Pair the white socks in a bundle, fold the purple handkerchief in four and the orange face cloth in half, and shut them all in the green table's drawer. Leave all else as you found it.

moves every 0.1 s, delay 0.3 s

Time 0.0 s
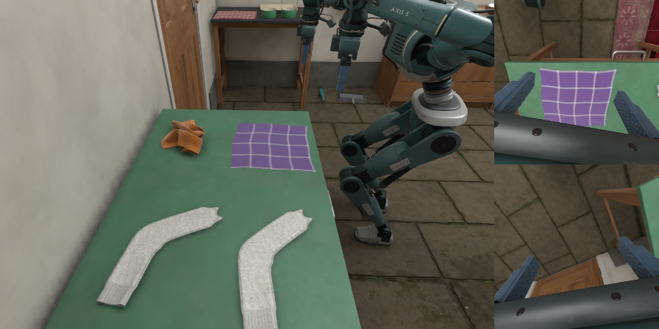C540 R559607545500600500474500403110e602563605 L567589442501600500474501403110e627547399

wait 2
B501503501
B502506501
B503508502
B503511503
B504513504
B505516504
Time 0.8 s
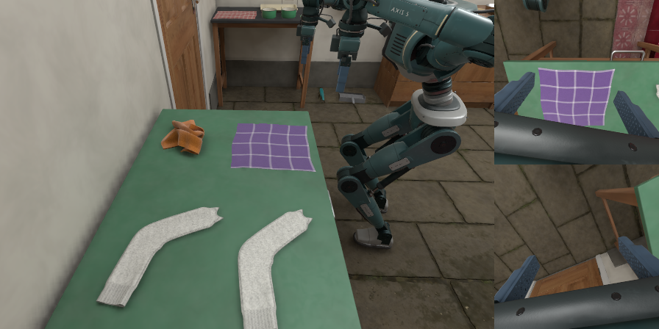C540 R558607543500600500474500403110e601563604 L566589441501600501475501403110e627547398

B506519504
B506521505
B507523506
B508525507
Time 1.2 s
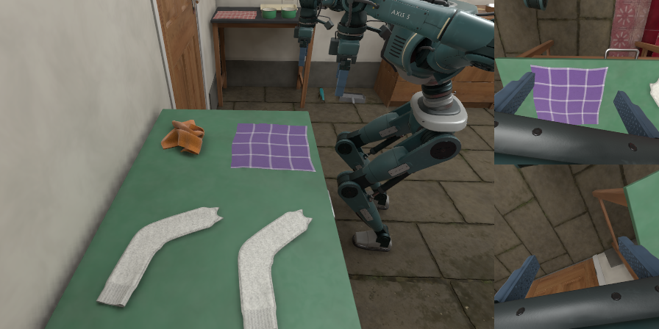C540 R555607537500600500475500403110e598563598 L564589434501600500476501403110e625547393

B508528507
B509530507
B510531508
B510533509
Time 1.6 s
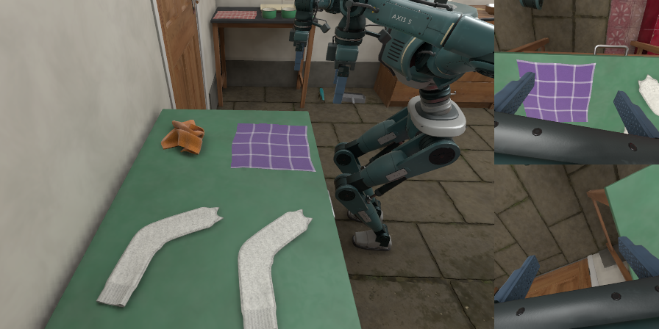C540 R549608526500600500477500403110e591563588 L560589423501600500477501403110e622547383

B510535509
B511536509
B511537509
B512538510
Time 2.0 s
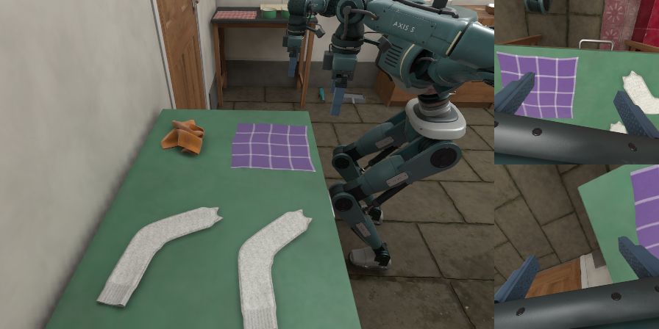C540 R541608510500600500479500402110e582563575 L555589409501600500480501402110e618547370

B512539510
B512540510
B512541510
B512541510
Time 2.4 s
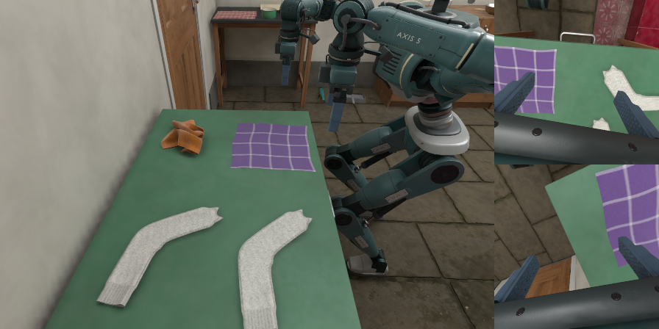C540 R533607492500600500482500402110e572563558 L549589391500600501483501402110e613547355

B512541510
B512541511
B513541511
B513541510
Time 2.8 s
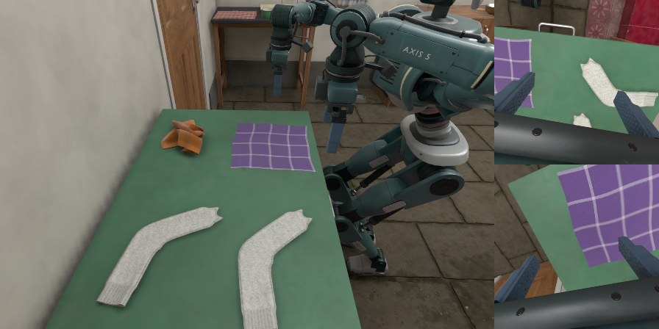C540 R524608473500600500485500401110e562563540 L544589372501600501486501401110e609547338

B512540510
B511539510
B511538510
B511537509
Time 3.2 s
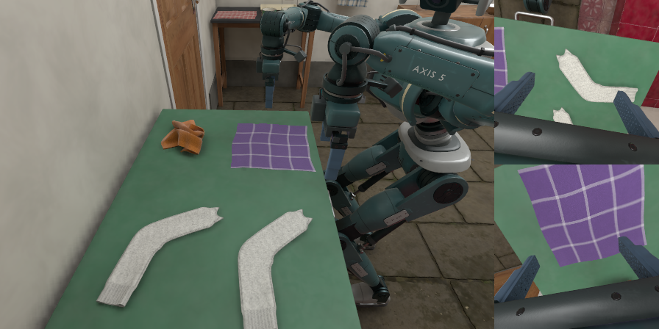C540 R516608453500600500488500401110e552563521 L539589352501600501489501401110e605547320

B511536509
B511534509
B510533509
B510531508
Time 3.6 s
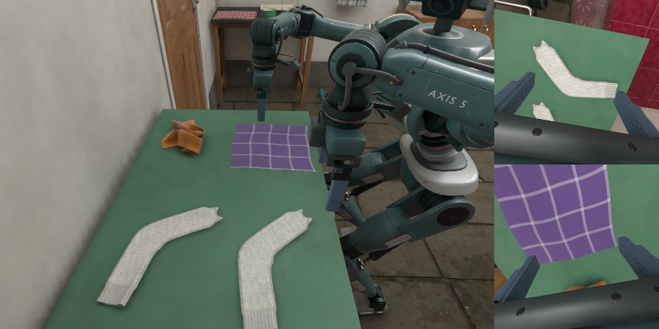C540 R510608434500600500491500400110e543563503 L535589334501600501491501400110e602547304

B509530507
B508527507
B508525506
B507523506
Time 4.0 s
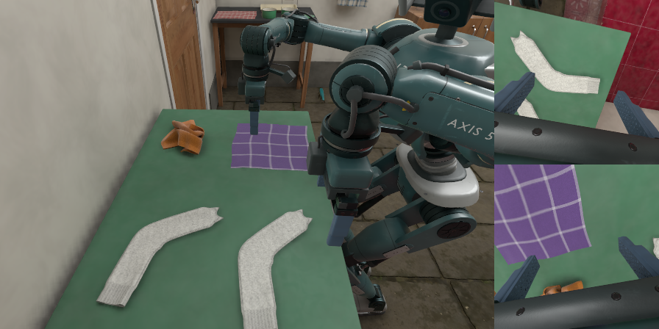C540 R504607417500600500493500400110e536563487 L532589319500600501494501400110e600547290

B506521505
B505519505
B505516504
B505513503
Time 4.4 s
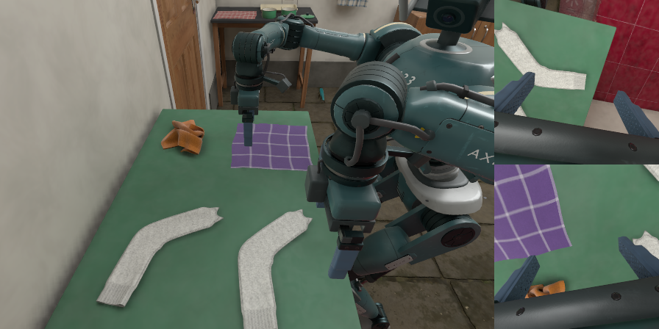C540 R500608405500600500495500400110e530563474 L530589307501600501496501400110e598547278

B504510503
B502508502
B501505501
B501503500
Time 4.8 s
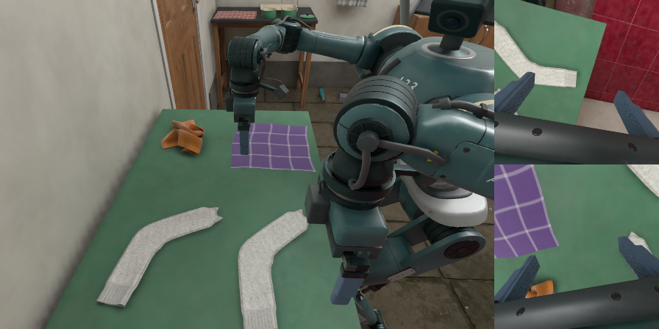C540 R498608397500600500496500400110e527563466 L529589299501600501497501400110e597547271

hold
hold
hold
hold
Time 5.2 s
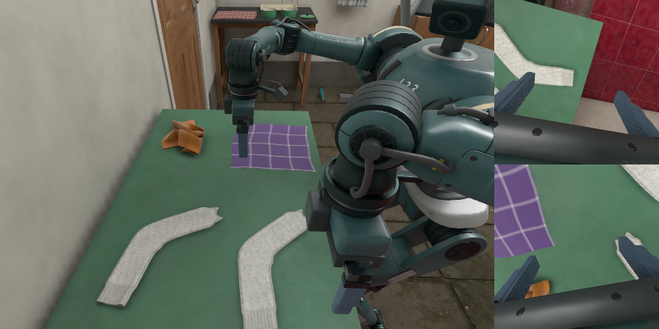C540 R498608395500600500497500400110e526563464 L529589297500600501497501400110e597547269

L499501499
L497503496502498501500
L494505493503496503500
L491508490504495504500e503513495
L488511488506494505500e503516495
L485514486507493506500e502521494
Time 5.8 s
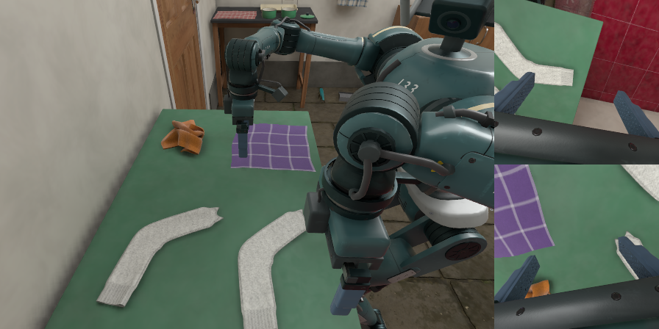C540 R498607395500600500497500400110e526563464 L528590297500600502498502400110e597548268

L482518484508492506500e500526493
L478521485508492506500e497529493
L475525487508492507500e493533494
L471529491508493507500e488532496
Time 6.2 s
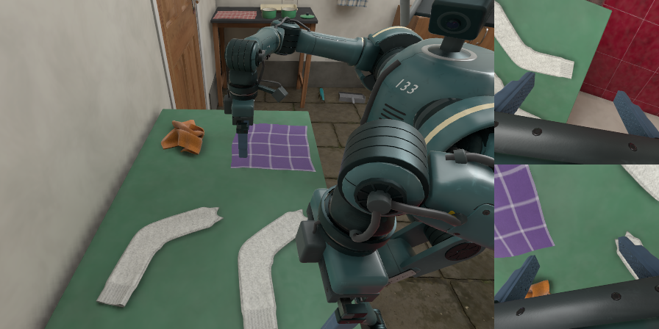C540 R498608395500600500497500400110e526564464 L523594292492599509507510401110e598555266

L467531495507494506500e484532498
L463533500506495506500e480533500
L460533505505496506500e473533502
L457531511503498505500e469525505
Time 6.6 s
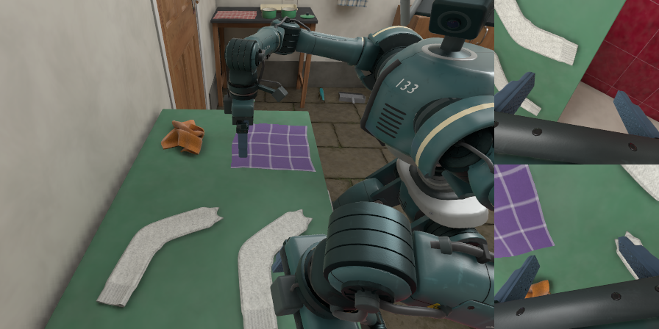C540 R498608395499600500497500400110e526563464 L513605286482596520516523404110e595569263

L454527517501500505500e465517508
L453524522499501506500e462514511
L454520524497502506500e462510513
L455515526494504506500e462504515
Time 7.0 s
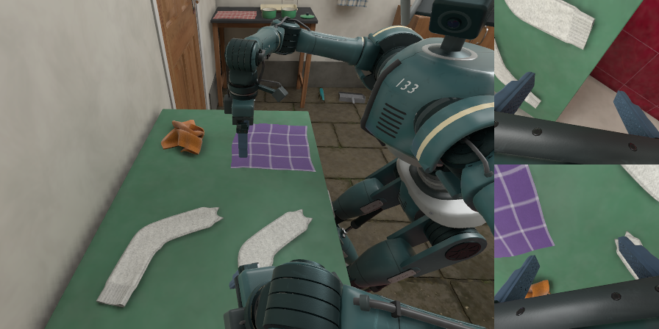C540 R498608395499600500497500400110e526563464 L496619288473593526519531407110e584582265

L456508526492505507500e463498516
L458503524491505507500e466495517
L461498521490504507500e469491517
L465494519490504508500e473489516
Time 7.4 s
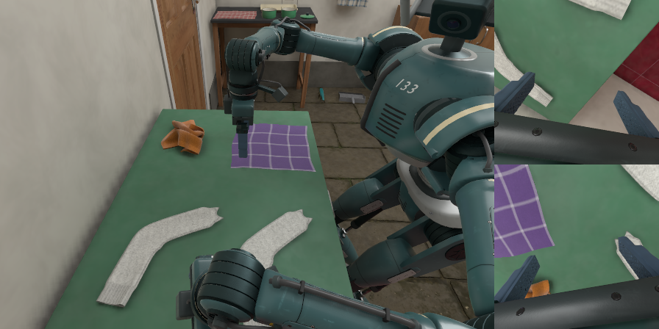C540 R498607395499600500497500400110e526563464 L477628298467592523513529405110e568586270

L469491516490504508500e476485515
L473490513491504507500e480487514
L477490510491503506500e483489513
L482491508493503505500e487489510
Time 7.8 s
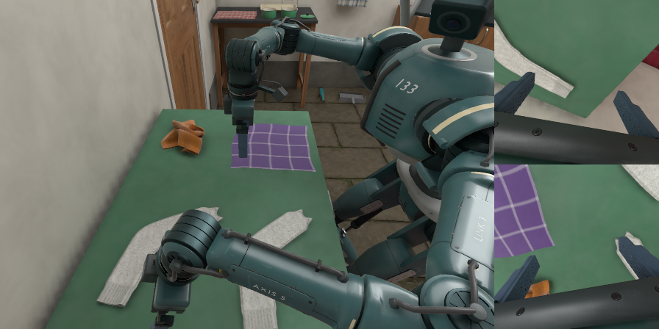C540 R498608395500600500497500400110e526563464 L460628308459590513504516401110e554583277

L488492505495502504500e492489506
L493494502497501502500e495494504
L497497501
hold
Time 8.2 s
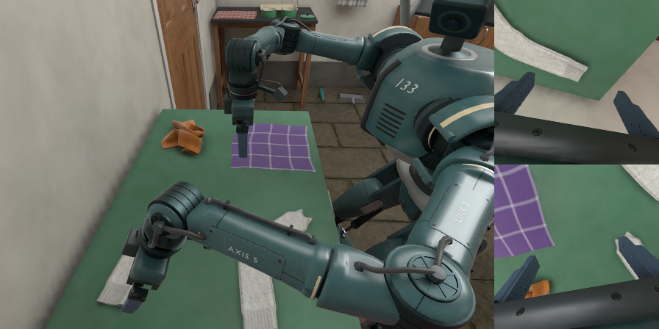C540 R498608395499600500497500400110e526563464 L450624312452587504498503400110e547578283

hold
R489510487499497506460 L495504501500500500460
R477521473499493512460 L489508502500500500460
R469529463499491516460 L483514504500500500460
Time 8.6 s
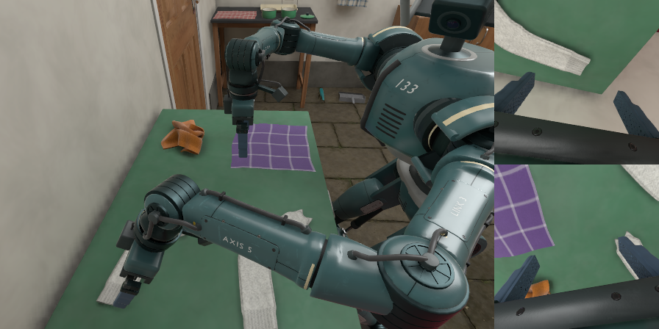C540 R498608395500600500497500400110e526563464 L448622313450587502497500400110e545576284

R466530459498490519460 L480516504499500500460
R465531457497489520460 L480518504499500500460
R465531457497489520461 L482519504500500500463
R468531461498491516500 L486520503
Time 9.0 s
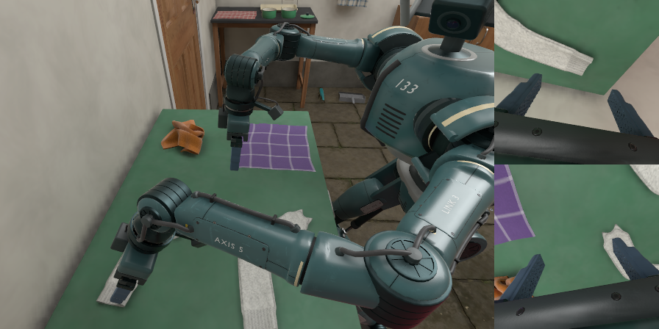C540 R489615386486599499505499400091e525566456 L444625314450587502497500400088e542578287

R472531466499493512500 L488520502
R478531474499496507500 L491518502
R484528480 L493515502
R491517489 L496508501
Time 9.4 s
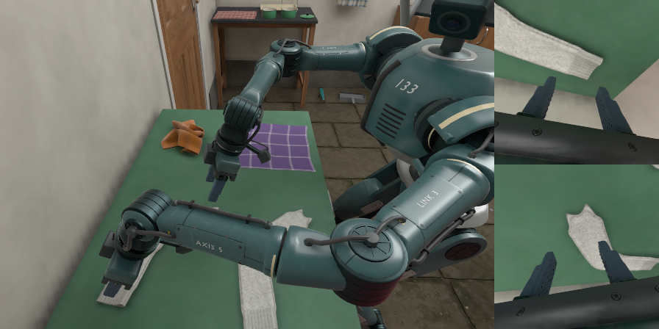C540 R475628369461592492520500402055e525573442 L436633316450587501497500400052e536581295

hold
hold
hold
R500501501 L499501500
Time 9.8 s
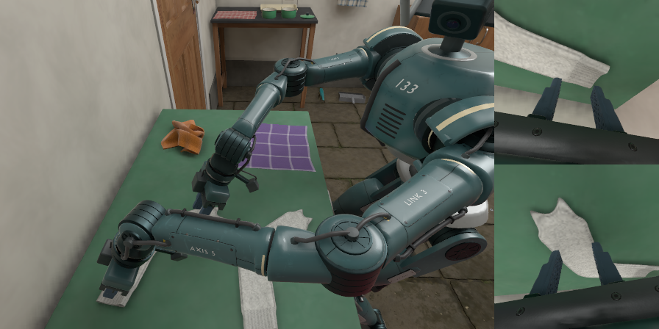C540 R468639360457590490523500403043e528580431 L433639316450587501497500400042e534584299

R498507503 L498507500
R496514506 L496514501
R496516506 L496516502
R497513505 L496513501
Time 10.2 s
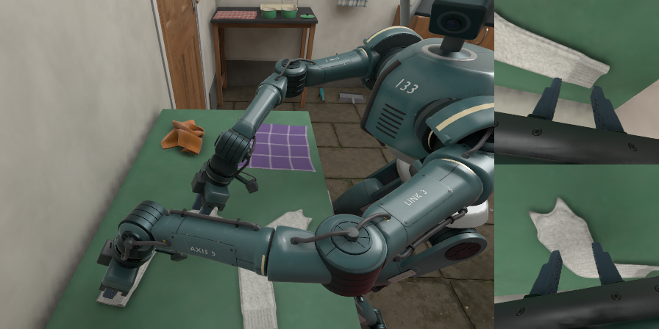C540 R468639360456589490523500403043e528580431 L433639316450587501497500400042e534584299

R498509502 L497509500
R499506501 L498506500
R499505501 L499506500
R500505501
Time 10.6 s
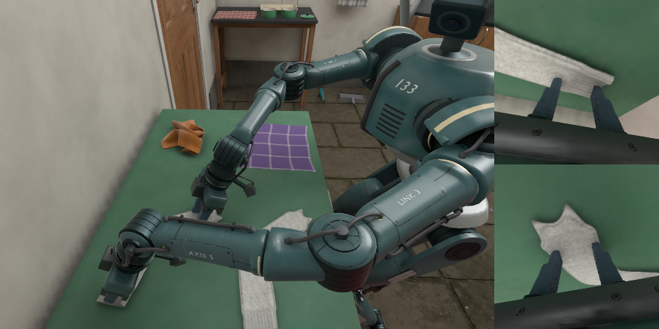C540 R467645362456589490523500403043e528583432 L432645317450587501497500400042e532587302

hold
hold
hold
hold
L500505500
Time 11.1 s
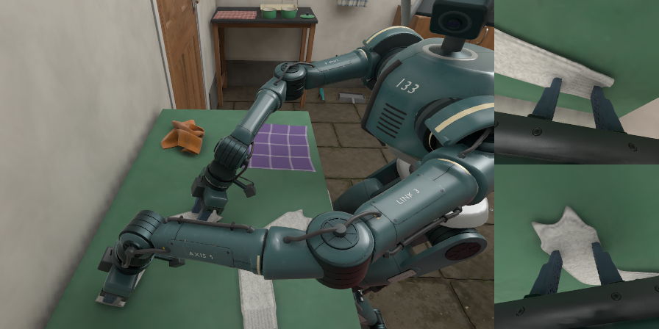C540 R467645362455589489523500403043e528583432 L431645317450586501497499400042e532588302

hold
hold
R500504501500501499490 L500505500500500500490
R500505501 L500506500
R500505501 L501506500500500499493
R500505500500500499497
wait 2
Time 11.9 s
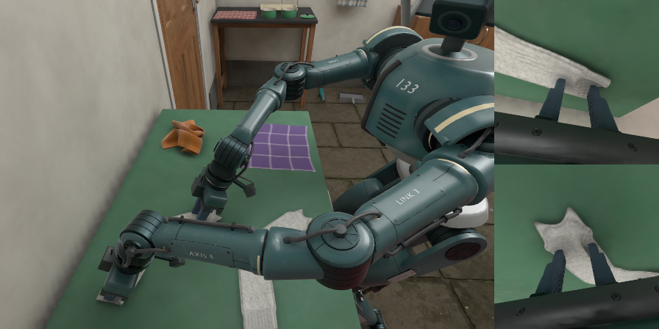C540 R467645363455589490523500403033e528583432 L431645317449586501497499400029e532588302

R501504500500500500490 L500506499501500499490
L500506499501500499490
R499505500
hold
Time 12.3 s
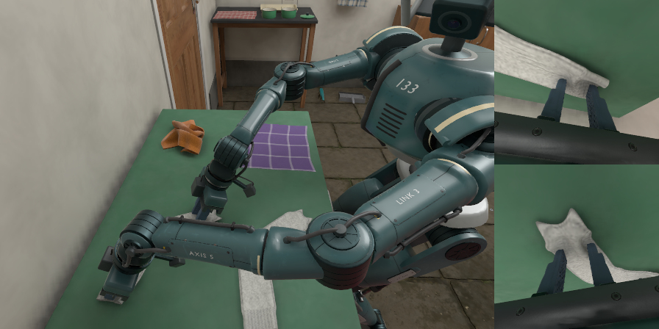C540 R467645363455589490523500403026e528583432 L431645317449586501497499400025e532588302

R500504500500500499490 L500506500500500499490
L501506500
hold
R500505500 L501507499
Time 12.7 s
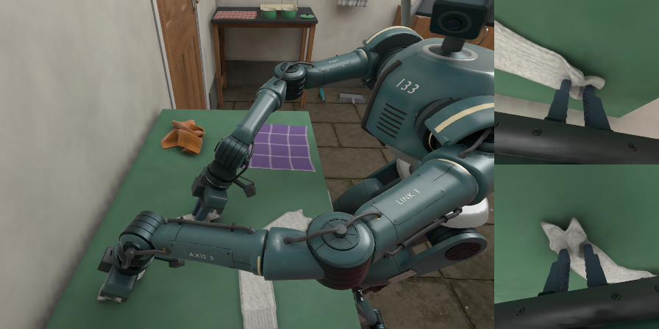C540 R467645363455589489523500403016e528583432 L431645317449586502497500400019e532588302

R500505500501500499495 L501507499500500499495
R500504500501500499495 L501507500500500498495
L500506499
R500505500500500499500
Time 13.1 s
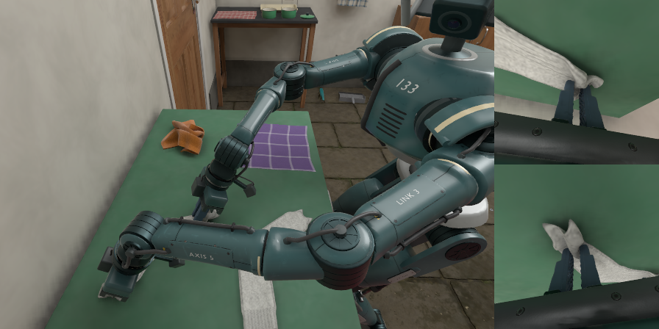C540 R467645363455589489523500403007e528583432 L431645317449586502497500400006e532588302

hold
L501506499500500499490
hold
L500507499
hold
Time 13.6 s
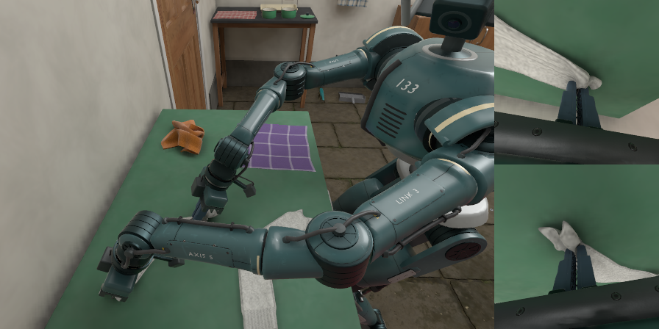C540 R467645363455589490523500403004e528583432 L431645317450586502497500400004e532588303

R500504500
L501506500
R500505500
L500507499
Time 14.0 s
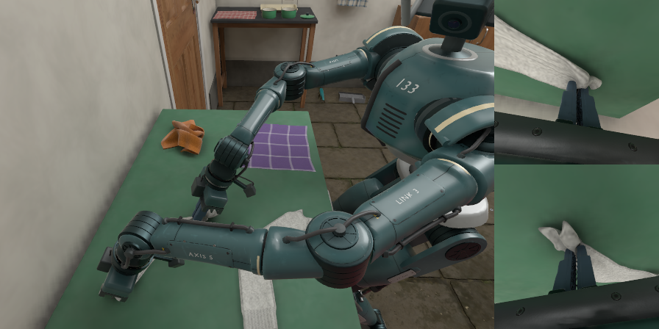C540 R467645363455589490523500403004e528583432 L431645317449586502497500400003e532588303

hold
L501506499
hold
hold
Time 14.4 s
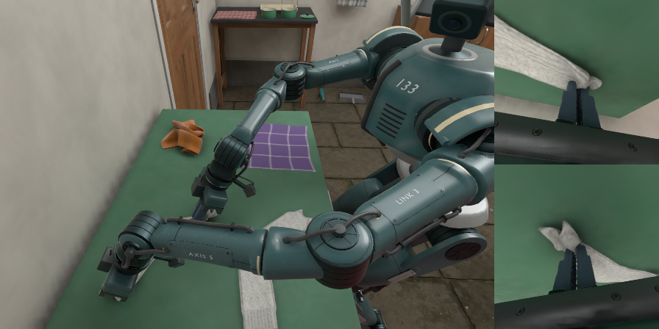C540 R467645363455589490523500403004e528583432 L431645317449586502497500400003e532588303

L500507500
hold
L501506499
hold
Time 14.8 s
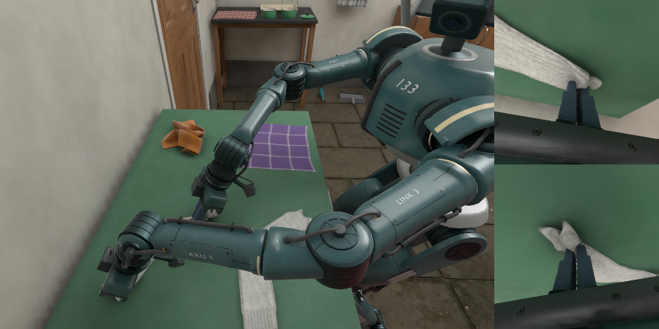C540 R467645363455589490523500403004e528583432 L431645317449586502497500400003e532588303

hold
R500504500 L500507499
hold
R500505500
L501506499
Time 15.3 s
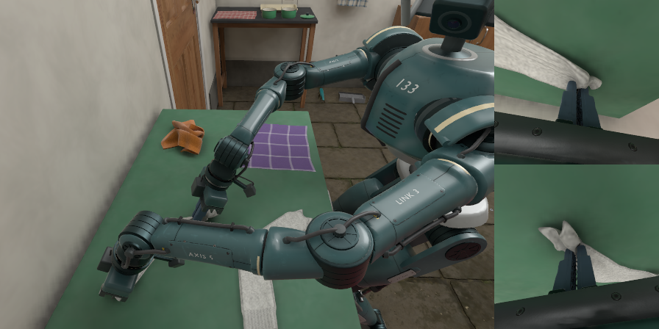C540 R467645363455589490523500403004e528583432 L431645317449586502497500400003e532588303

hold
hold
hold
L500507499
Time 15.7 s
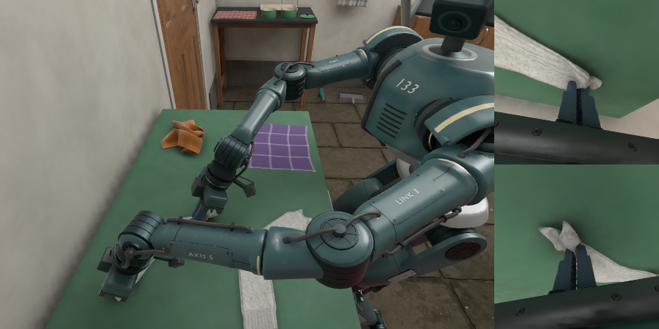C540 R467645363455589490523500403004e528583432 L431645317449586502497500400003e532588303

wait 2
L501506499
hold
L500507499
hold
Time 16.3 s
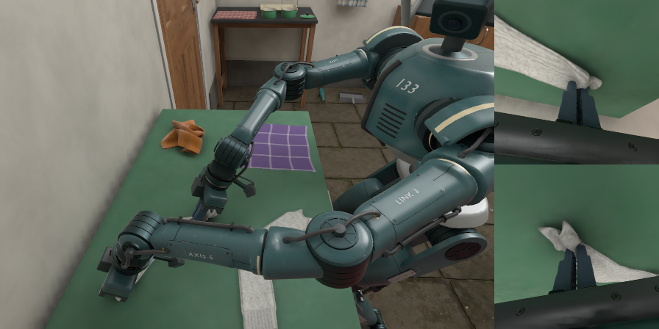C540 R467645363455589490523500403004e528583432 L431645317449586502497500400003e532588303

hold
L501506499
hold
L500507499
R500504500
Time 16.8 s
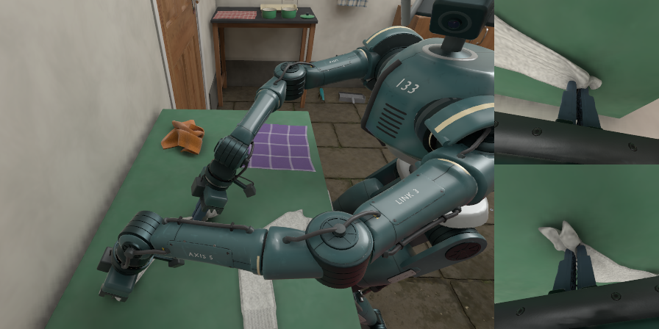C540 R467645363455589490523500403004e528583432 L431645317449586502497500400003e532588303

hold
L501506499
R500505500
hold
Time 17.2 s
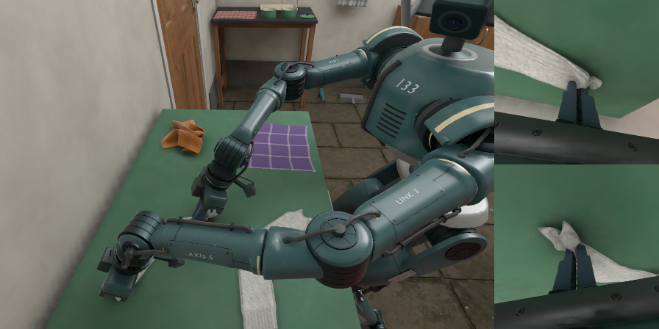C540 R467645363455589490523500403004e528583432 L431645317449586502497500400003e532588303

hold
L500507499
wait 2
L501506499
hold
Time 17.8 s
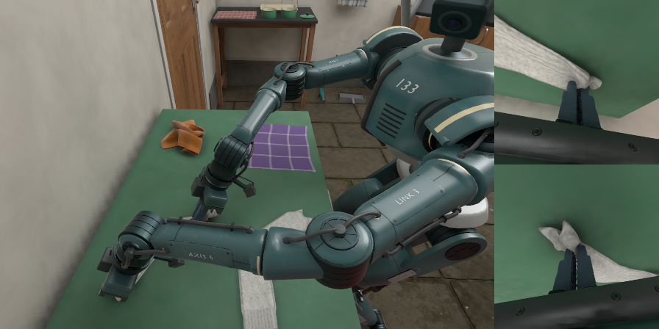C540 R467645363455589490523500403004e528583432 L431645317449586502497500400003e532588303

L500507499
hold
hold
L501506499
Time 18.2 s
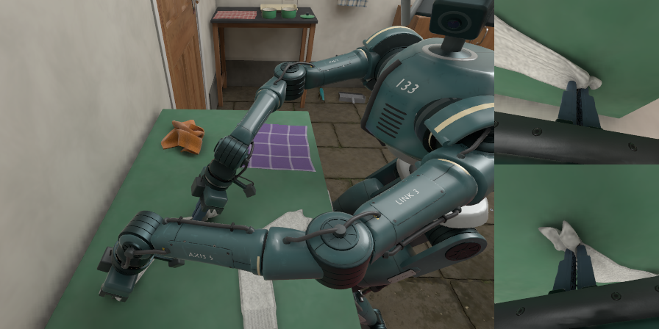C540 R467645363455589490523500403004e528583432 L431645317449586502497500400003e532588303

R500504500
hold
hold
R504493499500499498500 L506494499499499498500
R510482499501498497500 L512482498499498497500
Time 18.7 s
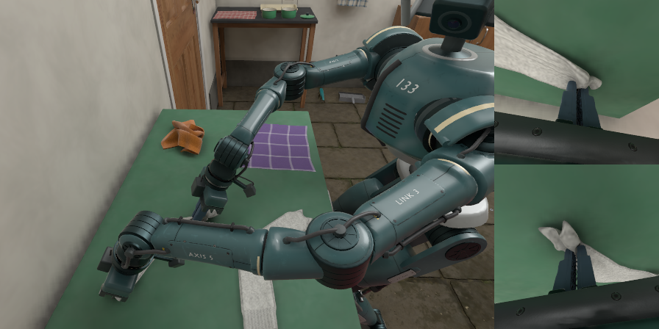C540 R467645363455589490523500403004e528583432 L431645317449586502497500400003e532588303

R516474499501498497500 L519472496500497497500
R523475499502497497500 L527472495501496496500
R531484498502495495500 L540483493501495494500
R538494498502494494500 L550493492501494492500e527489467
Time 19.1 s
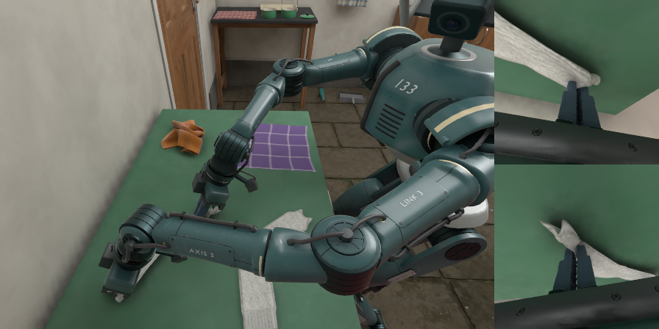C540 R469640362458590489525500403004e528581433 L434641316452588500498499400003e533586300

R539499498502494494500 L550499493500494492500
R532500499502495495500 L542500494500495494500
R518500499502497497500 L525501497500497496500
R507501500 L510501498
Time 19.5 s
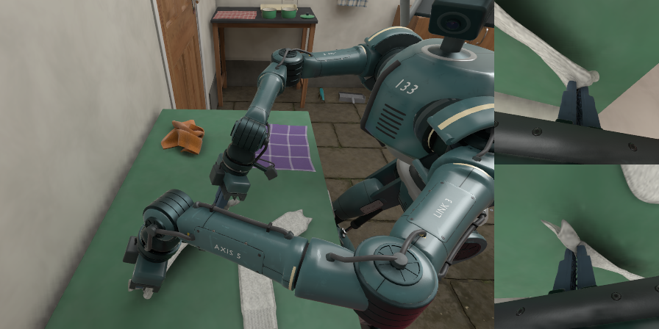C540 R483634362465593489532501405004e526576438 L452634314459591498506501400003e542581288

R501501500 L501501500
R499501501500500499500
hold
hold
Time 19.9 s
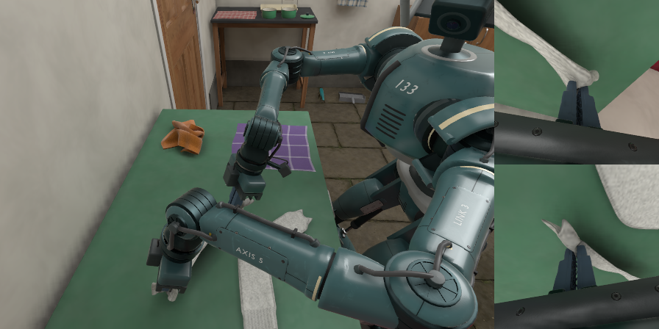C540 R490634361468594489535501406004e526575439 L460634313464593497510500400003e548580282

R500500500
hold
R505500500500499500500 L506500499501499499500
R518500499501497498500 L523500497501497497500
R532500499502495496500 L541500494501495495500
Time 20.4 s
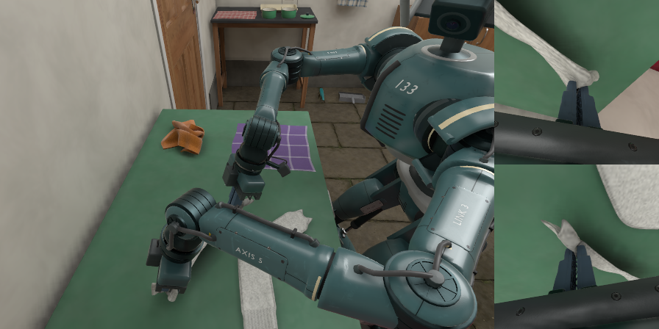C540 R490634361469595489535501406004e526575439 L460634313464593497510500400003e548580282

R542500498502494494500 L554499493501493493500
R546501498503493493500 L560500492501493492500
R545503497503493493500 L560503492501493492500
R541507496502493494500 L554508492501493492500e533497484
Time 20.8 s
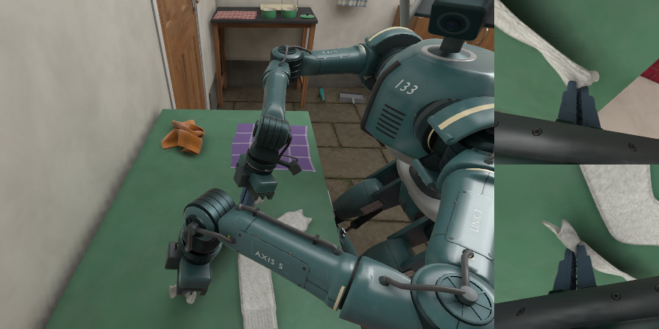C540 R499634361473596489540501408004e526575440 L472634311468595496515501401003e554580277

R533514495501496496500 L540514493e527496488
R524520494 L527520493
R518524494 L518524493
R514522494500500500538 L514522494500500500538
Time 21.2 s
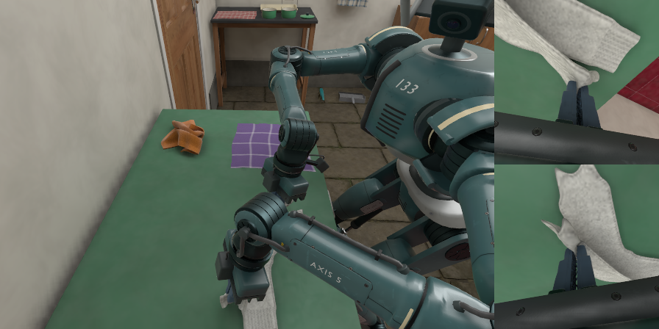C540 R517636359483598490549500413004e526575439 L496636308479598495525500403003e568579269

R507512497 L508513497
R502503499
hold
hold
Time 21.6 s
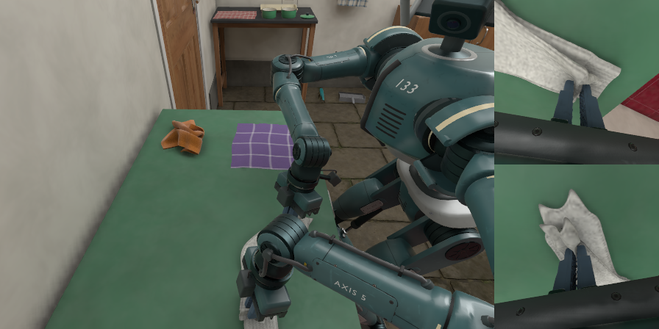C540 R524645357483598491549500413008e527579436 L503645305479598495525500403015e576579266

hold
hold
hold
hold
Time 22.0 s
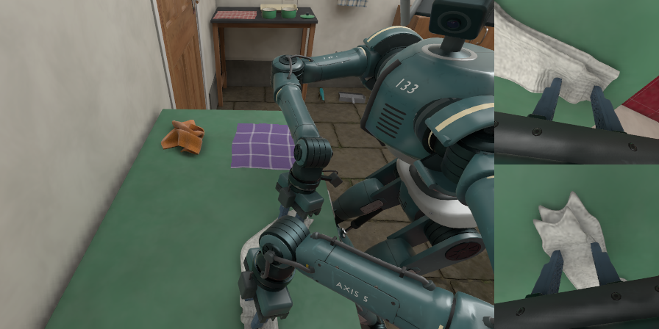C540 R524645357483598491549500413042e527580436 L503645305479598495525500403041e576579266

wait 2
R500486501502500497500 L500491500501500498500
R498472504503500494504 L500482500501500496500
R492469519503503494500 L501475502501500494500
R486477536503507495500 L501474505501501493513
R482487548502509496500 L501479510501507494500
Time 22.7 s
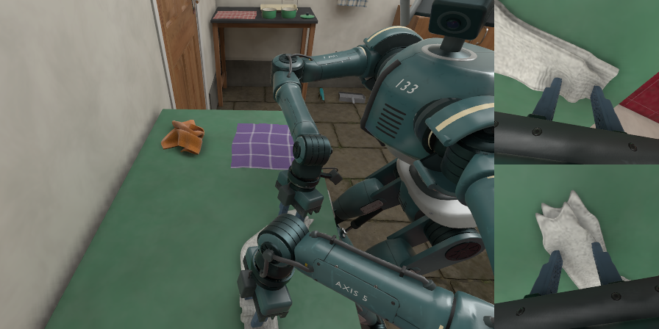C540 R525641357486599492549500413042e527579436 L503643305481598496525501403041e576579266

R480495552501510497500 L501487513500513495500
R480498554500510498500 L502493517500517496500
R480499554500510498500 L503495520500519496500
R480499554501510498500 L503496522499520496500
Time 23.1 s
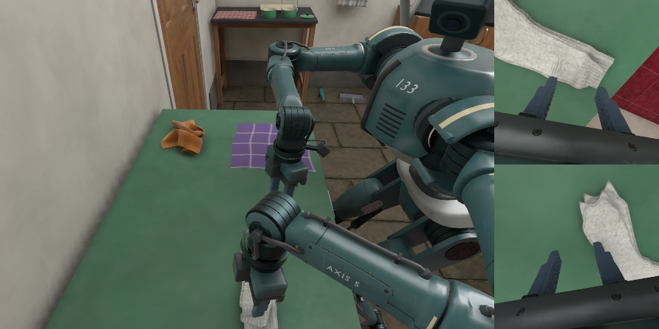C540 R519633373492600496540500408046e525574447 L504633308489599498518500402054e573578267

R480499554501510498500 L503497522499520497500
R480499553501510498500 L503498522500519497500
R480498553501510498500 L503498522500519496500
R480499553501510498500 L503501521500518496500
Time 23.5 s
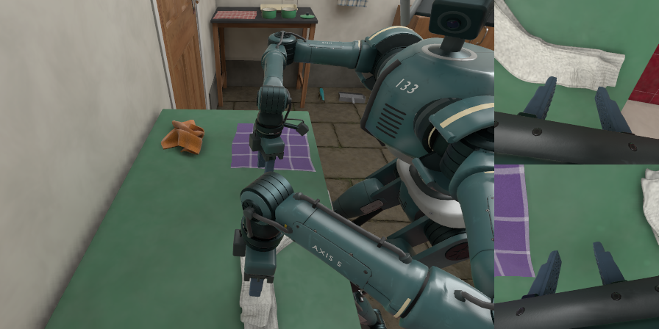C540 R510632396495600497526499403046e525574468 L505631317495600499490499400054e567578270

R480499554501510498500 L503505520500515497500e486498507
R480499554501510498500 L503512520500508499500
R479498553501510499500 L502517519
R480498550501510499500 L502520517500500500500
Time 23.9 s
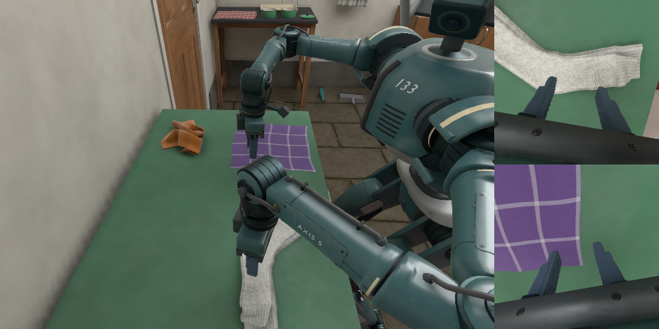C540 R502632419497600499511499401046e531574486 L506631326500600500464500407054e561578273

R483499545501509499500 L502517513
R490500527 L501510508
R497500509
R500500500500500500500
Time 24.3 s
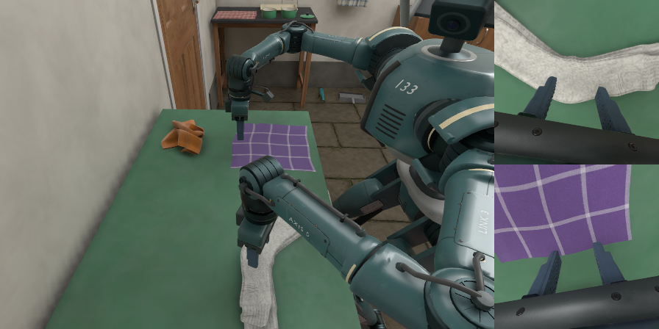C540 R493631441500600500497500400046e538574499 L507638333501600500460500408054e556579276

hold
L500501500
L502507502
L504512504
L504513504
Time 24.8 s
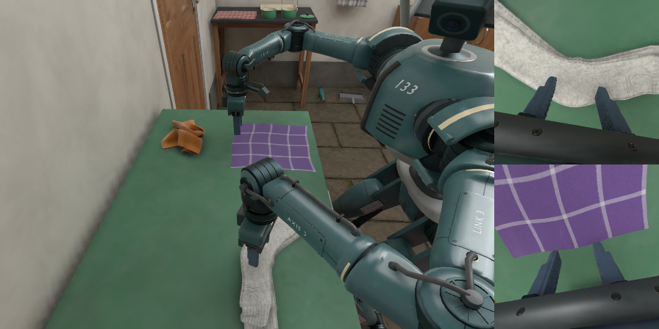C540 R492631446500600500494500400046e540574502 L507640334500600500460500408054e555580277

L503512503
L502509501
L501507500
L500505500
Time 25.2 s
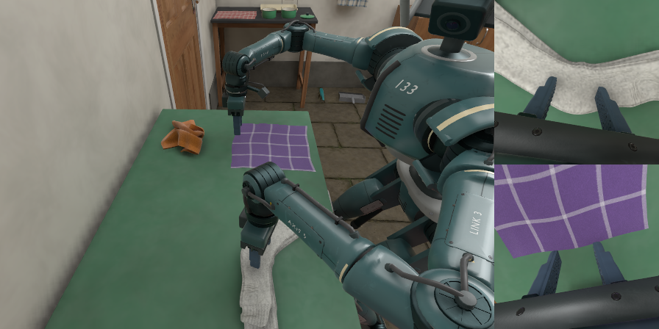C540 R492631445500600500494500400046e540574502 L508643336500600500460500408054e555582277

L500504500
hold
hold
hold
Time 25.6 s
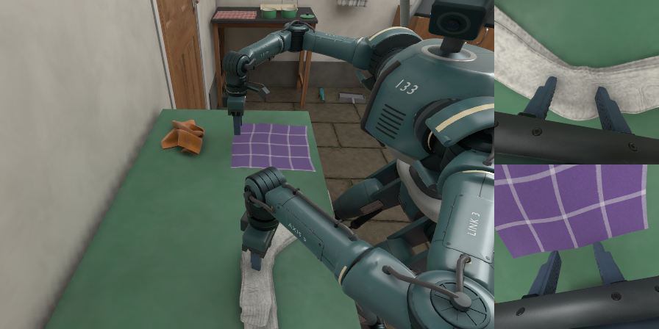C540 R492631445500600500494500400046e540574502 L509646336500600500460500408054e555583277

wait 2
L500503500500500499490
hold
L501503500500500500500
hold
L501503499500500500490
L500504499500500499490
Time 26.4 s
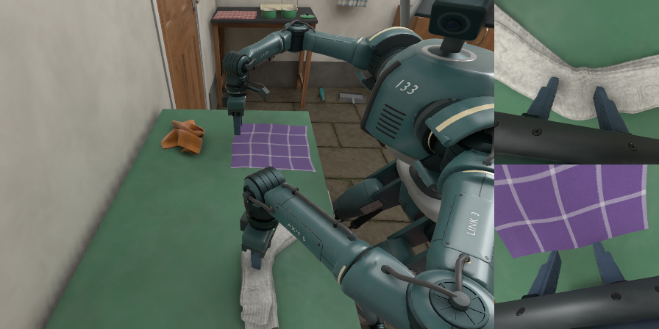C540 R492631445500600500494500400046e540575502 L509646336501600500460500408045e554583277

hold
hold
L500503500500500500490
L501503500500500500490
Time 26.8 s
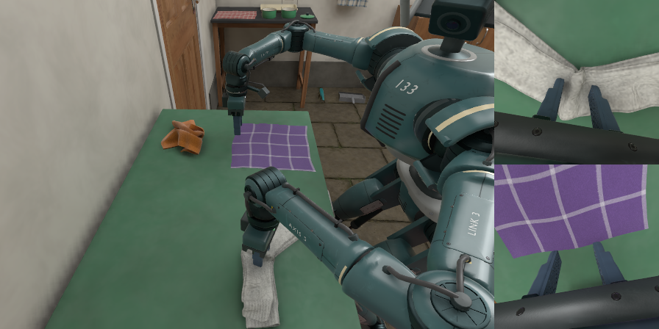C540 R492631445500600500494500400046e540574502 L509646336500600500460500408035e555583277

hold
hold
L501504499500500499490
L501504499500500499490
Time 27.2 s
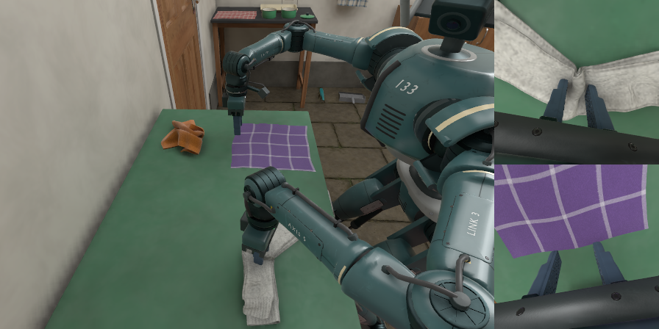C540 R492631445500600500494500400046e540574502 L509646336500600500460500408025e555583277

L500503499
hold
L500504500500500500492
hold
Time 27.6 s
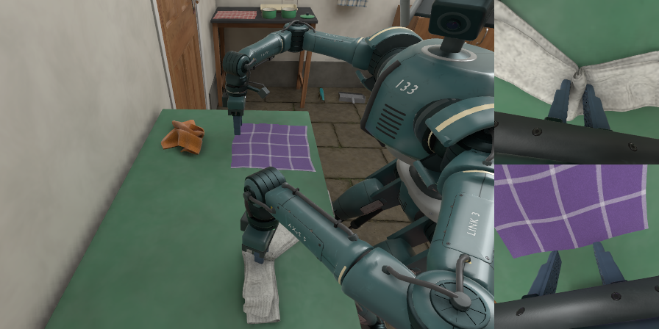C540 R492631445500600500494500400046e540574502 L509646336500600500460500408016e555583277

L501503499
hold
L501504499
hold
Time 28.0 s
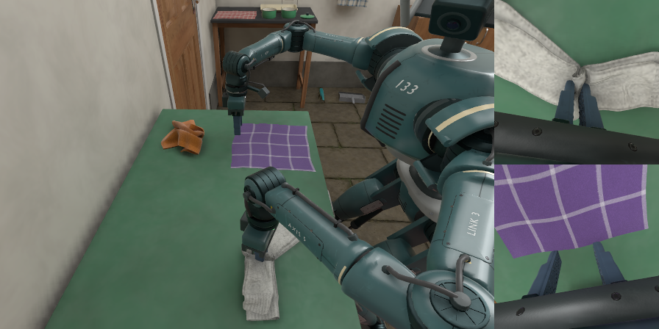C540 R492631445500600500494500400046e540574502 L509646336500600500460500408008e555583277

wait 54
L500487500
L501472500
L502461501
L505459503500499500500
L510460510500496500500
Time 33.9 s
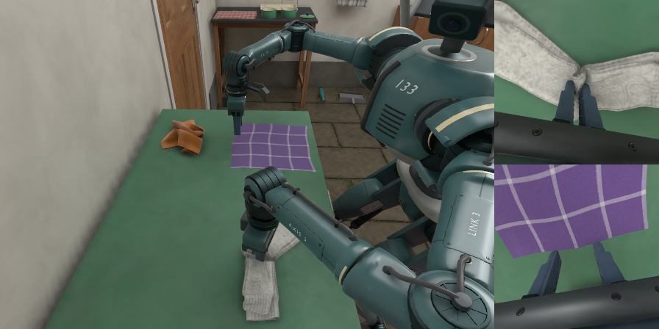C540 R492631445500600500494500400046e540575502 L509644336501600500460500408008e555582277

L517463518500491500500
L523468525500488500500
L527473529500486499500e487484511
L528476530500486499500
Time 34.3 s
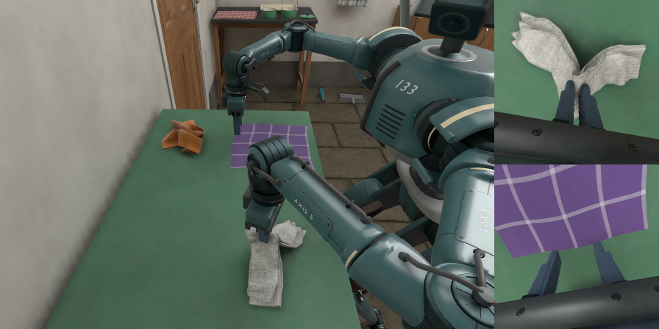C540 R492631445500600500494500400046e540574502 L511628338500600500462500407008e555577277

L528477530500486500500
L528479529500487500500
L524481526500488499500
L515489515500492499500
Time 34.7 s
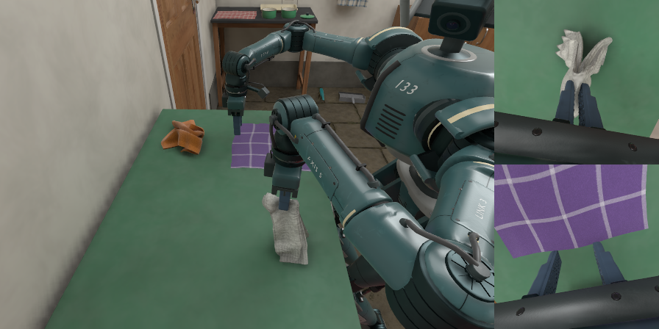C540 R492631445500600500494500400046e540575502 L521615350500600500481500402008e550571281

L505496505
hold
hold
hold
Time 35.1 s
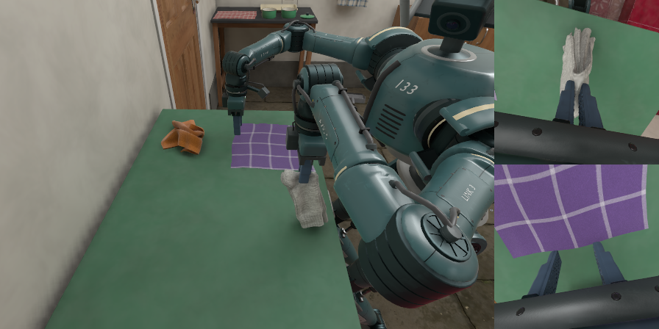C540 R492631446500600500494500400046e540574502 L531607360500600499497499400008e544566287

hold
hold
hold
hold
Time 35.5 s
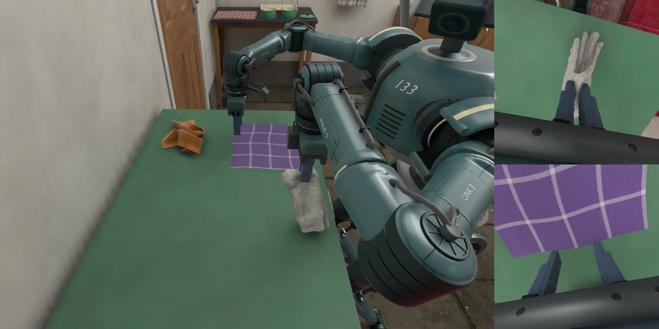C540 R492631445500600500494500400046e540574502 L531607360501600500497500400008e544566287

hold
hold
L500509491505500500500
L499518481509500500500
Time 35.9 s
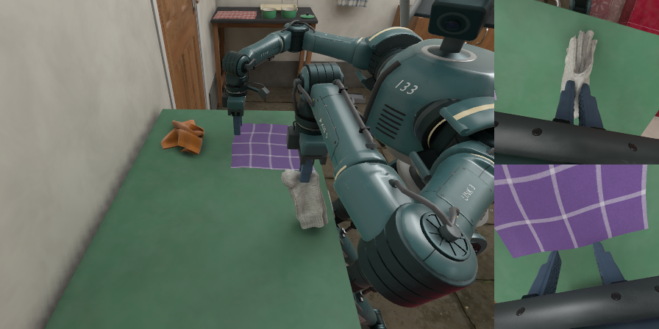C540 R492631445500600500494500400046e540575502 L531607360501600500497500400008e544566287

L499522475512500500500
L498522475512500500500
L499523474512501500500
L499523474512501500500
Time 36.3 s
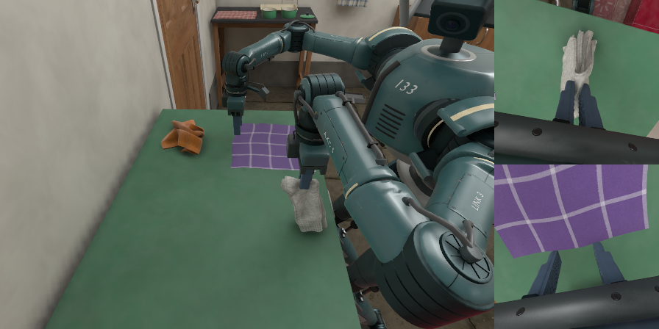C540 R492631446500600500494500400046e540575502 L531611356501600506497506400008e550570281

L499522474511500500500
L499521473511500500500
L499521473511500500500
L499521473510500500500
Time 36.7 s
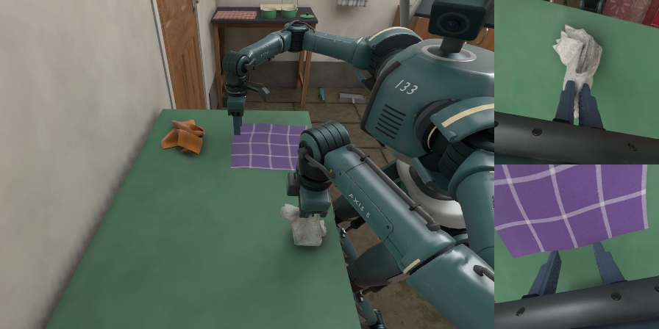C540 R492631445500600500494500400046e540575502 L530621345501597524496524403008e570577269

L499521473510500500500
L499521473511500499500
L499520473511500500500
L499520474511500500500
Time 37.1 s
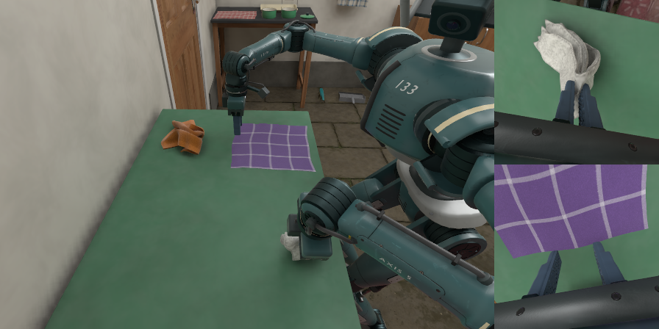C540 R492631445500600500494500400046e540575502 L530630334501592539497539408008e588578264

L499519475511500500500
L498517478510501500522
L499510487506501500500
hold
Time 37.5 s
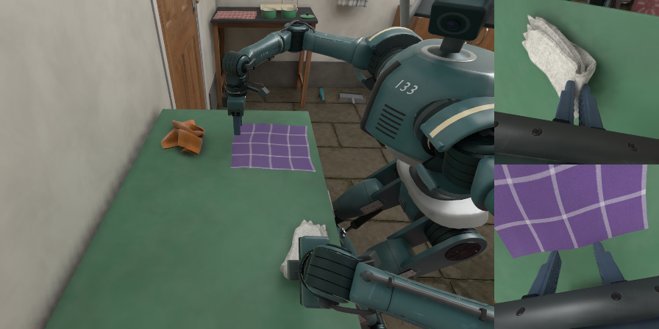C540 R492631445500600500494500400046e540575502 L530639322501584554498554416008e597576263

L500500500500500500500
L500500500
hold
hold
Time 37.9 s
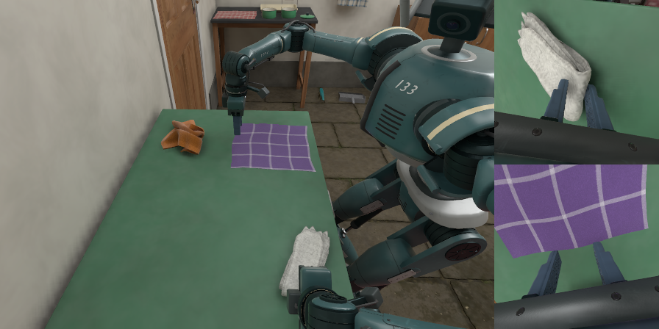C540 R492631445500600500494500400046e540575502 L529643316502578562497562422028e597576263

hold
R500501500 L500489491490500500500
L500478485480500500516
R500502500 L501475494477500501500
R500503500 L503480511480500500500
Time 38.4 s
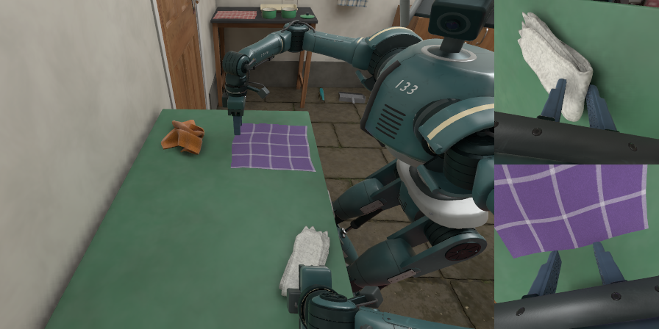C540 R492631445500600500494500400046e540575502 L530643316502579561497561421029e597576263

R500504500 L505489533487500498500
R500503500 L506496550492501498500
R500503500 L507499558495501498500
R500504500 L508499559496501497500e448508510
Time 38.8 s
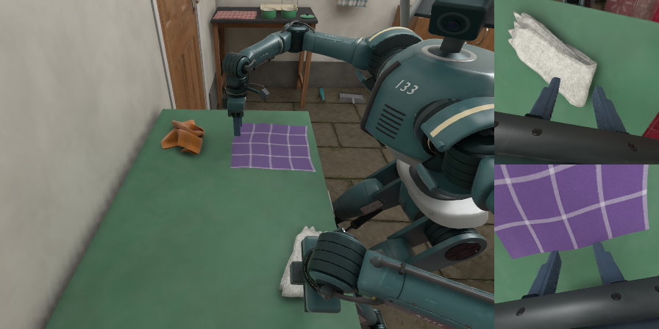C540 R492632445500600500494500400046e540575502 L530633316502594534497534406045e597576263

R500504501 L508499559496500497500e442505516
R500504501 L507499559496500498500
R500505500 L507499559496501498500
R500505500 L507499558496501497500
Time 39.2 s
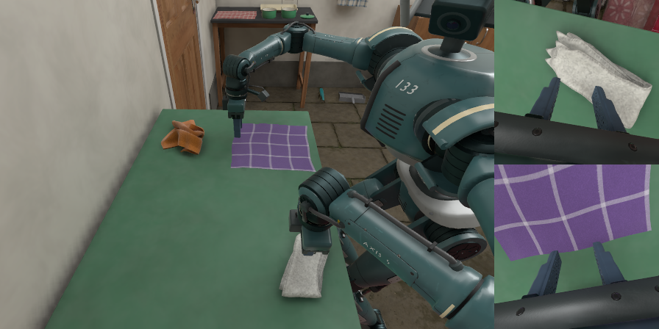C540 R492634445500600500494500400046e540576502 L533633341506596527496527404045e579579266

R499505500 L508499559496500497500
R500505500 L508499559495500498500
R500505499 L508498559496501498500
R500505500 L508498559496501497500
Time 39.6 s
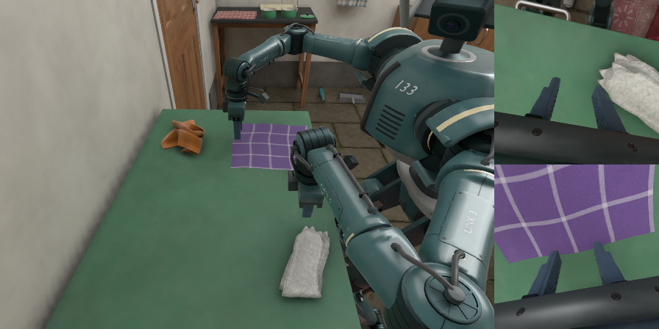C540 R492636446500600500494500400046e540577502 L536632365510598519496520402045e552582279

R500505500 L508499559496501497500
R500504500 L508499559496501498500e474496570
R500504500 L508498559496501498500e482493570
R500504500 L508498558496501498500
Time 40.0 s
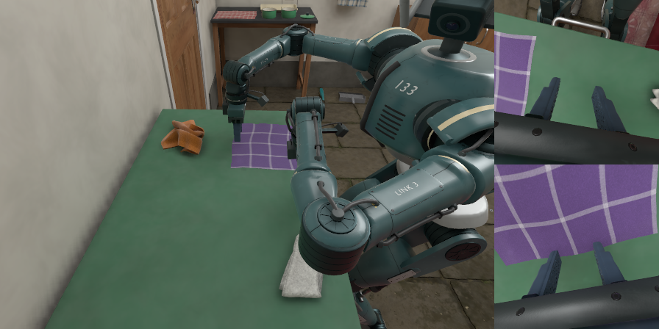C540 R492638445500600500494500400046e540578502 L540632390513598512496513401045e530583305

R500504500 L508499558496501497500
R500504500 L507500558496501497500
R500503500 L507506554497501498500
L506514548497501499500
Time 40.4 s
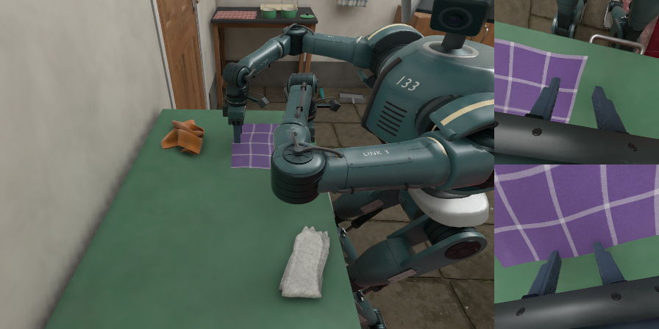C540 R492640445500600500494500400046e540577502 L543631415516599504495505400045e521580335

R500502500 L504522537
R500502500 L503525526
R500502500500501499500 L501517513
R500500500 L500506504
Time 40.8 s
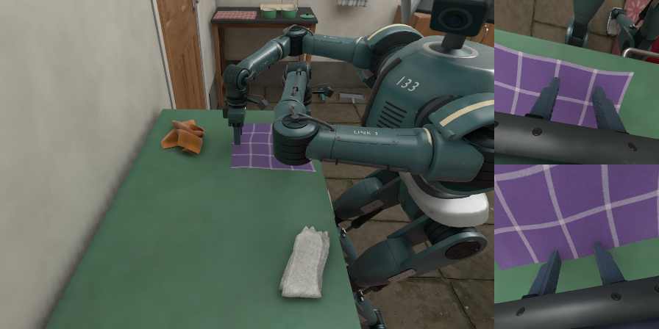C540 R492641445500600500494500400046e540578502 L546635437519598498494499400045e524581361

R500499500500500500500
L500500500
R500501500 L500501500
R502505501 L500505500
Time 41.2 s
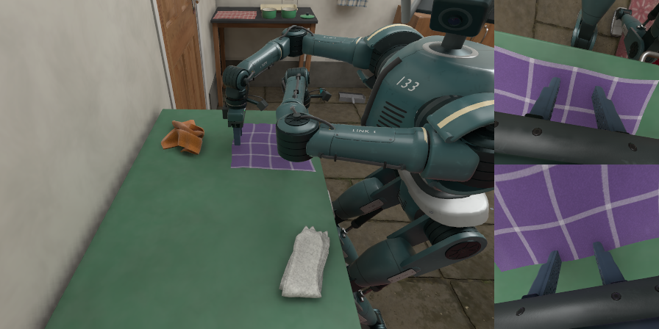C540 R492641445501600500493500400046e540578502 L546641442519598499493500400045e526585368

R503510502 L500510499
R503511503 L500511499
R502510502 L501510499
R501507501 L501507499
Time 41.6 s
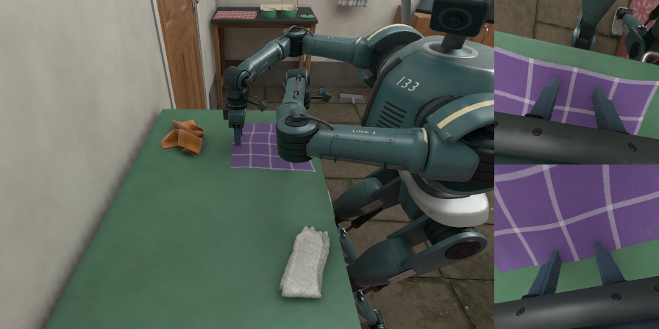C540 R492643446500600500493500400046e540578502 L546642442519598499493500400045e526585367

R500506500 L500505500
R500504500 L500504500
R500505500500500500497 L501504500
R500504500500500500496 L501504500
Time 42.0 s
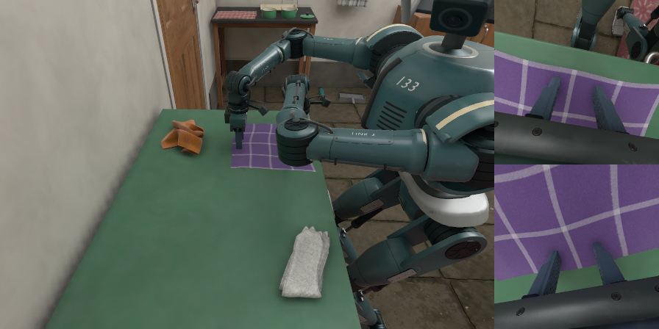C540 R493646446500600500493500400046e541580503 L547646441519598499493500400045e527588367

R500504500500500499490
R501504500500500499503
L500503500
hold
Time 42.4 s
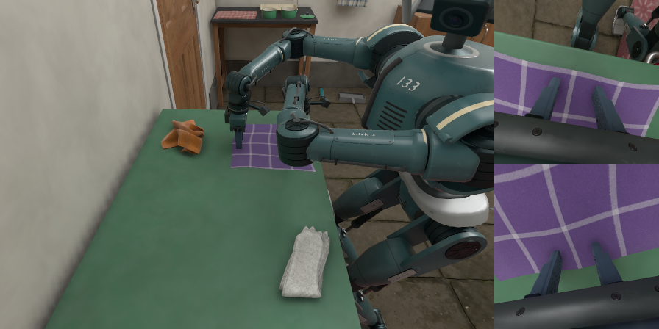C540 R493646446500600500493500400038e541580503 L547646441518598499493500400045e527588367

R500503501500500499490 L500503500501500499490
R500503501500500499490 L501502500
hold
R501503500
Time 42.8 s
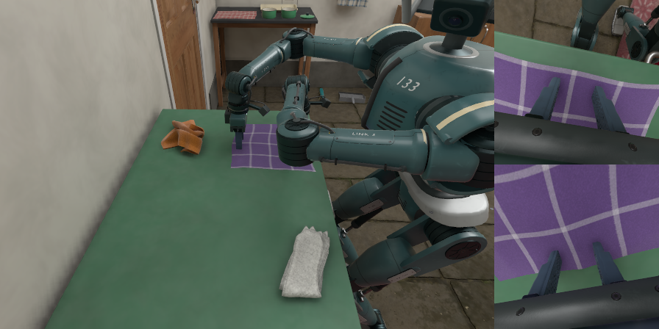C540 R493646446500600500493500400045e541580503 L547646441518598499493500400045e527588367

R501504500500500500490 L501503500500500500490
R501503500500500500490 L500503500
R500503501500500499490
R500504501
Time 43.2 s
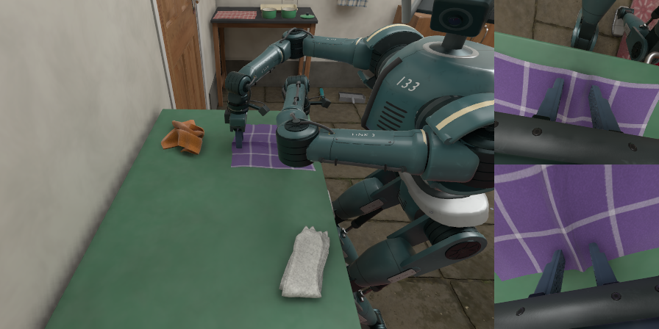C540 R493646446500600500493500400035e541580502 L547646441519598499493500400031e527588367

R500504500500500500491 L500503501500500499490
L500503501500500499490
R501503501500500499503
hold
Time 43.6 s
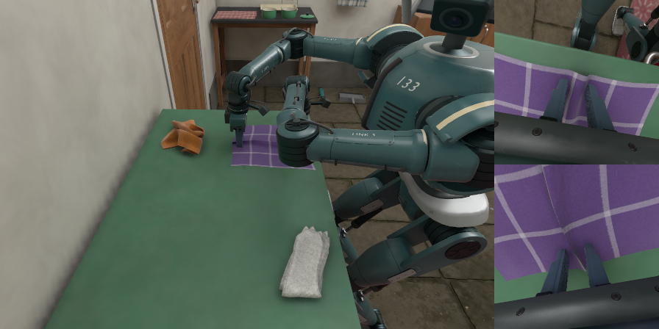C540 R493646446500600500493500400019e541580503 L547646441519598499493500400021e527588367

R500504501500500499492 L500503500500500500492
hold
R500503500
hold
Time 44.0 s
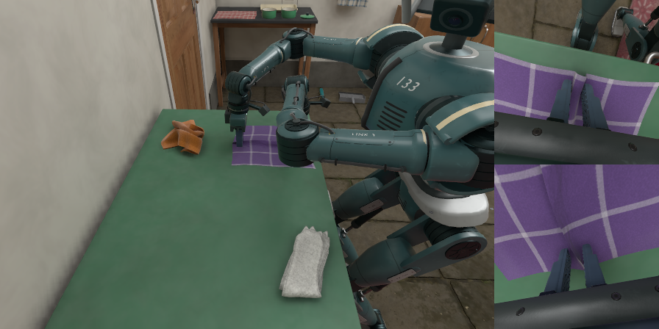C540 R493646446500600500493500400018e541580503 L547646441519598499493500400012e527588367

R500504500500500500495 L500503500500500500495
hold
R501503500
hold
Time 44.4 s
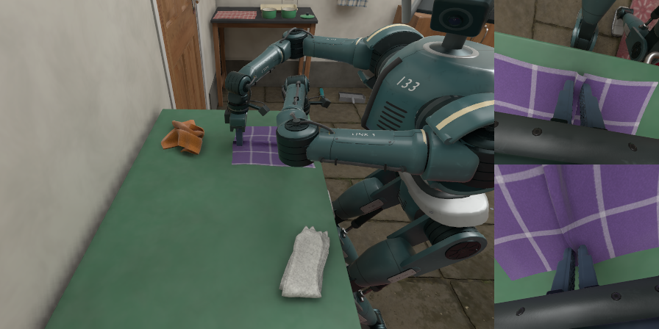C540 R493646446500600500493500400003e541580503 L547646441519598499493500400010e527588367

hold
R500504500
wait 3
R501503500
hold
hold
R500490500 L500489500
R500477500 L500475500
R500465500 L500464499
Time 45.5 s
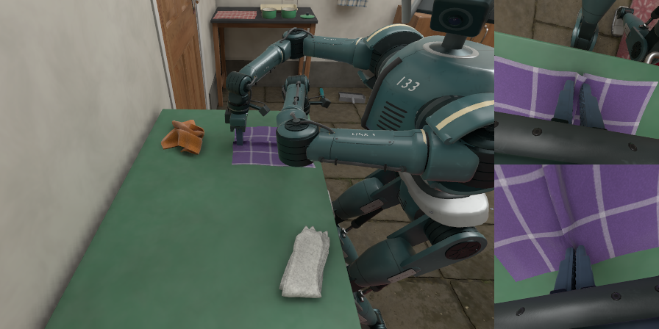C540 R493646446500600500493500400002e541580503 L547646441519598499493500400010e527588367

R501463501 L501462500
R501462503 L501461503
R503463507501499500500 L503463508502500500500
R507468514507498499500 L507468518507499499500
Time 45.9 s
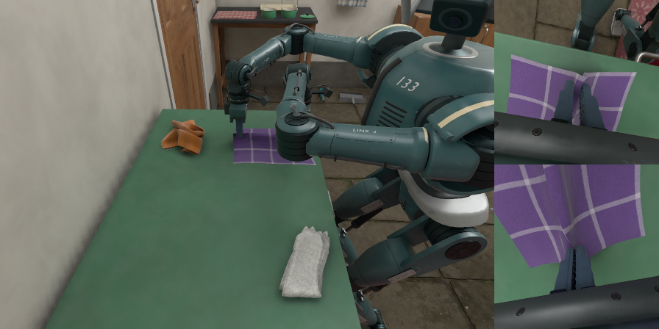C540 R493636446500600500493500400002e541577503 L547635441519598499493500400010e526584367

R511474521512498499500 L510474527512498499500
R512479523514498499500 L511479530514497499500e502494506
R511483522512498499500e504485502 L510484528512498499500
R507491514508499499500e503490502 L506491517507499499500
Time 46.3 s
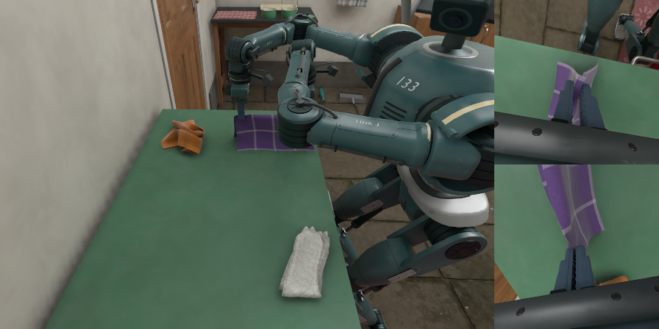C540 R495621451501600506495506400002e542570505 L549621447520598506494507400010e526577369

R503497506 L502497507503499500500
hold
hold
hold
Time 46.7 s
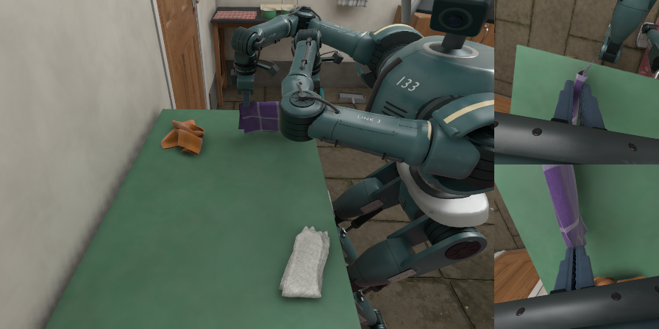C540 R499615458501598521497521402002e544565506 L552615456520596520497521402010e528575372

hold
hold
hold
hold
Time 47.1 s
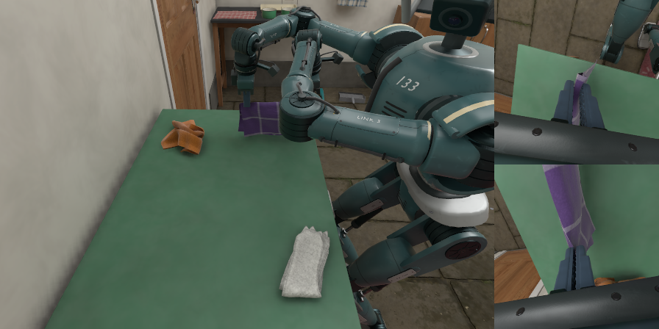C540 R499615458501598521497521402002e544565506 L552615456520596520498521402010e527575372

hold
hold
hold
hold
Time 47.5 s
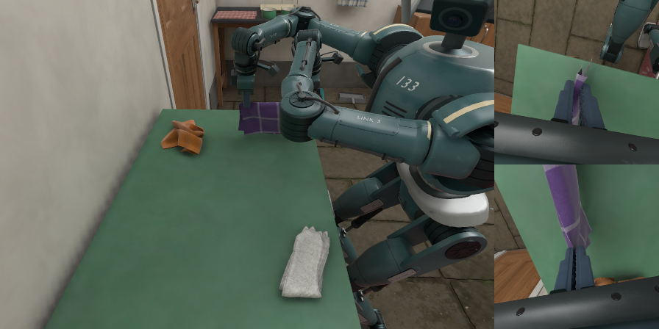C540 R499615458501598521497521402002e544565506 L552615456520596520498521402010e527575372

hold
hold
hold
hold
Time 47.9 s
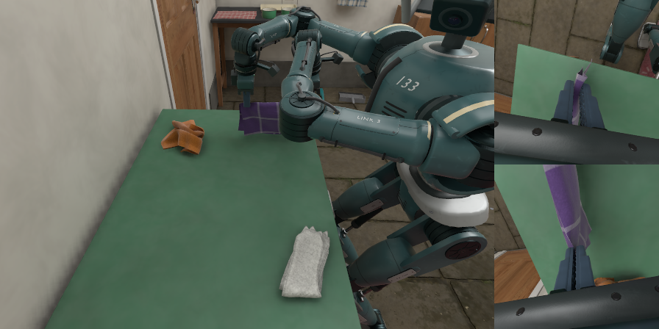C540 R499615458501598521497521402002e544565506 L552615456520596520498521402010e527575372

hold
hold
hold
hold
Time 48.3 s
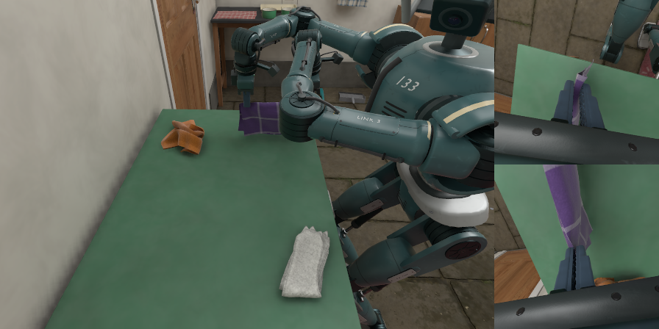C540 R499615458501598521497521402002e544565506 L552615456520596520498521402010e527575372

hold
hold
R500502498 L500502498
R500509489503500500500 L499510489503501500500
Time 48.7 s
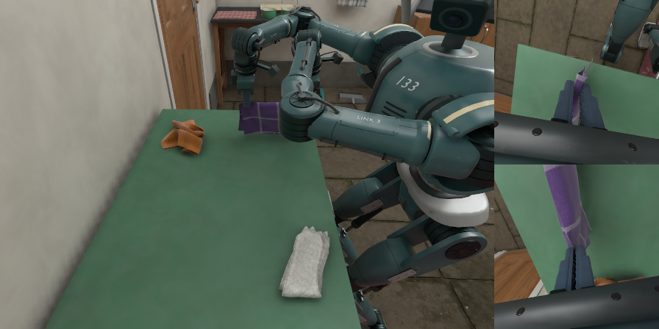C540 R499615458501598521497521402002e544565506 L552615456520596520498521402010e527575372

R499518479507500500500 L498518479507501500500
R498523472509499500500 L498523473509500500500
R499524470509499500500e478502467 L498524471509500500500
R499524471509500500500e479497463 L499524471508500500500
R499523470509500500500e481500462 L498523470508500499500
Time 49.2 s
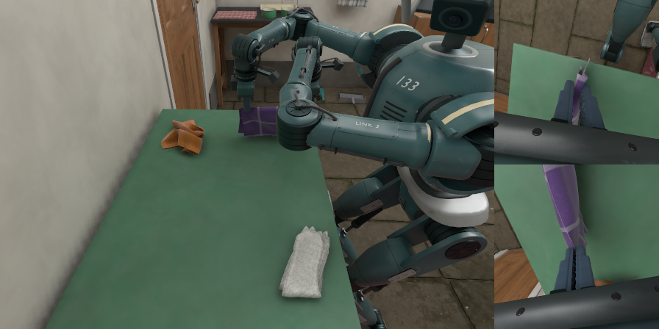C540 R499619454501597525497525403002e540566502 L552619452520595525497526403010e525579365

R499522469508500500500e482506459 L499523469508500499500
R500522469508500500500e484505456 L499523469508500500500
R501521469508500500500e487501454 L500522469508500500500
R502520468508500501500e490504454 L502521468508500500500
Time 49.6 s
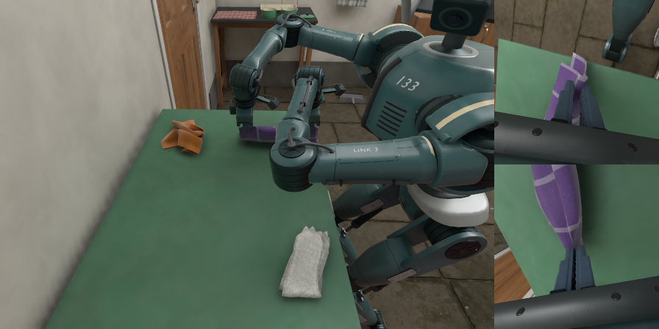C540 R498629441502593538498538408002e531566486 L551629439520591537497538408010e522589347

R508517468507500500500e493508457 L508517468507500500500
R516514469506500500500e496503459 L515514469505500500500
R521509472505500500500e499499466 L520510472504500500500
R521505475503500500524e500501473 L521506475504500500516
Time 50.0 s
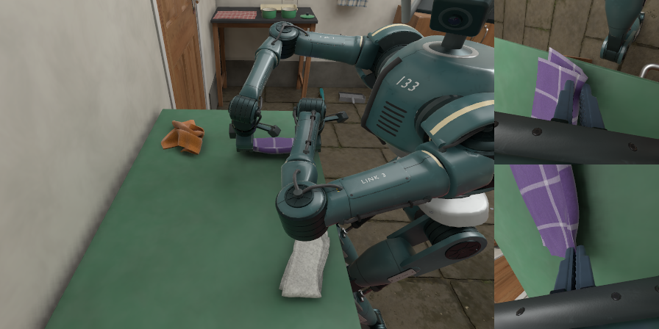C540 R499638428501587549497549413002e525568467 L551638426520585548497549413010e526598326

R514503485 L514503485
hold
R500500500500500500500 L500500500
hold
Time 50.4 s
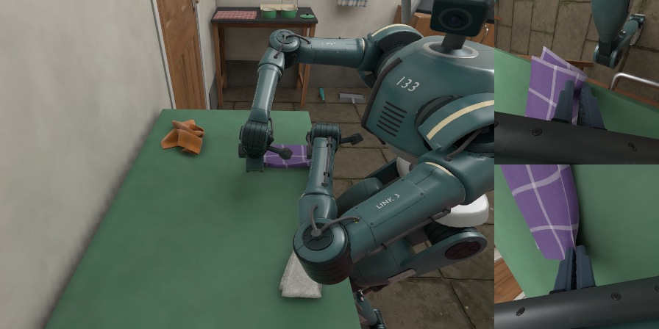C540 R506642415501583555497555417008e525569452 L559643414520582554497556417013e533603310

R500499500
L500500500
hold
hold
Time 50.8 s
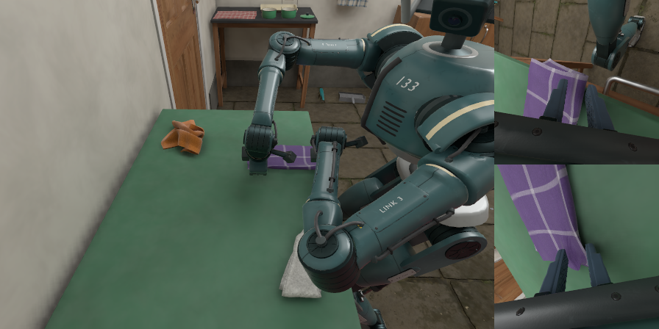C540 R508643414502583556497556417026e525569451 L560643412521581554497556417026e534603309

hold
R500499499498500500500 L498498499499500500500
R500489491490500500500 L489490493493500503500
R497478485482500501519 L478482487485499505503
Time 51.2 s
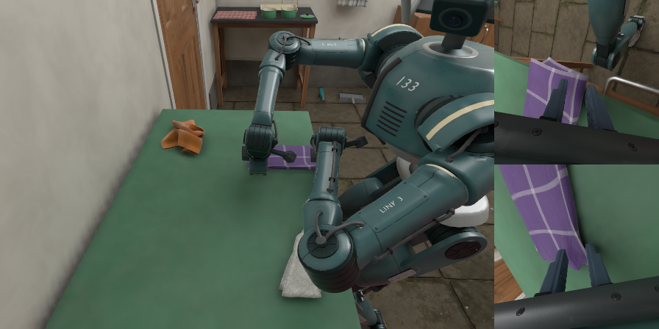C540 R508642414502583556497556417026e525569451 L560643412521581554497556417026e534603309

R489475494481501503500 L471479483481500507500
R480480509484503505500 L469480481481504509500
R469487526488505507500 L471484482485512512500
R463492538492506508500 L473490485488519513500
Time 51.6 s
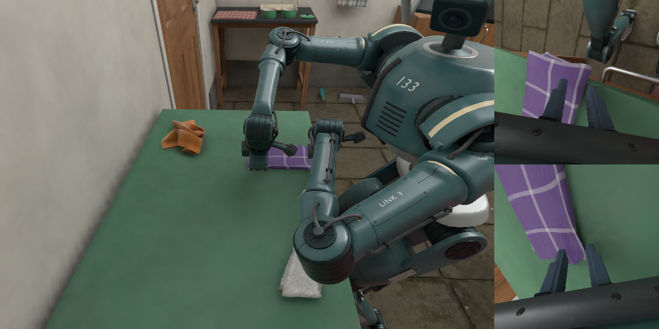C540 R507638411501590544497544410026e525566456 L556639410517587546496547412029e530597311

R460494544494506509500 L474494486489523514500
R460494545495506509500 L473495485489524514500
R460494545495506509500 L473495486490524514500
R460494544495506509500 L473495486490523514500
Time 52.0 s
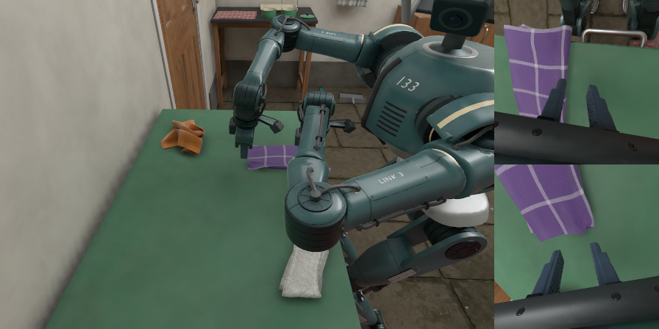C540 R496632420494596527488526404043e527563473 L543632402507597523476524406029e526584316

R460494544495506510500 L473495486490523514500
R460493544495506510500 L472495486489524514500e500482500
R460493545495506509500 L472494487489524514500e501481498
R460494545496506509500 L472494488490524514500
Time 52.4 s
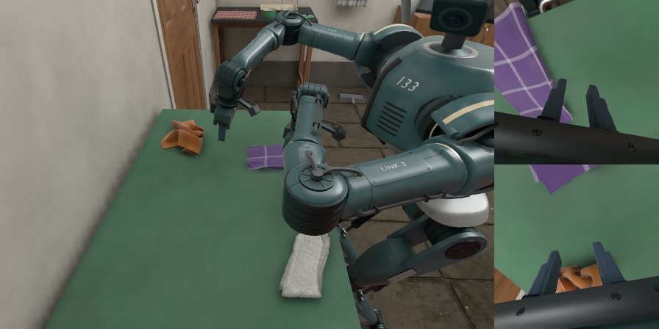C540 R479629439484597520477516404045e532563487 L532630396492599508442502419029e525576317

R460500544496505508500 L473494488490523514500
R459504542496504507500 L472493488490523514500
R462515539498503504500 L472494488490524514500
R466523533 L472494488490524514500
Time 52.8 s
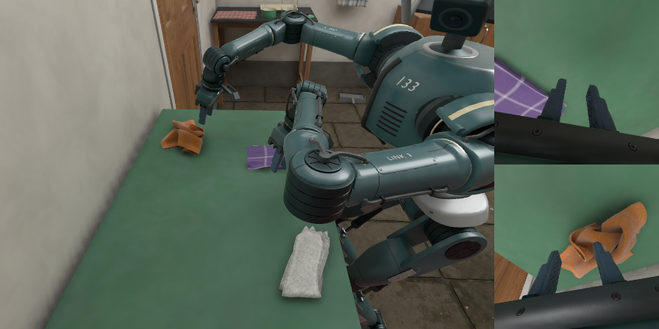C540 R462627458472595515467505406045e536565495 L520628390473596499420477445029e525570316

R478530519 L473493489489523514500
R491530508 L475493490490522514500e507490488
R498520501 L484495494494514509500
hold
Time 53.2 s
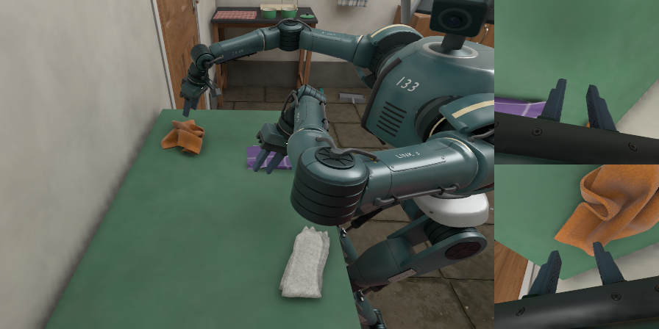C540 R446632475468594513463500407045e534571492 L508625385453589499413454480029e527565312

hold
hold
R500501500
R501505500
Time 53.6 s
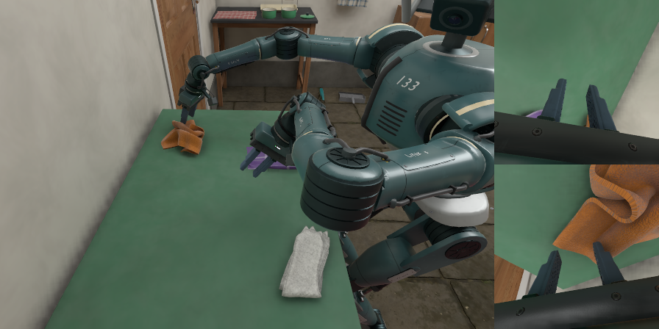C540 R443640477467594513463500407045e532576490 L501623383442582502418442503029e529563308

R501509501
R501511502
R500509501
R500507500
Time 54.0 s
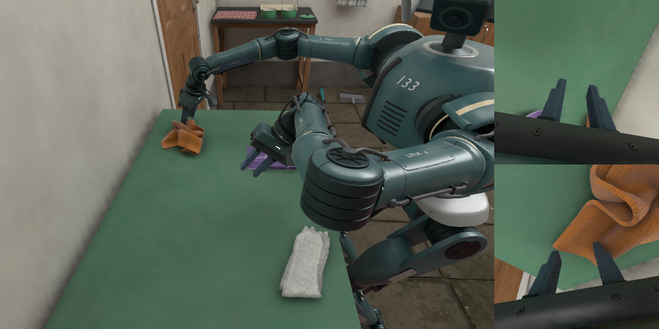C540 R443641477467593513463500407045e532576490 L501623383442582502418442503029e529563308

R499505500
R499504501
R499505501
hold
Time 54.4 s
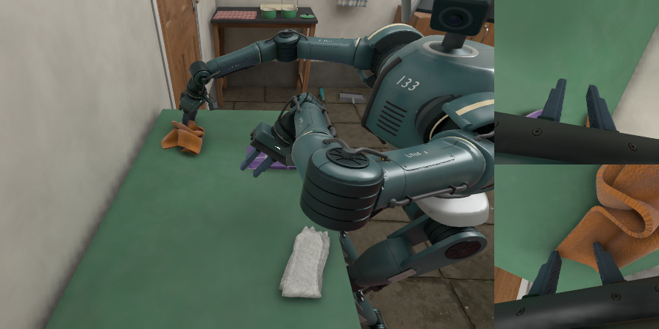C540 R443645478467593514463500407045e532578490 L501623383442582502418442503029e529563308

R500504501
R500504501500500500500
hold
hold
R500504500500500500490
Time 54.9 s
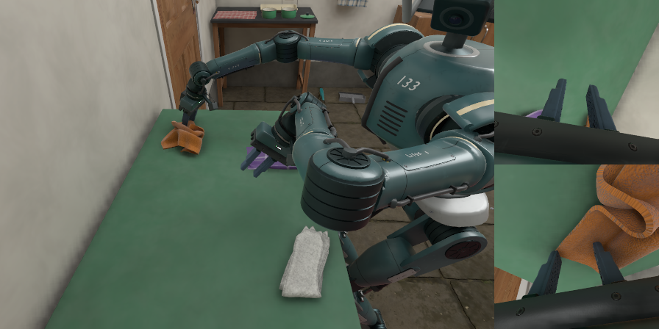C540 R443645478467593513463500407045e532578489 L501623383442582502418442503029e529563308

hold
hold
R501504501
R501504501500500499490
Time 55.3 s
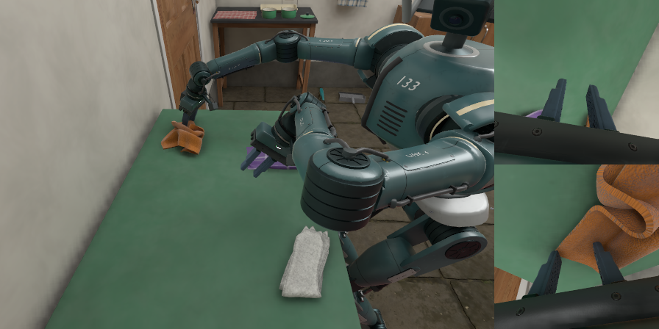C540 R443645478466593513463500407042e532578489 L501623383442582502418442503029e529563308

R500504501500500499490
hold
hold
R500504500500500500490
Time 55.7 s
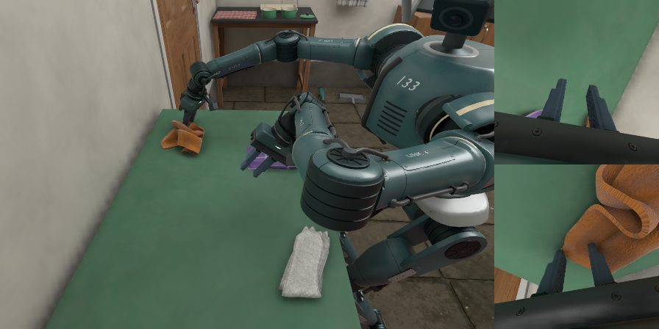C540 R443645478466593514463500407027e532578490 L501623383442582502418442503029e529563308

R500505500500500500490
R501505501
hold
R501504501500500499492
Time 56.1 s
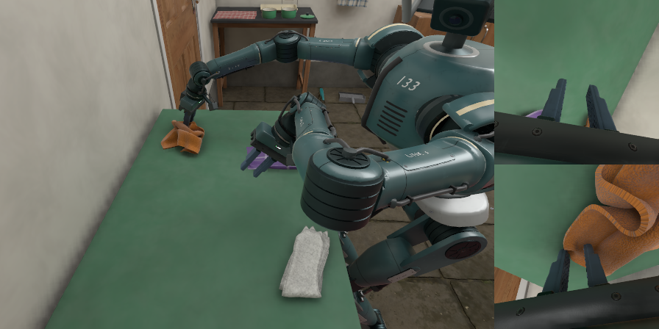C540 R443645478466593513463500407017e532578489 L501623383442582502418442503029e529563308

R501504501500500499492
R500505501
hold
hold
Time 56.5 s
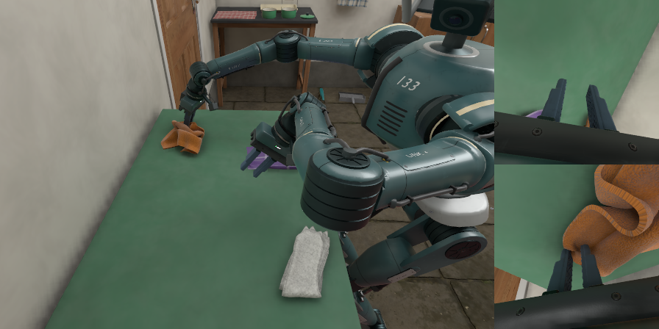C540 R443645478466593513463500407009e532578489 L501623383442582502418442503029e529563308

R501504501 L499501500
hold
hold
R501505500
hold
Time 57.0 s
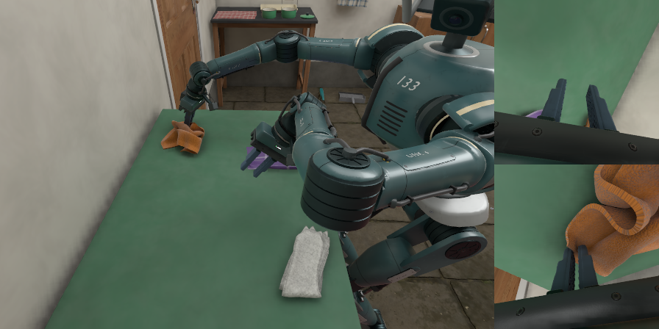C540 R443645478466593513463500407007e532578489 L501623383442582502418442503029e529563308

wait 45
R500505501
hold
hold
R501505500
hold
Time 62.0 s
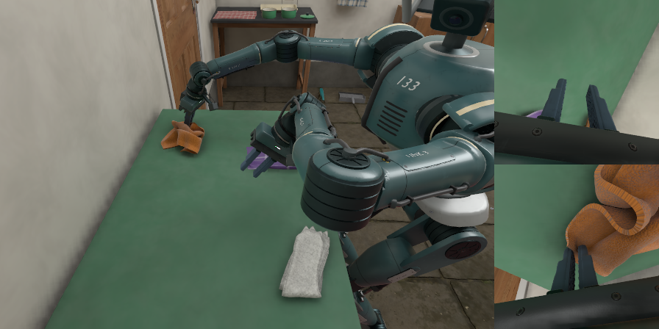C540 R443645478466593513463500407007e532578489 L501623382442582502418442503029e529563308

hold
R500485498498503500500
R500468495496506501500
R499454493495508503495
R499450493495508503500
R499448493494508503500
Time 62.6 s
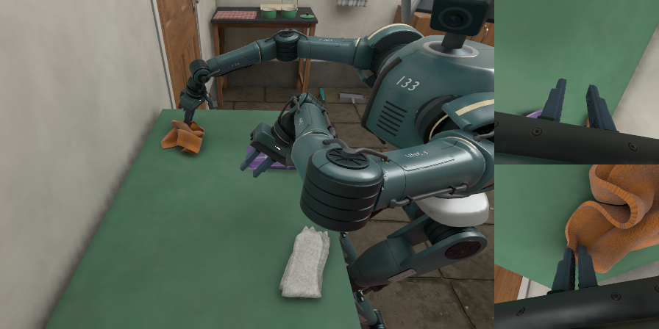C540 R443641477466593513461498408006e532577490 L501623383443582502418442503029e529563308

R502448493494508504500
R507446492492511505500
R513443491490515506500
R518442491488517506500
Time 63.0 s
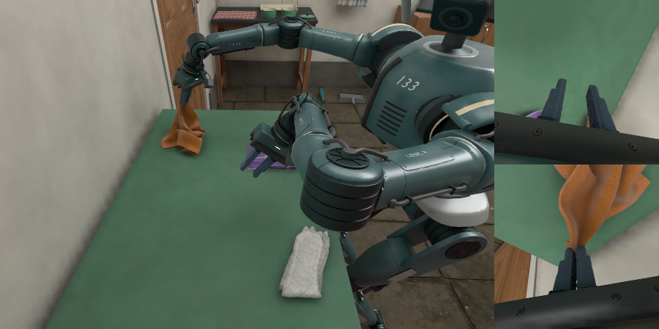C540 R443620474463593509451489414004e534568492 L501623383442582502418442503029e529563308

R521442491488518507500
R522441491487518507500
R523441490487518507500
R523443488488518507500e516477508
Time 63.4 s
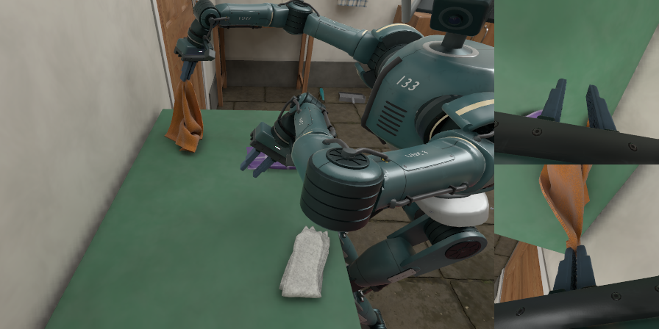C540 R449596470456590504435472429004e539559498 L501623383442582502418442503029e529563308

R524445485488518507500e515476504
R526446481488517506500
R528448479489516506500
R526454479490514506500
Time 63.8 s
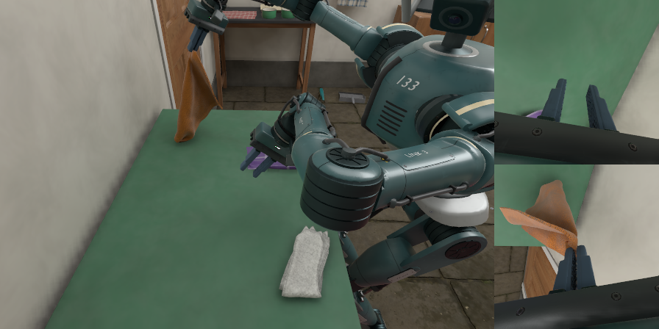C540 R459571466447585501424453455004e546549503 L501623383442582502418442503029e529563308

R521461483492512505500
R512478490495507502500 L500500500
R504492496
hold
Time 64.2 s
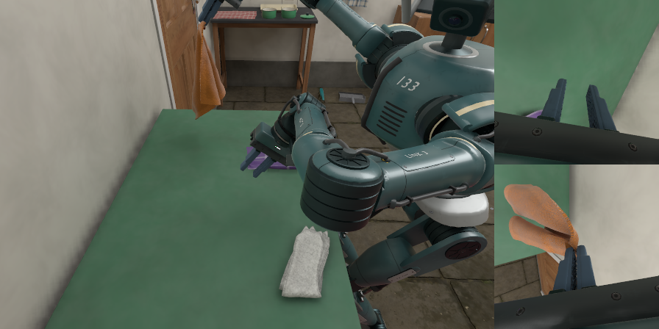C540 R470550457440580501422441480004e551540503 L501623382442582502418442503029e529563308

hold
hold
hold
B494500500
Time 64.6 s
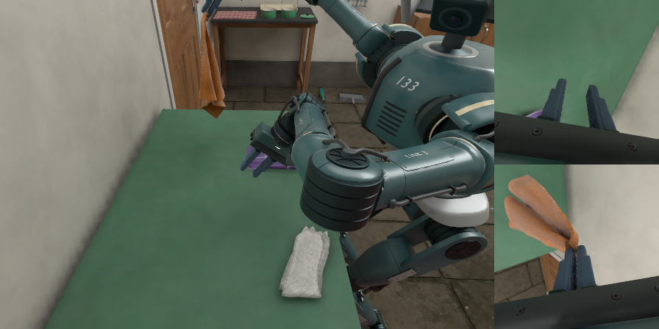C540 R472546456439579501422440485004e552537502 L501623383442582502418442503029e529563308

B484499500
R502499500500501501500 B471497500
B460496500
B450496500
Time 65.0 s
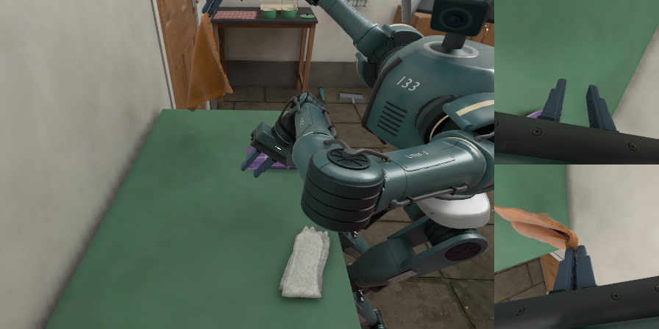C540 R473546456439579501421440485004e553538501 L502623382443582502418443503029e530563308

B443496500
B437495500
B434495500
B433495500
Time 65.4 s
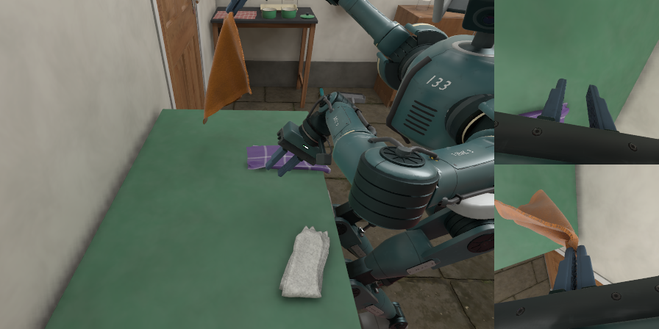C540 R491546457439579502422439485004e568538503 L520623384443582502418443503029e546563309

R500500500 B435495500
B438495500
B444495500
B451496500
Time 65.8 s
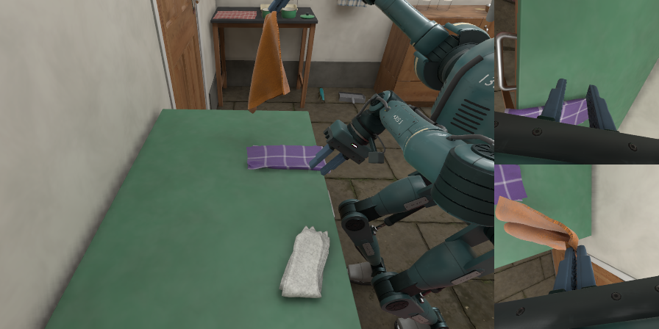C540 R519546458438579502422439485004e596538504 L548623385442582502418442503029e573563310

B460497500
B471498500
B483499500
hold
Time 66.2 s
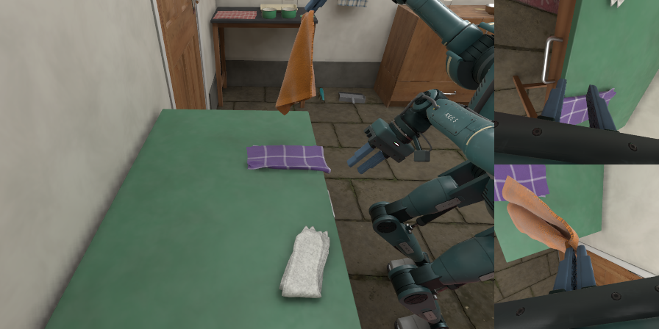C540 R543546459438579501422439485004e621538505 L572623386442582502418442503029e598563311

hold
hold
hold
hold
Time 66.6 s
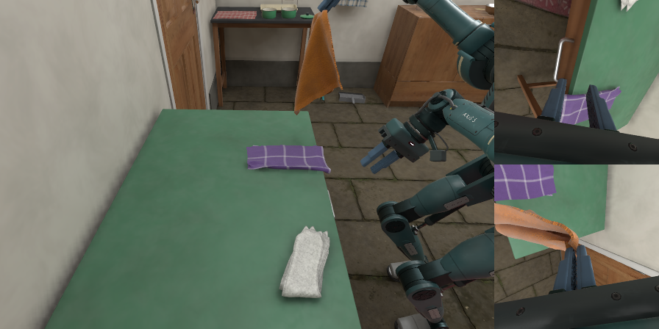C540 R549546459438579502422439485004e629538505 L578623386442582502418442503029e606563312

hold
hold
hold
hold
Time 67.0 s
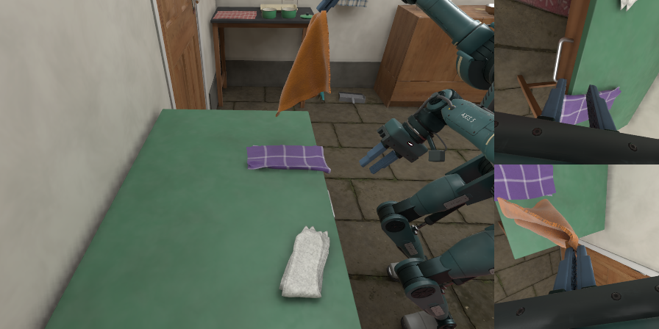C540 R548546459439579502422439485004e629538505 L577623386442582502418442503029e606563312

hold
hold
hold
hold
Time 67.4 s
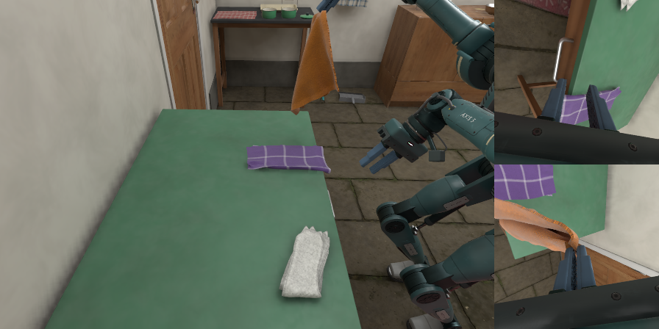C540 R548546459439579502422439485004e629538505 L578623386442582502418442503029e606563312

L497514501
L494528503
L492537504
L491539504
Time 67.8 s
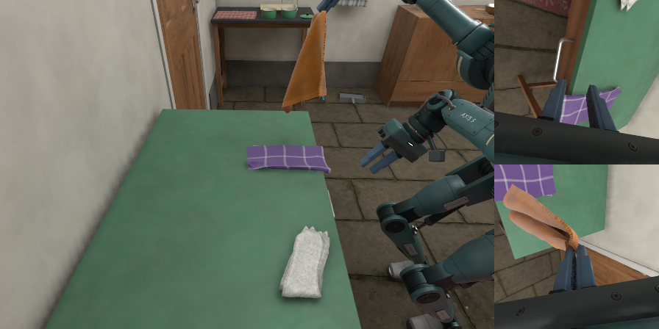C540 R548546459438579502422439485004e629538505 L577623386442582502418442503029e606563312

L491540504
L491540504e496520510
L492538504
L493532504
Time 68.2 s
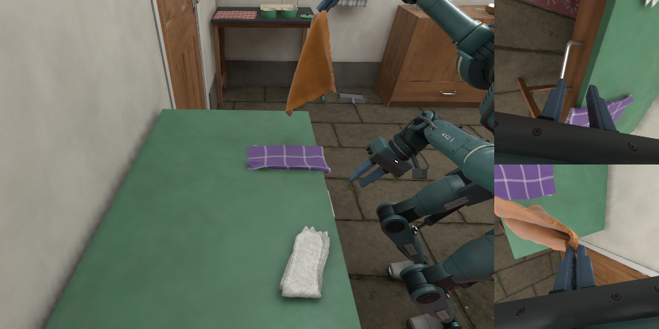C540 R548546459438579502422439485004e629538505 L574639388443582501418442503029e604571314

L496519502
hold
hold
hold
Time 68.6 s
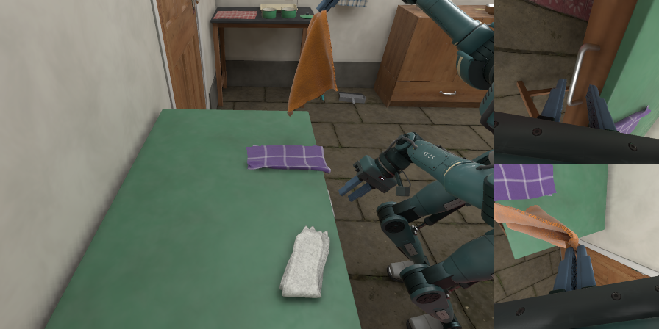C540 R548546459439579502422439485004e629538505 L571654389442582501418442503029e602580318

L500500500
hold
hold
hold
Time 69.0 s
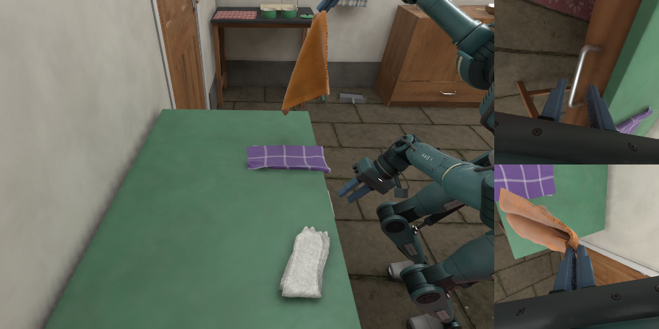C540 R548546459438579502422439485004e629538505 L571655389442582502418442503029e602581319

hold
hold
hold
L499501500
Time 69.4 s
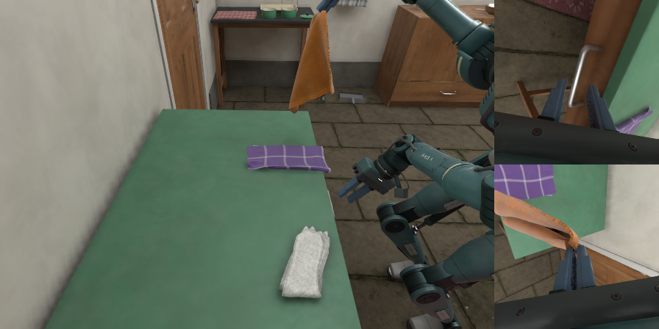C540 R548546459439579502422439485004e629538505 L571655389442582502418442503029e602581319

L493509500
L487518500500500499500
L484522500
L484522501
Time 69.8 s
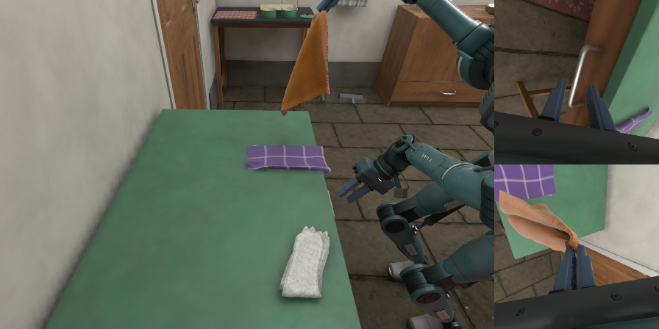C540 R548546459438579502422439485004e629538505 L570655389442582502418442503029e602581319

L484522501501500500500
L485521500
L491513500
hold
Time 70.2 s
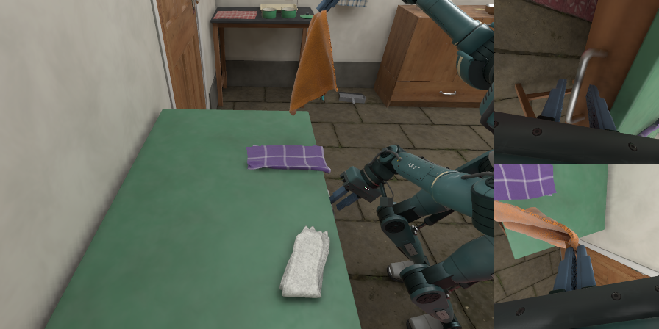C540 R548546459438579502422439485004e629538505 L564664390443582502418443503029e602586321

hold
L500499500500500500471
hold
hold
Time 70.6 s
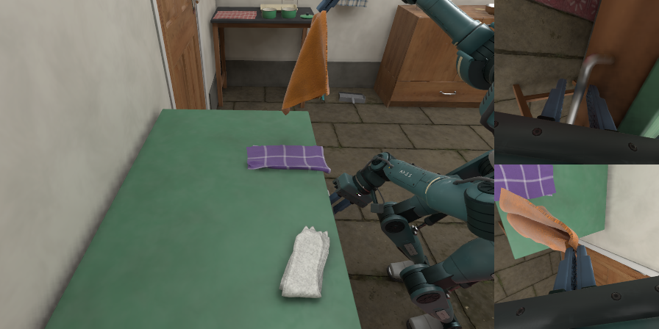C540 R548546459438579502422439485004e629538505 L561669390443582502418443502029e602589322

hold
hold
L501501500
hold
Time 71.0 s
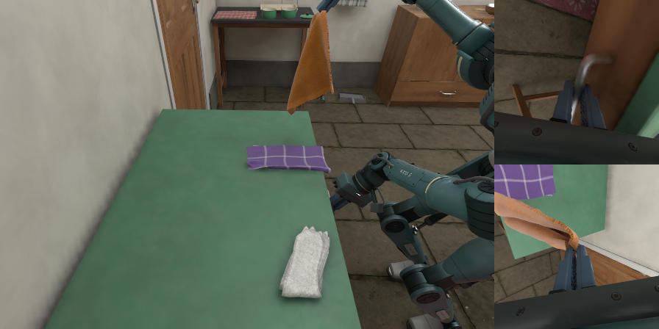C540 R548546459439579502422439485004e629538505 L560669390443582502418443503012e602589322

hold
hold
hold
hold
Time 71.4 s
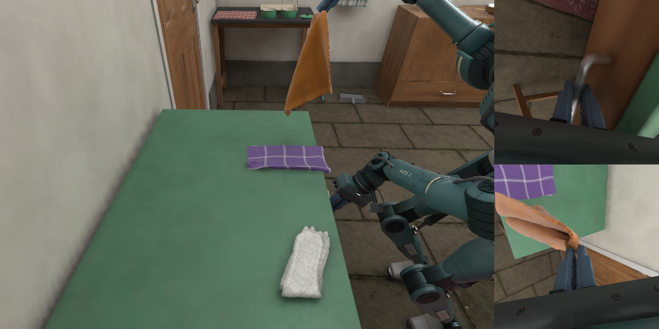C540 R548546459438579502422439485004e629538505 L560669390443582502418443503012e602589322

hold
hold
hold
hold
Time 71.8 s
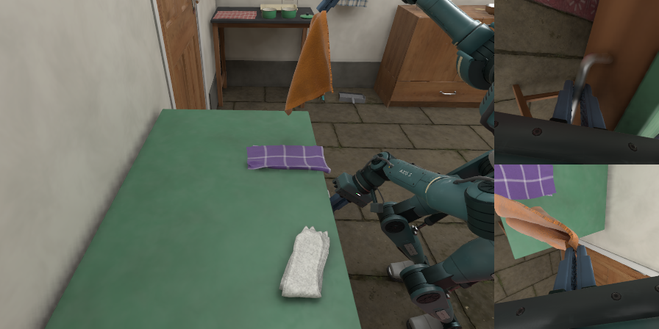C540 R548546459438579502422439485004e629538505 L560669390443582502418443503012e602589322

hold
L518501500e500499500
L535502499
L550502499500499500500
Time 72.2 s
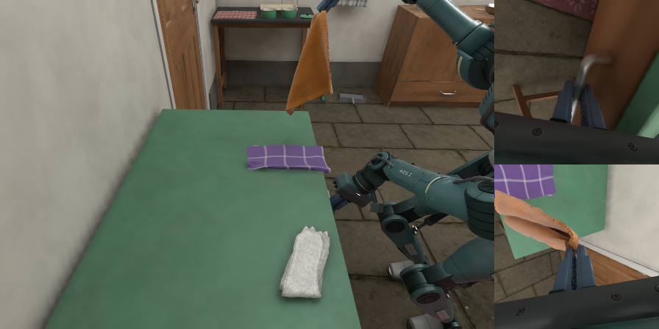C540 R548546459438579502422439485004e629538505 L560669390443582502418443503012e602589322

L554502499500499499500
L556503499500499495500
L557503499500499490500e501505500
L559504499500500487500
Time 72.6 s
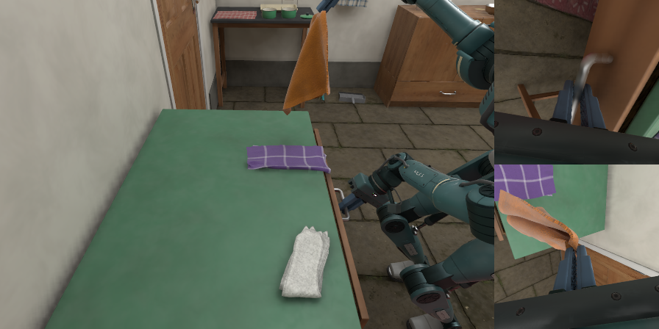C540 R548546459439579502422439485004e629538505 L574669389442581502419442503012e603590321

L559504499500500487500
L560504499501500486500
L560504499501500485500e502510503
L560504499500500483500
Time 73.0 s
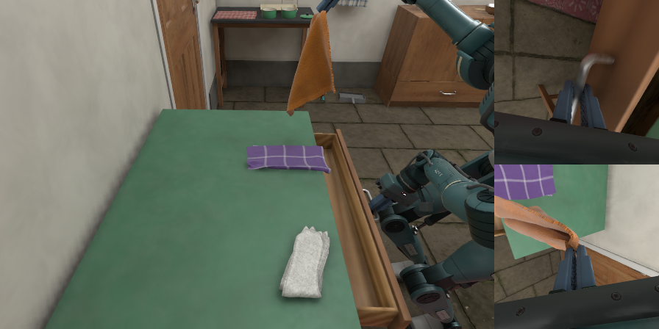C540 R548546459439579502422439485004e629538505 L596669388451587501413451503012e604592320

L560505499500500482500
L557505499500500482500
L551504500501499484516
L533504500501499490500
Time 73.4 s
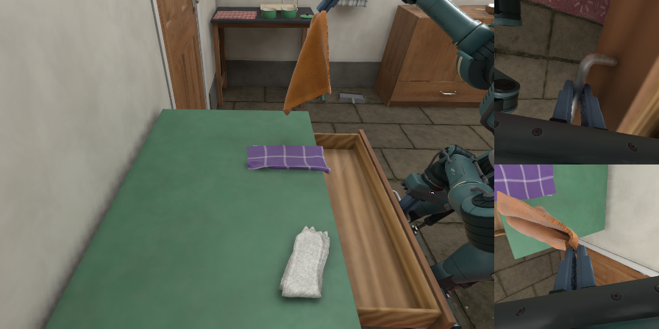C540 R548546459439579502422439485004e629538505 L618669388469595500405469503012e604596322

hold
hold
L505501500
hold
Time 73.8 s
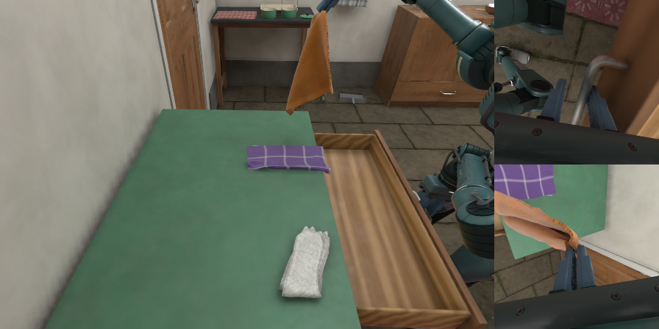C540 R548546459439579502422439485004e629538505 L633669387484599500401484502030e606601323

hold
hold
hold
hold
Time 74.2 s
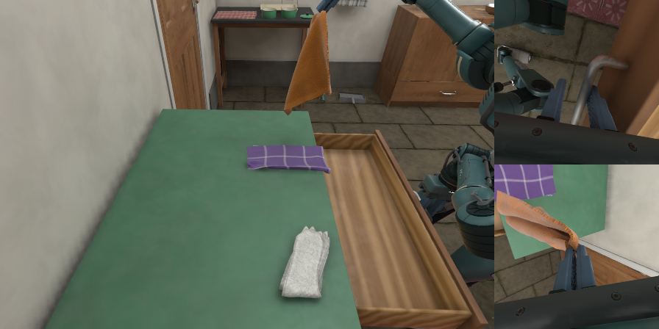C540 R548546459439579502422439485004e629538505 L634669387485599500401485502030e606602322

hold
hold
hold
hold
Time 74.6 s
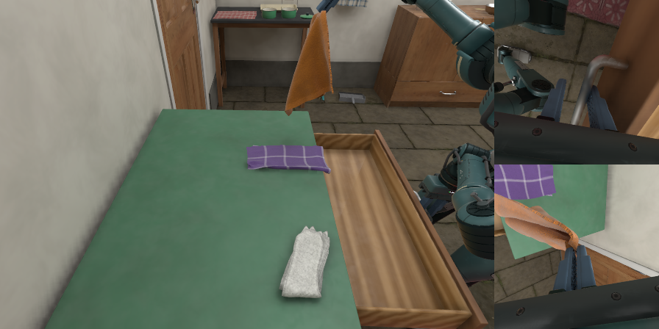C540 R548546459439579502422439485004e629538505 L634669387485599500401485502030e606602322

hold
hold
hold
hold
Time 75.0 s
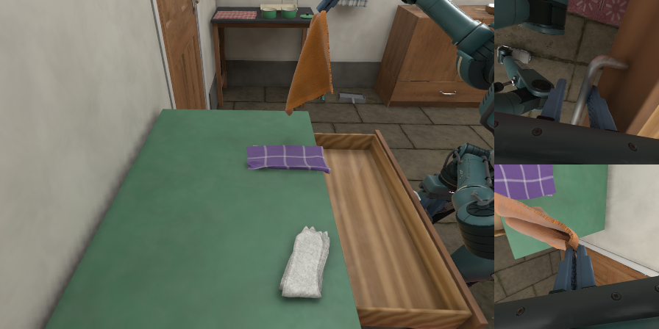C540 R548546459439579502422439485004e629538505 L634669387485599500401485502030e606602322

hold
hold
hold
hold
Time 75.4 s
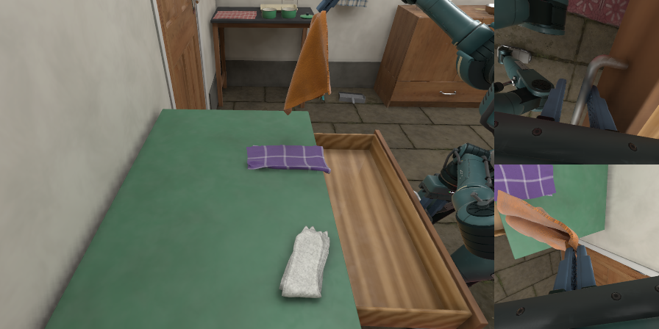C540 R548546459439579502422439485004e629538505 L634669387485599500401485502030e606602322

hold
hold
hold
hold
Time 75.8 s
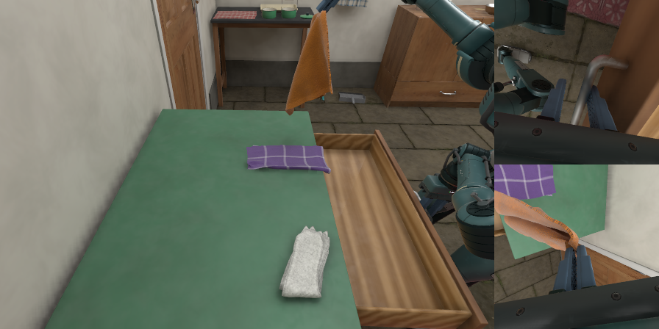C540 R548546459439579502422439485004e629538505 L634669387485599500401485502030e606602322

hold
hold
hold
hold
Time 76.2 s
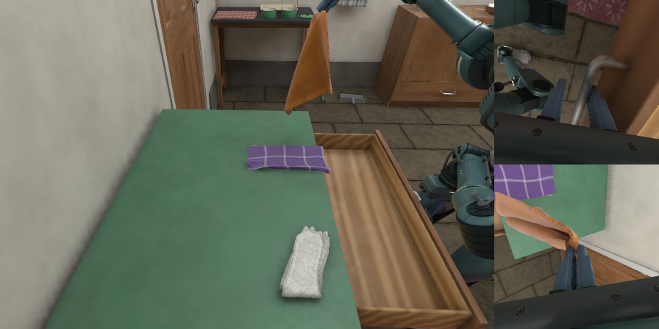C540 R548546459439579502422439485004e629538505 L634669387485599500401485502030e606602322

hold
hold
hold
hold
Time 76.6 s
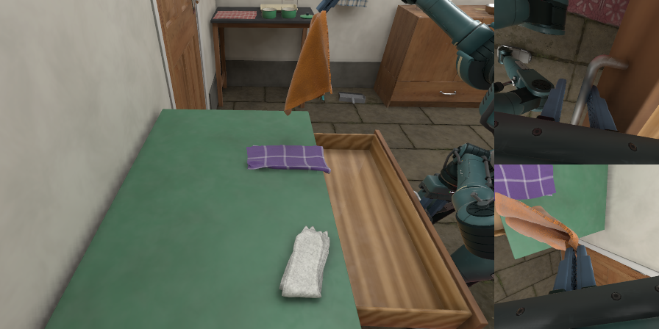C540 R548546459439579502422439485004e629538505 L634669387485599500401485502030e606602322

hold
hold
hold
hold
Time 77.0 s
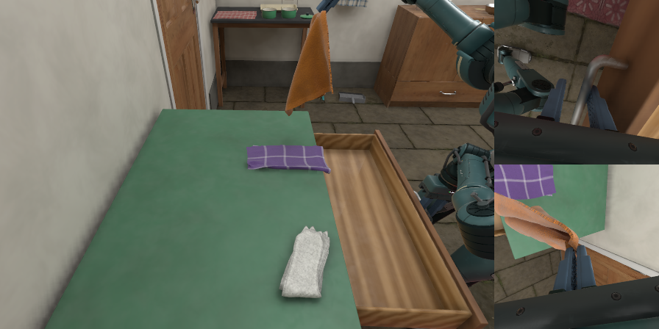C540 R548546459439579502422439485004e629538505 L634669387485599500401485502030e606602322

hold
hold
hold
hold
hold
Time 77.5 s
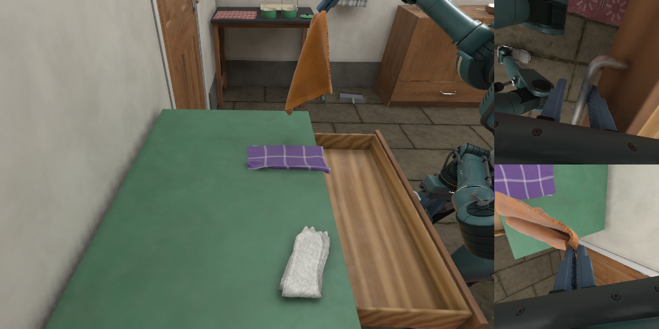C540 R548546459439579502422439485004e629538505 L634669387485599500401485502030e606602322

hold
hold
L503484500500501494500
L502466500500501488500
L499451500500500485500
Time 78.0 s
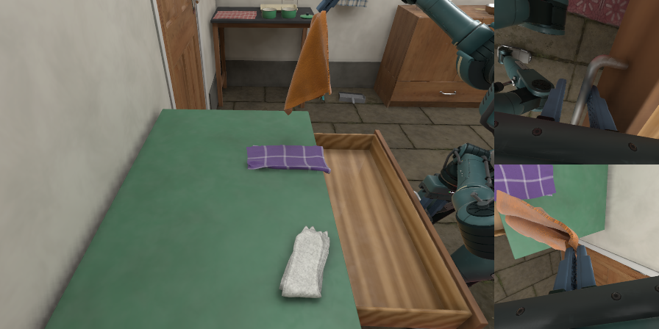C540 R548546459439579502422439485004e629538505 L634669387485599500401485502030e606602322

L493447497499499485537
L478455489500493489500
L463468480500486494500
L453481474500482498500e518479460
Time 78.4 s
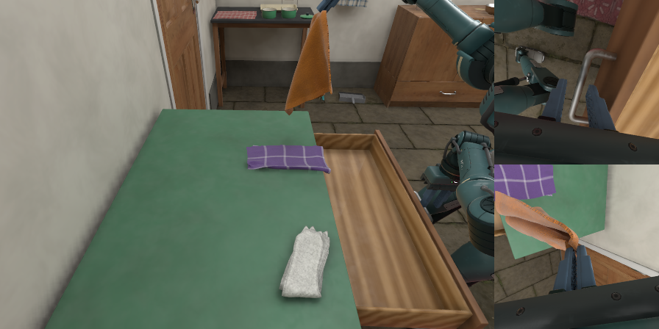C540 R549546459438579502422439485004e629538505 L634657387499600500400499503028e605594319

L450488472500481501500
L448491471500480502500
L448491471500480502500
L449491471500481502500
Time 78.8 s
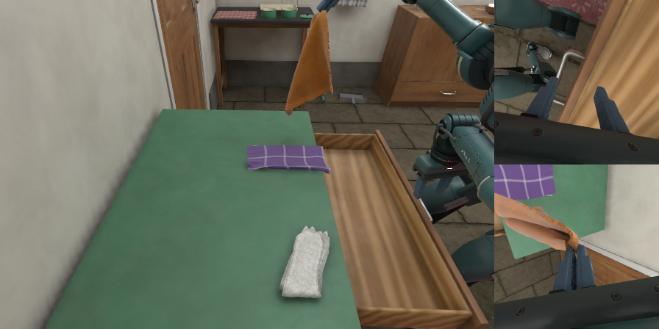C540 R548546459438579501422439485004e629538505 L621643380509600501401509486056e609583305

L449491471499481502500
L449491471499480502500
L448491471500480503500e505492494
L449491471500481503500
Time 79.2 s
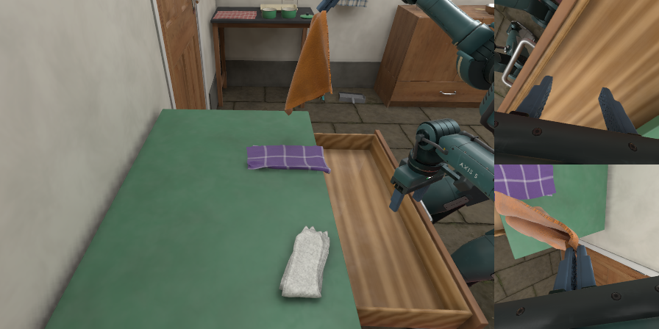C540 R548546459438579501422439485004e629538505 L599639368506600504409507458065e617580294

L449491471500481502500
L449491472500481502500
L449491472500480502500
L449491471499480502500
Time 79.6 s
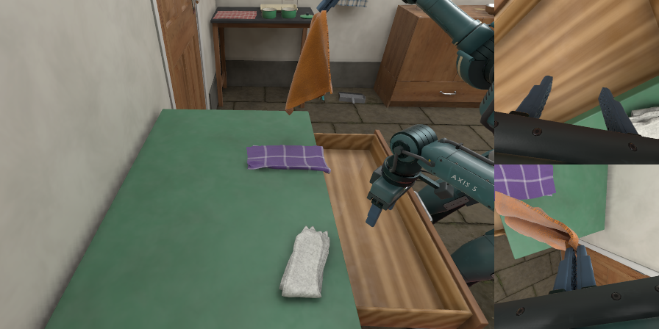C540 R549546459438579502422439485004e629537505 L577635355502600505425505434065e619577291

L449493472499481502500
L452501474500484502500e485498519
L458510477500488502500e484500521
L467520482500493501500
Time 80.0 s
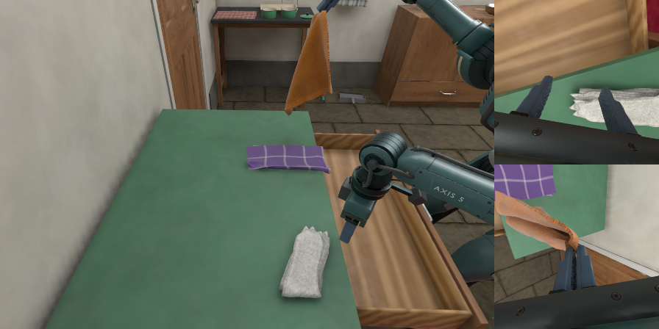C540 R549546459438579502422439485004e629537505 L555631343499600504447503415065e616576295

L477525488
L488518495
L496507500499501501500
L500501501
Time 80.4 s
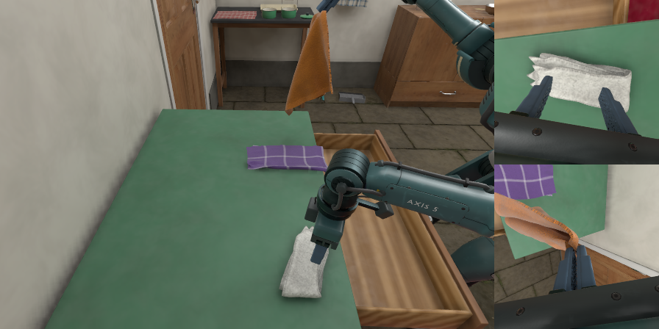C540 R548546459438579502422439485004e629538505 L537634333496600504464503407065e610577303

hold
hold
hold
hold
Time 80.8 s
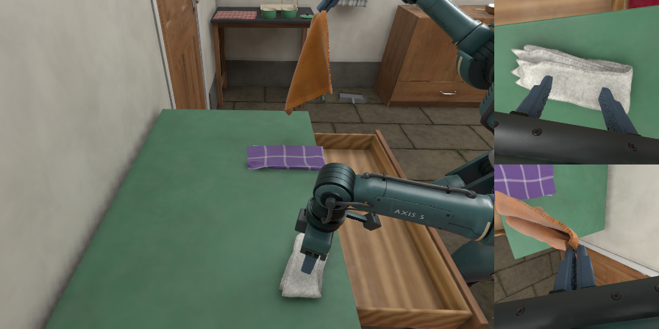C540 R549546459438579502422439485004e629538505 L534639331496600503463502407065e608579306

hold
L498505501
L496511502
L496514502
L497513502
L498511501
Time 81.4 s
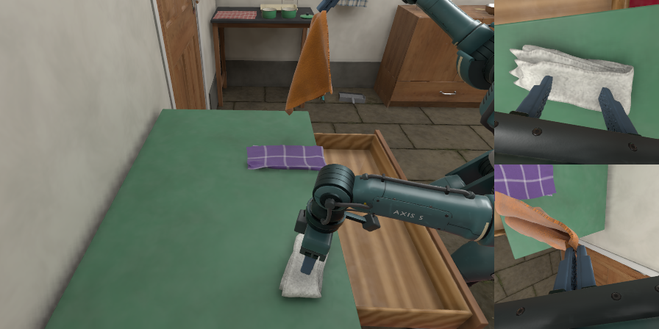C540 R549546459438579502422439485004e629538505 L534640332496600503463502407065e608579306

L499508500
L499506500
hold
hold
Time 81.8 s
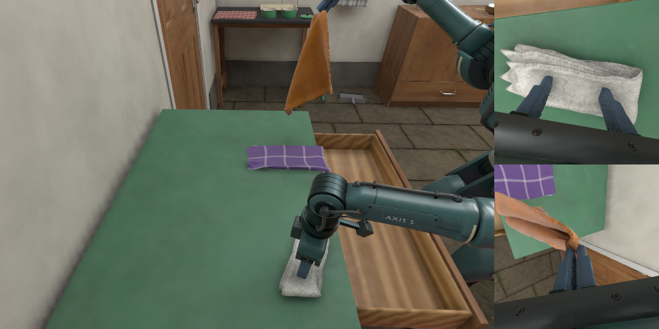C540 R549546459438579502422439485004e629538505 L533645332496600503463501407065e607582309

hold
hold
hold
hold
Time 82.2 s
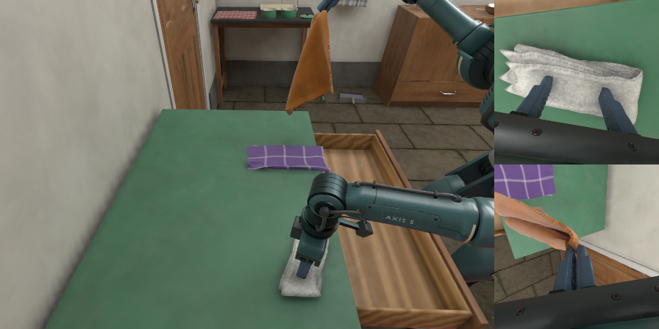C540 R549546459438579501422439485004e629538505 L533645332495600503463501407065e607582309

L500505500501500500490
hold
L501505500
hold
L501505501500500499490
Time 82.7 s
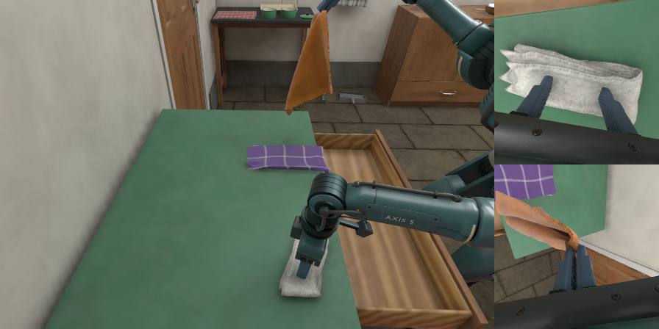C540 R549546459438579501422439485004e629538505 L533645332495600503463501407065e607582309

hold
hold
hold
L500505501501500500490
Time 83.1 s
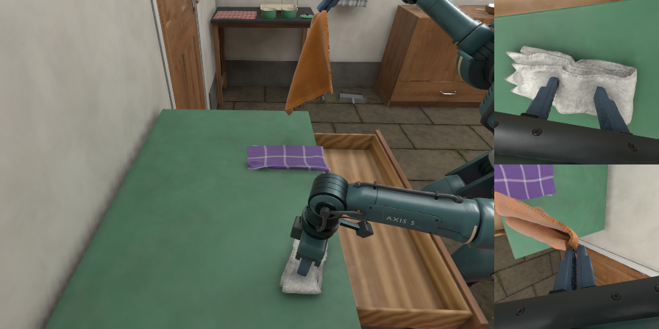C540 R549546459438579502422439485004e629538505 L532645332495600503464501407046e607582309

L501505500
hold
hold
L501505500500500499490
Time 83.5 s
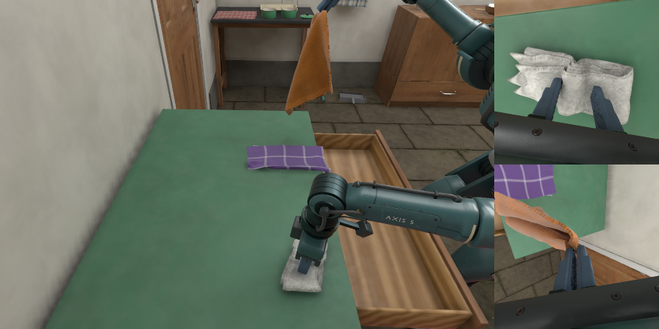C540 R549546459438579502422439485004e629538505 L532645332495600503464501407037e607582309

hold
hold
hold
L501506500500500499490
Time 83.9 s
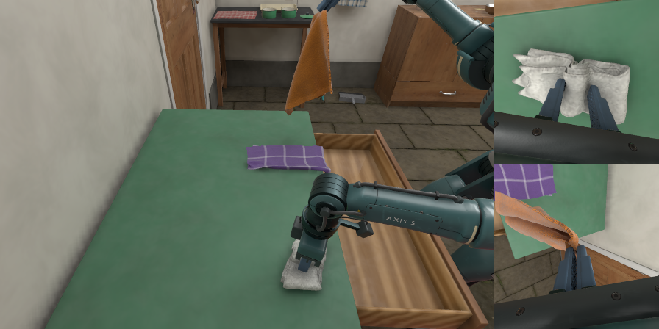C540 R549546459438579502422439485004e629538505 L532645332495600503464501407028e607582308

hold
L501505500
hold
L501505500500500499491
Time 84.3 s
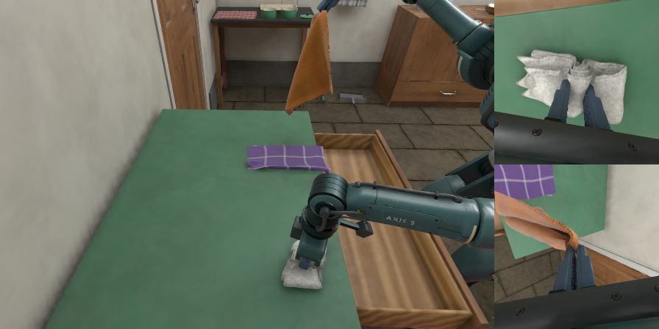C540 R549546459438579502422439485004e629538505 L532645332495600503464501407019e607582309

hold
L500506500500500500495
hold
L501505500500500499494
L501505499500500499494
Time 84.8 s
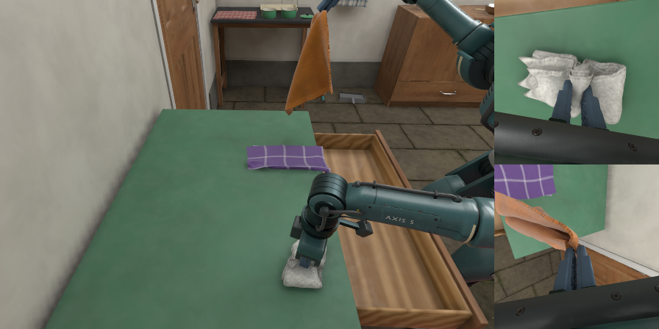C540 R549546459438579502422439485004e629538505 L533645332495600503464501407013e607582309

L501505499500500500494
hold
L500506500
L500506500500500499500
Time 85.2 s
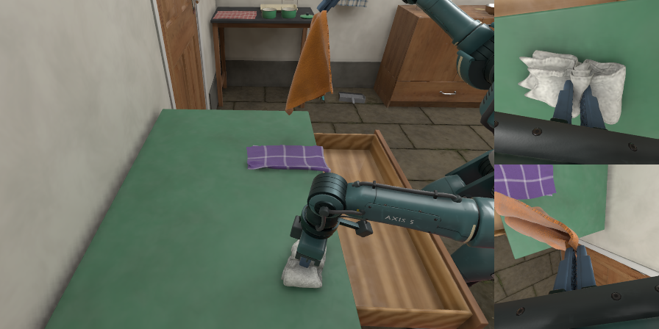C540 R549546459438579501422439485004e629538505 L533645332495600503464501407011e607582309

L501505499
hold
hold
hold
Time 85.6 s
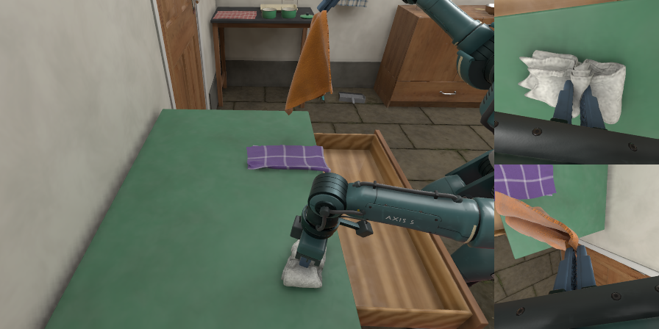C540 R549546459438579501422439485004e629538505 L532645332495600503463501407011e607582309

hold
L501488500
L503473499
L509461499497498500500
L518459498493495500500
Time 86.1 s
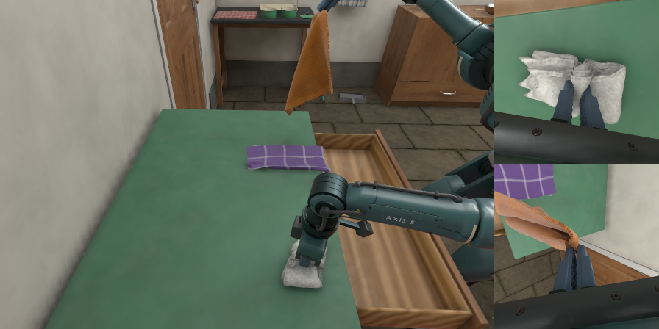C540 R549546459438579502422439485004e629538505 L533645332495600503463501407011e607582309

L529463497489493501500
L540473496487491501500e515481477
L548487495485490501500e517486477
L553499494484489501500e517493479
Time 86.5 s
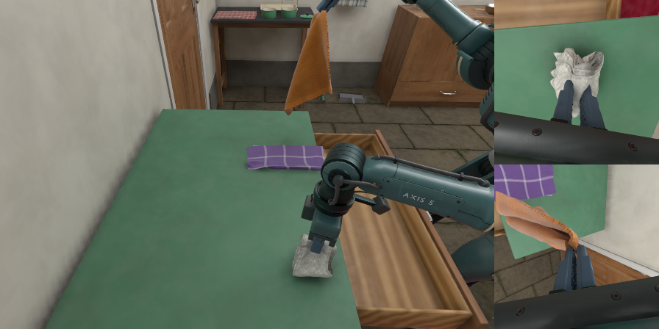C540 R548546459439579502422439485004e629538505 L538629332495600496468494406011e609576304

L555506494484489501500e515497483
L555508495484489501500
L550516495485490500500
L543526496487491500500
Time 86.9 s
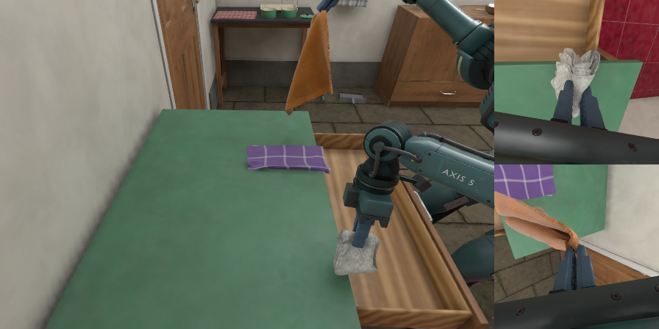C540 R548546459439579502422439485004e629537505 L558624330494596474482473405011e616570294

L533538497491493500500
L523543498495496500500
L516544498497498500500
L512539499498498501500
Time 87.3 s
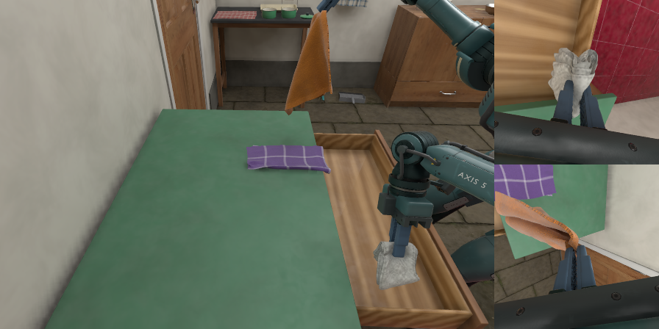C540 R549546459438579502422439485004e629538505 L578633328497589455494454411011e620572290

L507524500
hold
hold
hold
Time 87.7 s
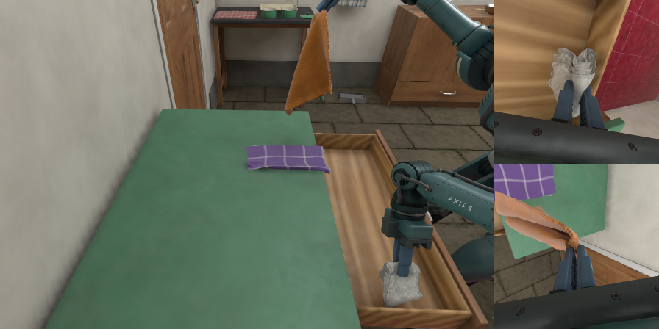C540 R548546459439579502422439485004e629538505 L585650327499587451497451413011e620580290

L500500500499500500500
hold
hold
hold
hold
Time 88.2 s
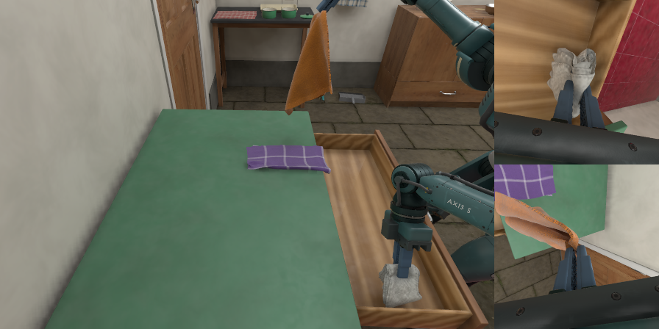C540 R548546459439579502422439485004e629538505 L585650327499587451497451413011e620581290

L500506509497500500500e490500511
L500513518495500500500
L500517524493500500500
L501518526493499500500
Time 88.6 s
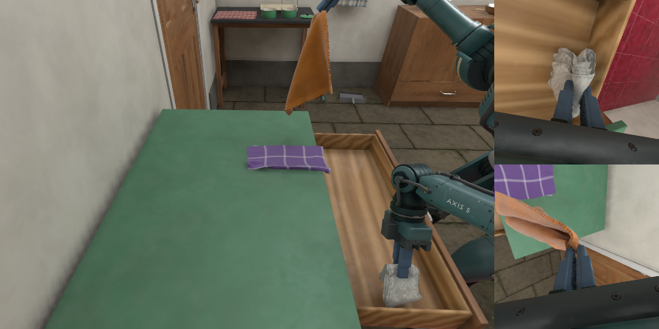C540 R548546459439579502422439485004e629538505 L585650327499587450497450413011e620581291

L501517528494500500500e478507536
L501516528494500500500e479501537
L501515529494500501500e480500541
L501515528494500501500e484505540
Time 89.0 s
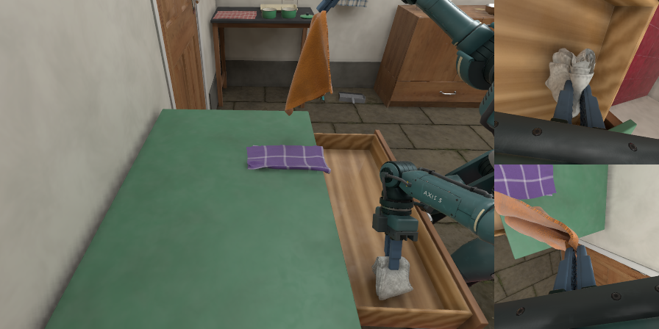C540 R548546459439579502422439485004e629538505 L585657336499582443497443418010e611585302

L501514524493500500500e489510536
L501514518492500500529e493515533
L501509510494500500500e496509522
hold
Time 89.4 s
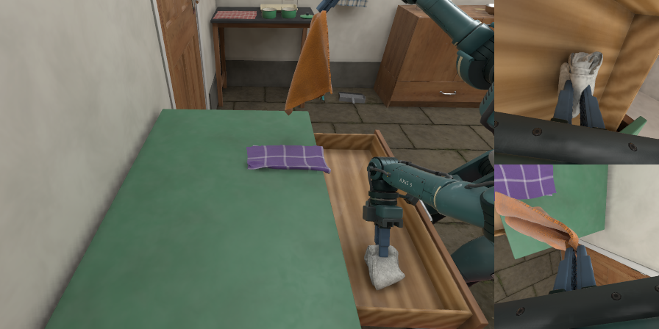C540 R548546459439579502422439485004e629538505 L585663348498577436498436423010e603586318

hold
hold
hold
hold
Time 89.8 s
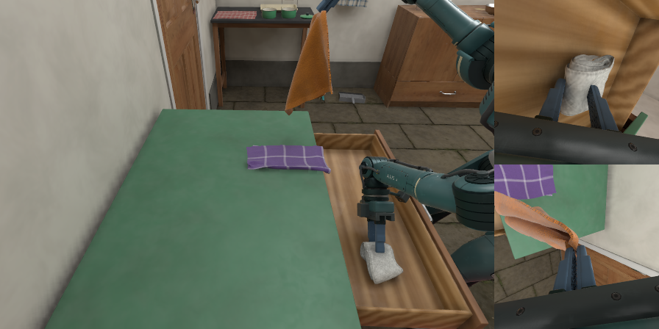C540 R548546459439579502422439485004e629537505 L586667353498571430497430429037e601590328

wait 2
L500484506507500500500e499480490
L500466511515500500500e500465480
L500453516521500500500e505463469
L501452520522502499518e508469469
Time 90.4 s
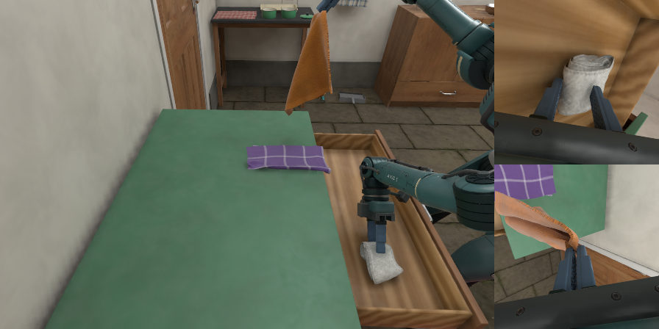C540 R548546459439579502422439485004e629538505 L586667353498572431497431428039e601590328

L499462523514509501500
L497476525504517504500
L495487528497523506500
L494492531493527507500
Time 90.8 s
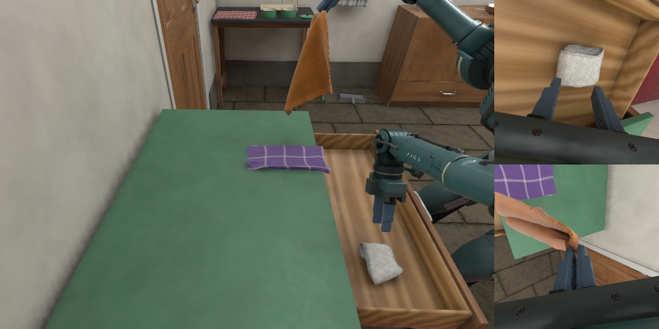C540 R548546459439579502422439485004e629538505 L586648361497589454495454411047e603576317

L494494533492528508500
L495495534492528509500
L495494535493528508500e496490536
L494494536493529508500e497488532
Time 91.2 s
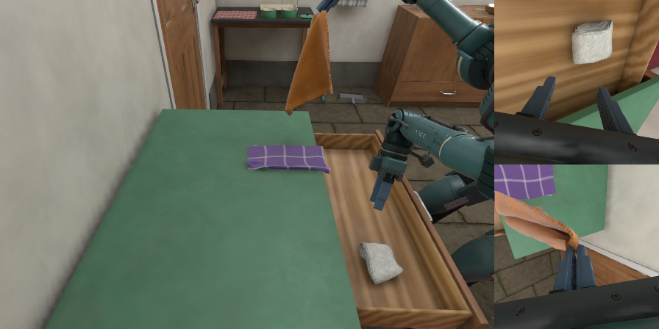C540 R548546459439579502422439485004e629538505 L584642373473585455469449420057e600571324

L495494536493529508500e499490531
L496494536493528509500e500491528
L496495537492528508500e502491529
L496493537492528508500
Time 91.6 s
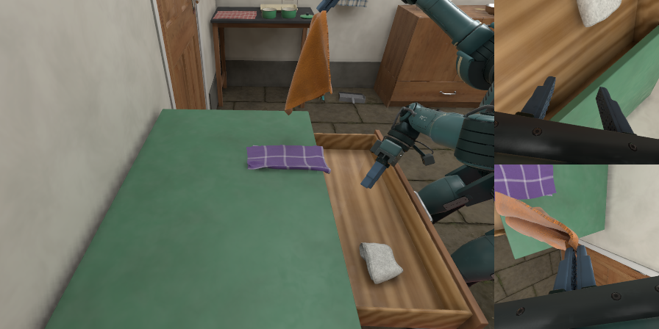C540 R548546459438579502422439485004e629538505 L581640388446576464447436444057e598567339

L496494537493529508500
L496496537493528509500
L495501537494523511500
L493507537496516514500
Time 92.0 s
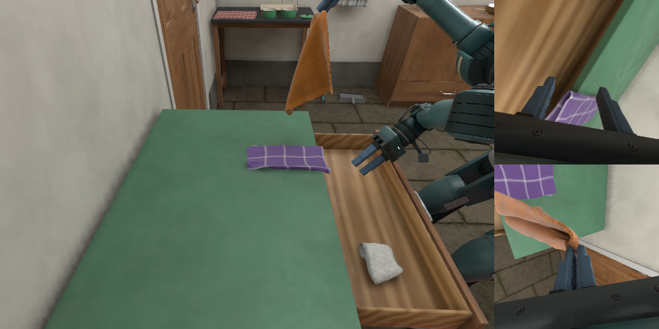C540 R548546459439579502422439485004e629538505 L580637404426565482439424477057e599563351

L490514535498508517500e505528535
L490517530500502517500e505542530
L494512517501500511500e503531516
L498505505
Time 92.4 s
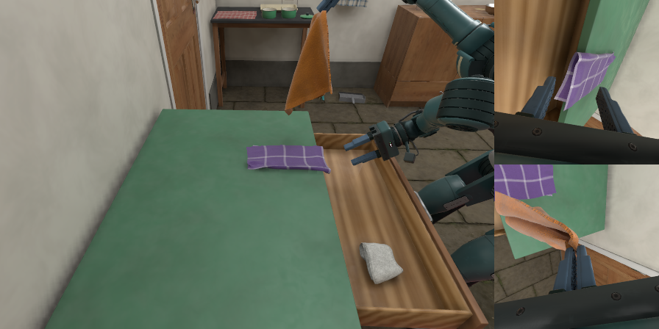C540 R549546459439579502422439485004e629537505 L577639419413550502450413501057e601563362

L499500500500500501500
hold
hold
hold
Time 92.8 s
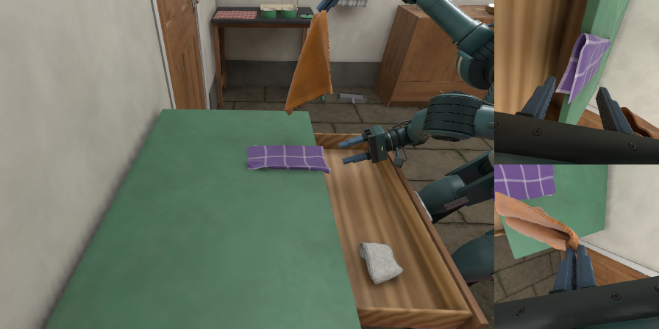C540 R549546459438579502422439485004e629537505 L575643426407538503462407501057e602575370

hold
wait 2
L491505500500500502500e499510496
L482511500500500504500e498520492
L477513499500500504500e498523490
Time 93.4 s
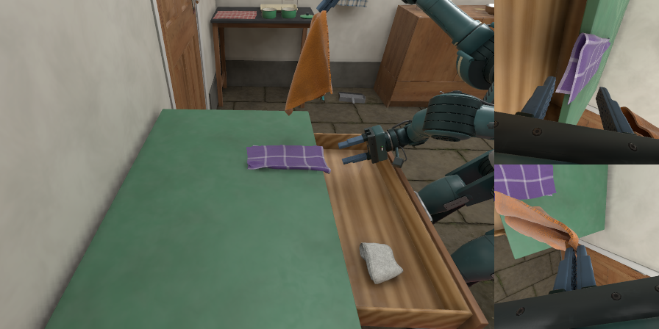C540 R548546459439579502422439485004e629538505 L574643426407537503463407501057e602575370

L477511500500500504500e499522490
L479508500500500503500e500521491
L482505500e500518491
L483503500e499514488
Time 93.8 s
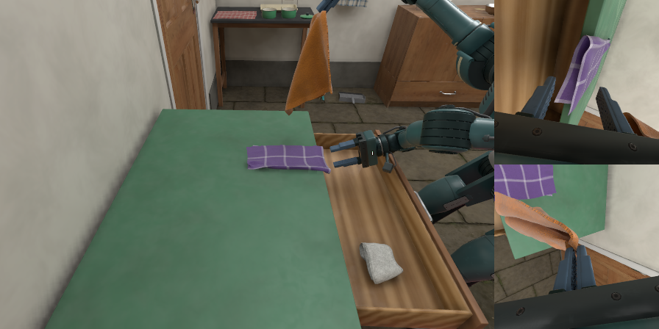C540 R548546459439579502422439485004e629538505 L567647426406533503467406501057e602581368

L484502500500500500500e500514491
L490500500e500508494
L498499500500500500489
L503498500
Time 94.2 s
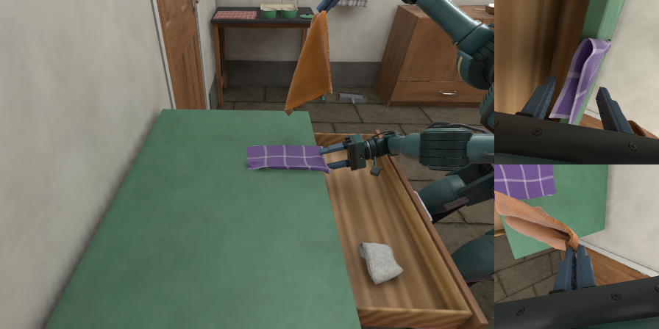C540 R548546459439579502422439485004e629538505 L559649426405531503469405501057e601589363

L503497500500500500477
L503497500
L503498500500500500475
L503498500
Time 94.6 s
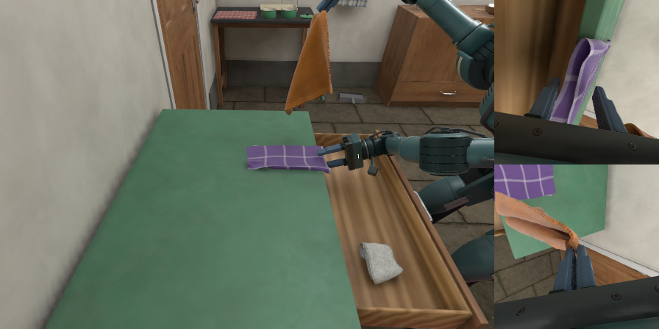C540 R548546459439579502422439485004e629538505 L558648426405531503469405501042e601591362

L503498500500500500490
L502498500500500500493
L502498500500500500494
hold
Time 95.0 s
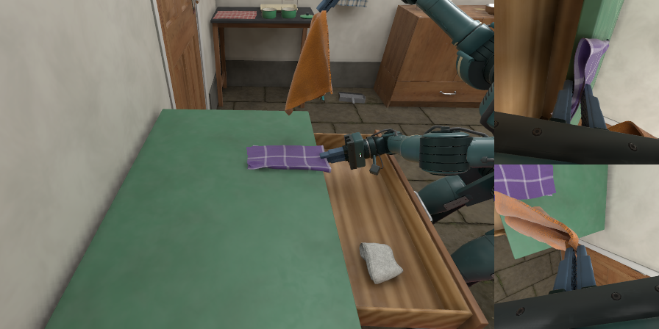C540 R548546459438579502422439485004e629538505 L560647426405531503469405501011e601590362

hold
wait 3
L510489500500500496500
L519478499500500491500
L524470499500500487500
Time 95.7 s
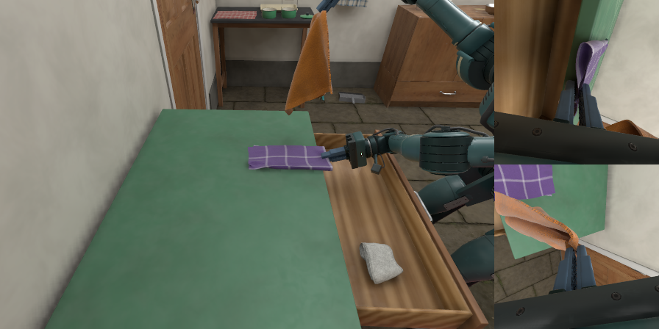C540 R548546459439579502422439485004e629538505 L560647426405531503469405501008e601590362

L522467499500500486500e495475488
L519462498500501484500e495471484
L515457497500500482500
L512454496499500480500
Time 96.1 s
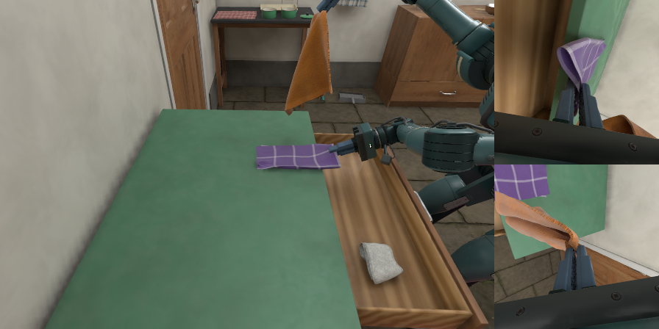C540 R548546459438579501422439485004e629538505 L567639426409542503458409501008e600585358

L511453496499500480500
L512454493499500480500
L513456489499500480500
L515461480499501480500e502478480
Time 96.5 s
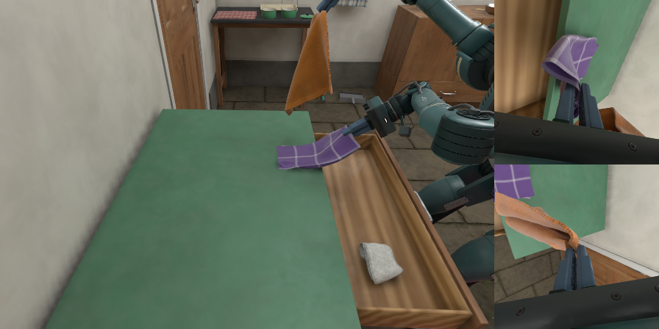C540 R548546459439579502422439485004e629538505 L574622425423564502436423502008e598573351

L517467470499500480500e504473471
L518472463499500480500e508469464
L520477460500500480500e510476461
L521485458499500481500e511484460
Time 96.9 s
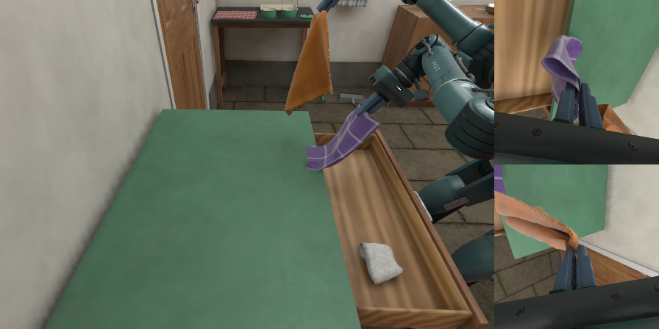C540 R548546459438579501422439485004e629538505 L579603420445583502417445503008e598564344

L521494458499500482500e511491461
L519505462499500484500e510500464
L517513466499499488500e508509469
L516521470499499490500
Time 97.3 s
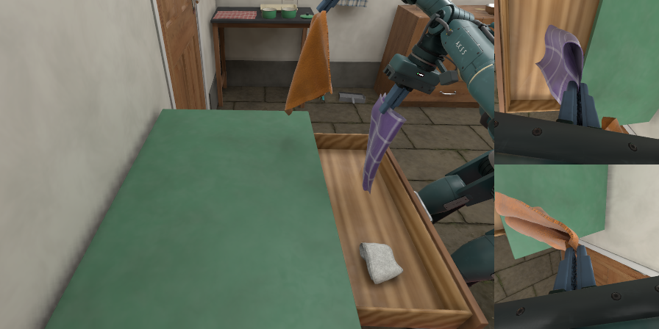C540 R548546459438579501422439485004e629538505 L587593403471596502404471503002e602554328

L515523473499500491500
L514524475499500491500
L513522477499500492500
L508514486
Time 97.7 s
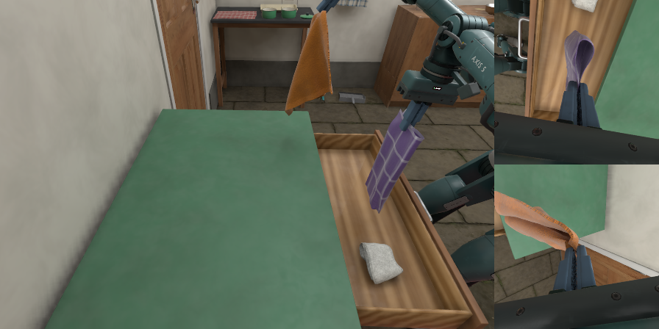C540 R548546459439579501422439485004e629538505 L595597389489599501401489503002e606557314

hold
L500500500
hold
hold
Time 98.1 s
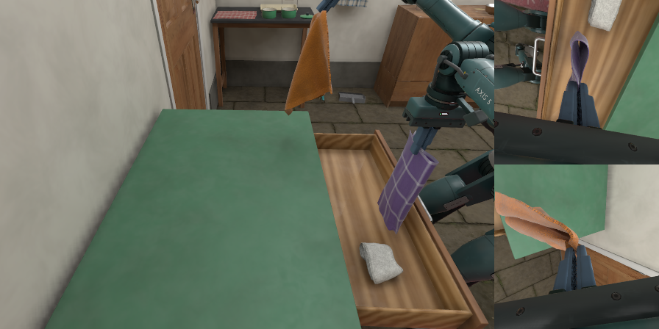C540 R548546459439579502422439485004e629538505 L600605380500600500400499503002e609563306

hold
hold
hold
hold
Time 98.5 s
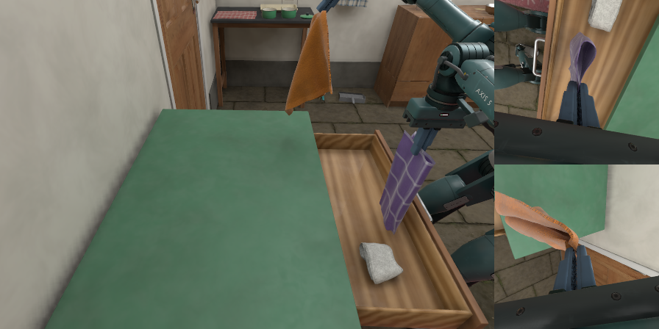C540 R548546459438579502422439485004e629538505 L600605380499600500400499503002e609563306

hold
hold
hold
hold
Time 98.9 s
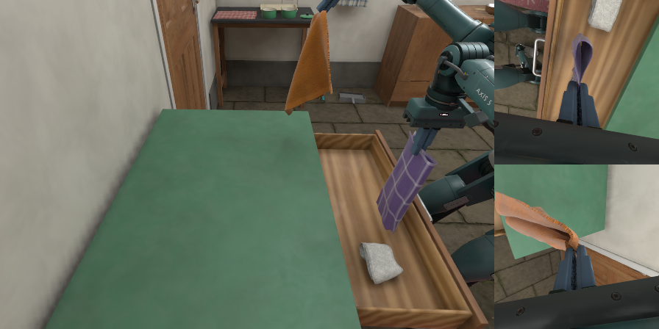C540 R548546459438579502422439485004e629538505 L600605380499600500400499503002e609563306

hold
hold
hold
hold
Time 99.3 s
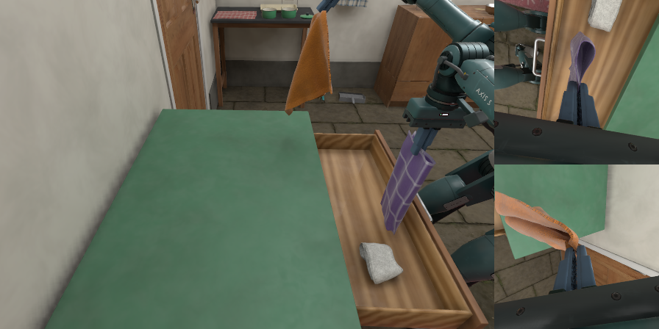C540 R548546459438579502422439485004e629538505 L600605380499600500400499503002e609563306

hold
hold
hold
hold
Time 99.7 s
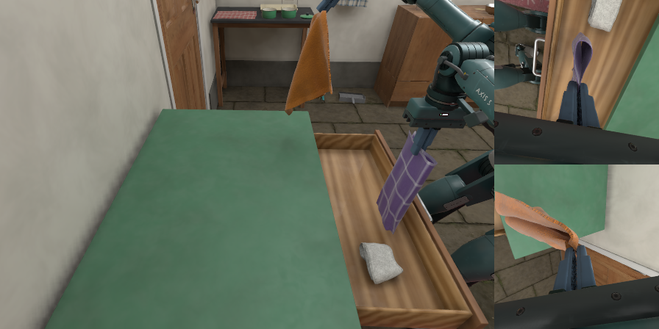C540 R548546459439579502422439485004e629538505 L600605380499600500400499503002e609563306

hold
hold
hold
hold
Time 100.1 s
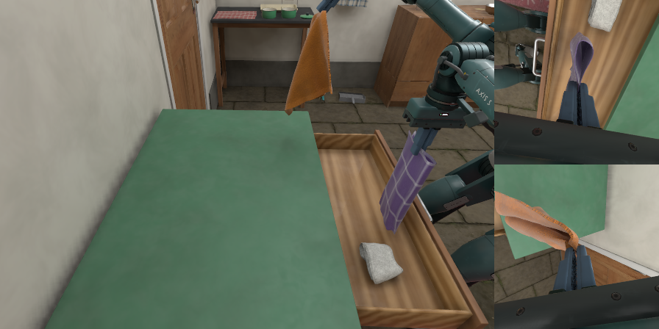C540 R548546459439579502422439485004e629538505 L600605380499600500400499503002e609563306

hold
R510504501497507495500 L495512500500500503500
R521509503495514490500 L489523500500500507500
R526510503494517488500 L483528501500500508500
R526510503494517488500 L477526501500499508500
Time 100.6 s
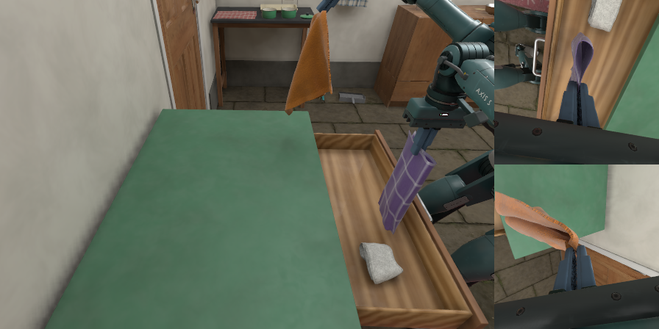C540 R548546459438579502422439485004e629538505 L600605380499600500400499503002e609563306

R526510502494516488500 L475525501500500506500
R526511502494516488500 L475525501501500504500
R526510502494517488500e507492500 L475525501501500503500
R526510502494517487500e512486500 L474524501500500503500e498509503
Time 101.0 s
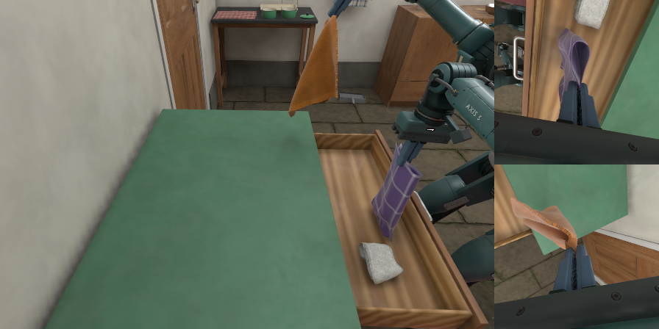C540 R558550460452588507413452508004e630536505 L594616380489599500401489503002e609568305

R526509502494517487500e512487501 L475524501e497508505
R526509502494517488500e511490502 L475524501500500502500
R525509501494516488500e510493503 L475525501500500502500
R526509500494516488500e508497505 L475525501500500503500
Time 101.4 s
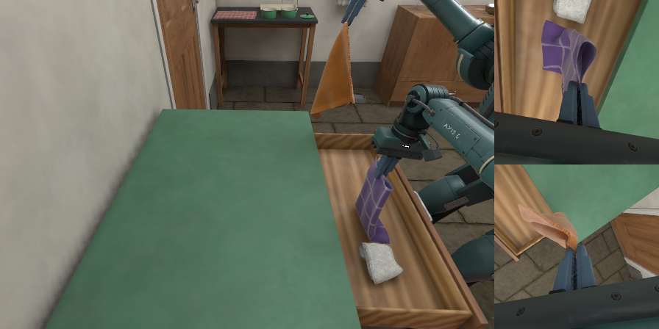C540 R569555461470595508411469533004e633534506 L583627380484599500401484503002e608573306

R526509501494517488500e508499506 L475524501
R524508501494516489500e510497505 L477522501501500502500
R515505500496510493500e508497503 L486513500
hold
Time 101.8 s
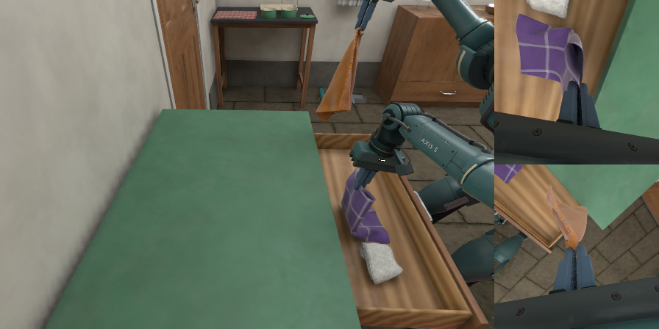C540 R580558462489599504418488556004e637531507 L572637381481598500402481503002e606578309

R501500500500500499500 L500500500
hold
hold
hold
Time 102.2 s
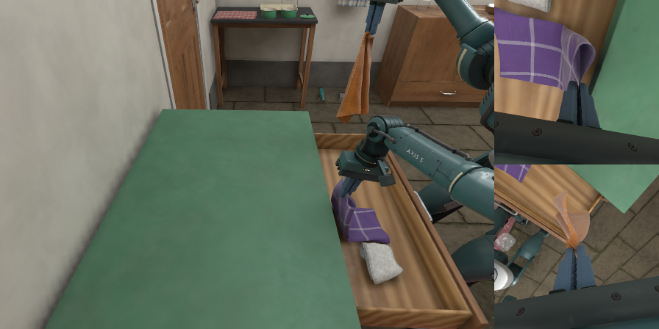C540 R587561462499600500427500568004e640530509 L566643381480598501402480503002e606581311

hold
hold
hold
hold
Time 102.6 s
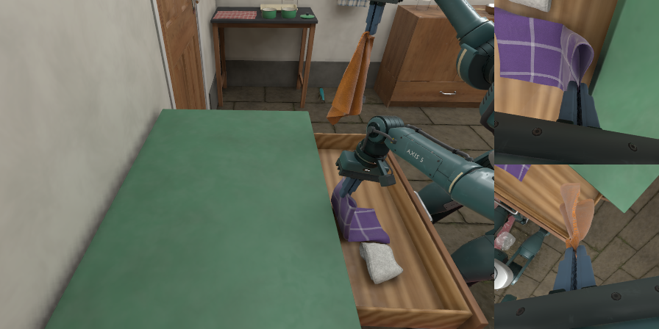C540 R587561462500600500426500568004e640530509 L566643381480598501402480503002e606581311

hold
hold
hold
hold
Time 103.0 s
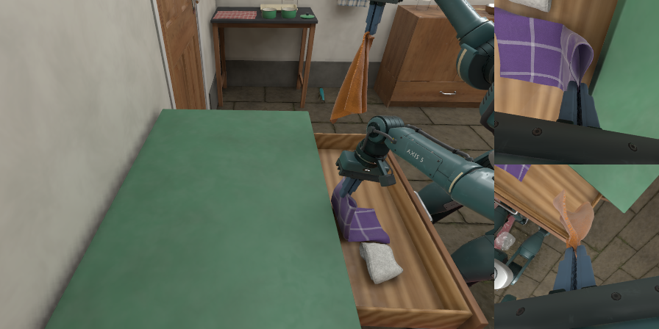C540 R587561462500600500426500568004e640530509 L566643381480598501402480503002e606581311

hold
hold
hold
hold
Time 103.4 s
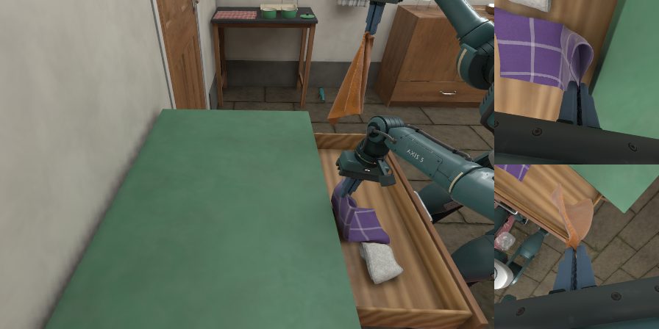C540 R587561462500600500426500568004e640530509 L566643381480598501402480503002e606581311

hold
hold
hold
hold
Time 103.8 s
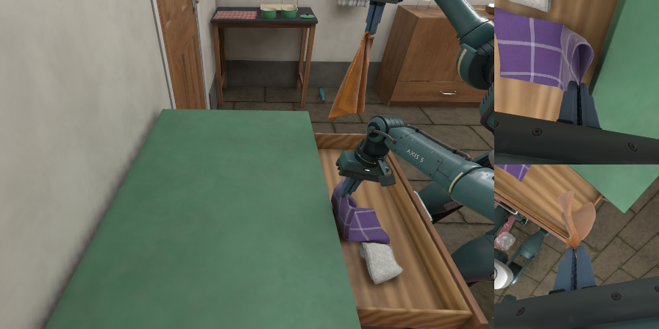C540 R587561462500600500426500568004e640530509 L566643381480598501402480503002e606581311

hold
hold
hold
hold
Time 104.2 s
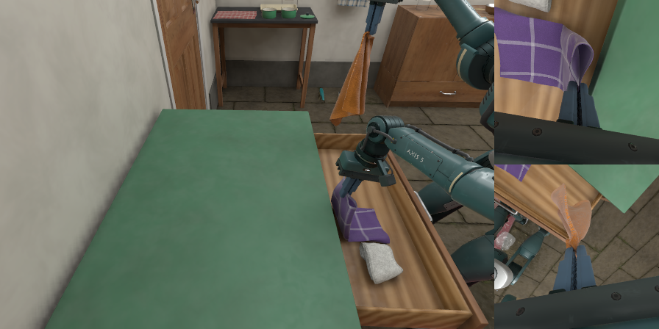C540 R587561462500600500426500568004e640530509 L566643381480598501402480503002e606581311

hold
hold
hold
hold
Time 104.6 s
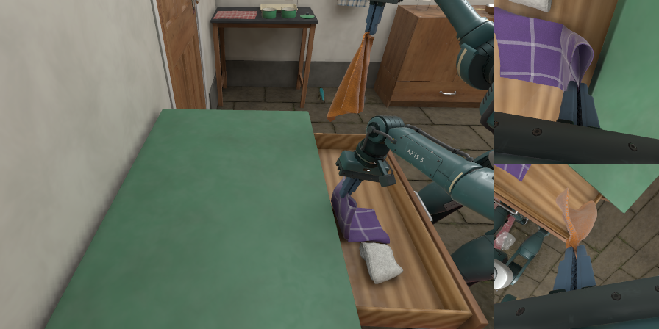C540 R587561462500600500426500568004e640530509 L566643381480598501402480503002e606581311

hold
hold
hold
hold
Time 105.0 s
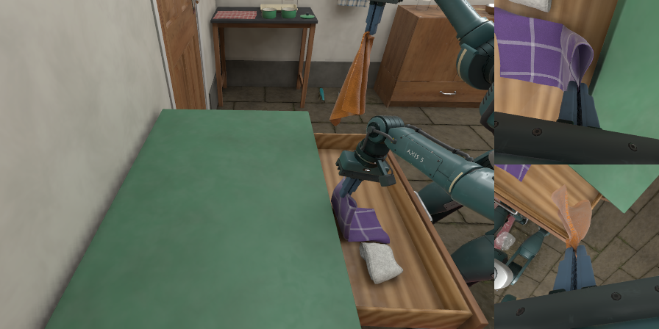C540 R587561462500600500426500568004e640530509 L566643381480598501402480503002e606581311

hold
hold
hold
hold
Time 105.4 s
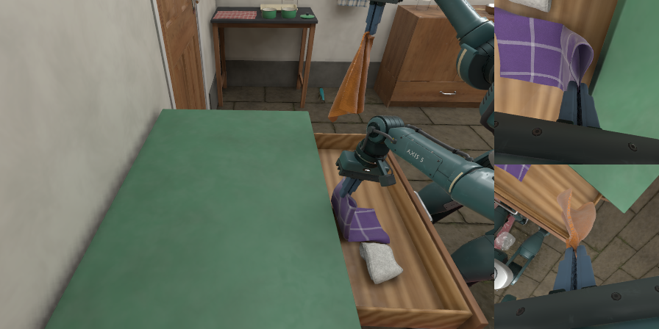C540 R587561462500600500426500568004e640530509 L566643381480598501402480503002e606581311

hold
hold
hold
hold
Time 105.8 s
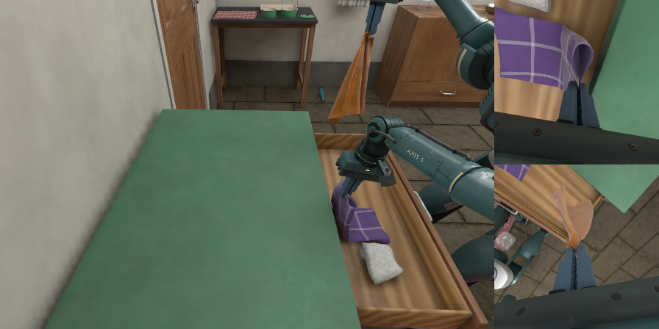C540 R587561462500600500426500568004e640530509 L566643381480598501402480503002e606581311

hold
hold
hold
hold
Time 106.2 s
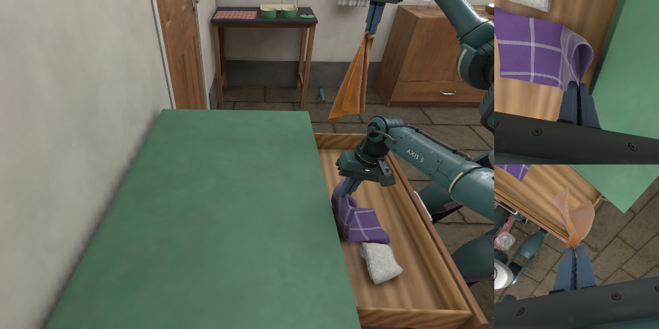C540 R587561462500600500426500568004e640530509 L566643381480598501402480503002e606581311

hold
hold
hold
hold
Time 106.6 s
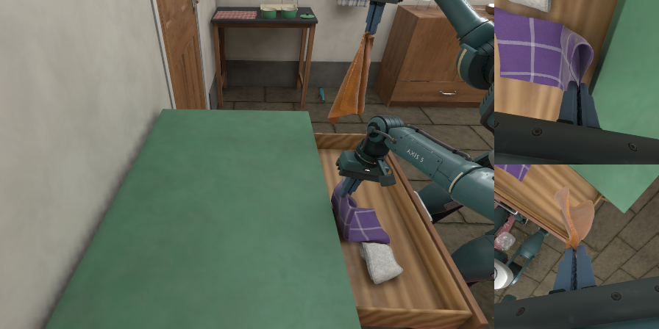C540 R587561462500600500426500568004e640530509 L566643381480598501402480503002e606581311

hold
L512502499500500503500
L523505498499500505500
L529508498499500506500
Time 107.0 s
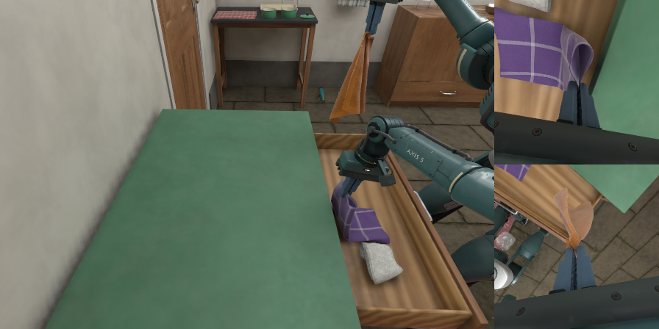C540 R587561462500600500426500568004e640530509 L566643381480598501402480503002e606581311

L529511498500499506500
L527515498501499506500
L525518498500500506500
L522521499500500506500
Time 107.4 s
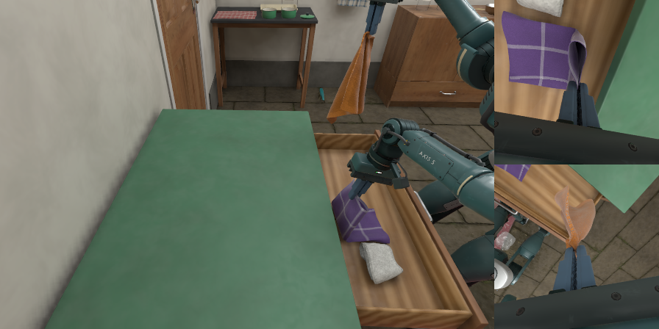C540 R587561462500600500426500568004e640530509 L574645380474597500404474503002e607582308

L520524499500500506500
L517526499500500505500
L515528499500500505500e502514502
L512529499500500505500e503517503
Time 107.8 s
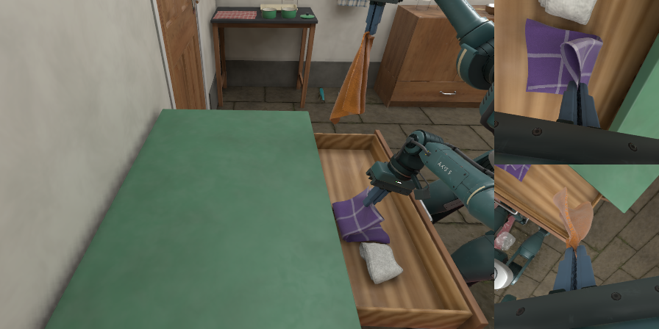C540 R587561462500600500426500568004e640530509 L585652379465594501406465503002e610587305

L510527499500500504522e504518502
L506516499500500502500e503511501
L502505500500500501500
hold
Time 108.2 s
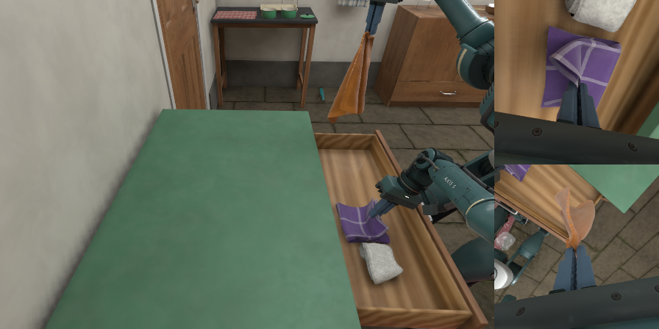C540 R587561462500600500426500568004e640530509 L591664379458591501409458503002e611594306

hold
hold
hold
hold
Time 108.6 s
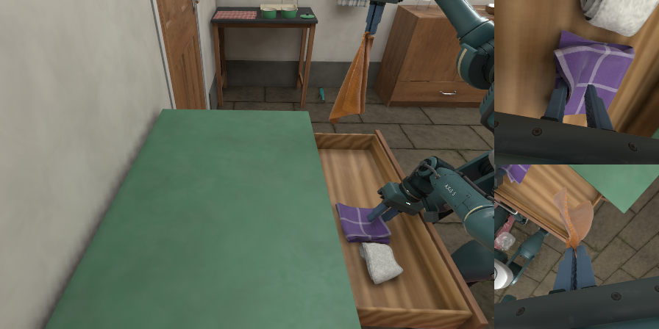C540 R587561462500600500426500568004e640530509 L593668379456590501410456503024e612597306

hold
hold
hold
hold
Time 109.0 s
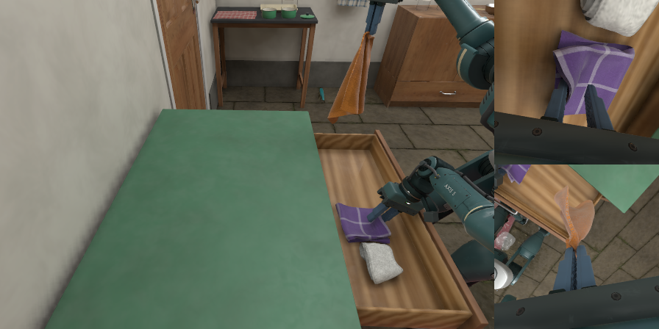C540 R587561462500600500426500568004e640530509 L593668379456590501410456503024e612597306

hold
hold
hold
hold
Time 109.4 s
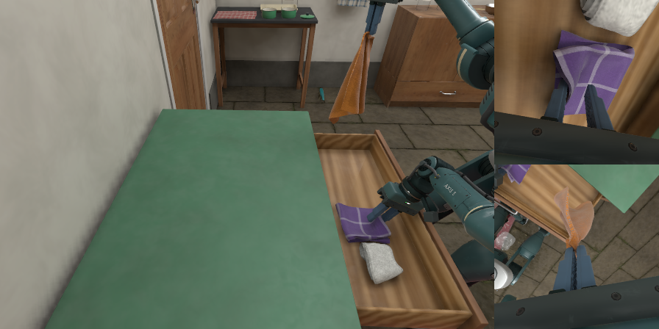C540 R587561462500600500426500568004e640530509 L593668379456590501410456503024e612597306

hold
hold
hold
hold
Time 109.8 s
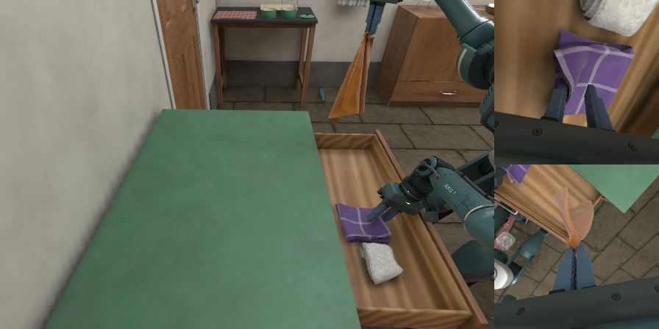C540 R587561462500600500426500568004e640530509 L593668379456590501410456503024e612597306

hold
hold
R500500500500496500500 L503482500500500496500
R500500500500493500500 L506463500500500491500
R500500500500491500500 L507449501500501487500
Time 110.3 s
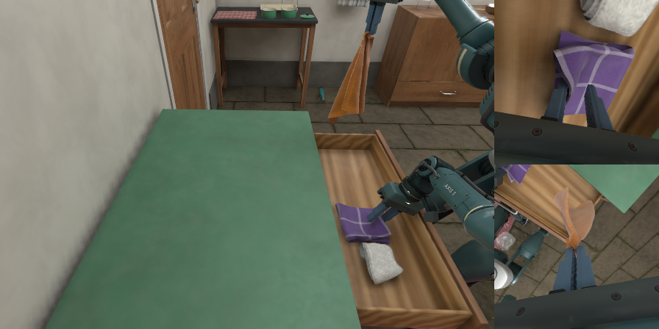C540 R587561462500600500426500568004e640530509 L593668379456590501410456503024e612597306

R500500500500490500500 L506445506501501486535
R500500500500490500500 L501447521510503487500e497472497
R500500500500490499500 L494453537519506488500
R500500500500490499500 L488457547525507490500
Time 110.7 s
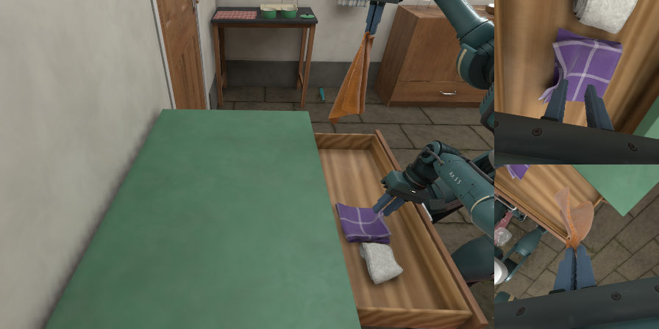C540 R587561462500600500421500561004e639530509 L595655379466594501406466503024e611590304

R500500500500490500500 L486459551526507491500
R500500500500490500500 L486460552527507491500
R500500500500490500500 L487459552527507491500
R500500500500490500500 L486459551527507491500
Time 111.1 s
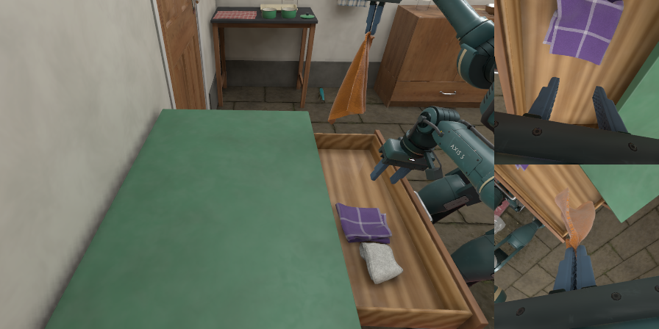C540 R587561462501600500413500549004e639531509 L592634393484596525402482504052e610582304

R500500500500490500500 L486459551527507491500
R500500500500490500500e504497498 L487461547525506491500
R500500500500491500500e506493497 L489465540522505493500
R500499500500494500500 L493478524514503496500
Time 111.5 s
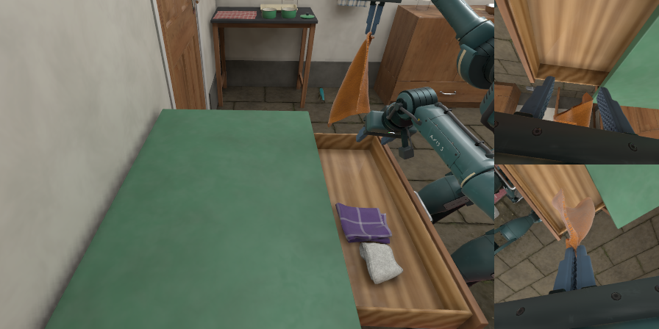C540 R587561462500600500407500536004e638532509 L587617415500580560401493509059e607586310

hold
hold
hold
hold
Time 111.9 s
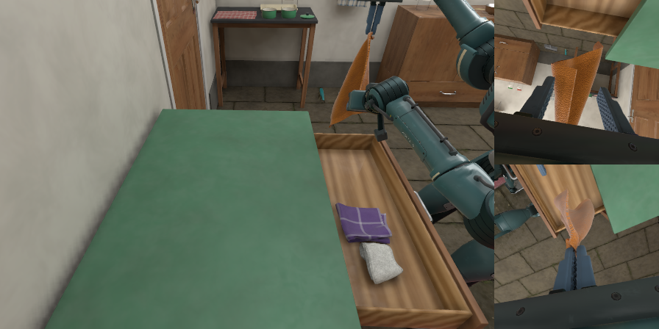C540 R587561462500600501403500524004e639530509 L582603431512558581401500515059e604592320

hold
hold
hold
hold
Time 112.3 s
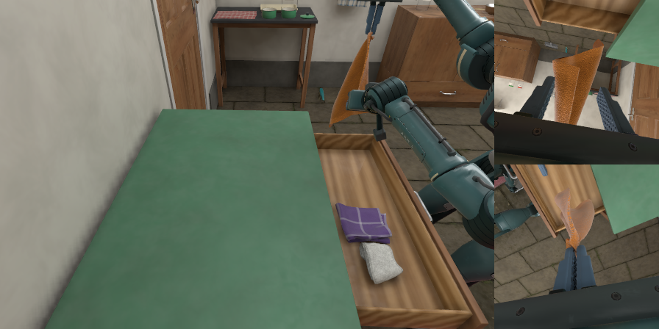C540 R587561462500600500403500524004e639530509 L582603431512557581401500515059e604592320

hold
hold
hold
hold
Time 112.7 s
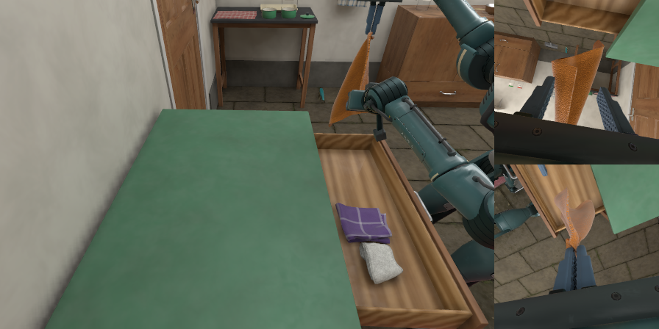C540 R587561462500600500403500524004e639530509 L582603431512557581401500515059e604592320

hold
hold
hold
hold
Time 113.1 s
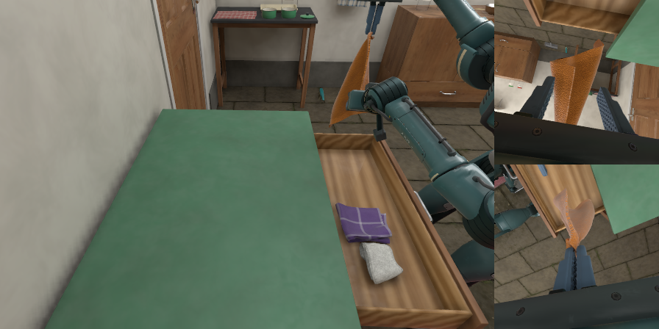C540 R587561462500600500403500524004e639530509 L582603431512557581401500515059e604592320

hold
hold
hold
hold
hold
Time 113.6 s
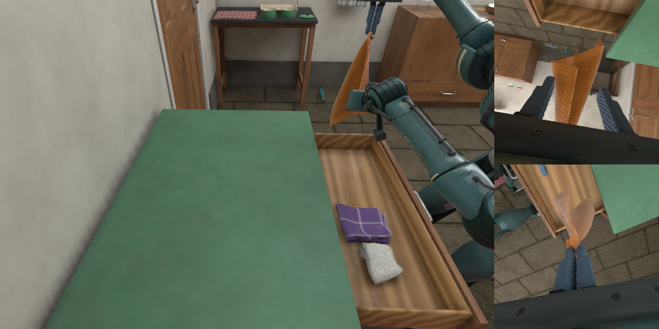C540 R587561462500600500403500524004e639530509 L582603431512557581401500515059e604592320

hold
hold
hold
hold
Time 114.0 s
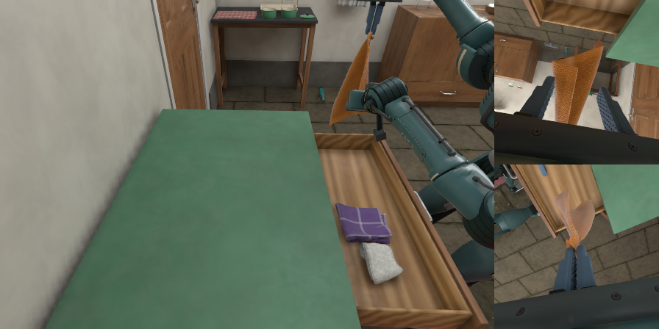C540 R587561462500600500403500524004e639530509 L582603431512557581401500515059e604592320

hold
hold
hold
Re500505499 L502505510500499500500
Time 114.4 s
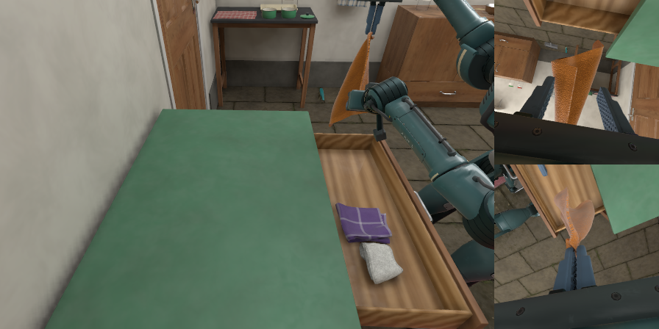C540 R587561462500600500403500524004e639530509 L582603431512557581401500515059e604592320

L505510520500498500500
L506513525500497500500
L506512524500496500500
L506513523500496500500
L505512521500497500500
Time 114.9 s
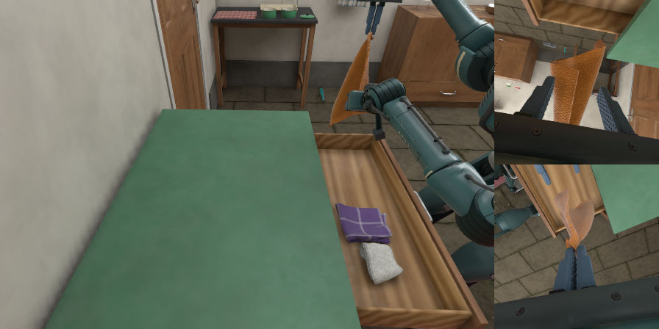C540 R587561462500600500403500524004e639532508 L583606436511557581401500513059e603594323

L503507513500498500500
L501503505
hold
L500500500500500500460
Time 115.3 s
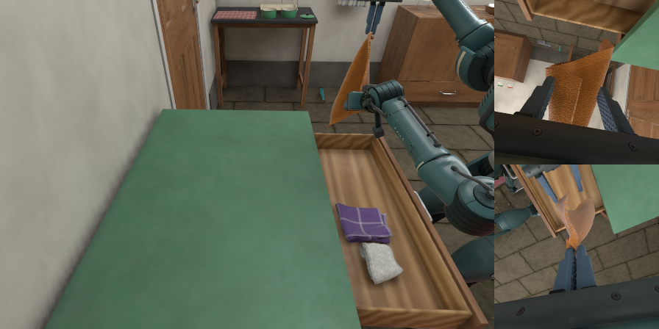C540 R587561462500600501403500524004e639531508 L585611446507558581400500509059e602595329

L500500499500500500460
L500500499500500500460
L500500499500500500460
L500500500500500500461
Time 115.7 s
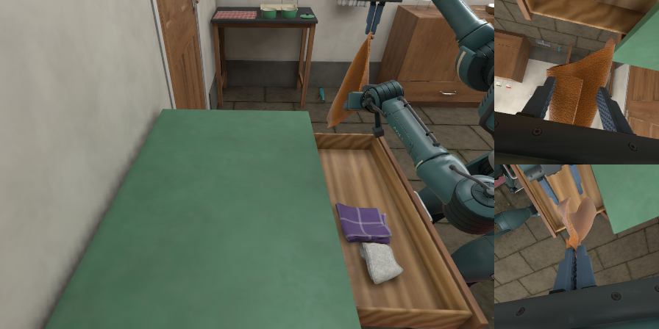C540 R587561462500600500403500524004e639531508 L586611446507558581400500508052e601595330

hold
hold
hold
hold
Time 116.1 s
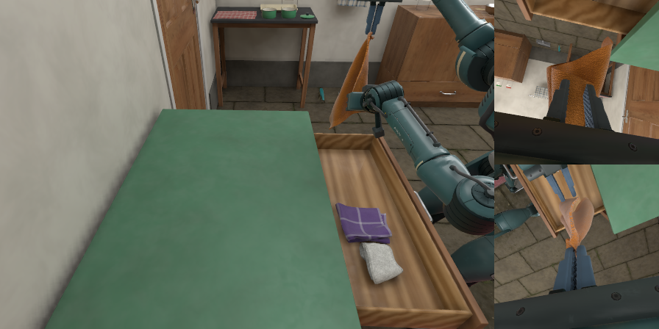C540 R587561462500600500403500524004e639531508 L586611446507558581400500508016e601595330

hold
hold
hold
hold
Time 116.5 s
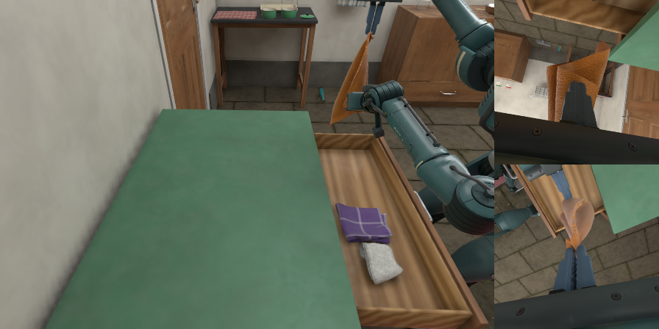C540 R587561462500600500403500524004e639531508 L586611446507558581400500508000e601595330

hold
hold
hold
hold
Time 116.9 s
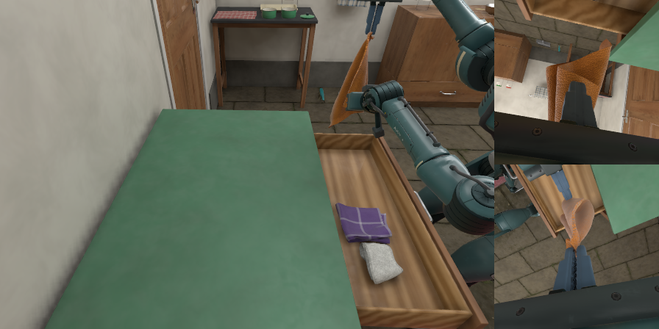C540 R587561462500600500403500524004e639531508 L586611446507558581400500508000e601595330

hold
hold
hold
hold
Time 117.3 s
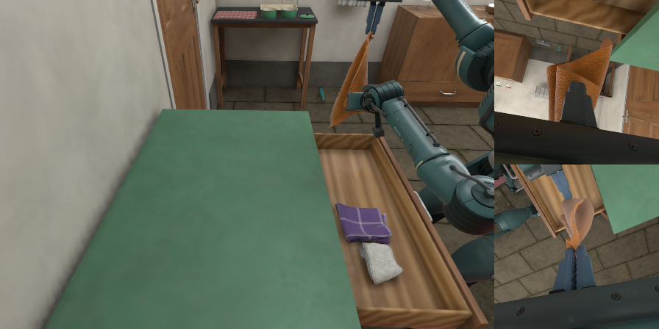C540 R587561462500600500403500524004e639531508 L586611446507558581400500508000e601595330

hold
hold
hold
hold
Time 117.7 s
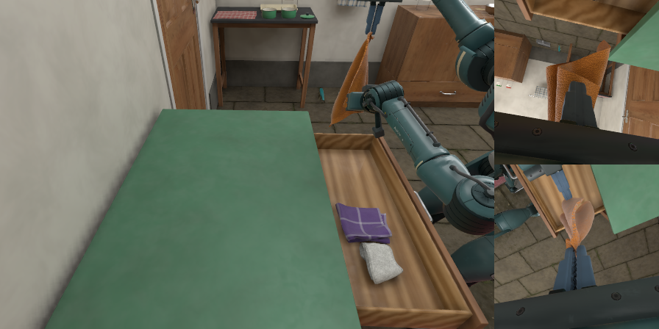C540 R587561462500600500403500524004e639531508 L586611446507558581400500508000e601595330

hold
hold
hold
hold
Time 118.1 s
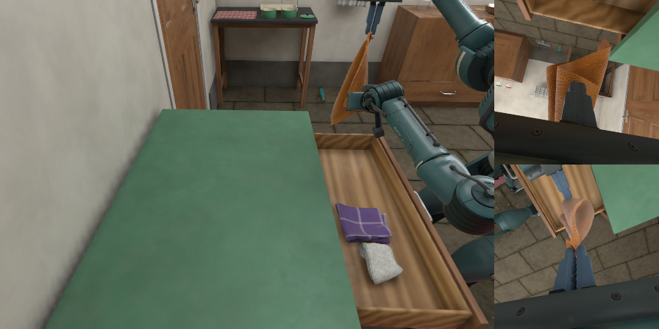C540 R587561462500600500403500524004e639531508 L586611446507558581400500508000e601595330

hold
R500500500500499500500 L500499498
R500500500499495500500 L499493490
R500500500499491500500 L498487482500500500540
R500500500500488500500 L499487482500503498540
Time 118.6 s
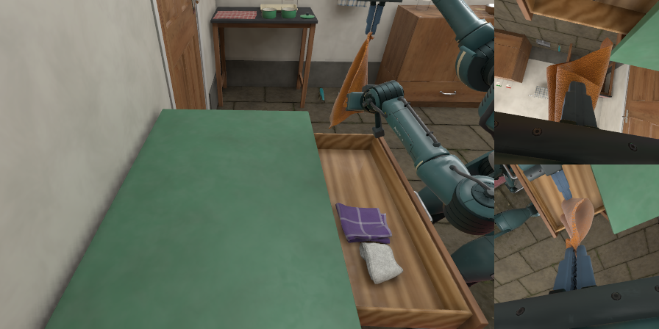C540 R587561462500600500403500524004e639531508 L586611446507558581400500508000e601595330

R500500499500488501500 L500489486500507495540
R500500500500488501500e503496499 L501493490500510491540
R500500500500489500500e506493498 L502494493500513489539
R500499500500489500500 L503495495499515489500
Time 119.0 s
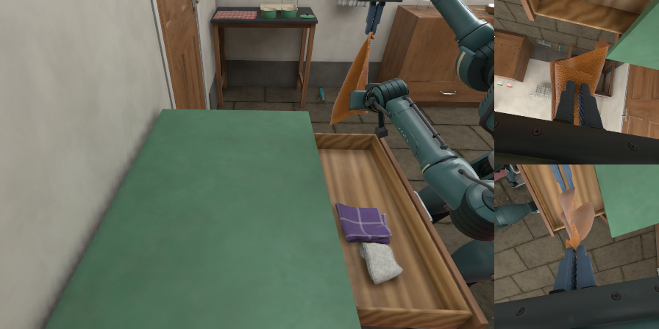C540 R587561462500600500401500513004e639532509 L585607440508557581400501510012e602594326

R500500500500488500500 L503495495499515489500
R500500500500488500500 L502494495500515488500
R500500500500489500500 L502494495500514489500
R500500500499493500500 L502496497500509493500
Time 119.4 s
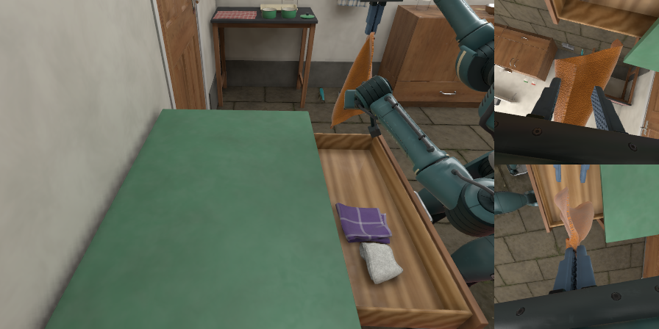C540 R587561462500600500400500497004e640531508 L586604437531555578405515527048e601595329

L501499499
R500499500500500500500
hold
R500500500
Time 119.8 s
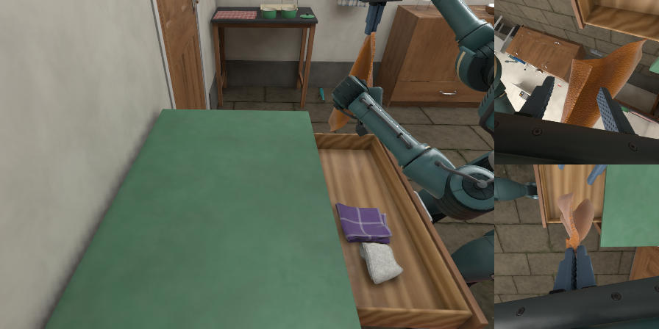C540 R587561462500600500402500482004e639532509 L587602435552549570415528544060e600595337

hold
hold
hold
hold
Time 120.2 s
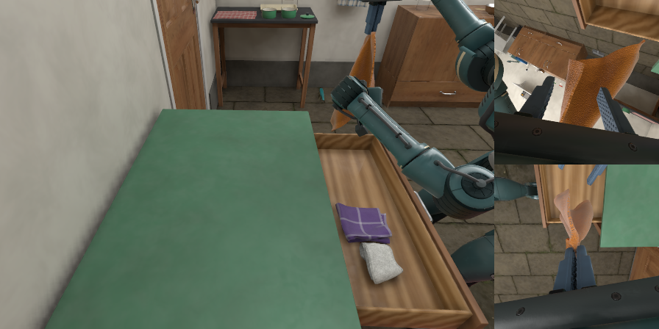C540 R587561462500600500402500482004e639532509 L587602435552549570415529544060e600595337

hold
hold
hold
hold
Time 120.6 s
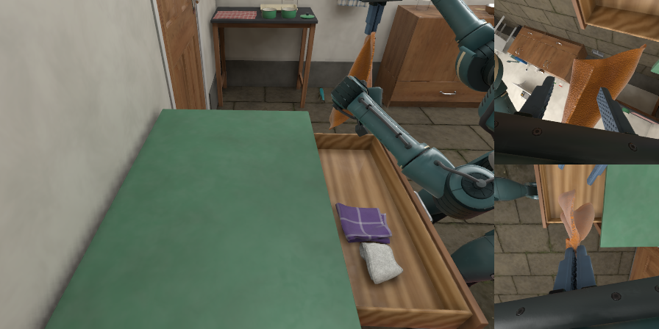C540 R587561462500600500402500482004e639532509 L587602435552549570415529544060e600595337

hold
hold
hold
hold
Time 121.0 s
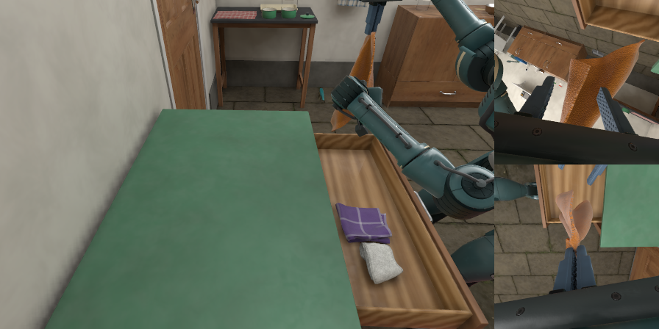C540 R587561462500600500402500482004e639532509 L587602435552549570415529544060e600595337

hold
hold
hold
hold
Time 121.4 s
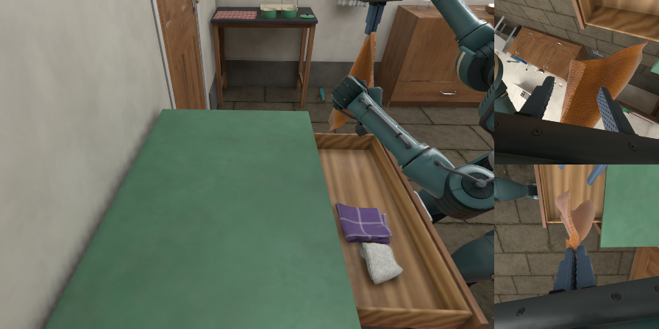C540 R587561462500600500402500482004e639532509 L587602435552549570415529544060e600595337

hold
hold
hold
hold
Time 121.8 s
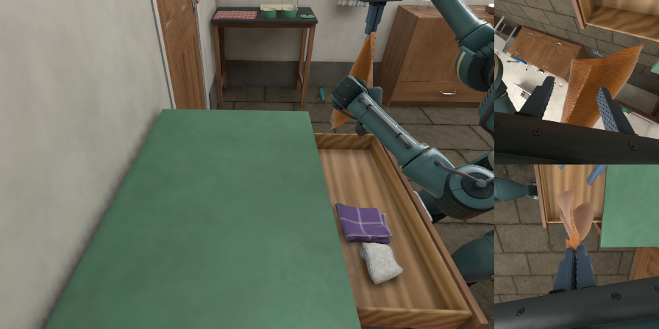C540 R587561462500600500402500482004e639532509 L587602435552549570415529544060e600595337

hold
hold
hold
hold
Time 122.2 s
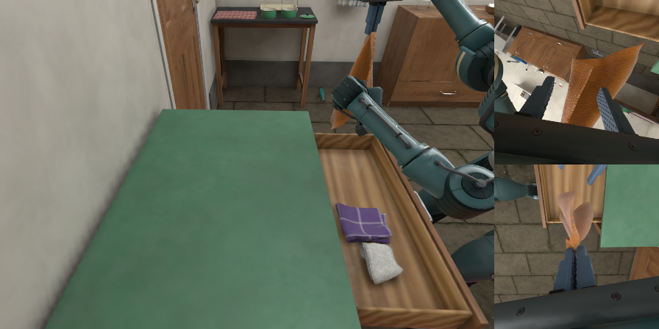C540 R587561462500600500402500482004e639532509 L587602435552549570415529544060e600595337

hold
hold
hold
hold
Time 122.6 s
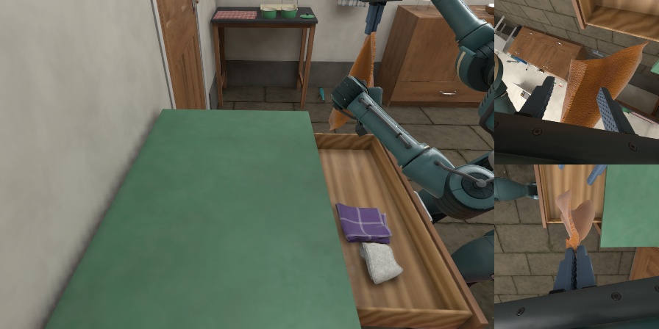C540 R587561462500600500402500482004e639532509 L587602435552549570415529544060e600595337

hold
hold
hold
hold
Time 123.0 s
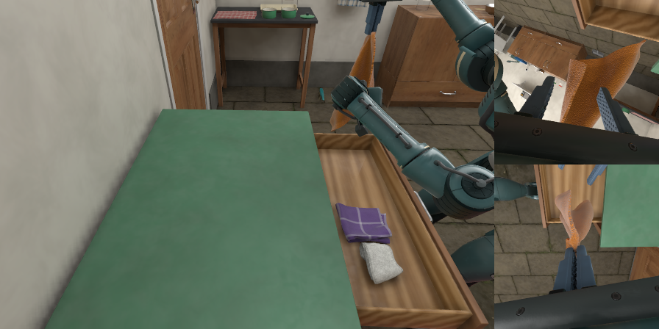C540 R587561462500600500402500482004e639532509 L587602435552549570415529544060e600595337

hold
hold
hold
hold
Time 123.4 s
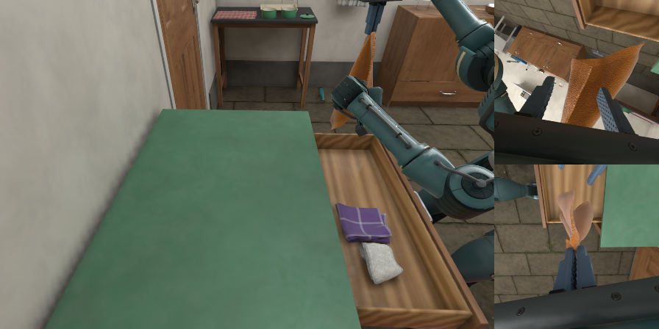C540 R587561462500600500402500482004e639532509 L587602435552549570415529544060e600595337

hold
hold
hold
hold
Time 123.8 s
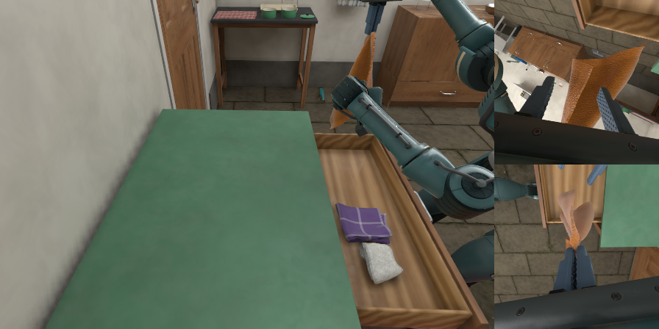C540 R587561462500600500402500482004e639532509 L587602435552549570415529544060e600595337

hold
hold
hold
hold
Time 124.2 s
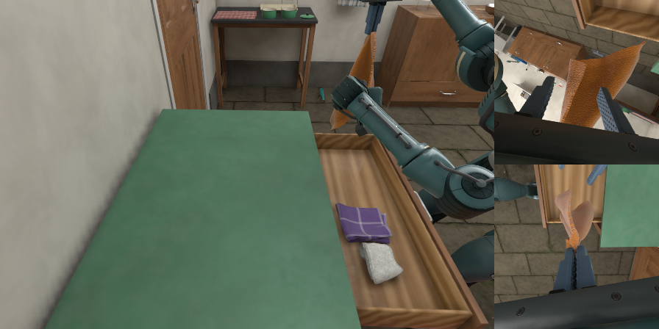C540 R587561462500600500402500482004e639532509 L587602435552549570415529544060e600595337

hold
hold
hold
hold
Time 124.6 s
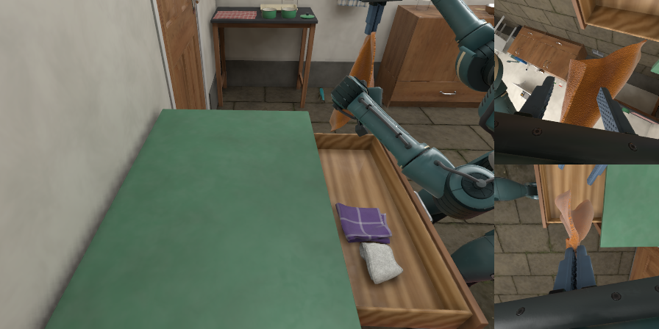C540 R587561462500600500402500482004e639532509 L587602435552549570415529544060e600595337

hold
hold
hold
hold
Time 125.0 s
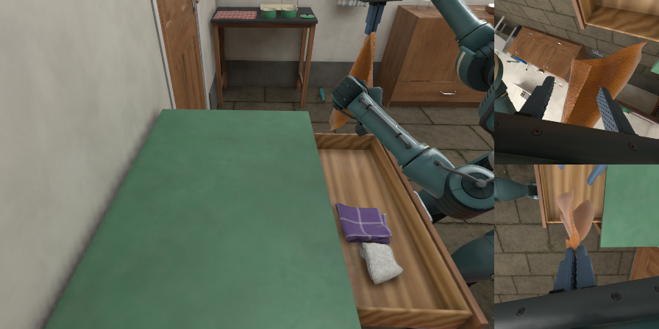C540 R587561462500600500402500482004e639532509 L587602435552549570415529544060e600595337

hold
hold
hold
hold
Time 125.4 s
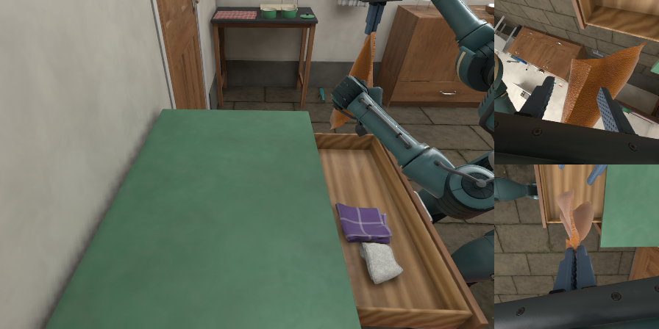C540 R587561462500600500402500482004e639532509 L587602435552549570415529544060e600595337

L499503505500507499490
L499507510501513499500
L501509513501516498500
L503509512501515498500
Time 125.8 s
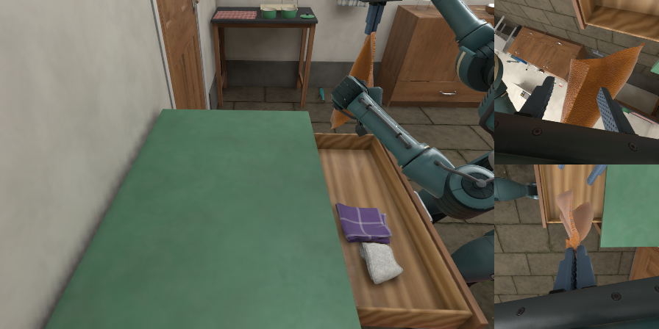C540 R587561462500600500402500482004e639532509 L586602435553549569415529544060e600595337

L508509513500509499500e502495523
L513511514500503500500
L516512514
L515511513
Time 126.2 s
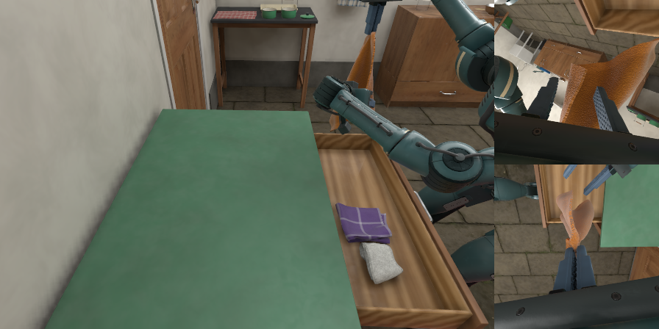C540 R587561462500600500402500482004e639532509 L587606440568546557428530562050e600593352

L509506508
hold
L500501500
L500501500500500500460
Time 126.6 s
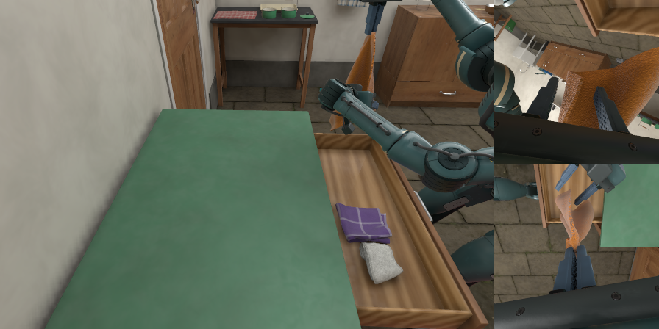C540 R587561462500600500402500482004e639532509 L593610446568547556428530563050e601595355

L500500500500500500460
L500500500500500500460
L500500500500500500464
hold
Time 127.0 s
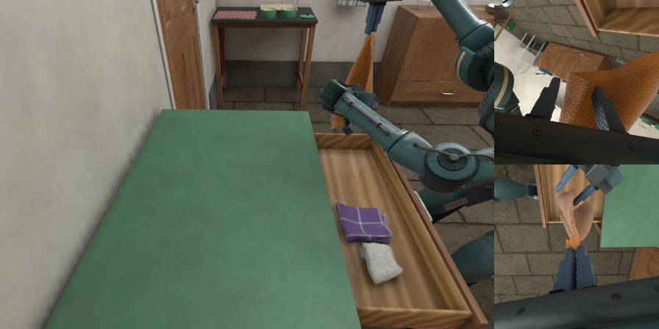C540 R587561462500600500402500482004e639532509 L594611446568547556428530563040e601596355

hold
hold
hold
hold
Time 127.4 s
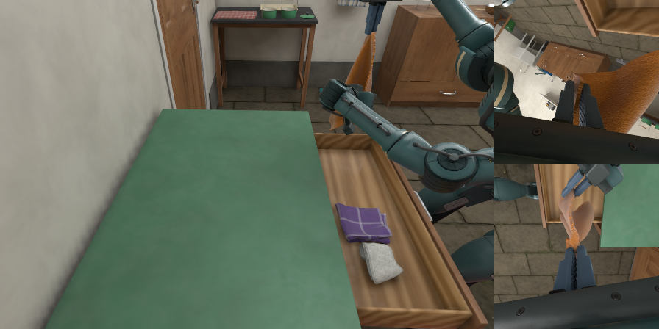C540 R587561462500600500402500482004e639532509 L594611446568547556428530563005e601596355

hold
hold
hold
hold
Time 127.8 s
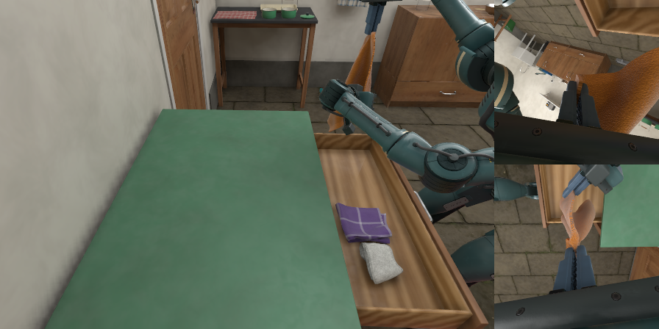C540 R587561462500600500402500482004e639532509 L594611446568547556428530563003e601596355

hold
hold
hold
hold
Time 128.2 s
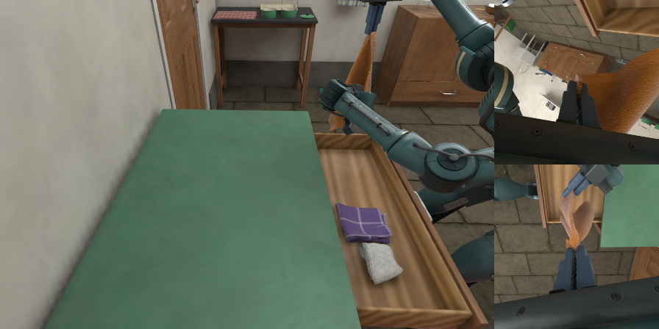C540 R587561462500600500402500482004e639532509 L594611446568547556428530563003e601596355

hold
hold
hold
hold
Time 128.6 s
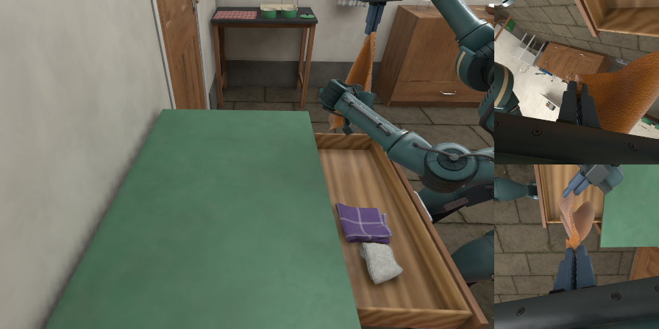C540 R587561462500600500402500482004e639532509 L594611446568547556428530563003e601596355

hold
hold
hold
hold
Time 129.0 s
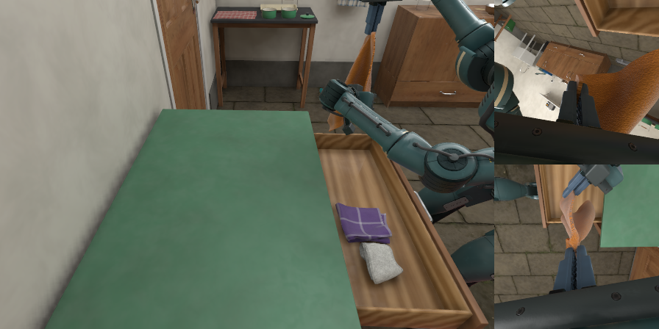C540 R587561462500600500402500482004e639532509 L594611446568547556428530563003e601596355

hold
hold
hold
R505508503498501500500 L502500487495496505500
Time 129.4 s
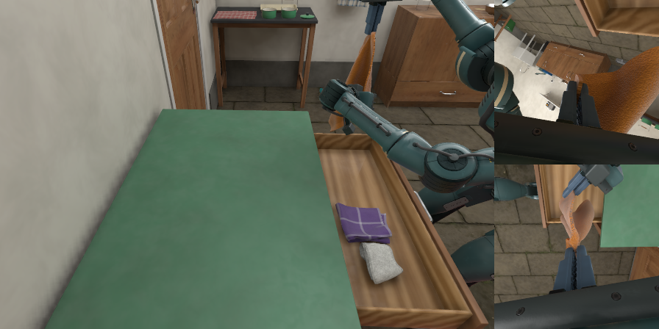C540 R587561462500600500402500482004e639532509 L594611446568547556428530563003e601596355

R509516506497503500500 L505501475490492509500
R511520507496504499500e512512518 L507500468487490511500
R511521507495504499500e513512517 L508500468487490511500e498483457
R512523506495504500500 L507498468486490511500
R513525505496504500500 L506496470486490511500
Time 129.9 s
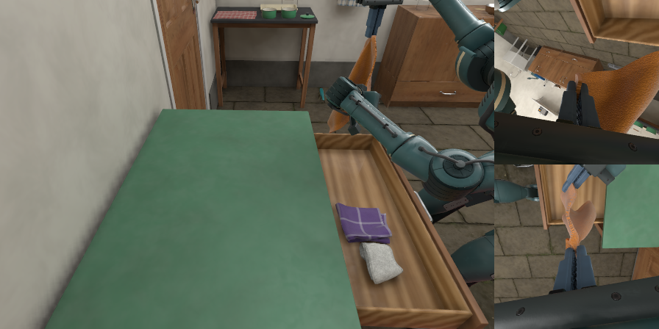C540 R589564463500600497401499484004e641534512 L594611441562555556423529556003e600595347

R512528503496503499500 L506494472487490511500
R512529502495504499500 L506493473487490511500
R512530500495504500500 L506492475486490511500
R512530498496504500500 L506490477486490512500
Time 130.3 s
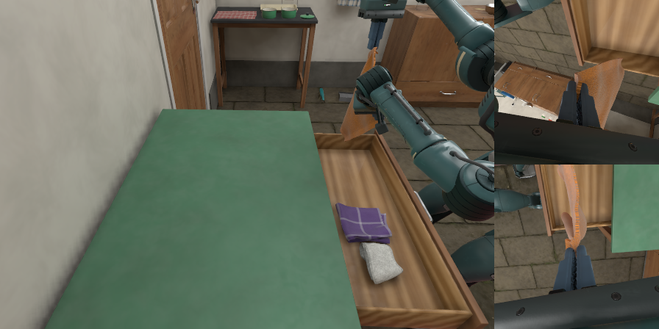C540 R594574465500600491400499491004e646540520 L597610427543574551411525538003e600587331

R512531495496504499500 L506490479486490512500
R512532494496504499500e510513509 L506489480487490511500
R512532493495504500500 L505489482487490510500
R511528493496504500500 L505489485488491510500
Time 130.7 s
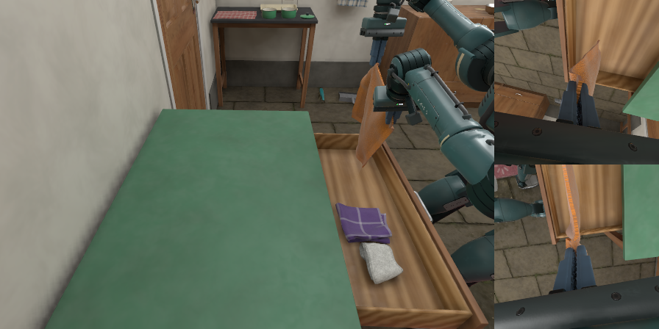C540 R599587466500599484400499496004e650549526 L600607417522589540403515520003e601576323

R507518495 L503493491493494506500
R502506499499501500500
hold
L500500500500500500500
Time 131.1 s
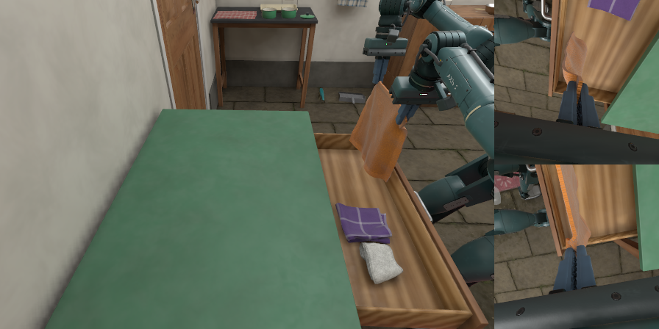C540 R604600462499598478400500502004e654555529 L602602409503597524400502505003e602565322

hold
hold
hold
hold
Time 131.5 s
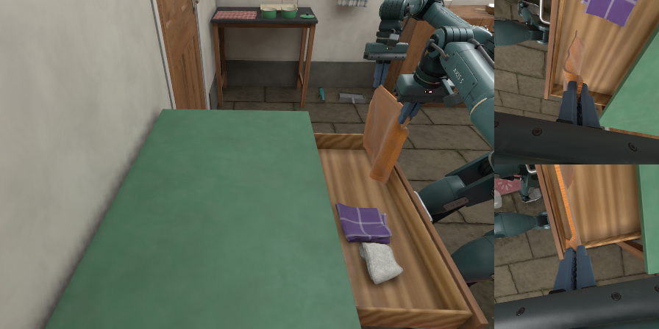C540 R604602462499597477400500502004e655556530 L602601408500597522400500503003e602563322

hold
hold
hold
hold
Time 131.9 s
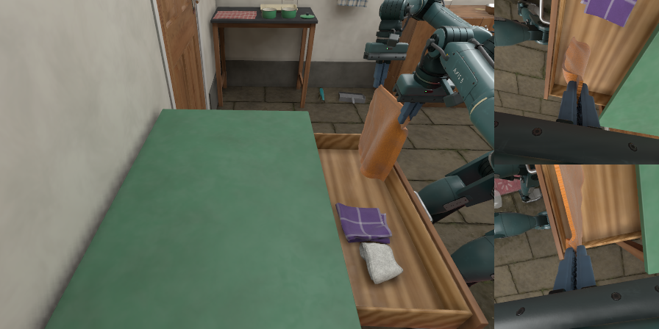C540 R604602462499597477400500503004e655556530 L602601408500597522400500503003e602563322

hold
hold
hold
hold
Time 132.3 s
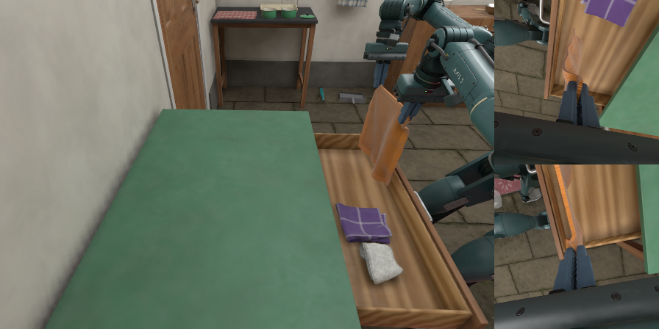C540 R604602462499597477400500503004e655556530 L602601408500597522400500503003e602563322

hold
hold
hold
hold
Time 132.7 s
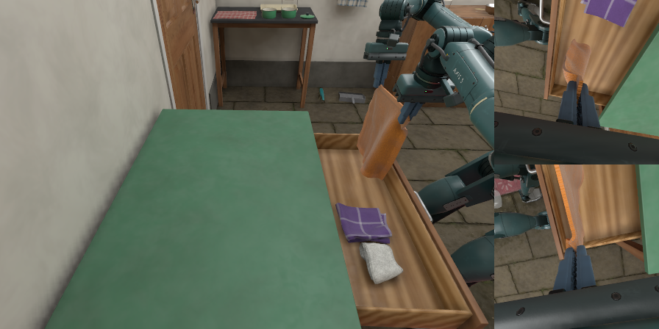C540 R604602462499597477400500503004e655556530 L602601408500597522400500503003e602563322

hold
hold
hold
hold
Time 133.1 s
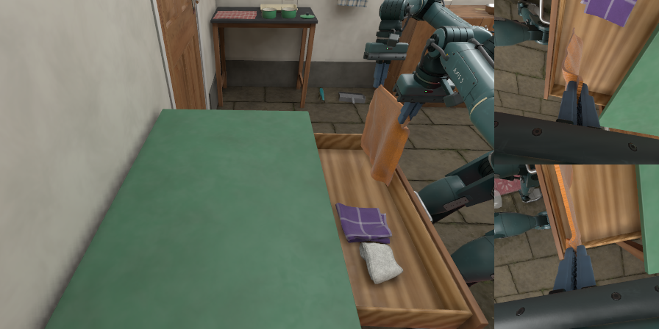C540 R604602462499597477400500503004e655556530 L602601408500597522400500503003e602563322

hold
hold
hold
hold
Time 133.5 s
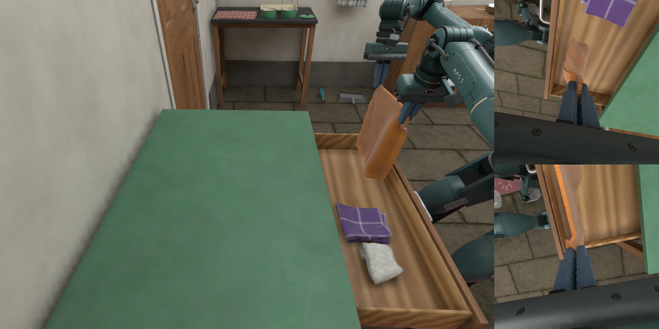C540 R604602462499597477400500503004e655556530 L602601408500597522400500503003e602563322

hold
hold
hold
hold
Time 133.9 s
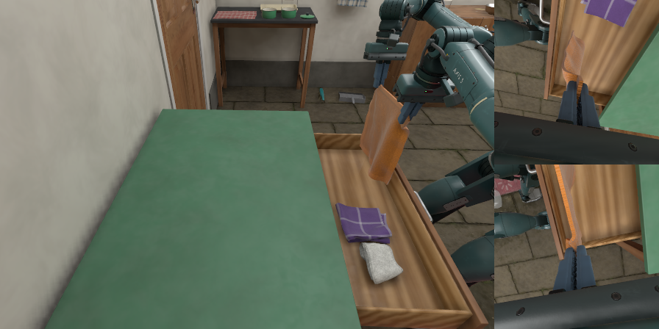C540 R604602462499597477400500503004e655556530 L602601408500597522400500503003e602563322

hold
hold
hold
hold
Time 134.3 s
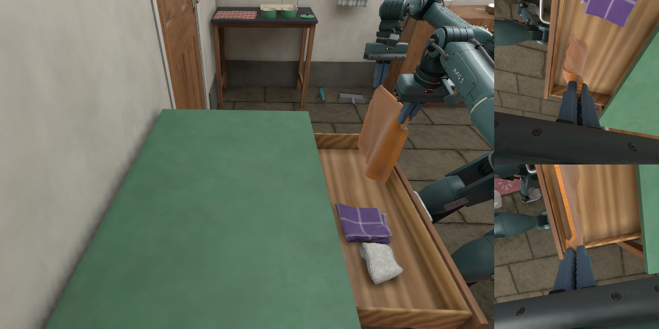C540 R604602462499597477400500503004e655556530 L602601408500597522400500503003e602563322

hold
hold
hold
hold
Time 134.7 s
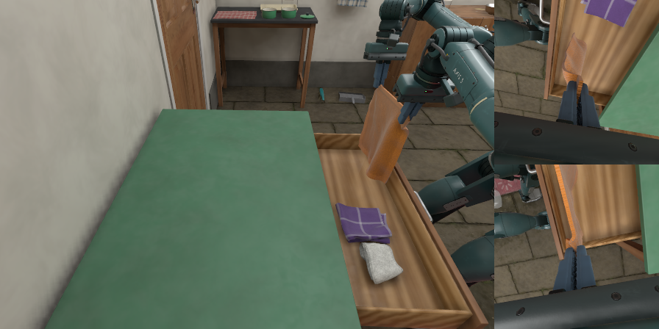C540 R604602462499597477400500503004e655556530 L602601408500597522400500503003e602563322

hold
hold
hold
hold
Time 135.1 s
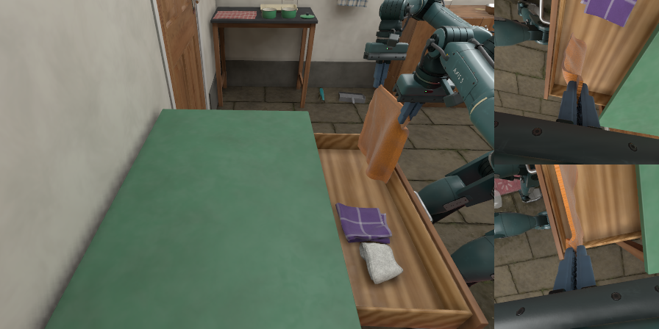C540 R604602462499597477400500503004e655556530 L602601408500597522400500503003e602563322

hold
hold
hold
hold
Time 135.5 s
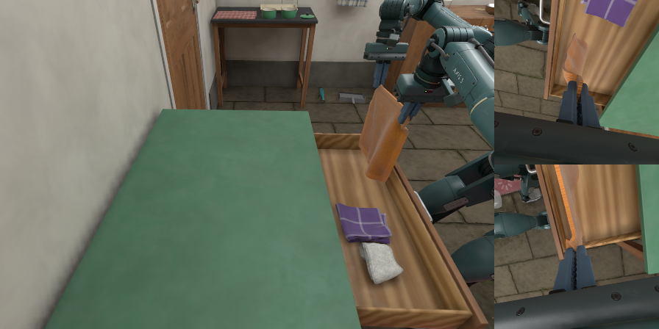C540 R604602462499597477400500503004e655556530 L602601408500597522400500503003e602563322

R499502501 L500502500
R496512501501500501500 L497512500500501502500e500503498
R493522502501501503500 L494523500500501504500e500506497
R488528503501501505500 L489529500500500505500
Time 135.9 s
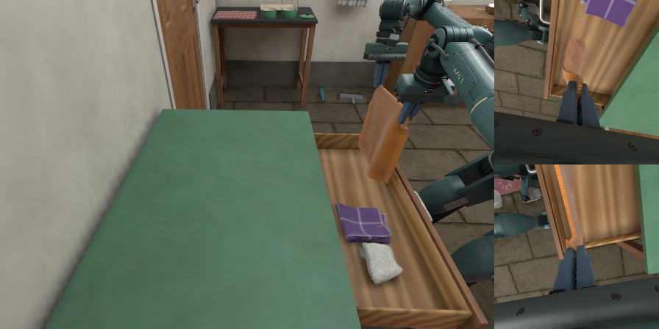C540 R604602462499597477400500503004e655556530 L602601408500597522400500503003e602563322

R484529503501500506500 L485530501501500506500
R480529502502500507500 L481529501501500506500
R477527502501500507500 L478527500500500507500
R476525502501500506500 L476526500500500506500
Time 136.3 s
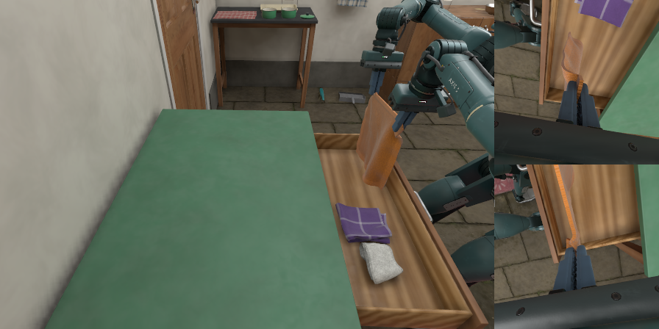C540 R602610462495597477400496503004e654558530 L600609408496597522400495503003e602566321

R475525502501501504500e486500495 L476526501500500504500
R475525502501501503500e484499493 L475525501501500503500
R474524502500500503500 L475525501
R474524502500500503500 L475525500500500502500
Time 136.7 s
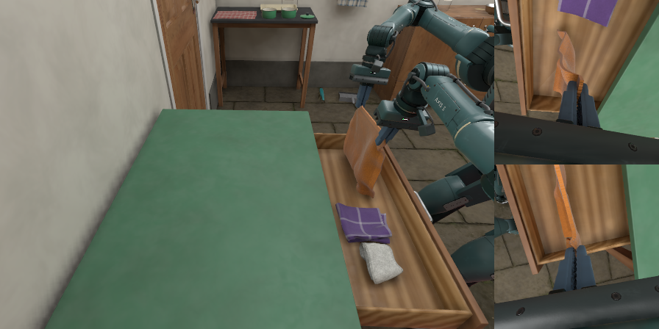C540 R593621462487597478401487503004e651561530 L592621409487597522401486503003e601572321

R474524502501500503500 L475525501500500502500
R475524502 L475525501500500503500
R475524502501500502500 L476525500
R475523502500500503500 L476524501501500502500
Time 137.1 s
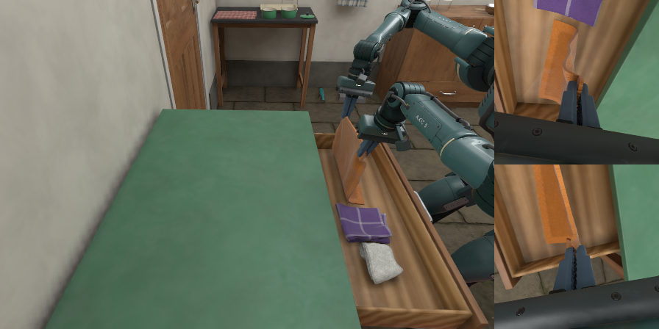C540 R583632463484596478401484503004e643562526 L581631409485596523401483503003e601577322

R477521502500500503500 L478523500501500502500e499508506
R485513502 L486515500e500505502
R493505501
L499500500500501501500
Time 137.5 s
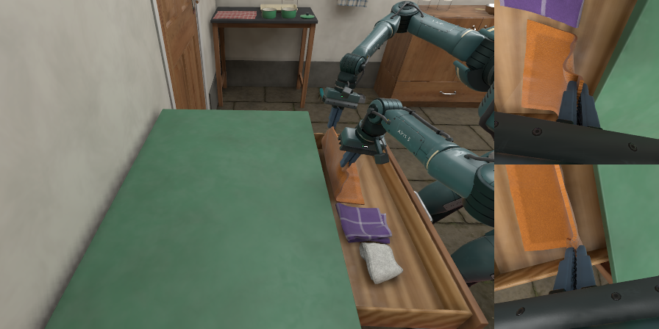C540 R573642463481596478402481503004e636565523 L571642409482596523402481503003e601583324

hold
hold
hold
hold
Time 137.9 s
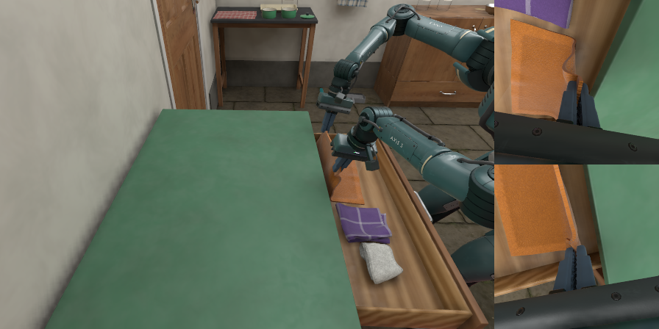C540 R569645463480595478402480503004e633566521 L568645409481595523402479503003e601584325

R500500501
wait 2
R510503498501500502500 L505503498500499502500
R521506495501500505500 L511506496500499504500
R526508493500500506500e516508512 L513508495500500505500
R526510493500500506500e515510511 L513510495501500506500
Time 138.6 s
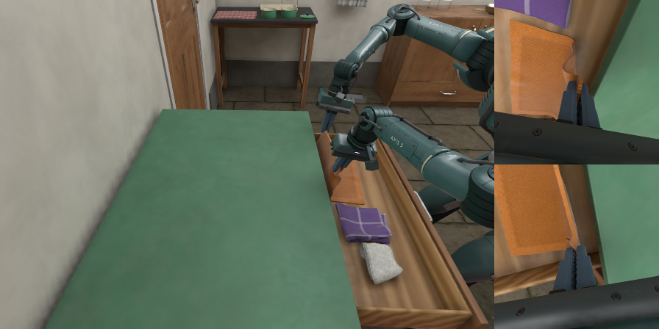C540 R569645463480595478402480503004e633566521 L568645409480595523402479504003e601584325

R524515494500500505500e511512507 L512515495501500505500
R522518494500500504500e508512505 L512518496500500504500
R520521495500500504500e506515504 L510520497500500504500
R519523495500500504500e506518505 L509521497500500505500
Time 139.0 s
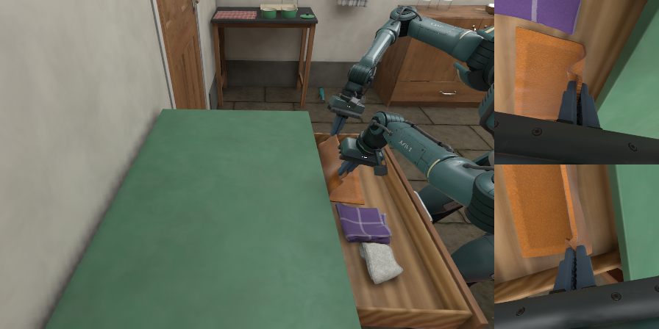C540 R579648461472594479404472503004e639568525 L573648408474594523404473503003e602585322

R516524496500500504500e504519503 L508524497500500504500e502507499
R514526496500500503500 L507527497500500503500e503514500
R512526497500500502500 L506527498500499503500
R510524497500500502517 L505525498500499502517
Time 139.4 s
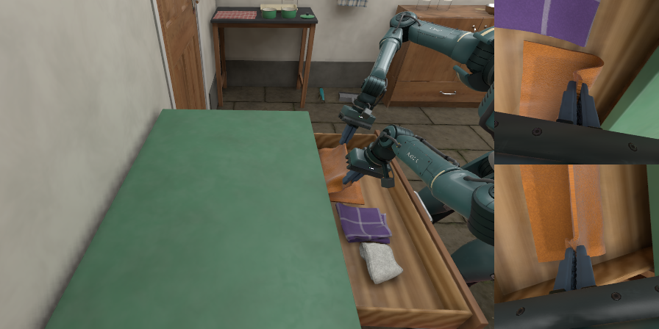C540 R588657459467592479406466503003e642575527 L577657406468592524406467503003e603590320

R505515499 L503514499
hold
R500500500 L500500500
hold
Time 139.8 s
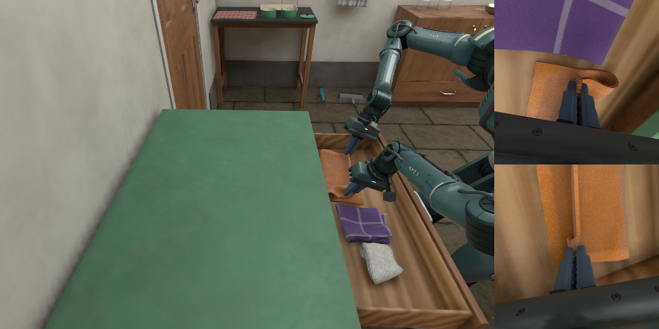C540 R593668457463591479407463503007e642581527 L580668405465591523407463503006e604597320

hold
hold
R501490500 L502485500
R503478500 L504470500
R503470500 L504460500
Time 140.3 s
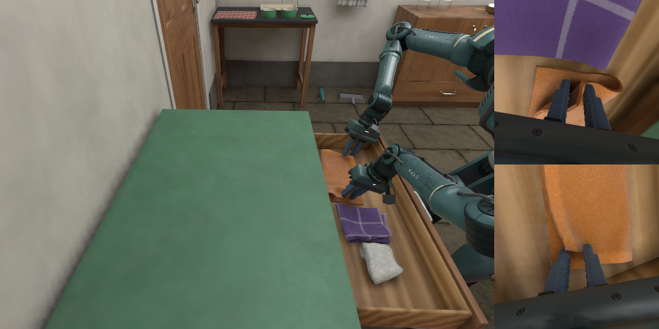C540 R593669457463590479407463503020e642582527 L580669405464590523407463503020e605597320

R503468500 L506460500500500500486
R503467500e510486505 L515463501498500499500e498489498
R502467501501500500540e509485504 L526469502497500497500e495480507
R500465504503501498540 L537480505495499495500
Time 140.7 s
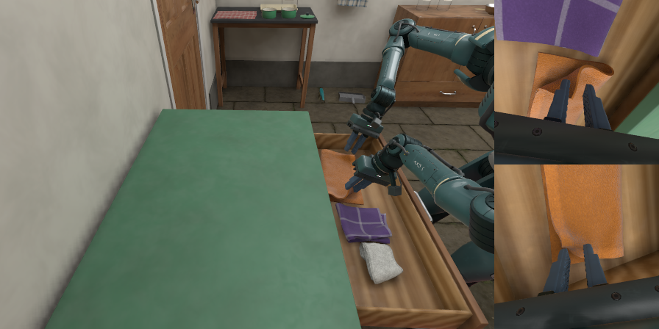C540 R594661457463590479407463503020e645579529 L582659405464590523407463502020e604592319

R497464507504502496540 L543489506493498493500
R494462510506502493540 L547494506493498492500
R492460513508502491540 L547494506493499493500
R491459514509502491540 L547494506493499493500
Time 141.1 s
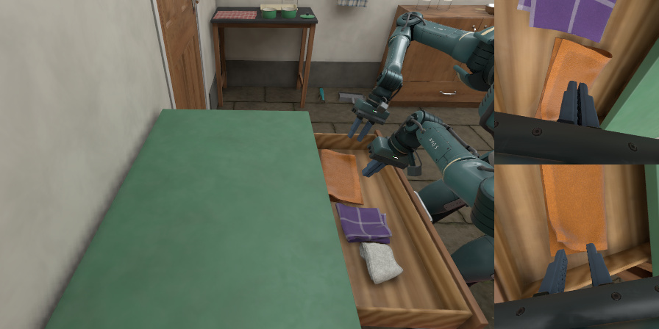C540 R595647458463591481407463503033e649573531 L591646406468593519406466503002e602585321

R492461513509502491540e488478491 L547494506493498493500
R493466512508502492540e489479491 L545495506494498493500e496499532
R494472510506502494532 L540495505494499493500
R496484506503501497500 L524496503
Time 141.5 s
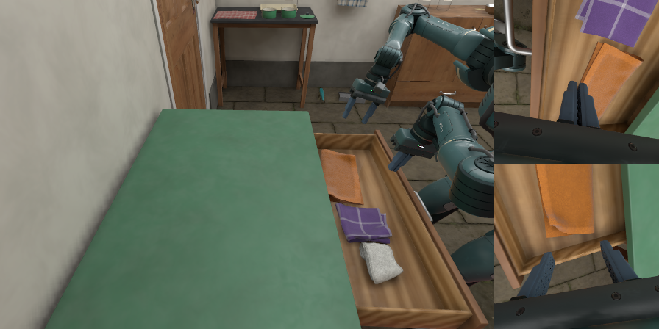C540 R592630463474596492404474502069e647566529 L611643409477597509403477504002e599584333

L509499501
R499500500
hold
hold
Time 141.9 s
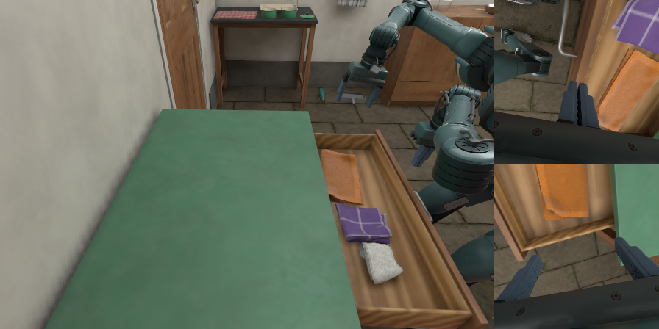C540 R590618467482598500402482503105e644560526 L627640411485599501401485504002e598584344

hold
L504515504
L508531508
L510540510499499499500
L509540510
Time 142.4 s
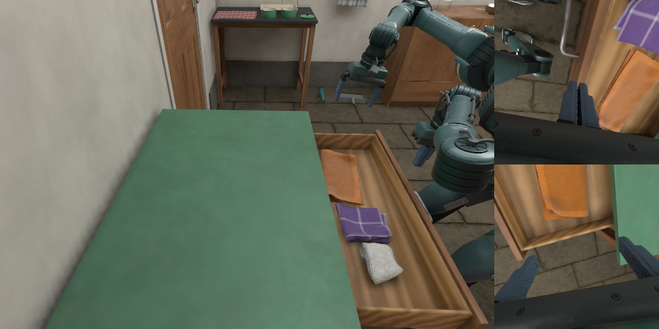C540 R589618467482598501402482503110e644560526 L627641410486599501401486504002e598584344

L504537508
L498532506
L489523503
L483514502
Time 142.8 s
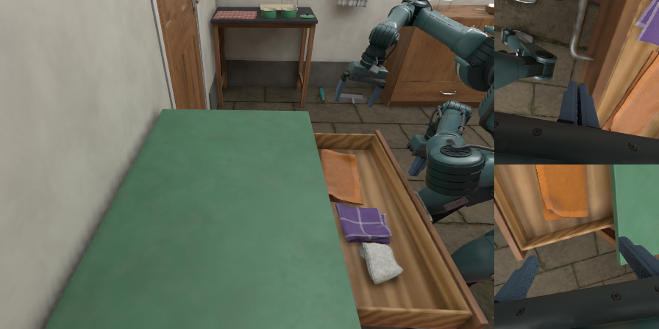C540 R589618467482598501402482503110e644560526 L631656414486599500401486503002e600593350

L478506501
L476502500
L470501500500499502500
L467501500500499504500
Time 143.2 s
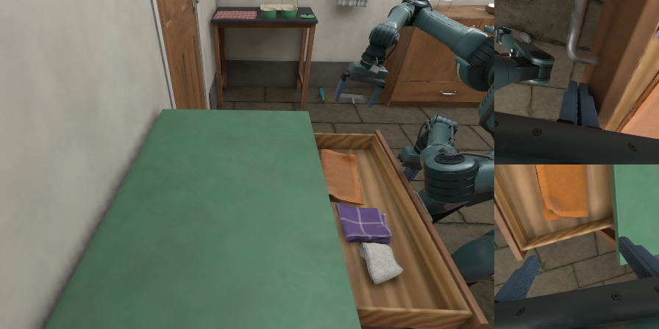C540 R589618467482598501402482503110e644560526 L628666416486599500401486503001e601598350

L457501501500499509500e497489496
L447501501500499514500e497488498
L441501501501499518500e497488498
L440501501501499519500
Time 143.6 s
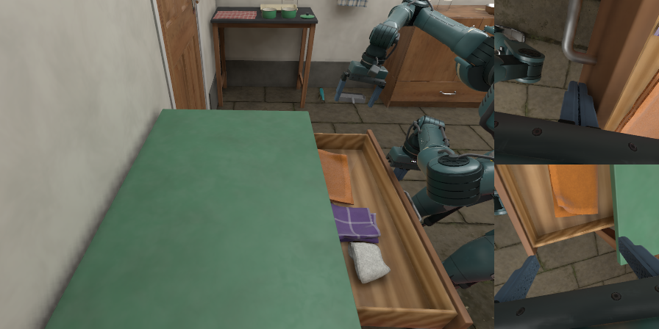C540 R590618467482598501402482503110e644560526 L618666416485599500401485504000e600596347

L439500501500499519500
L440499501500499518500
L444498501501499516500
L448497500501499513500e499495503
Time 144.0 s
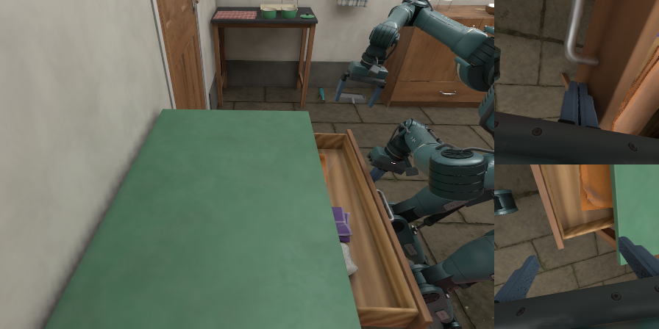C540 R590618467482598501402482503110e644560526 L597667417464593502407464503001e599592347

L454497500500499508500
L460497500
L469497500
L475497499
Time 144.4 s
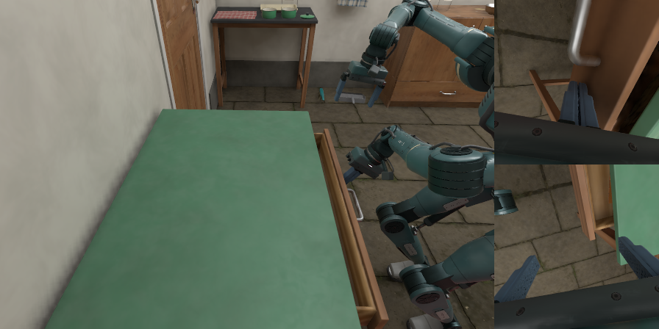C540 R589618467482598501402482503110e644560526 L576667418446584502416446503000e599591348

L478497499
L480497499
L485497499
hold
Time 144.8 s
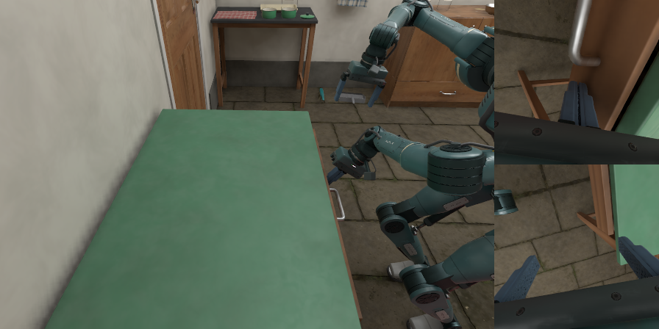C540 R589618467482598501402482503110e644560526 L564667418444583502417444504000e599591348

hold
hold
hold
L493497499
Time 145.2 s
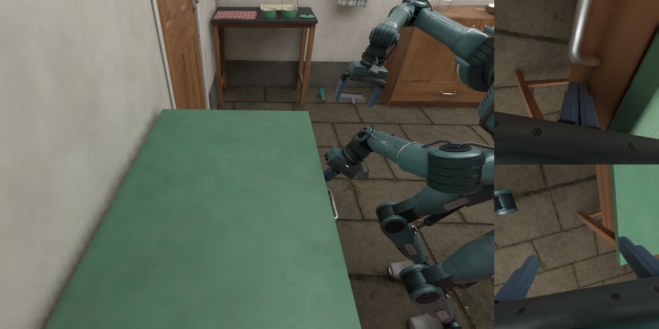C540 R589618467482598501402482503110e644560526 L560667418444583502417444503000e599591349

L492497499
L491497499
L491497499
L491497499
L491497499
L492497499
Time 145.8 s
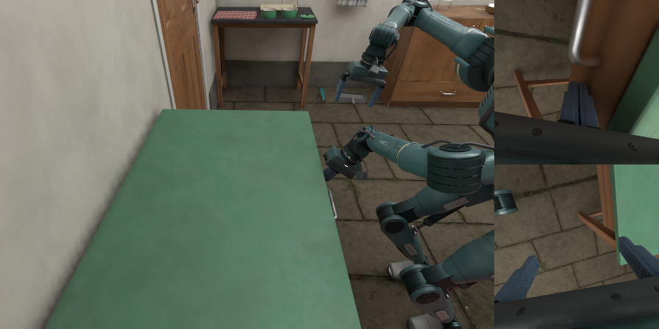C540 R589618467482598501402482503110e644560526 L559667418444583502417444503000e599591349

L492497499
L491497499
L490497499
L489497499
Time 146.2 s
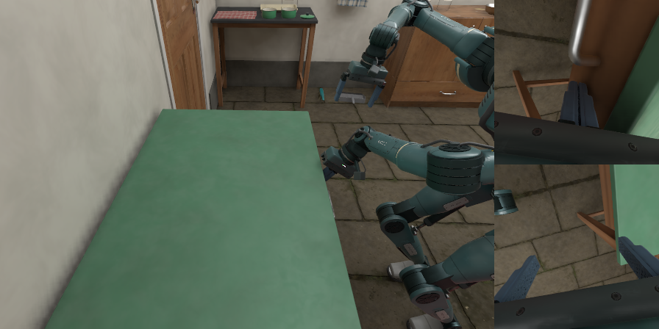C540 R589618467482598501402482503110e644560526 L557667418444583502417444503000e599591349

L500501500500500500500
hold
hold
L498500500
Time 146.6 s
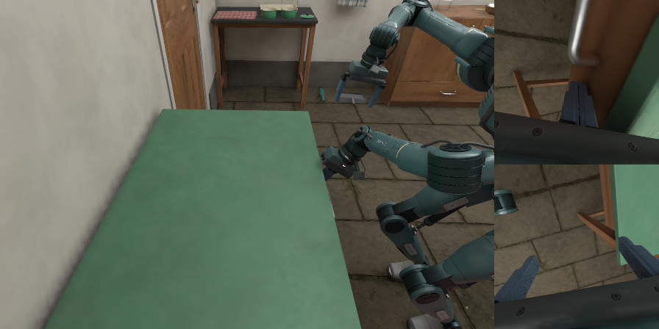C540 R590618467482598501402482503110e644560526 L557667418445583502417445504000e599591349

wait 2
L501499500
L513495500
L528489499500500500540
L538482495500500499540
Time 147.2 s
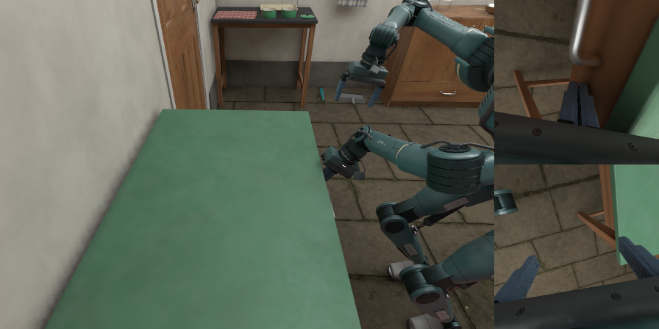C540 R589618467482598501402482503110e644560526 L558668418445583502417445504001e599591349

L540476490500500496540e497482486
L537467481500499491540
L533459473499499488540
L531456468499500486540
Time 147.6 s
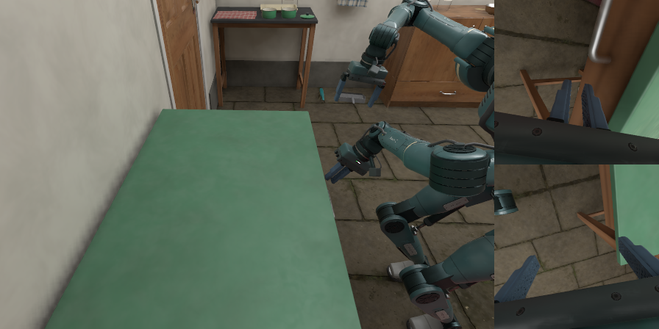C540 R589618467482598500402482503110e644560526 L570662417446584502416446504021e599589346

L530456468499500485540
L528458471499499486540
L524464475499499488540
L514479485500500492540
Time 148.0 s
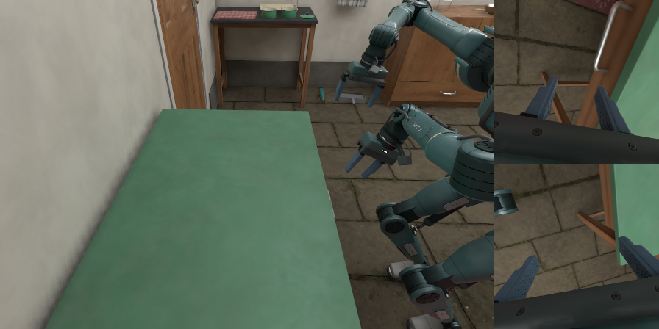C540 R589618467482598500402482503110e644560526 L583645406461592501408461503057e598578334

L505492494
hold
hold
hold
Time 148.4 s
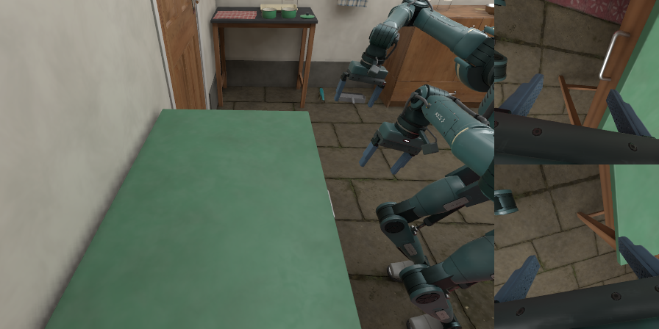C540 R589618467482598500402482503110e644560526 L591633397474596501404474503093e601571322

hold
hold
hold
hold
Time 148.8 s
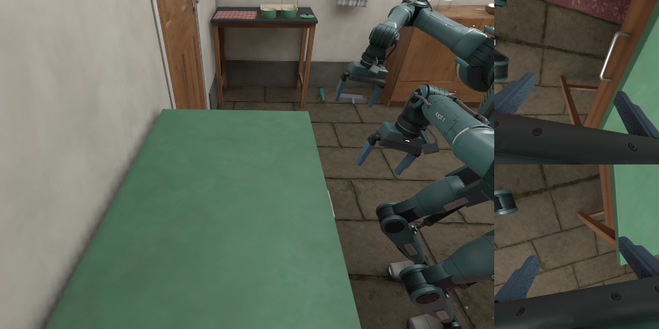C540 R589618467482598501402482503110e644560526 L591633397474597501403474503110e601571322

hold
hold
hold
hold
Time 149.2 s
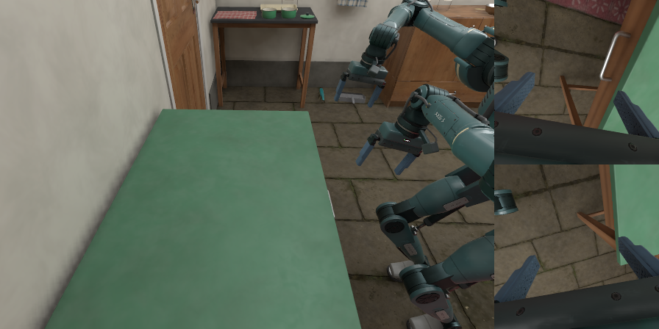C540 R589618467482598501402482503110e644560526 L591633397474597501403474503110e601571322

hold
hold
hold
hold
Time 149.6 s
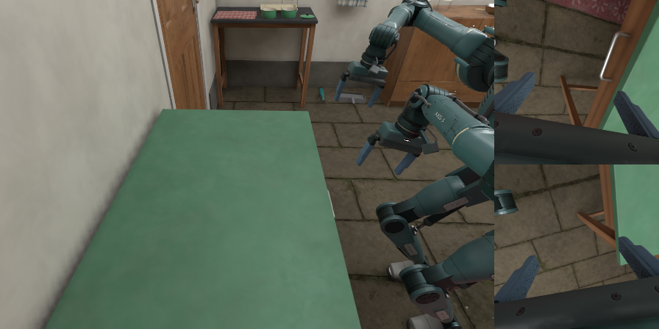C540 R589618467482598501402482503110e644560526 L591633397474597501403474503110e601571322

done
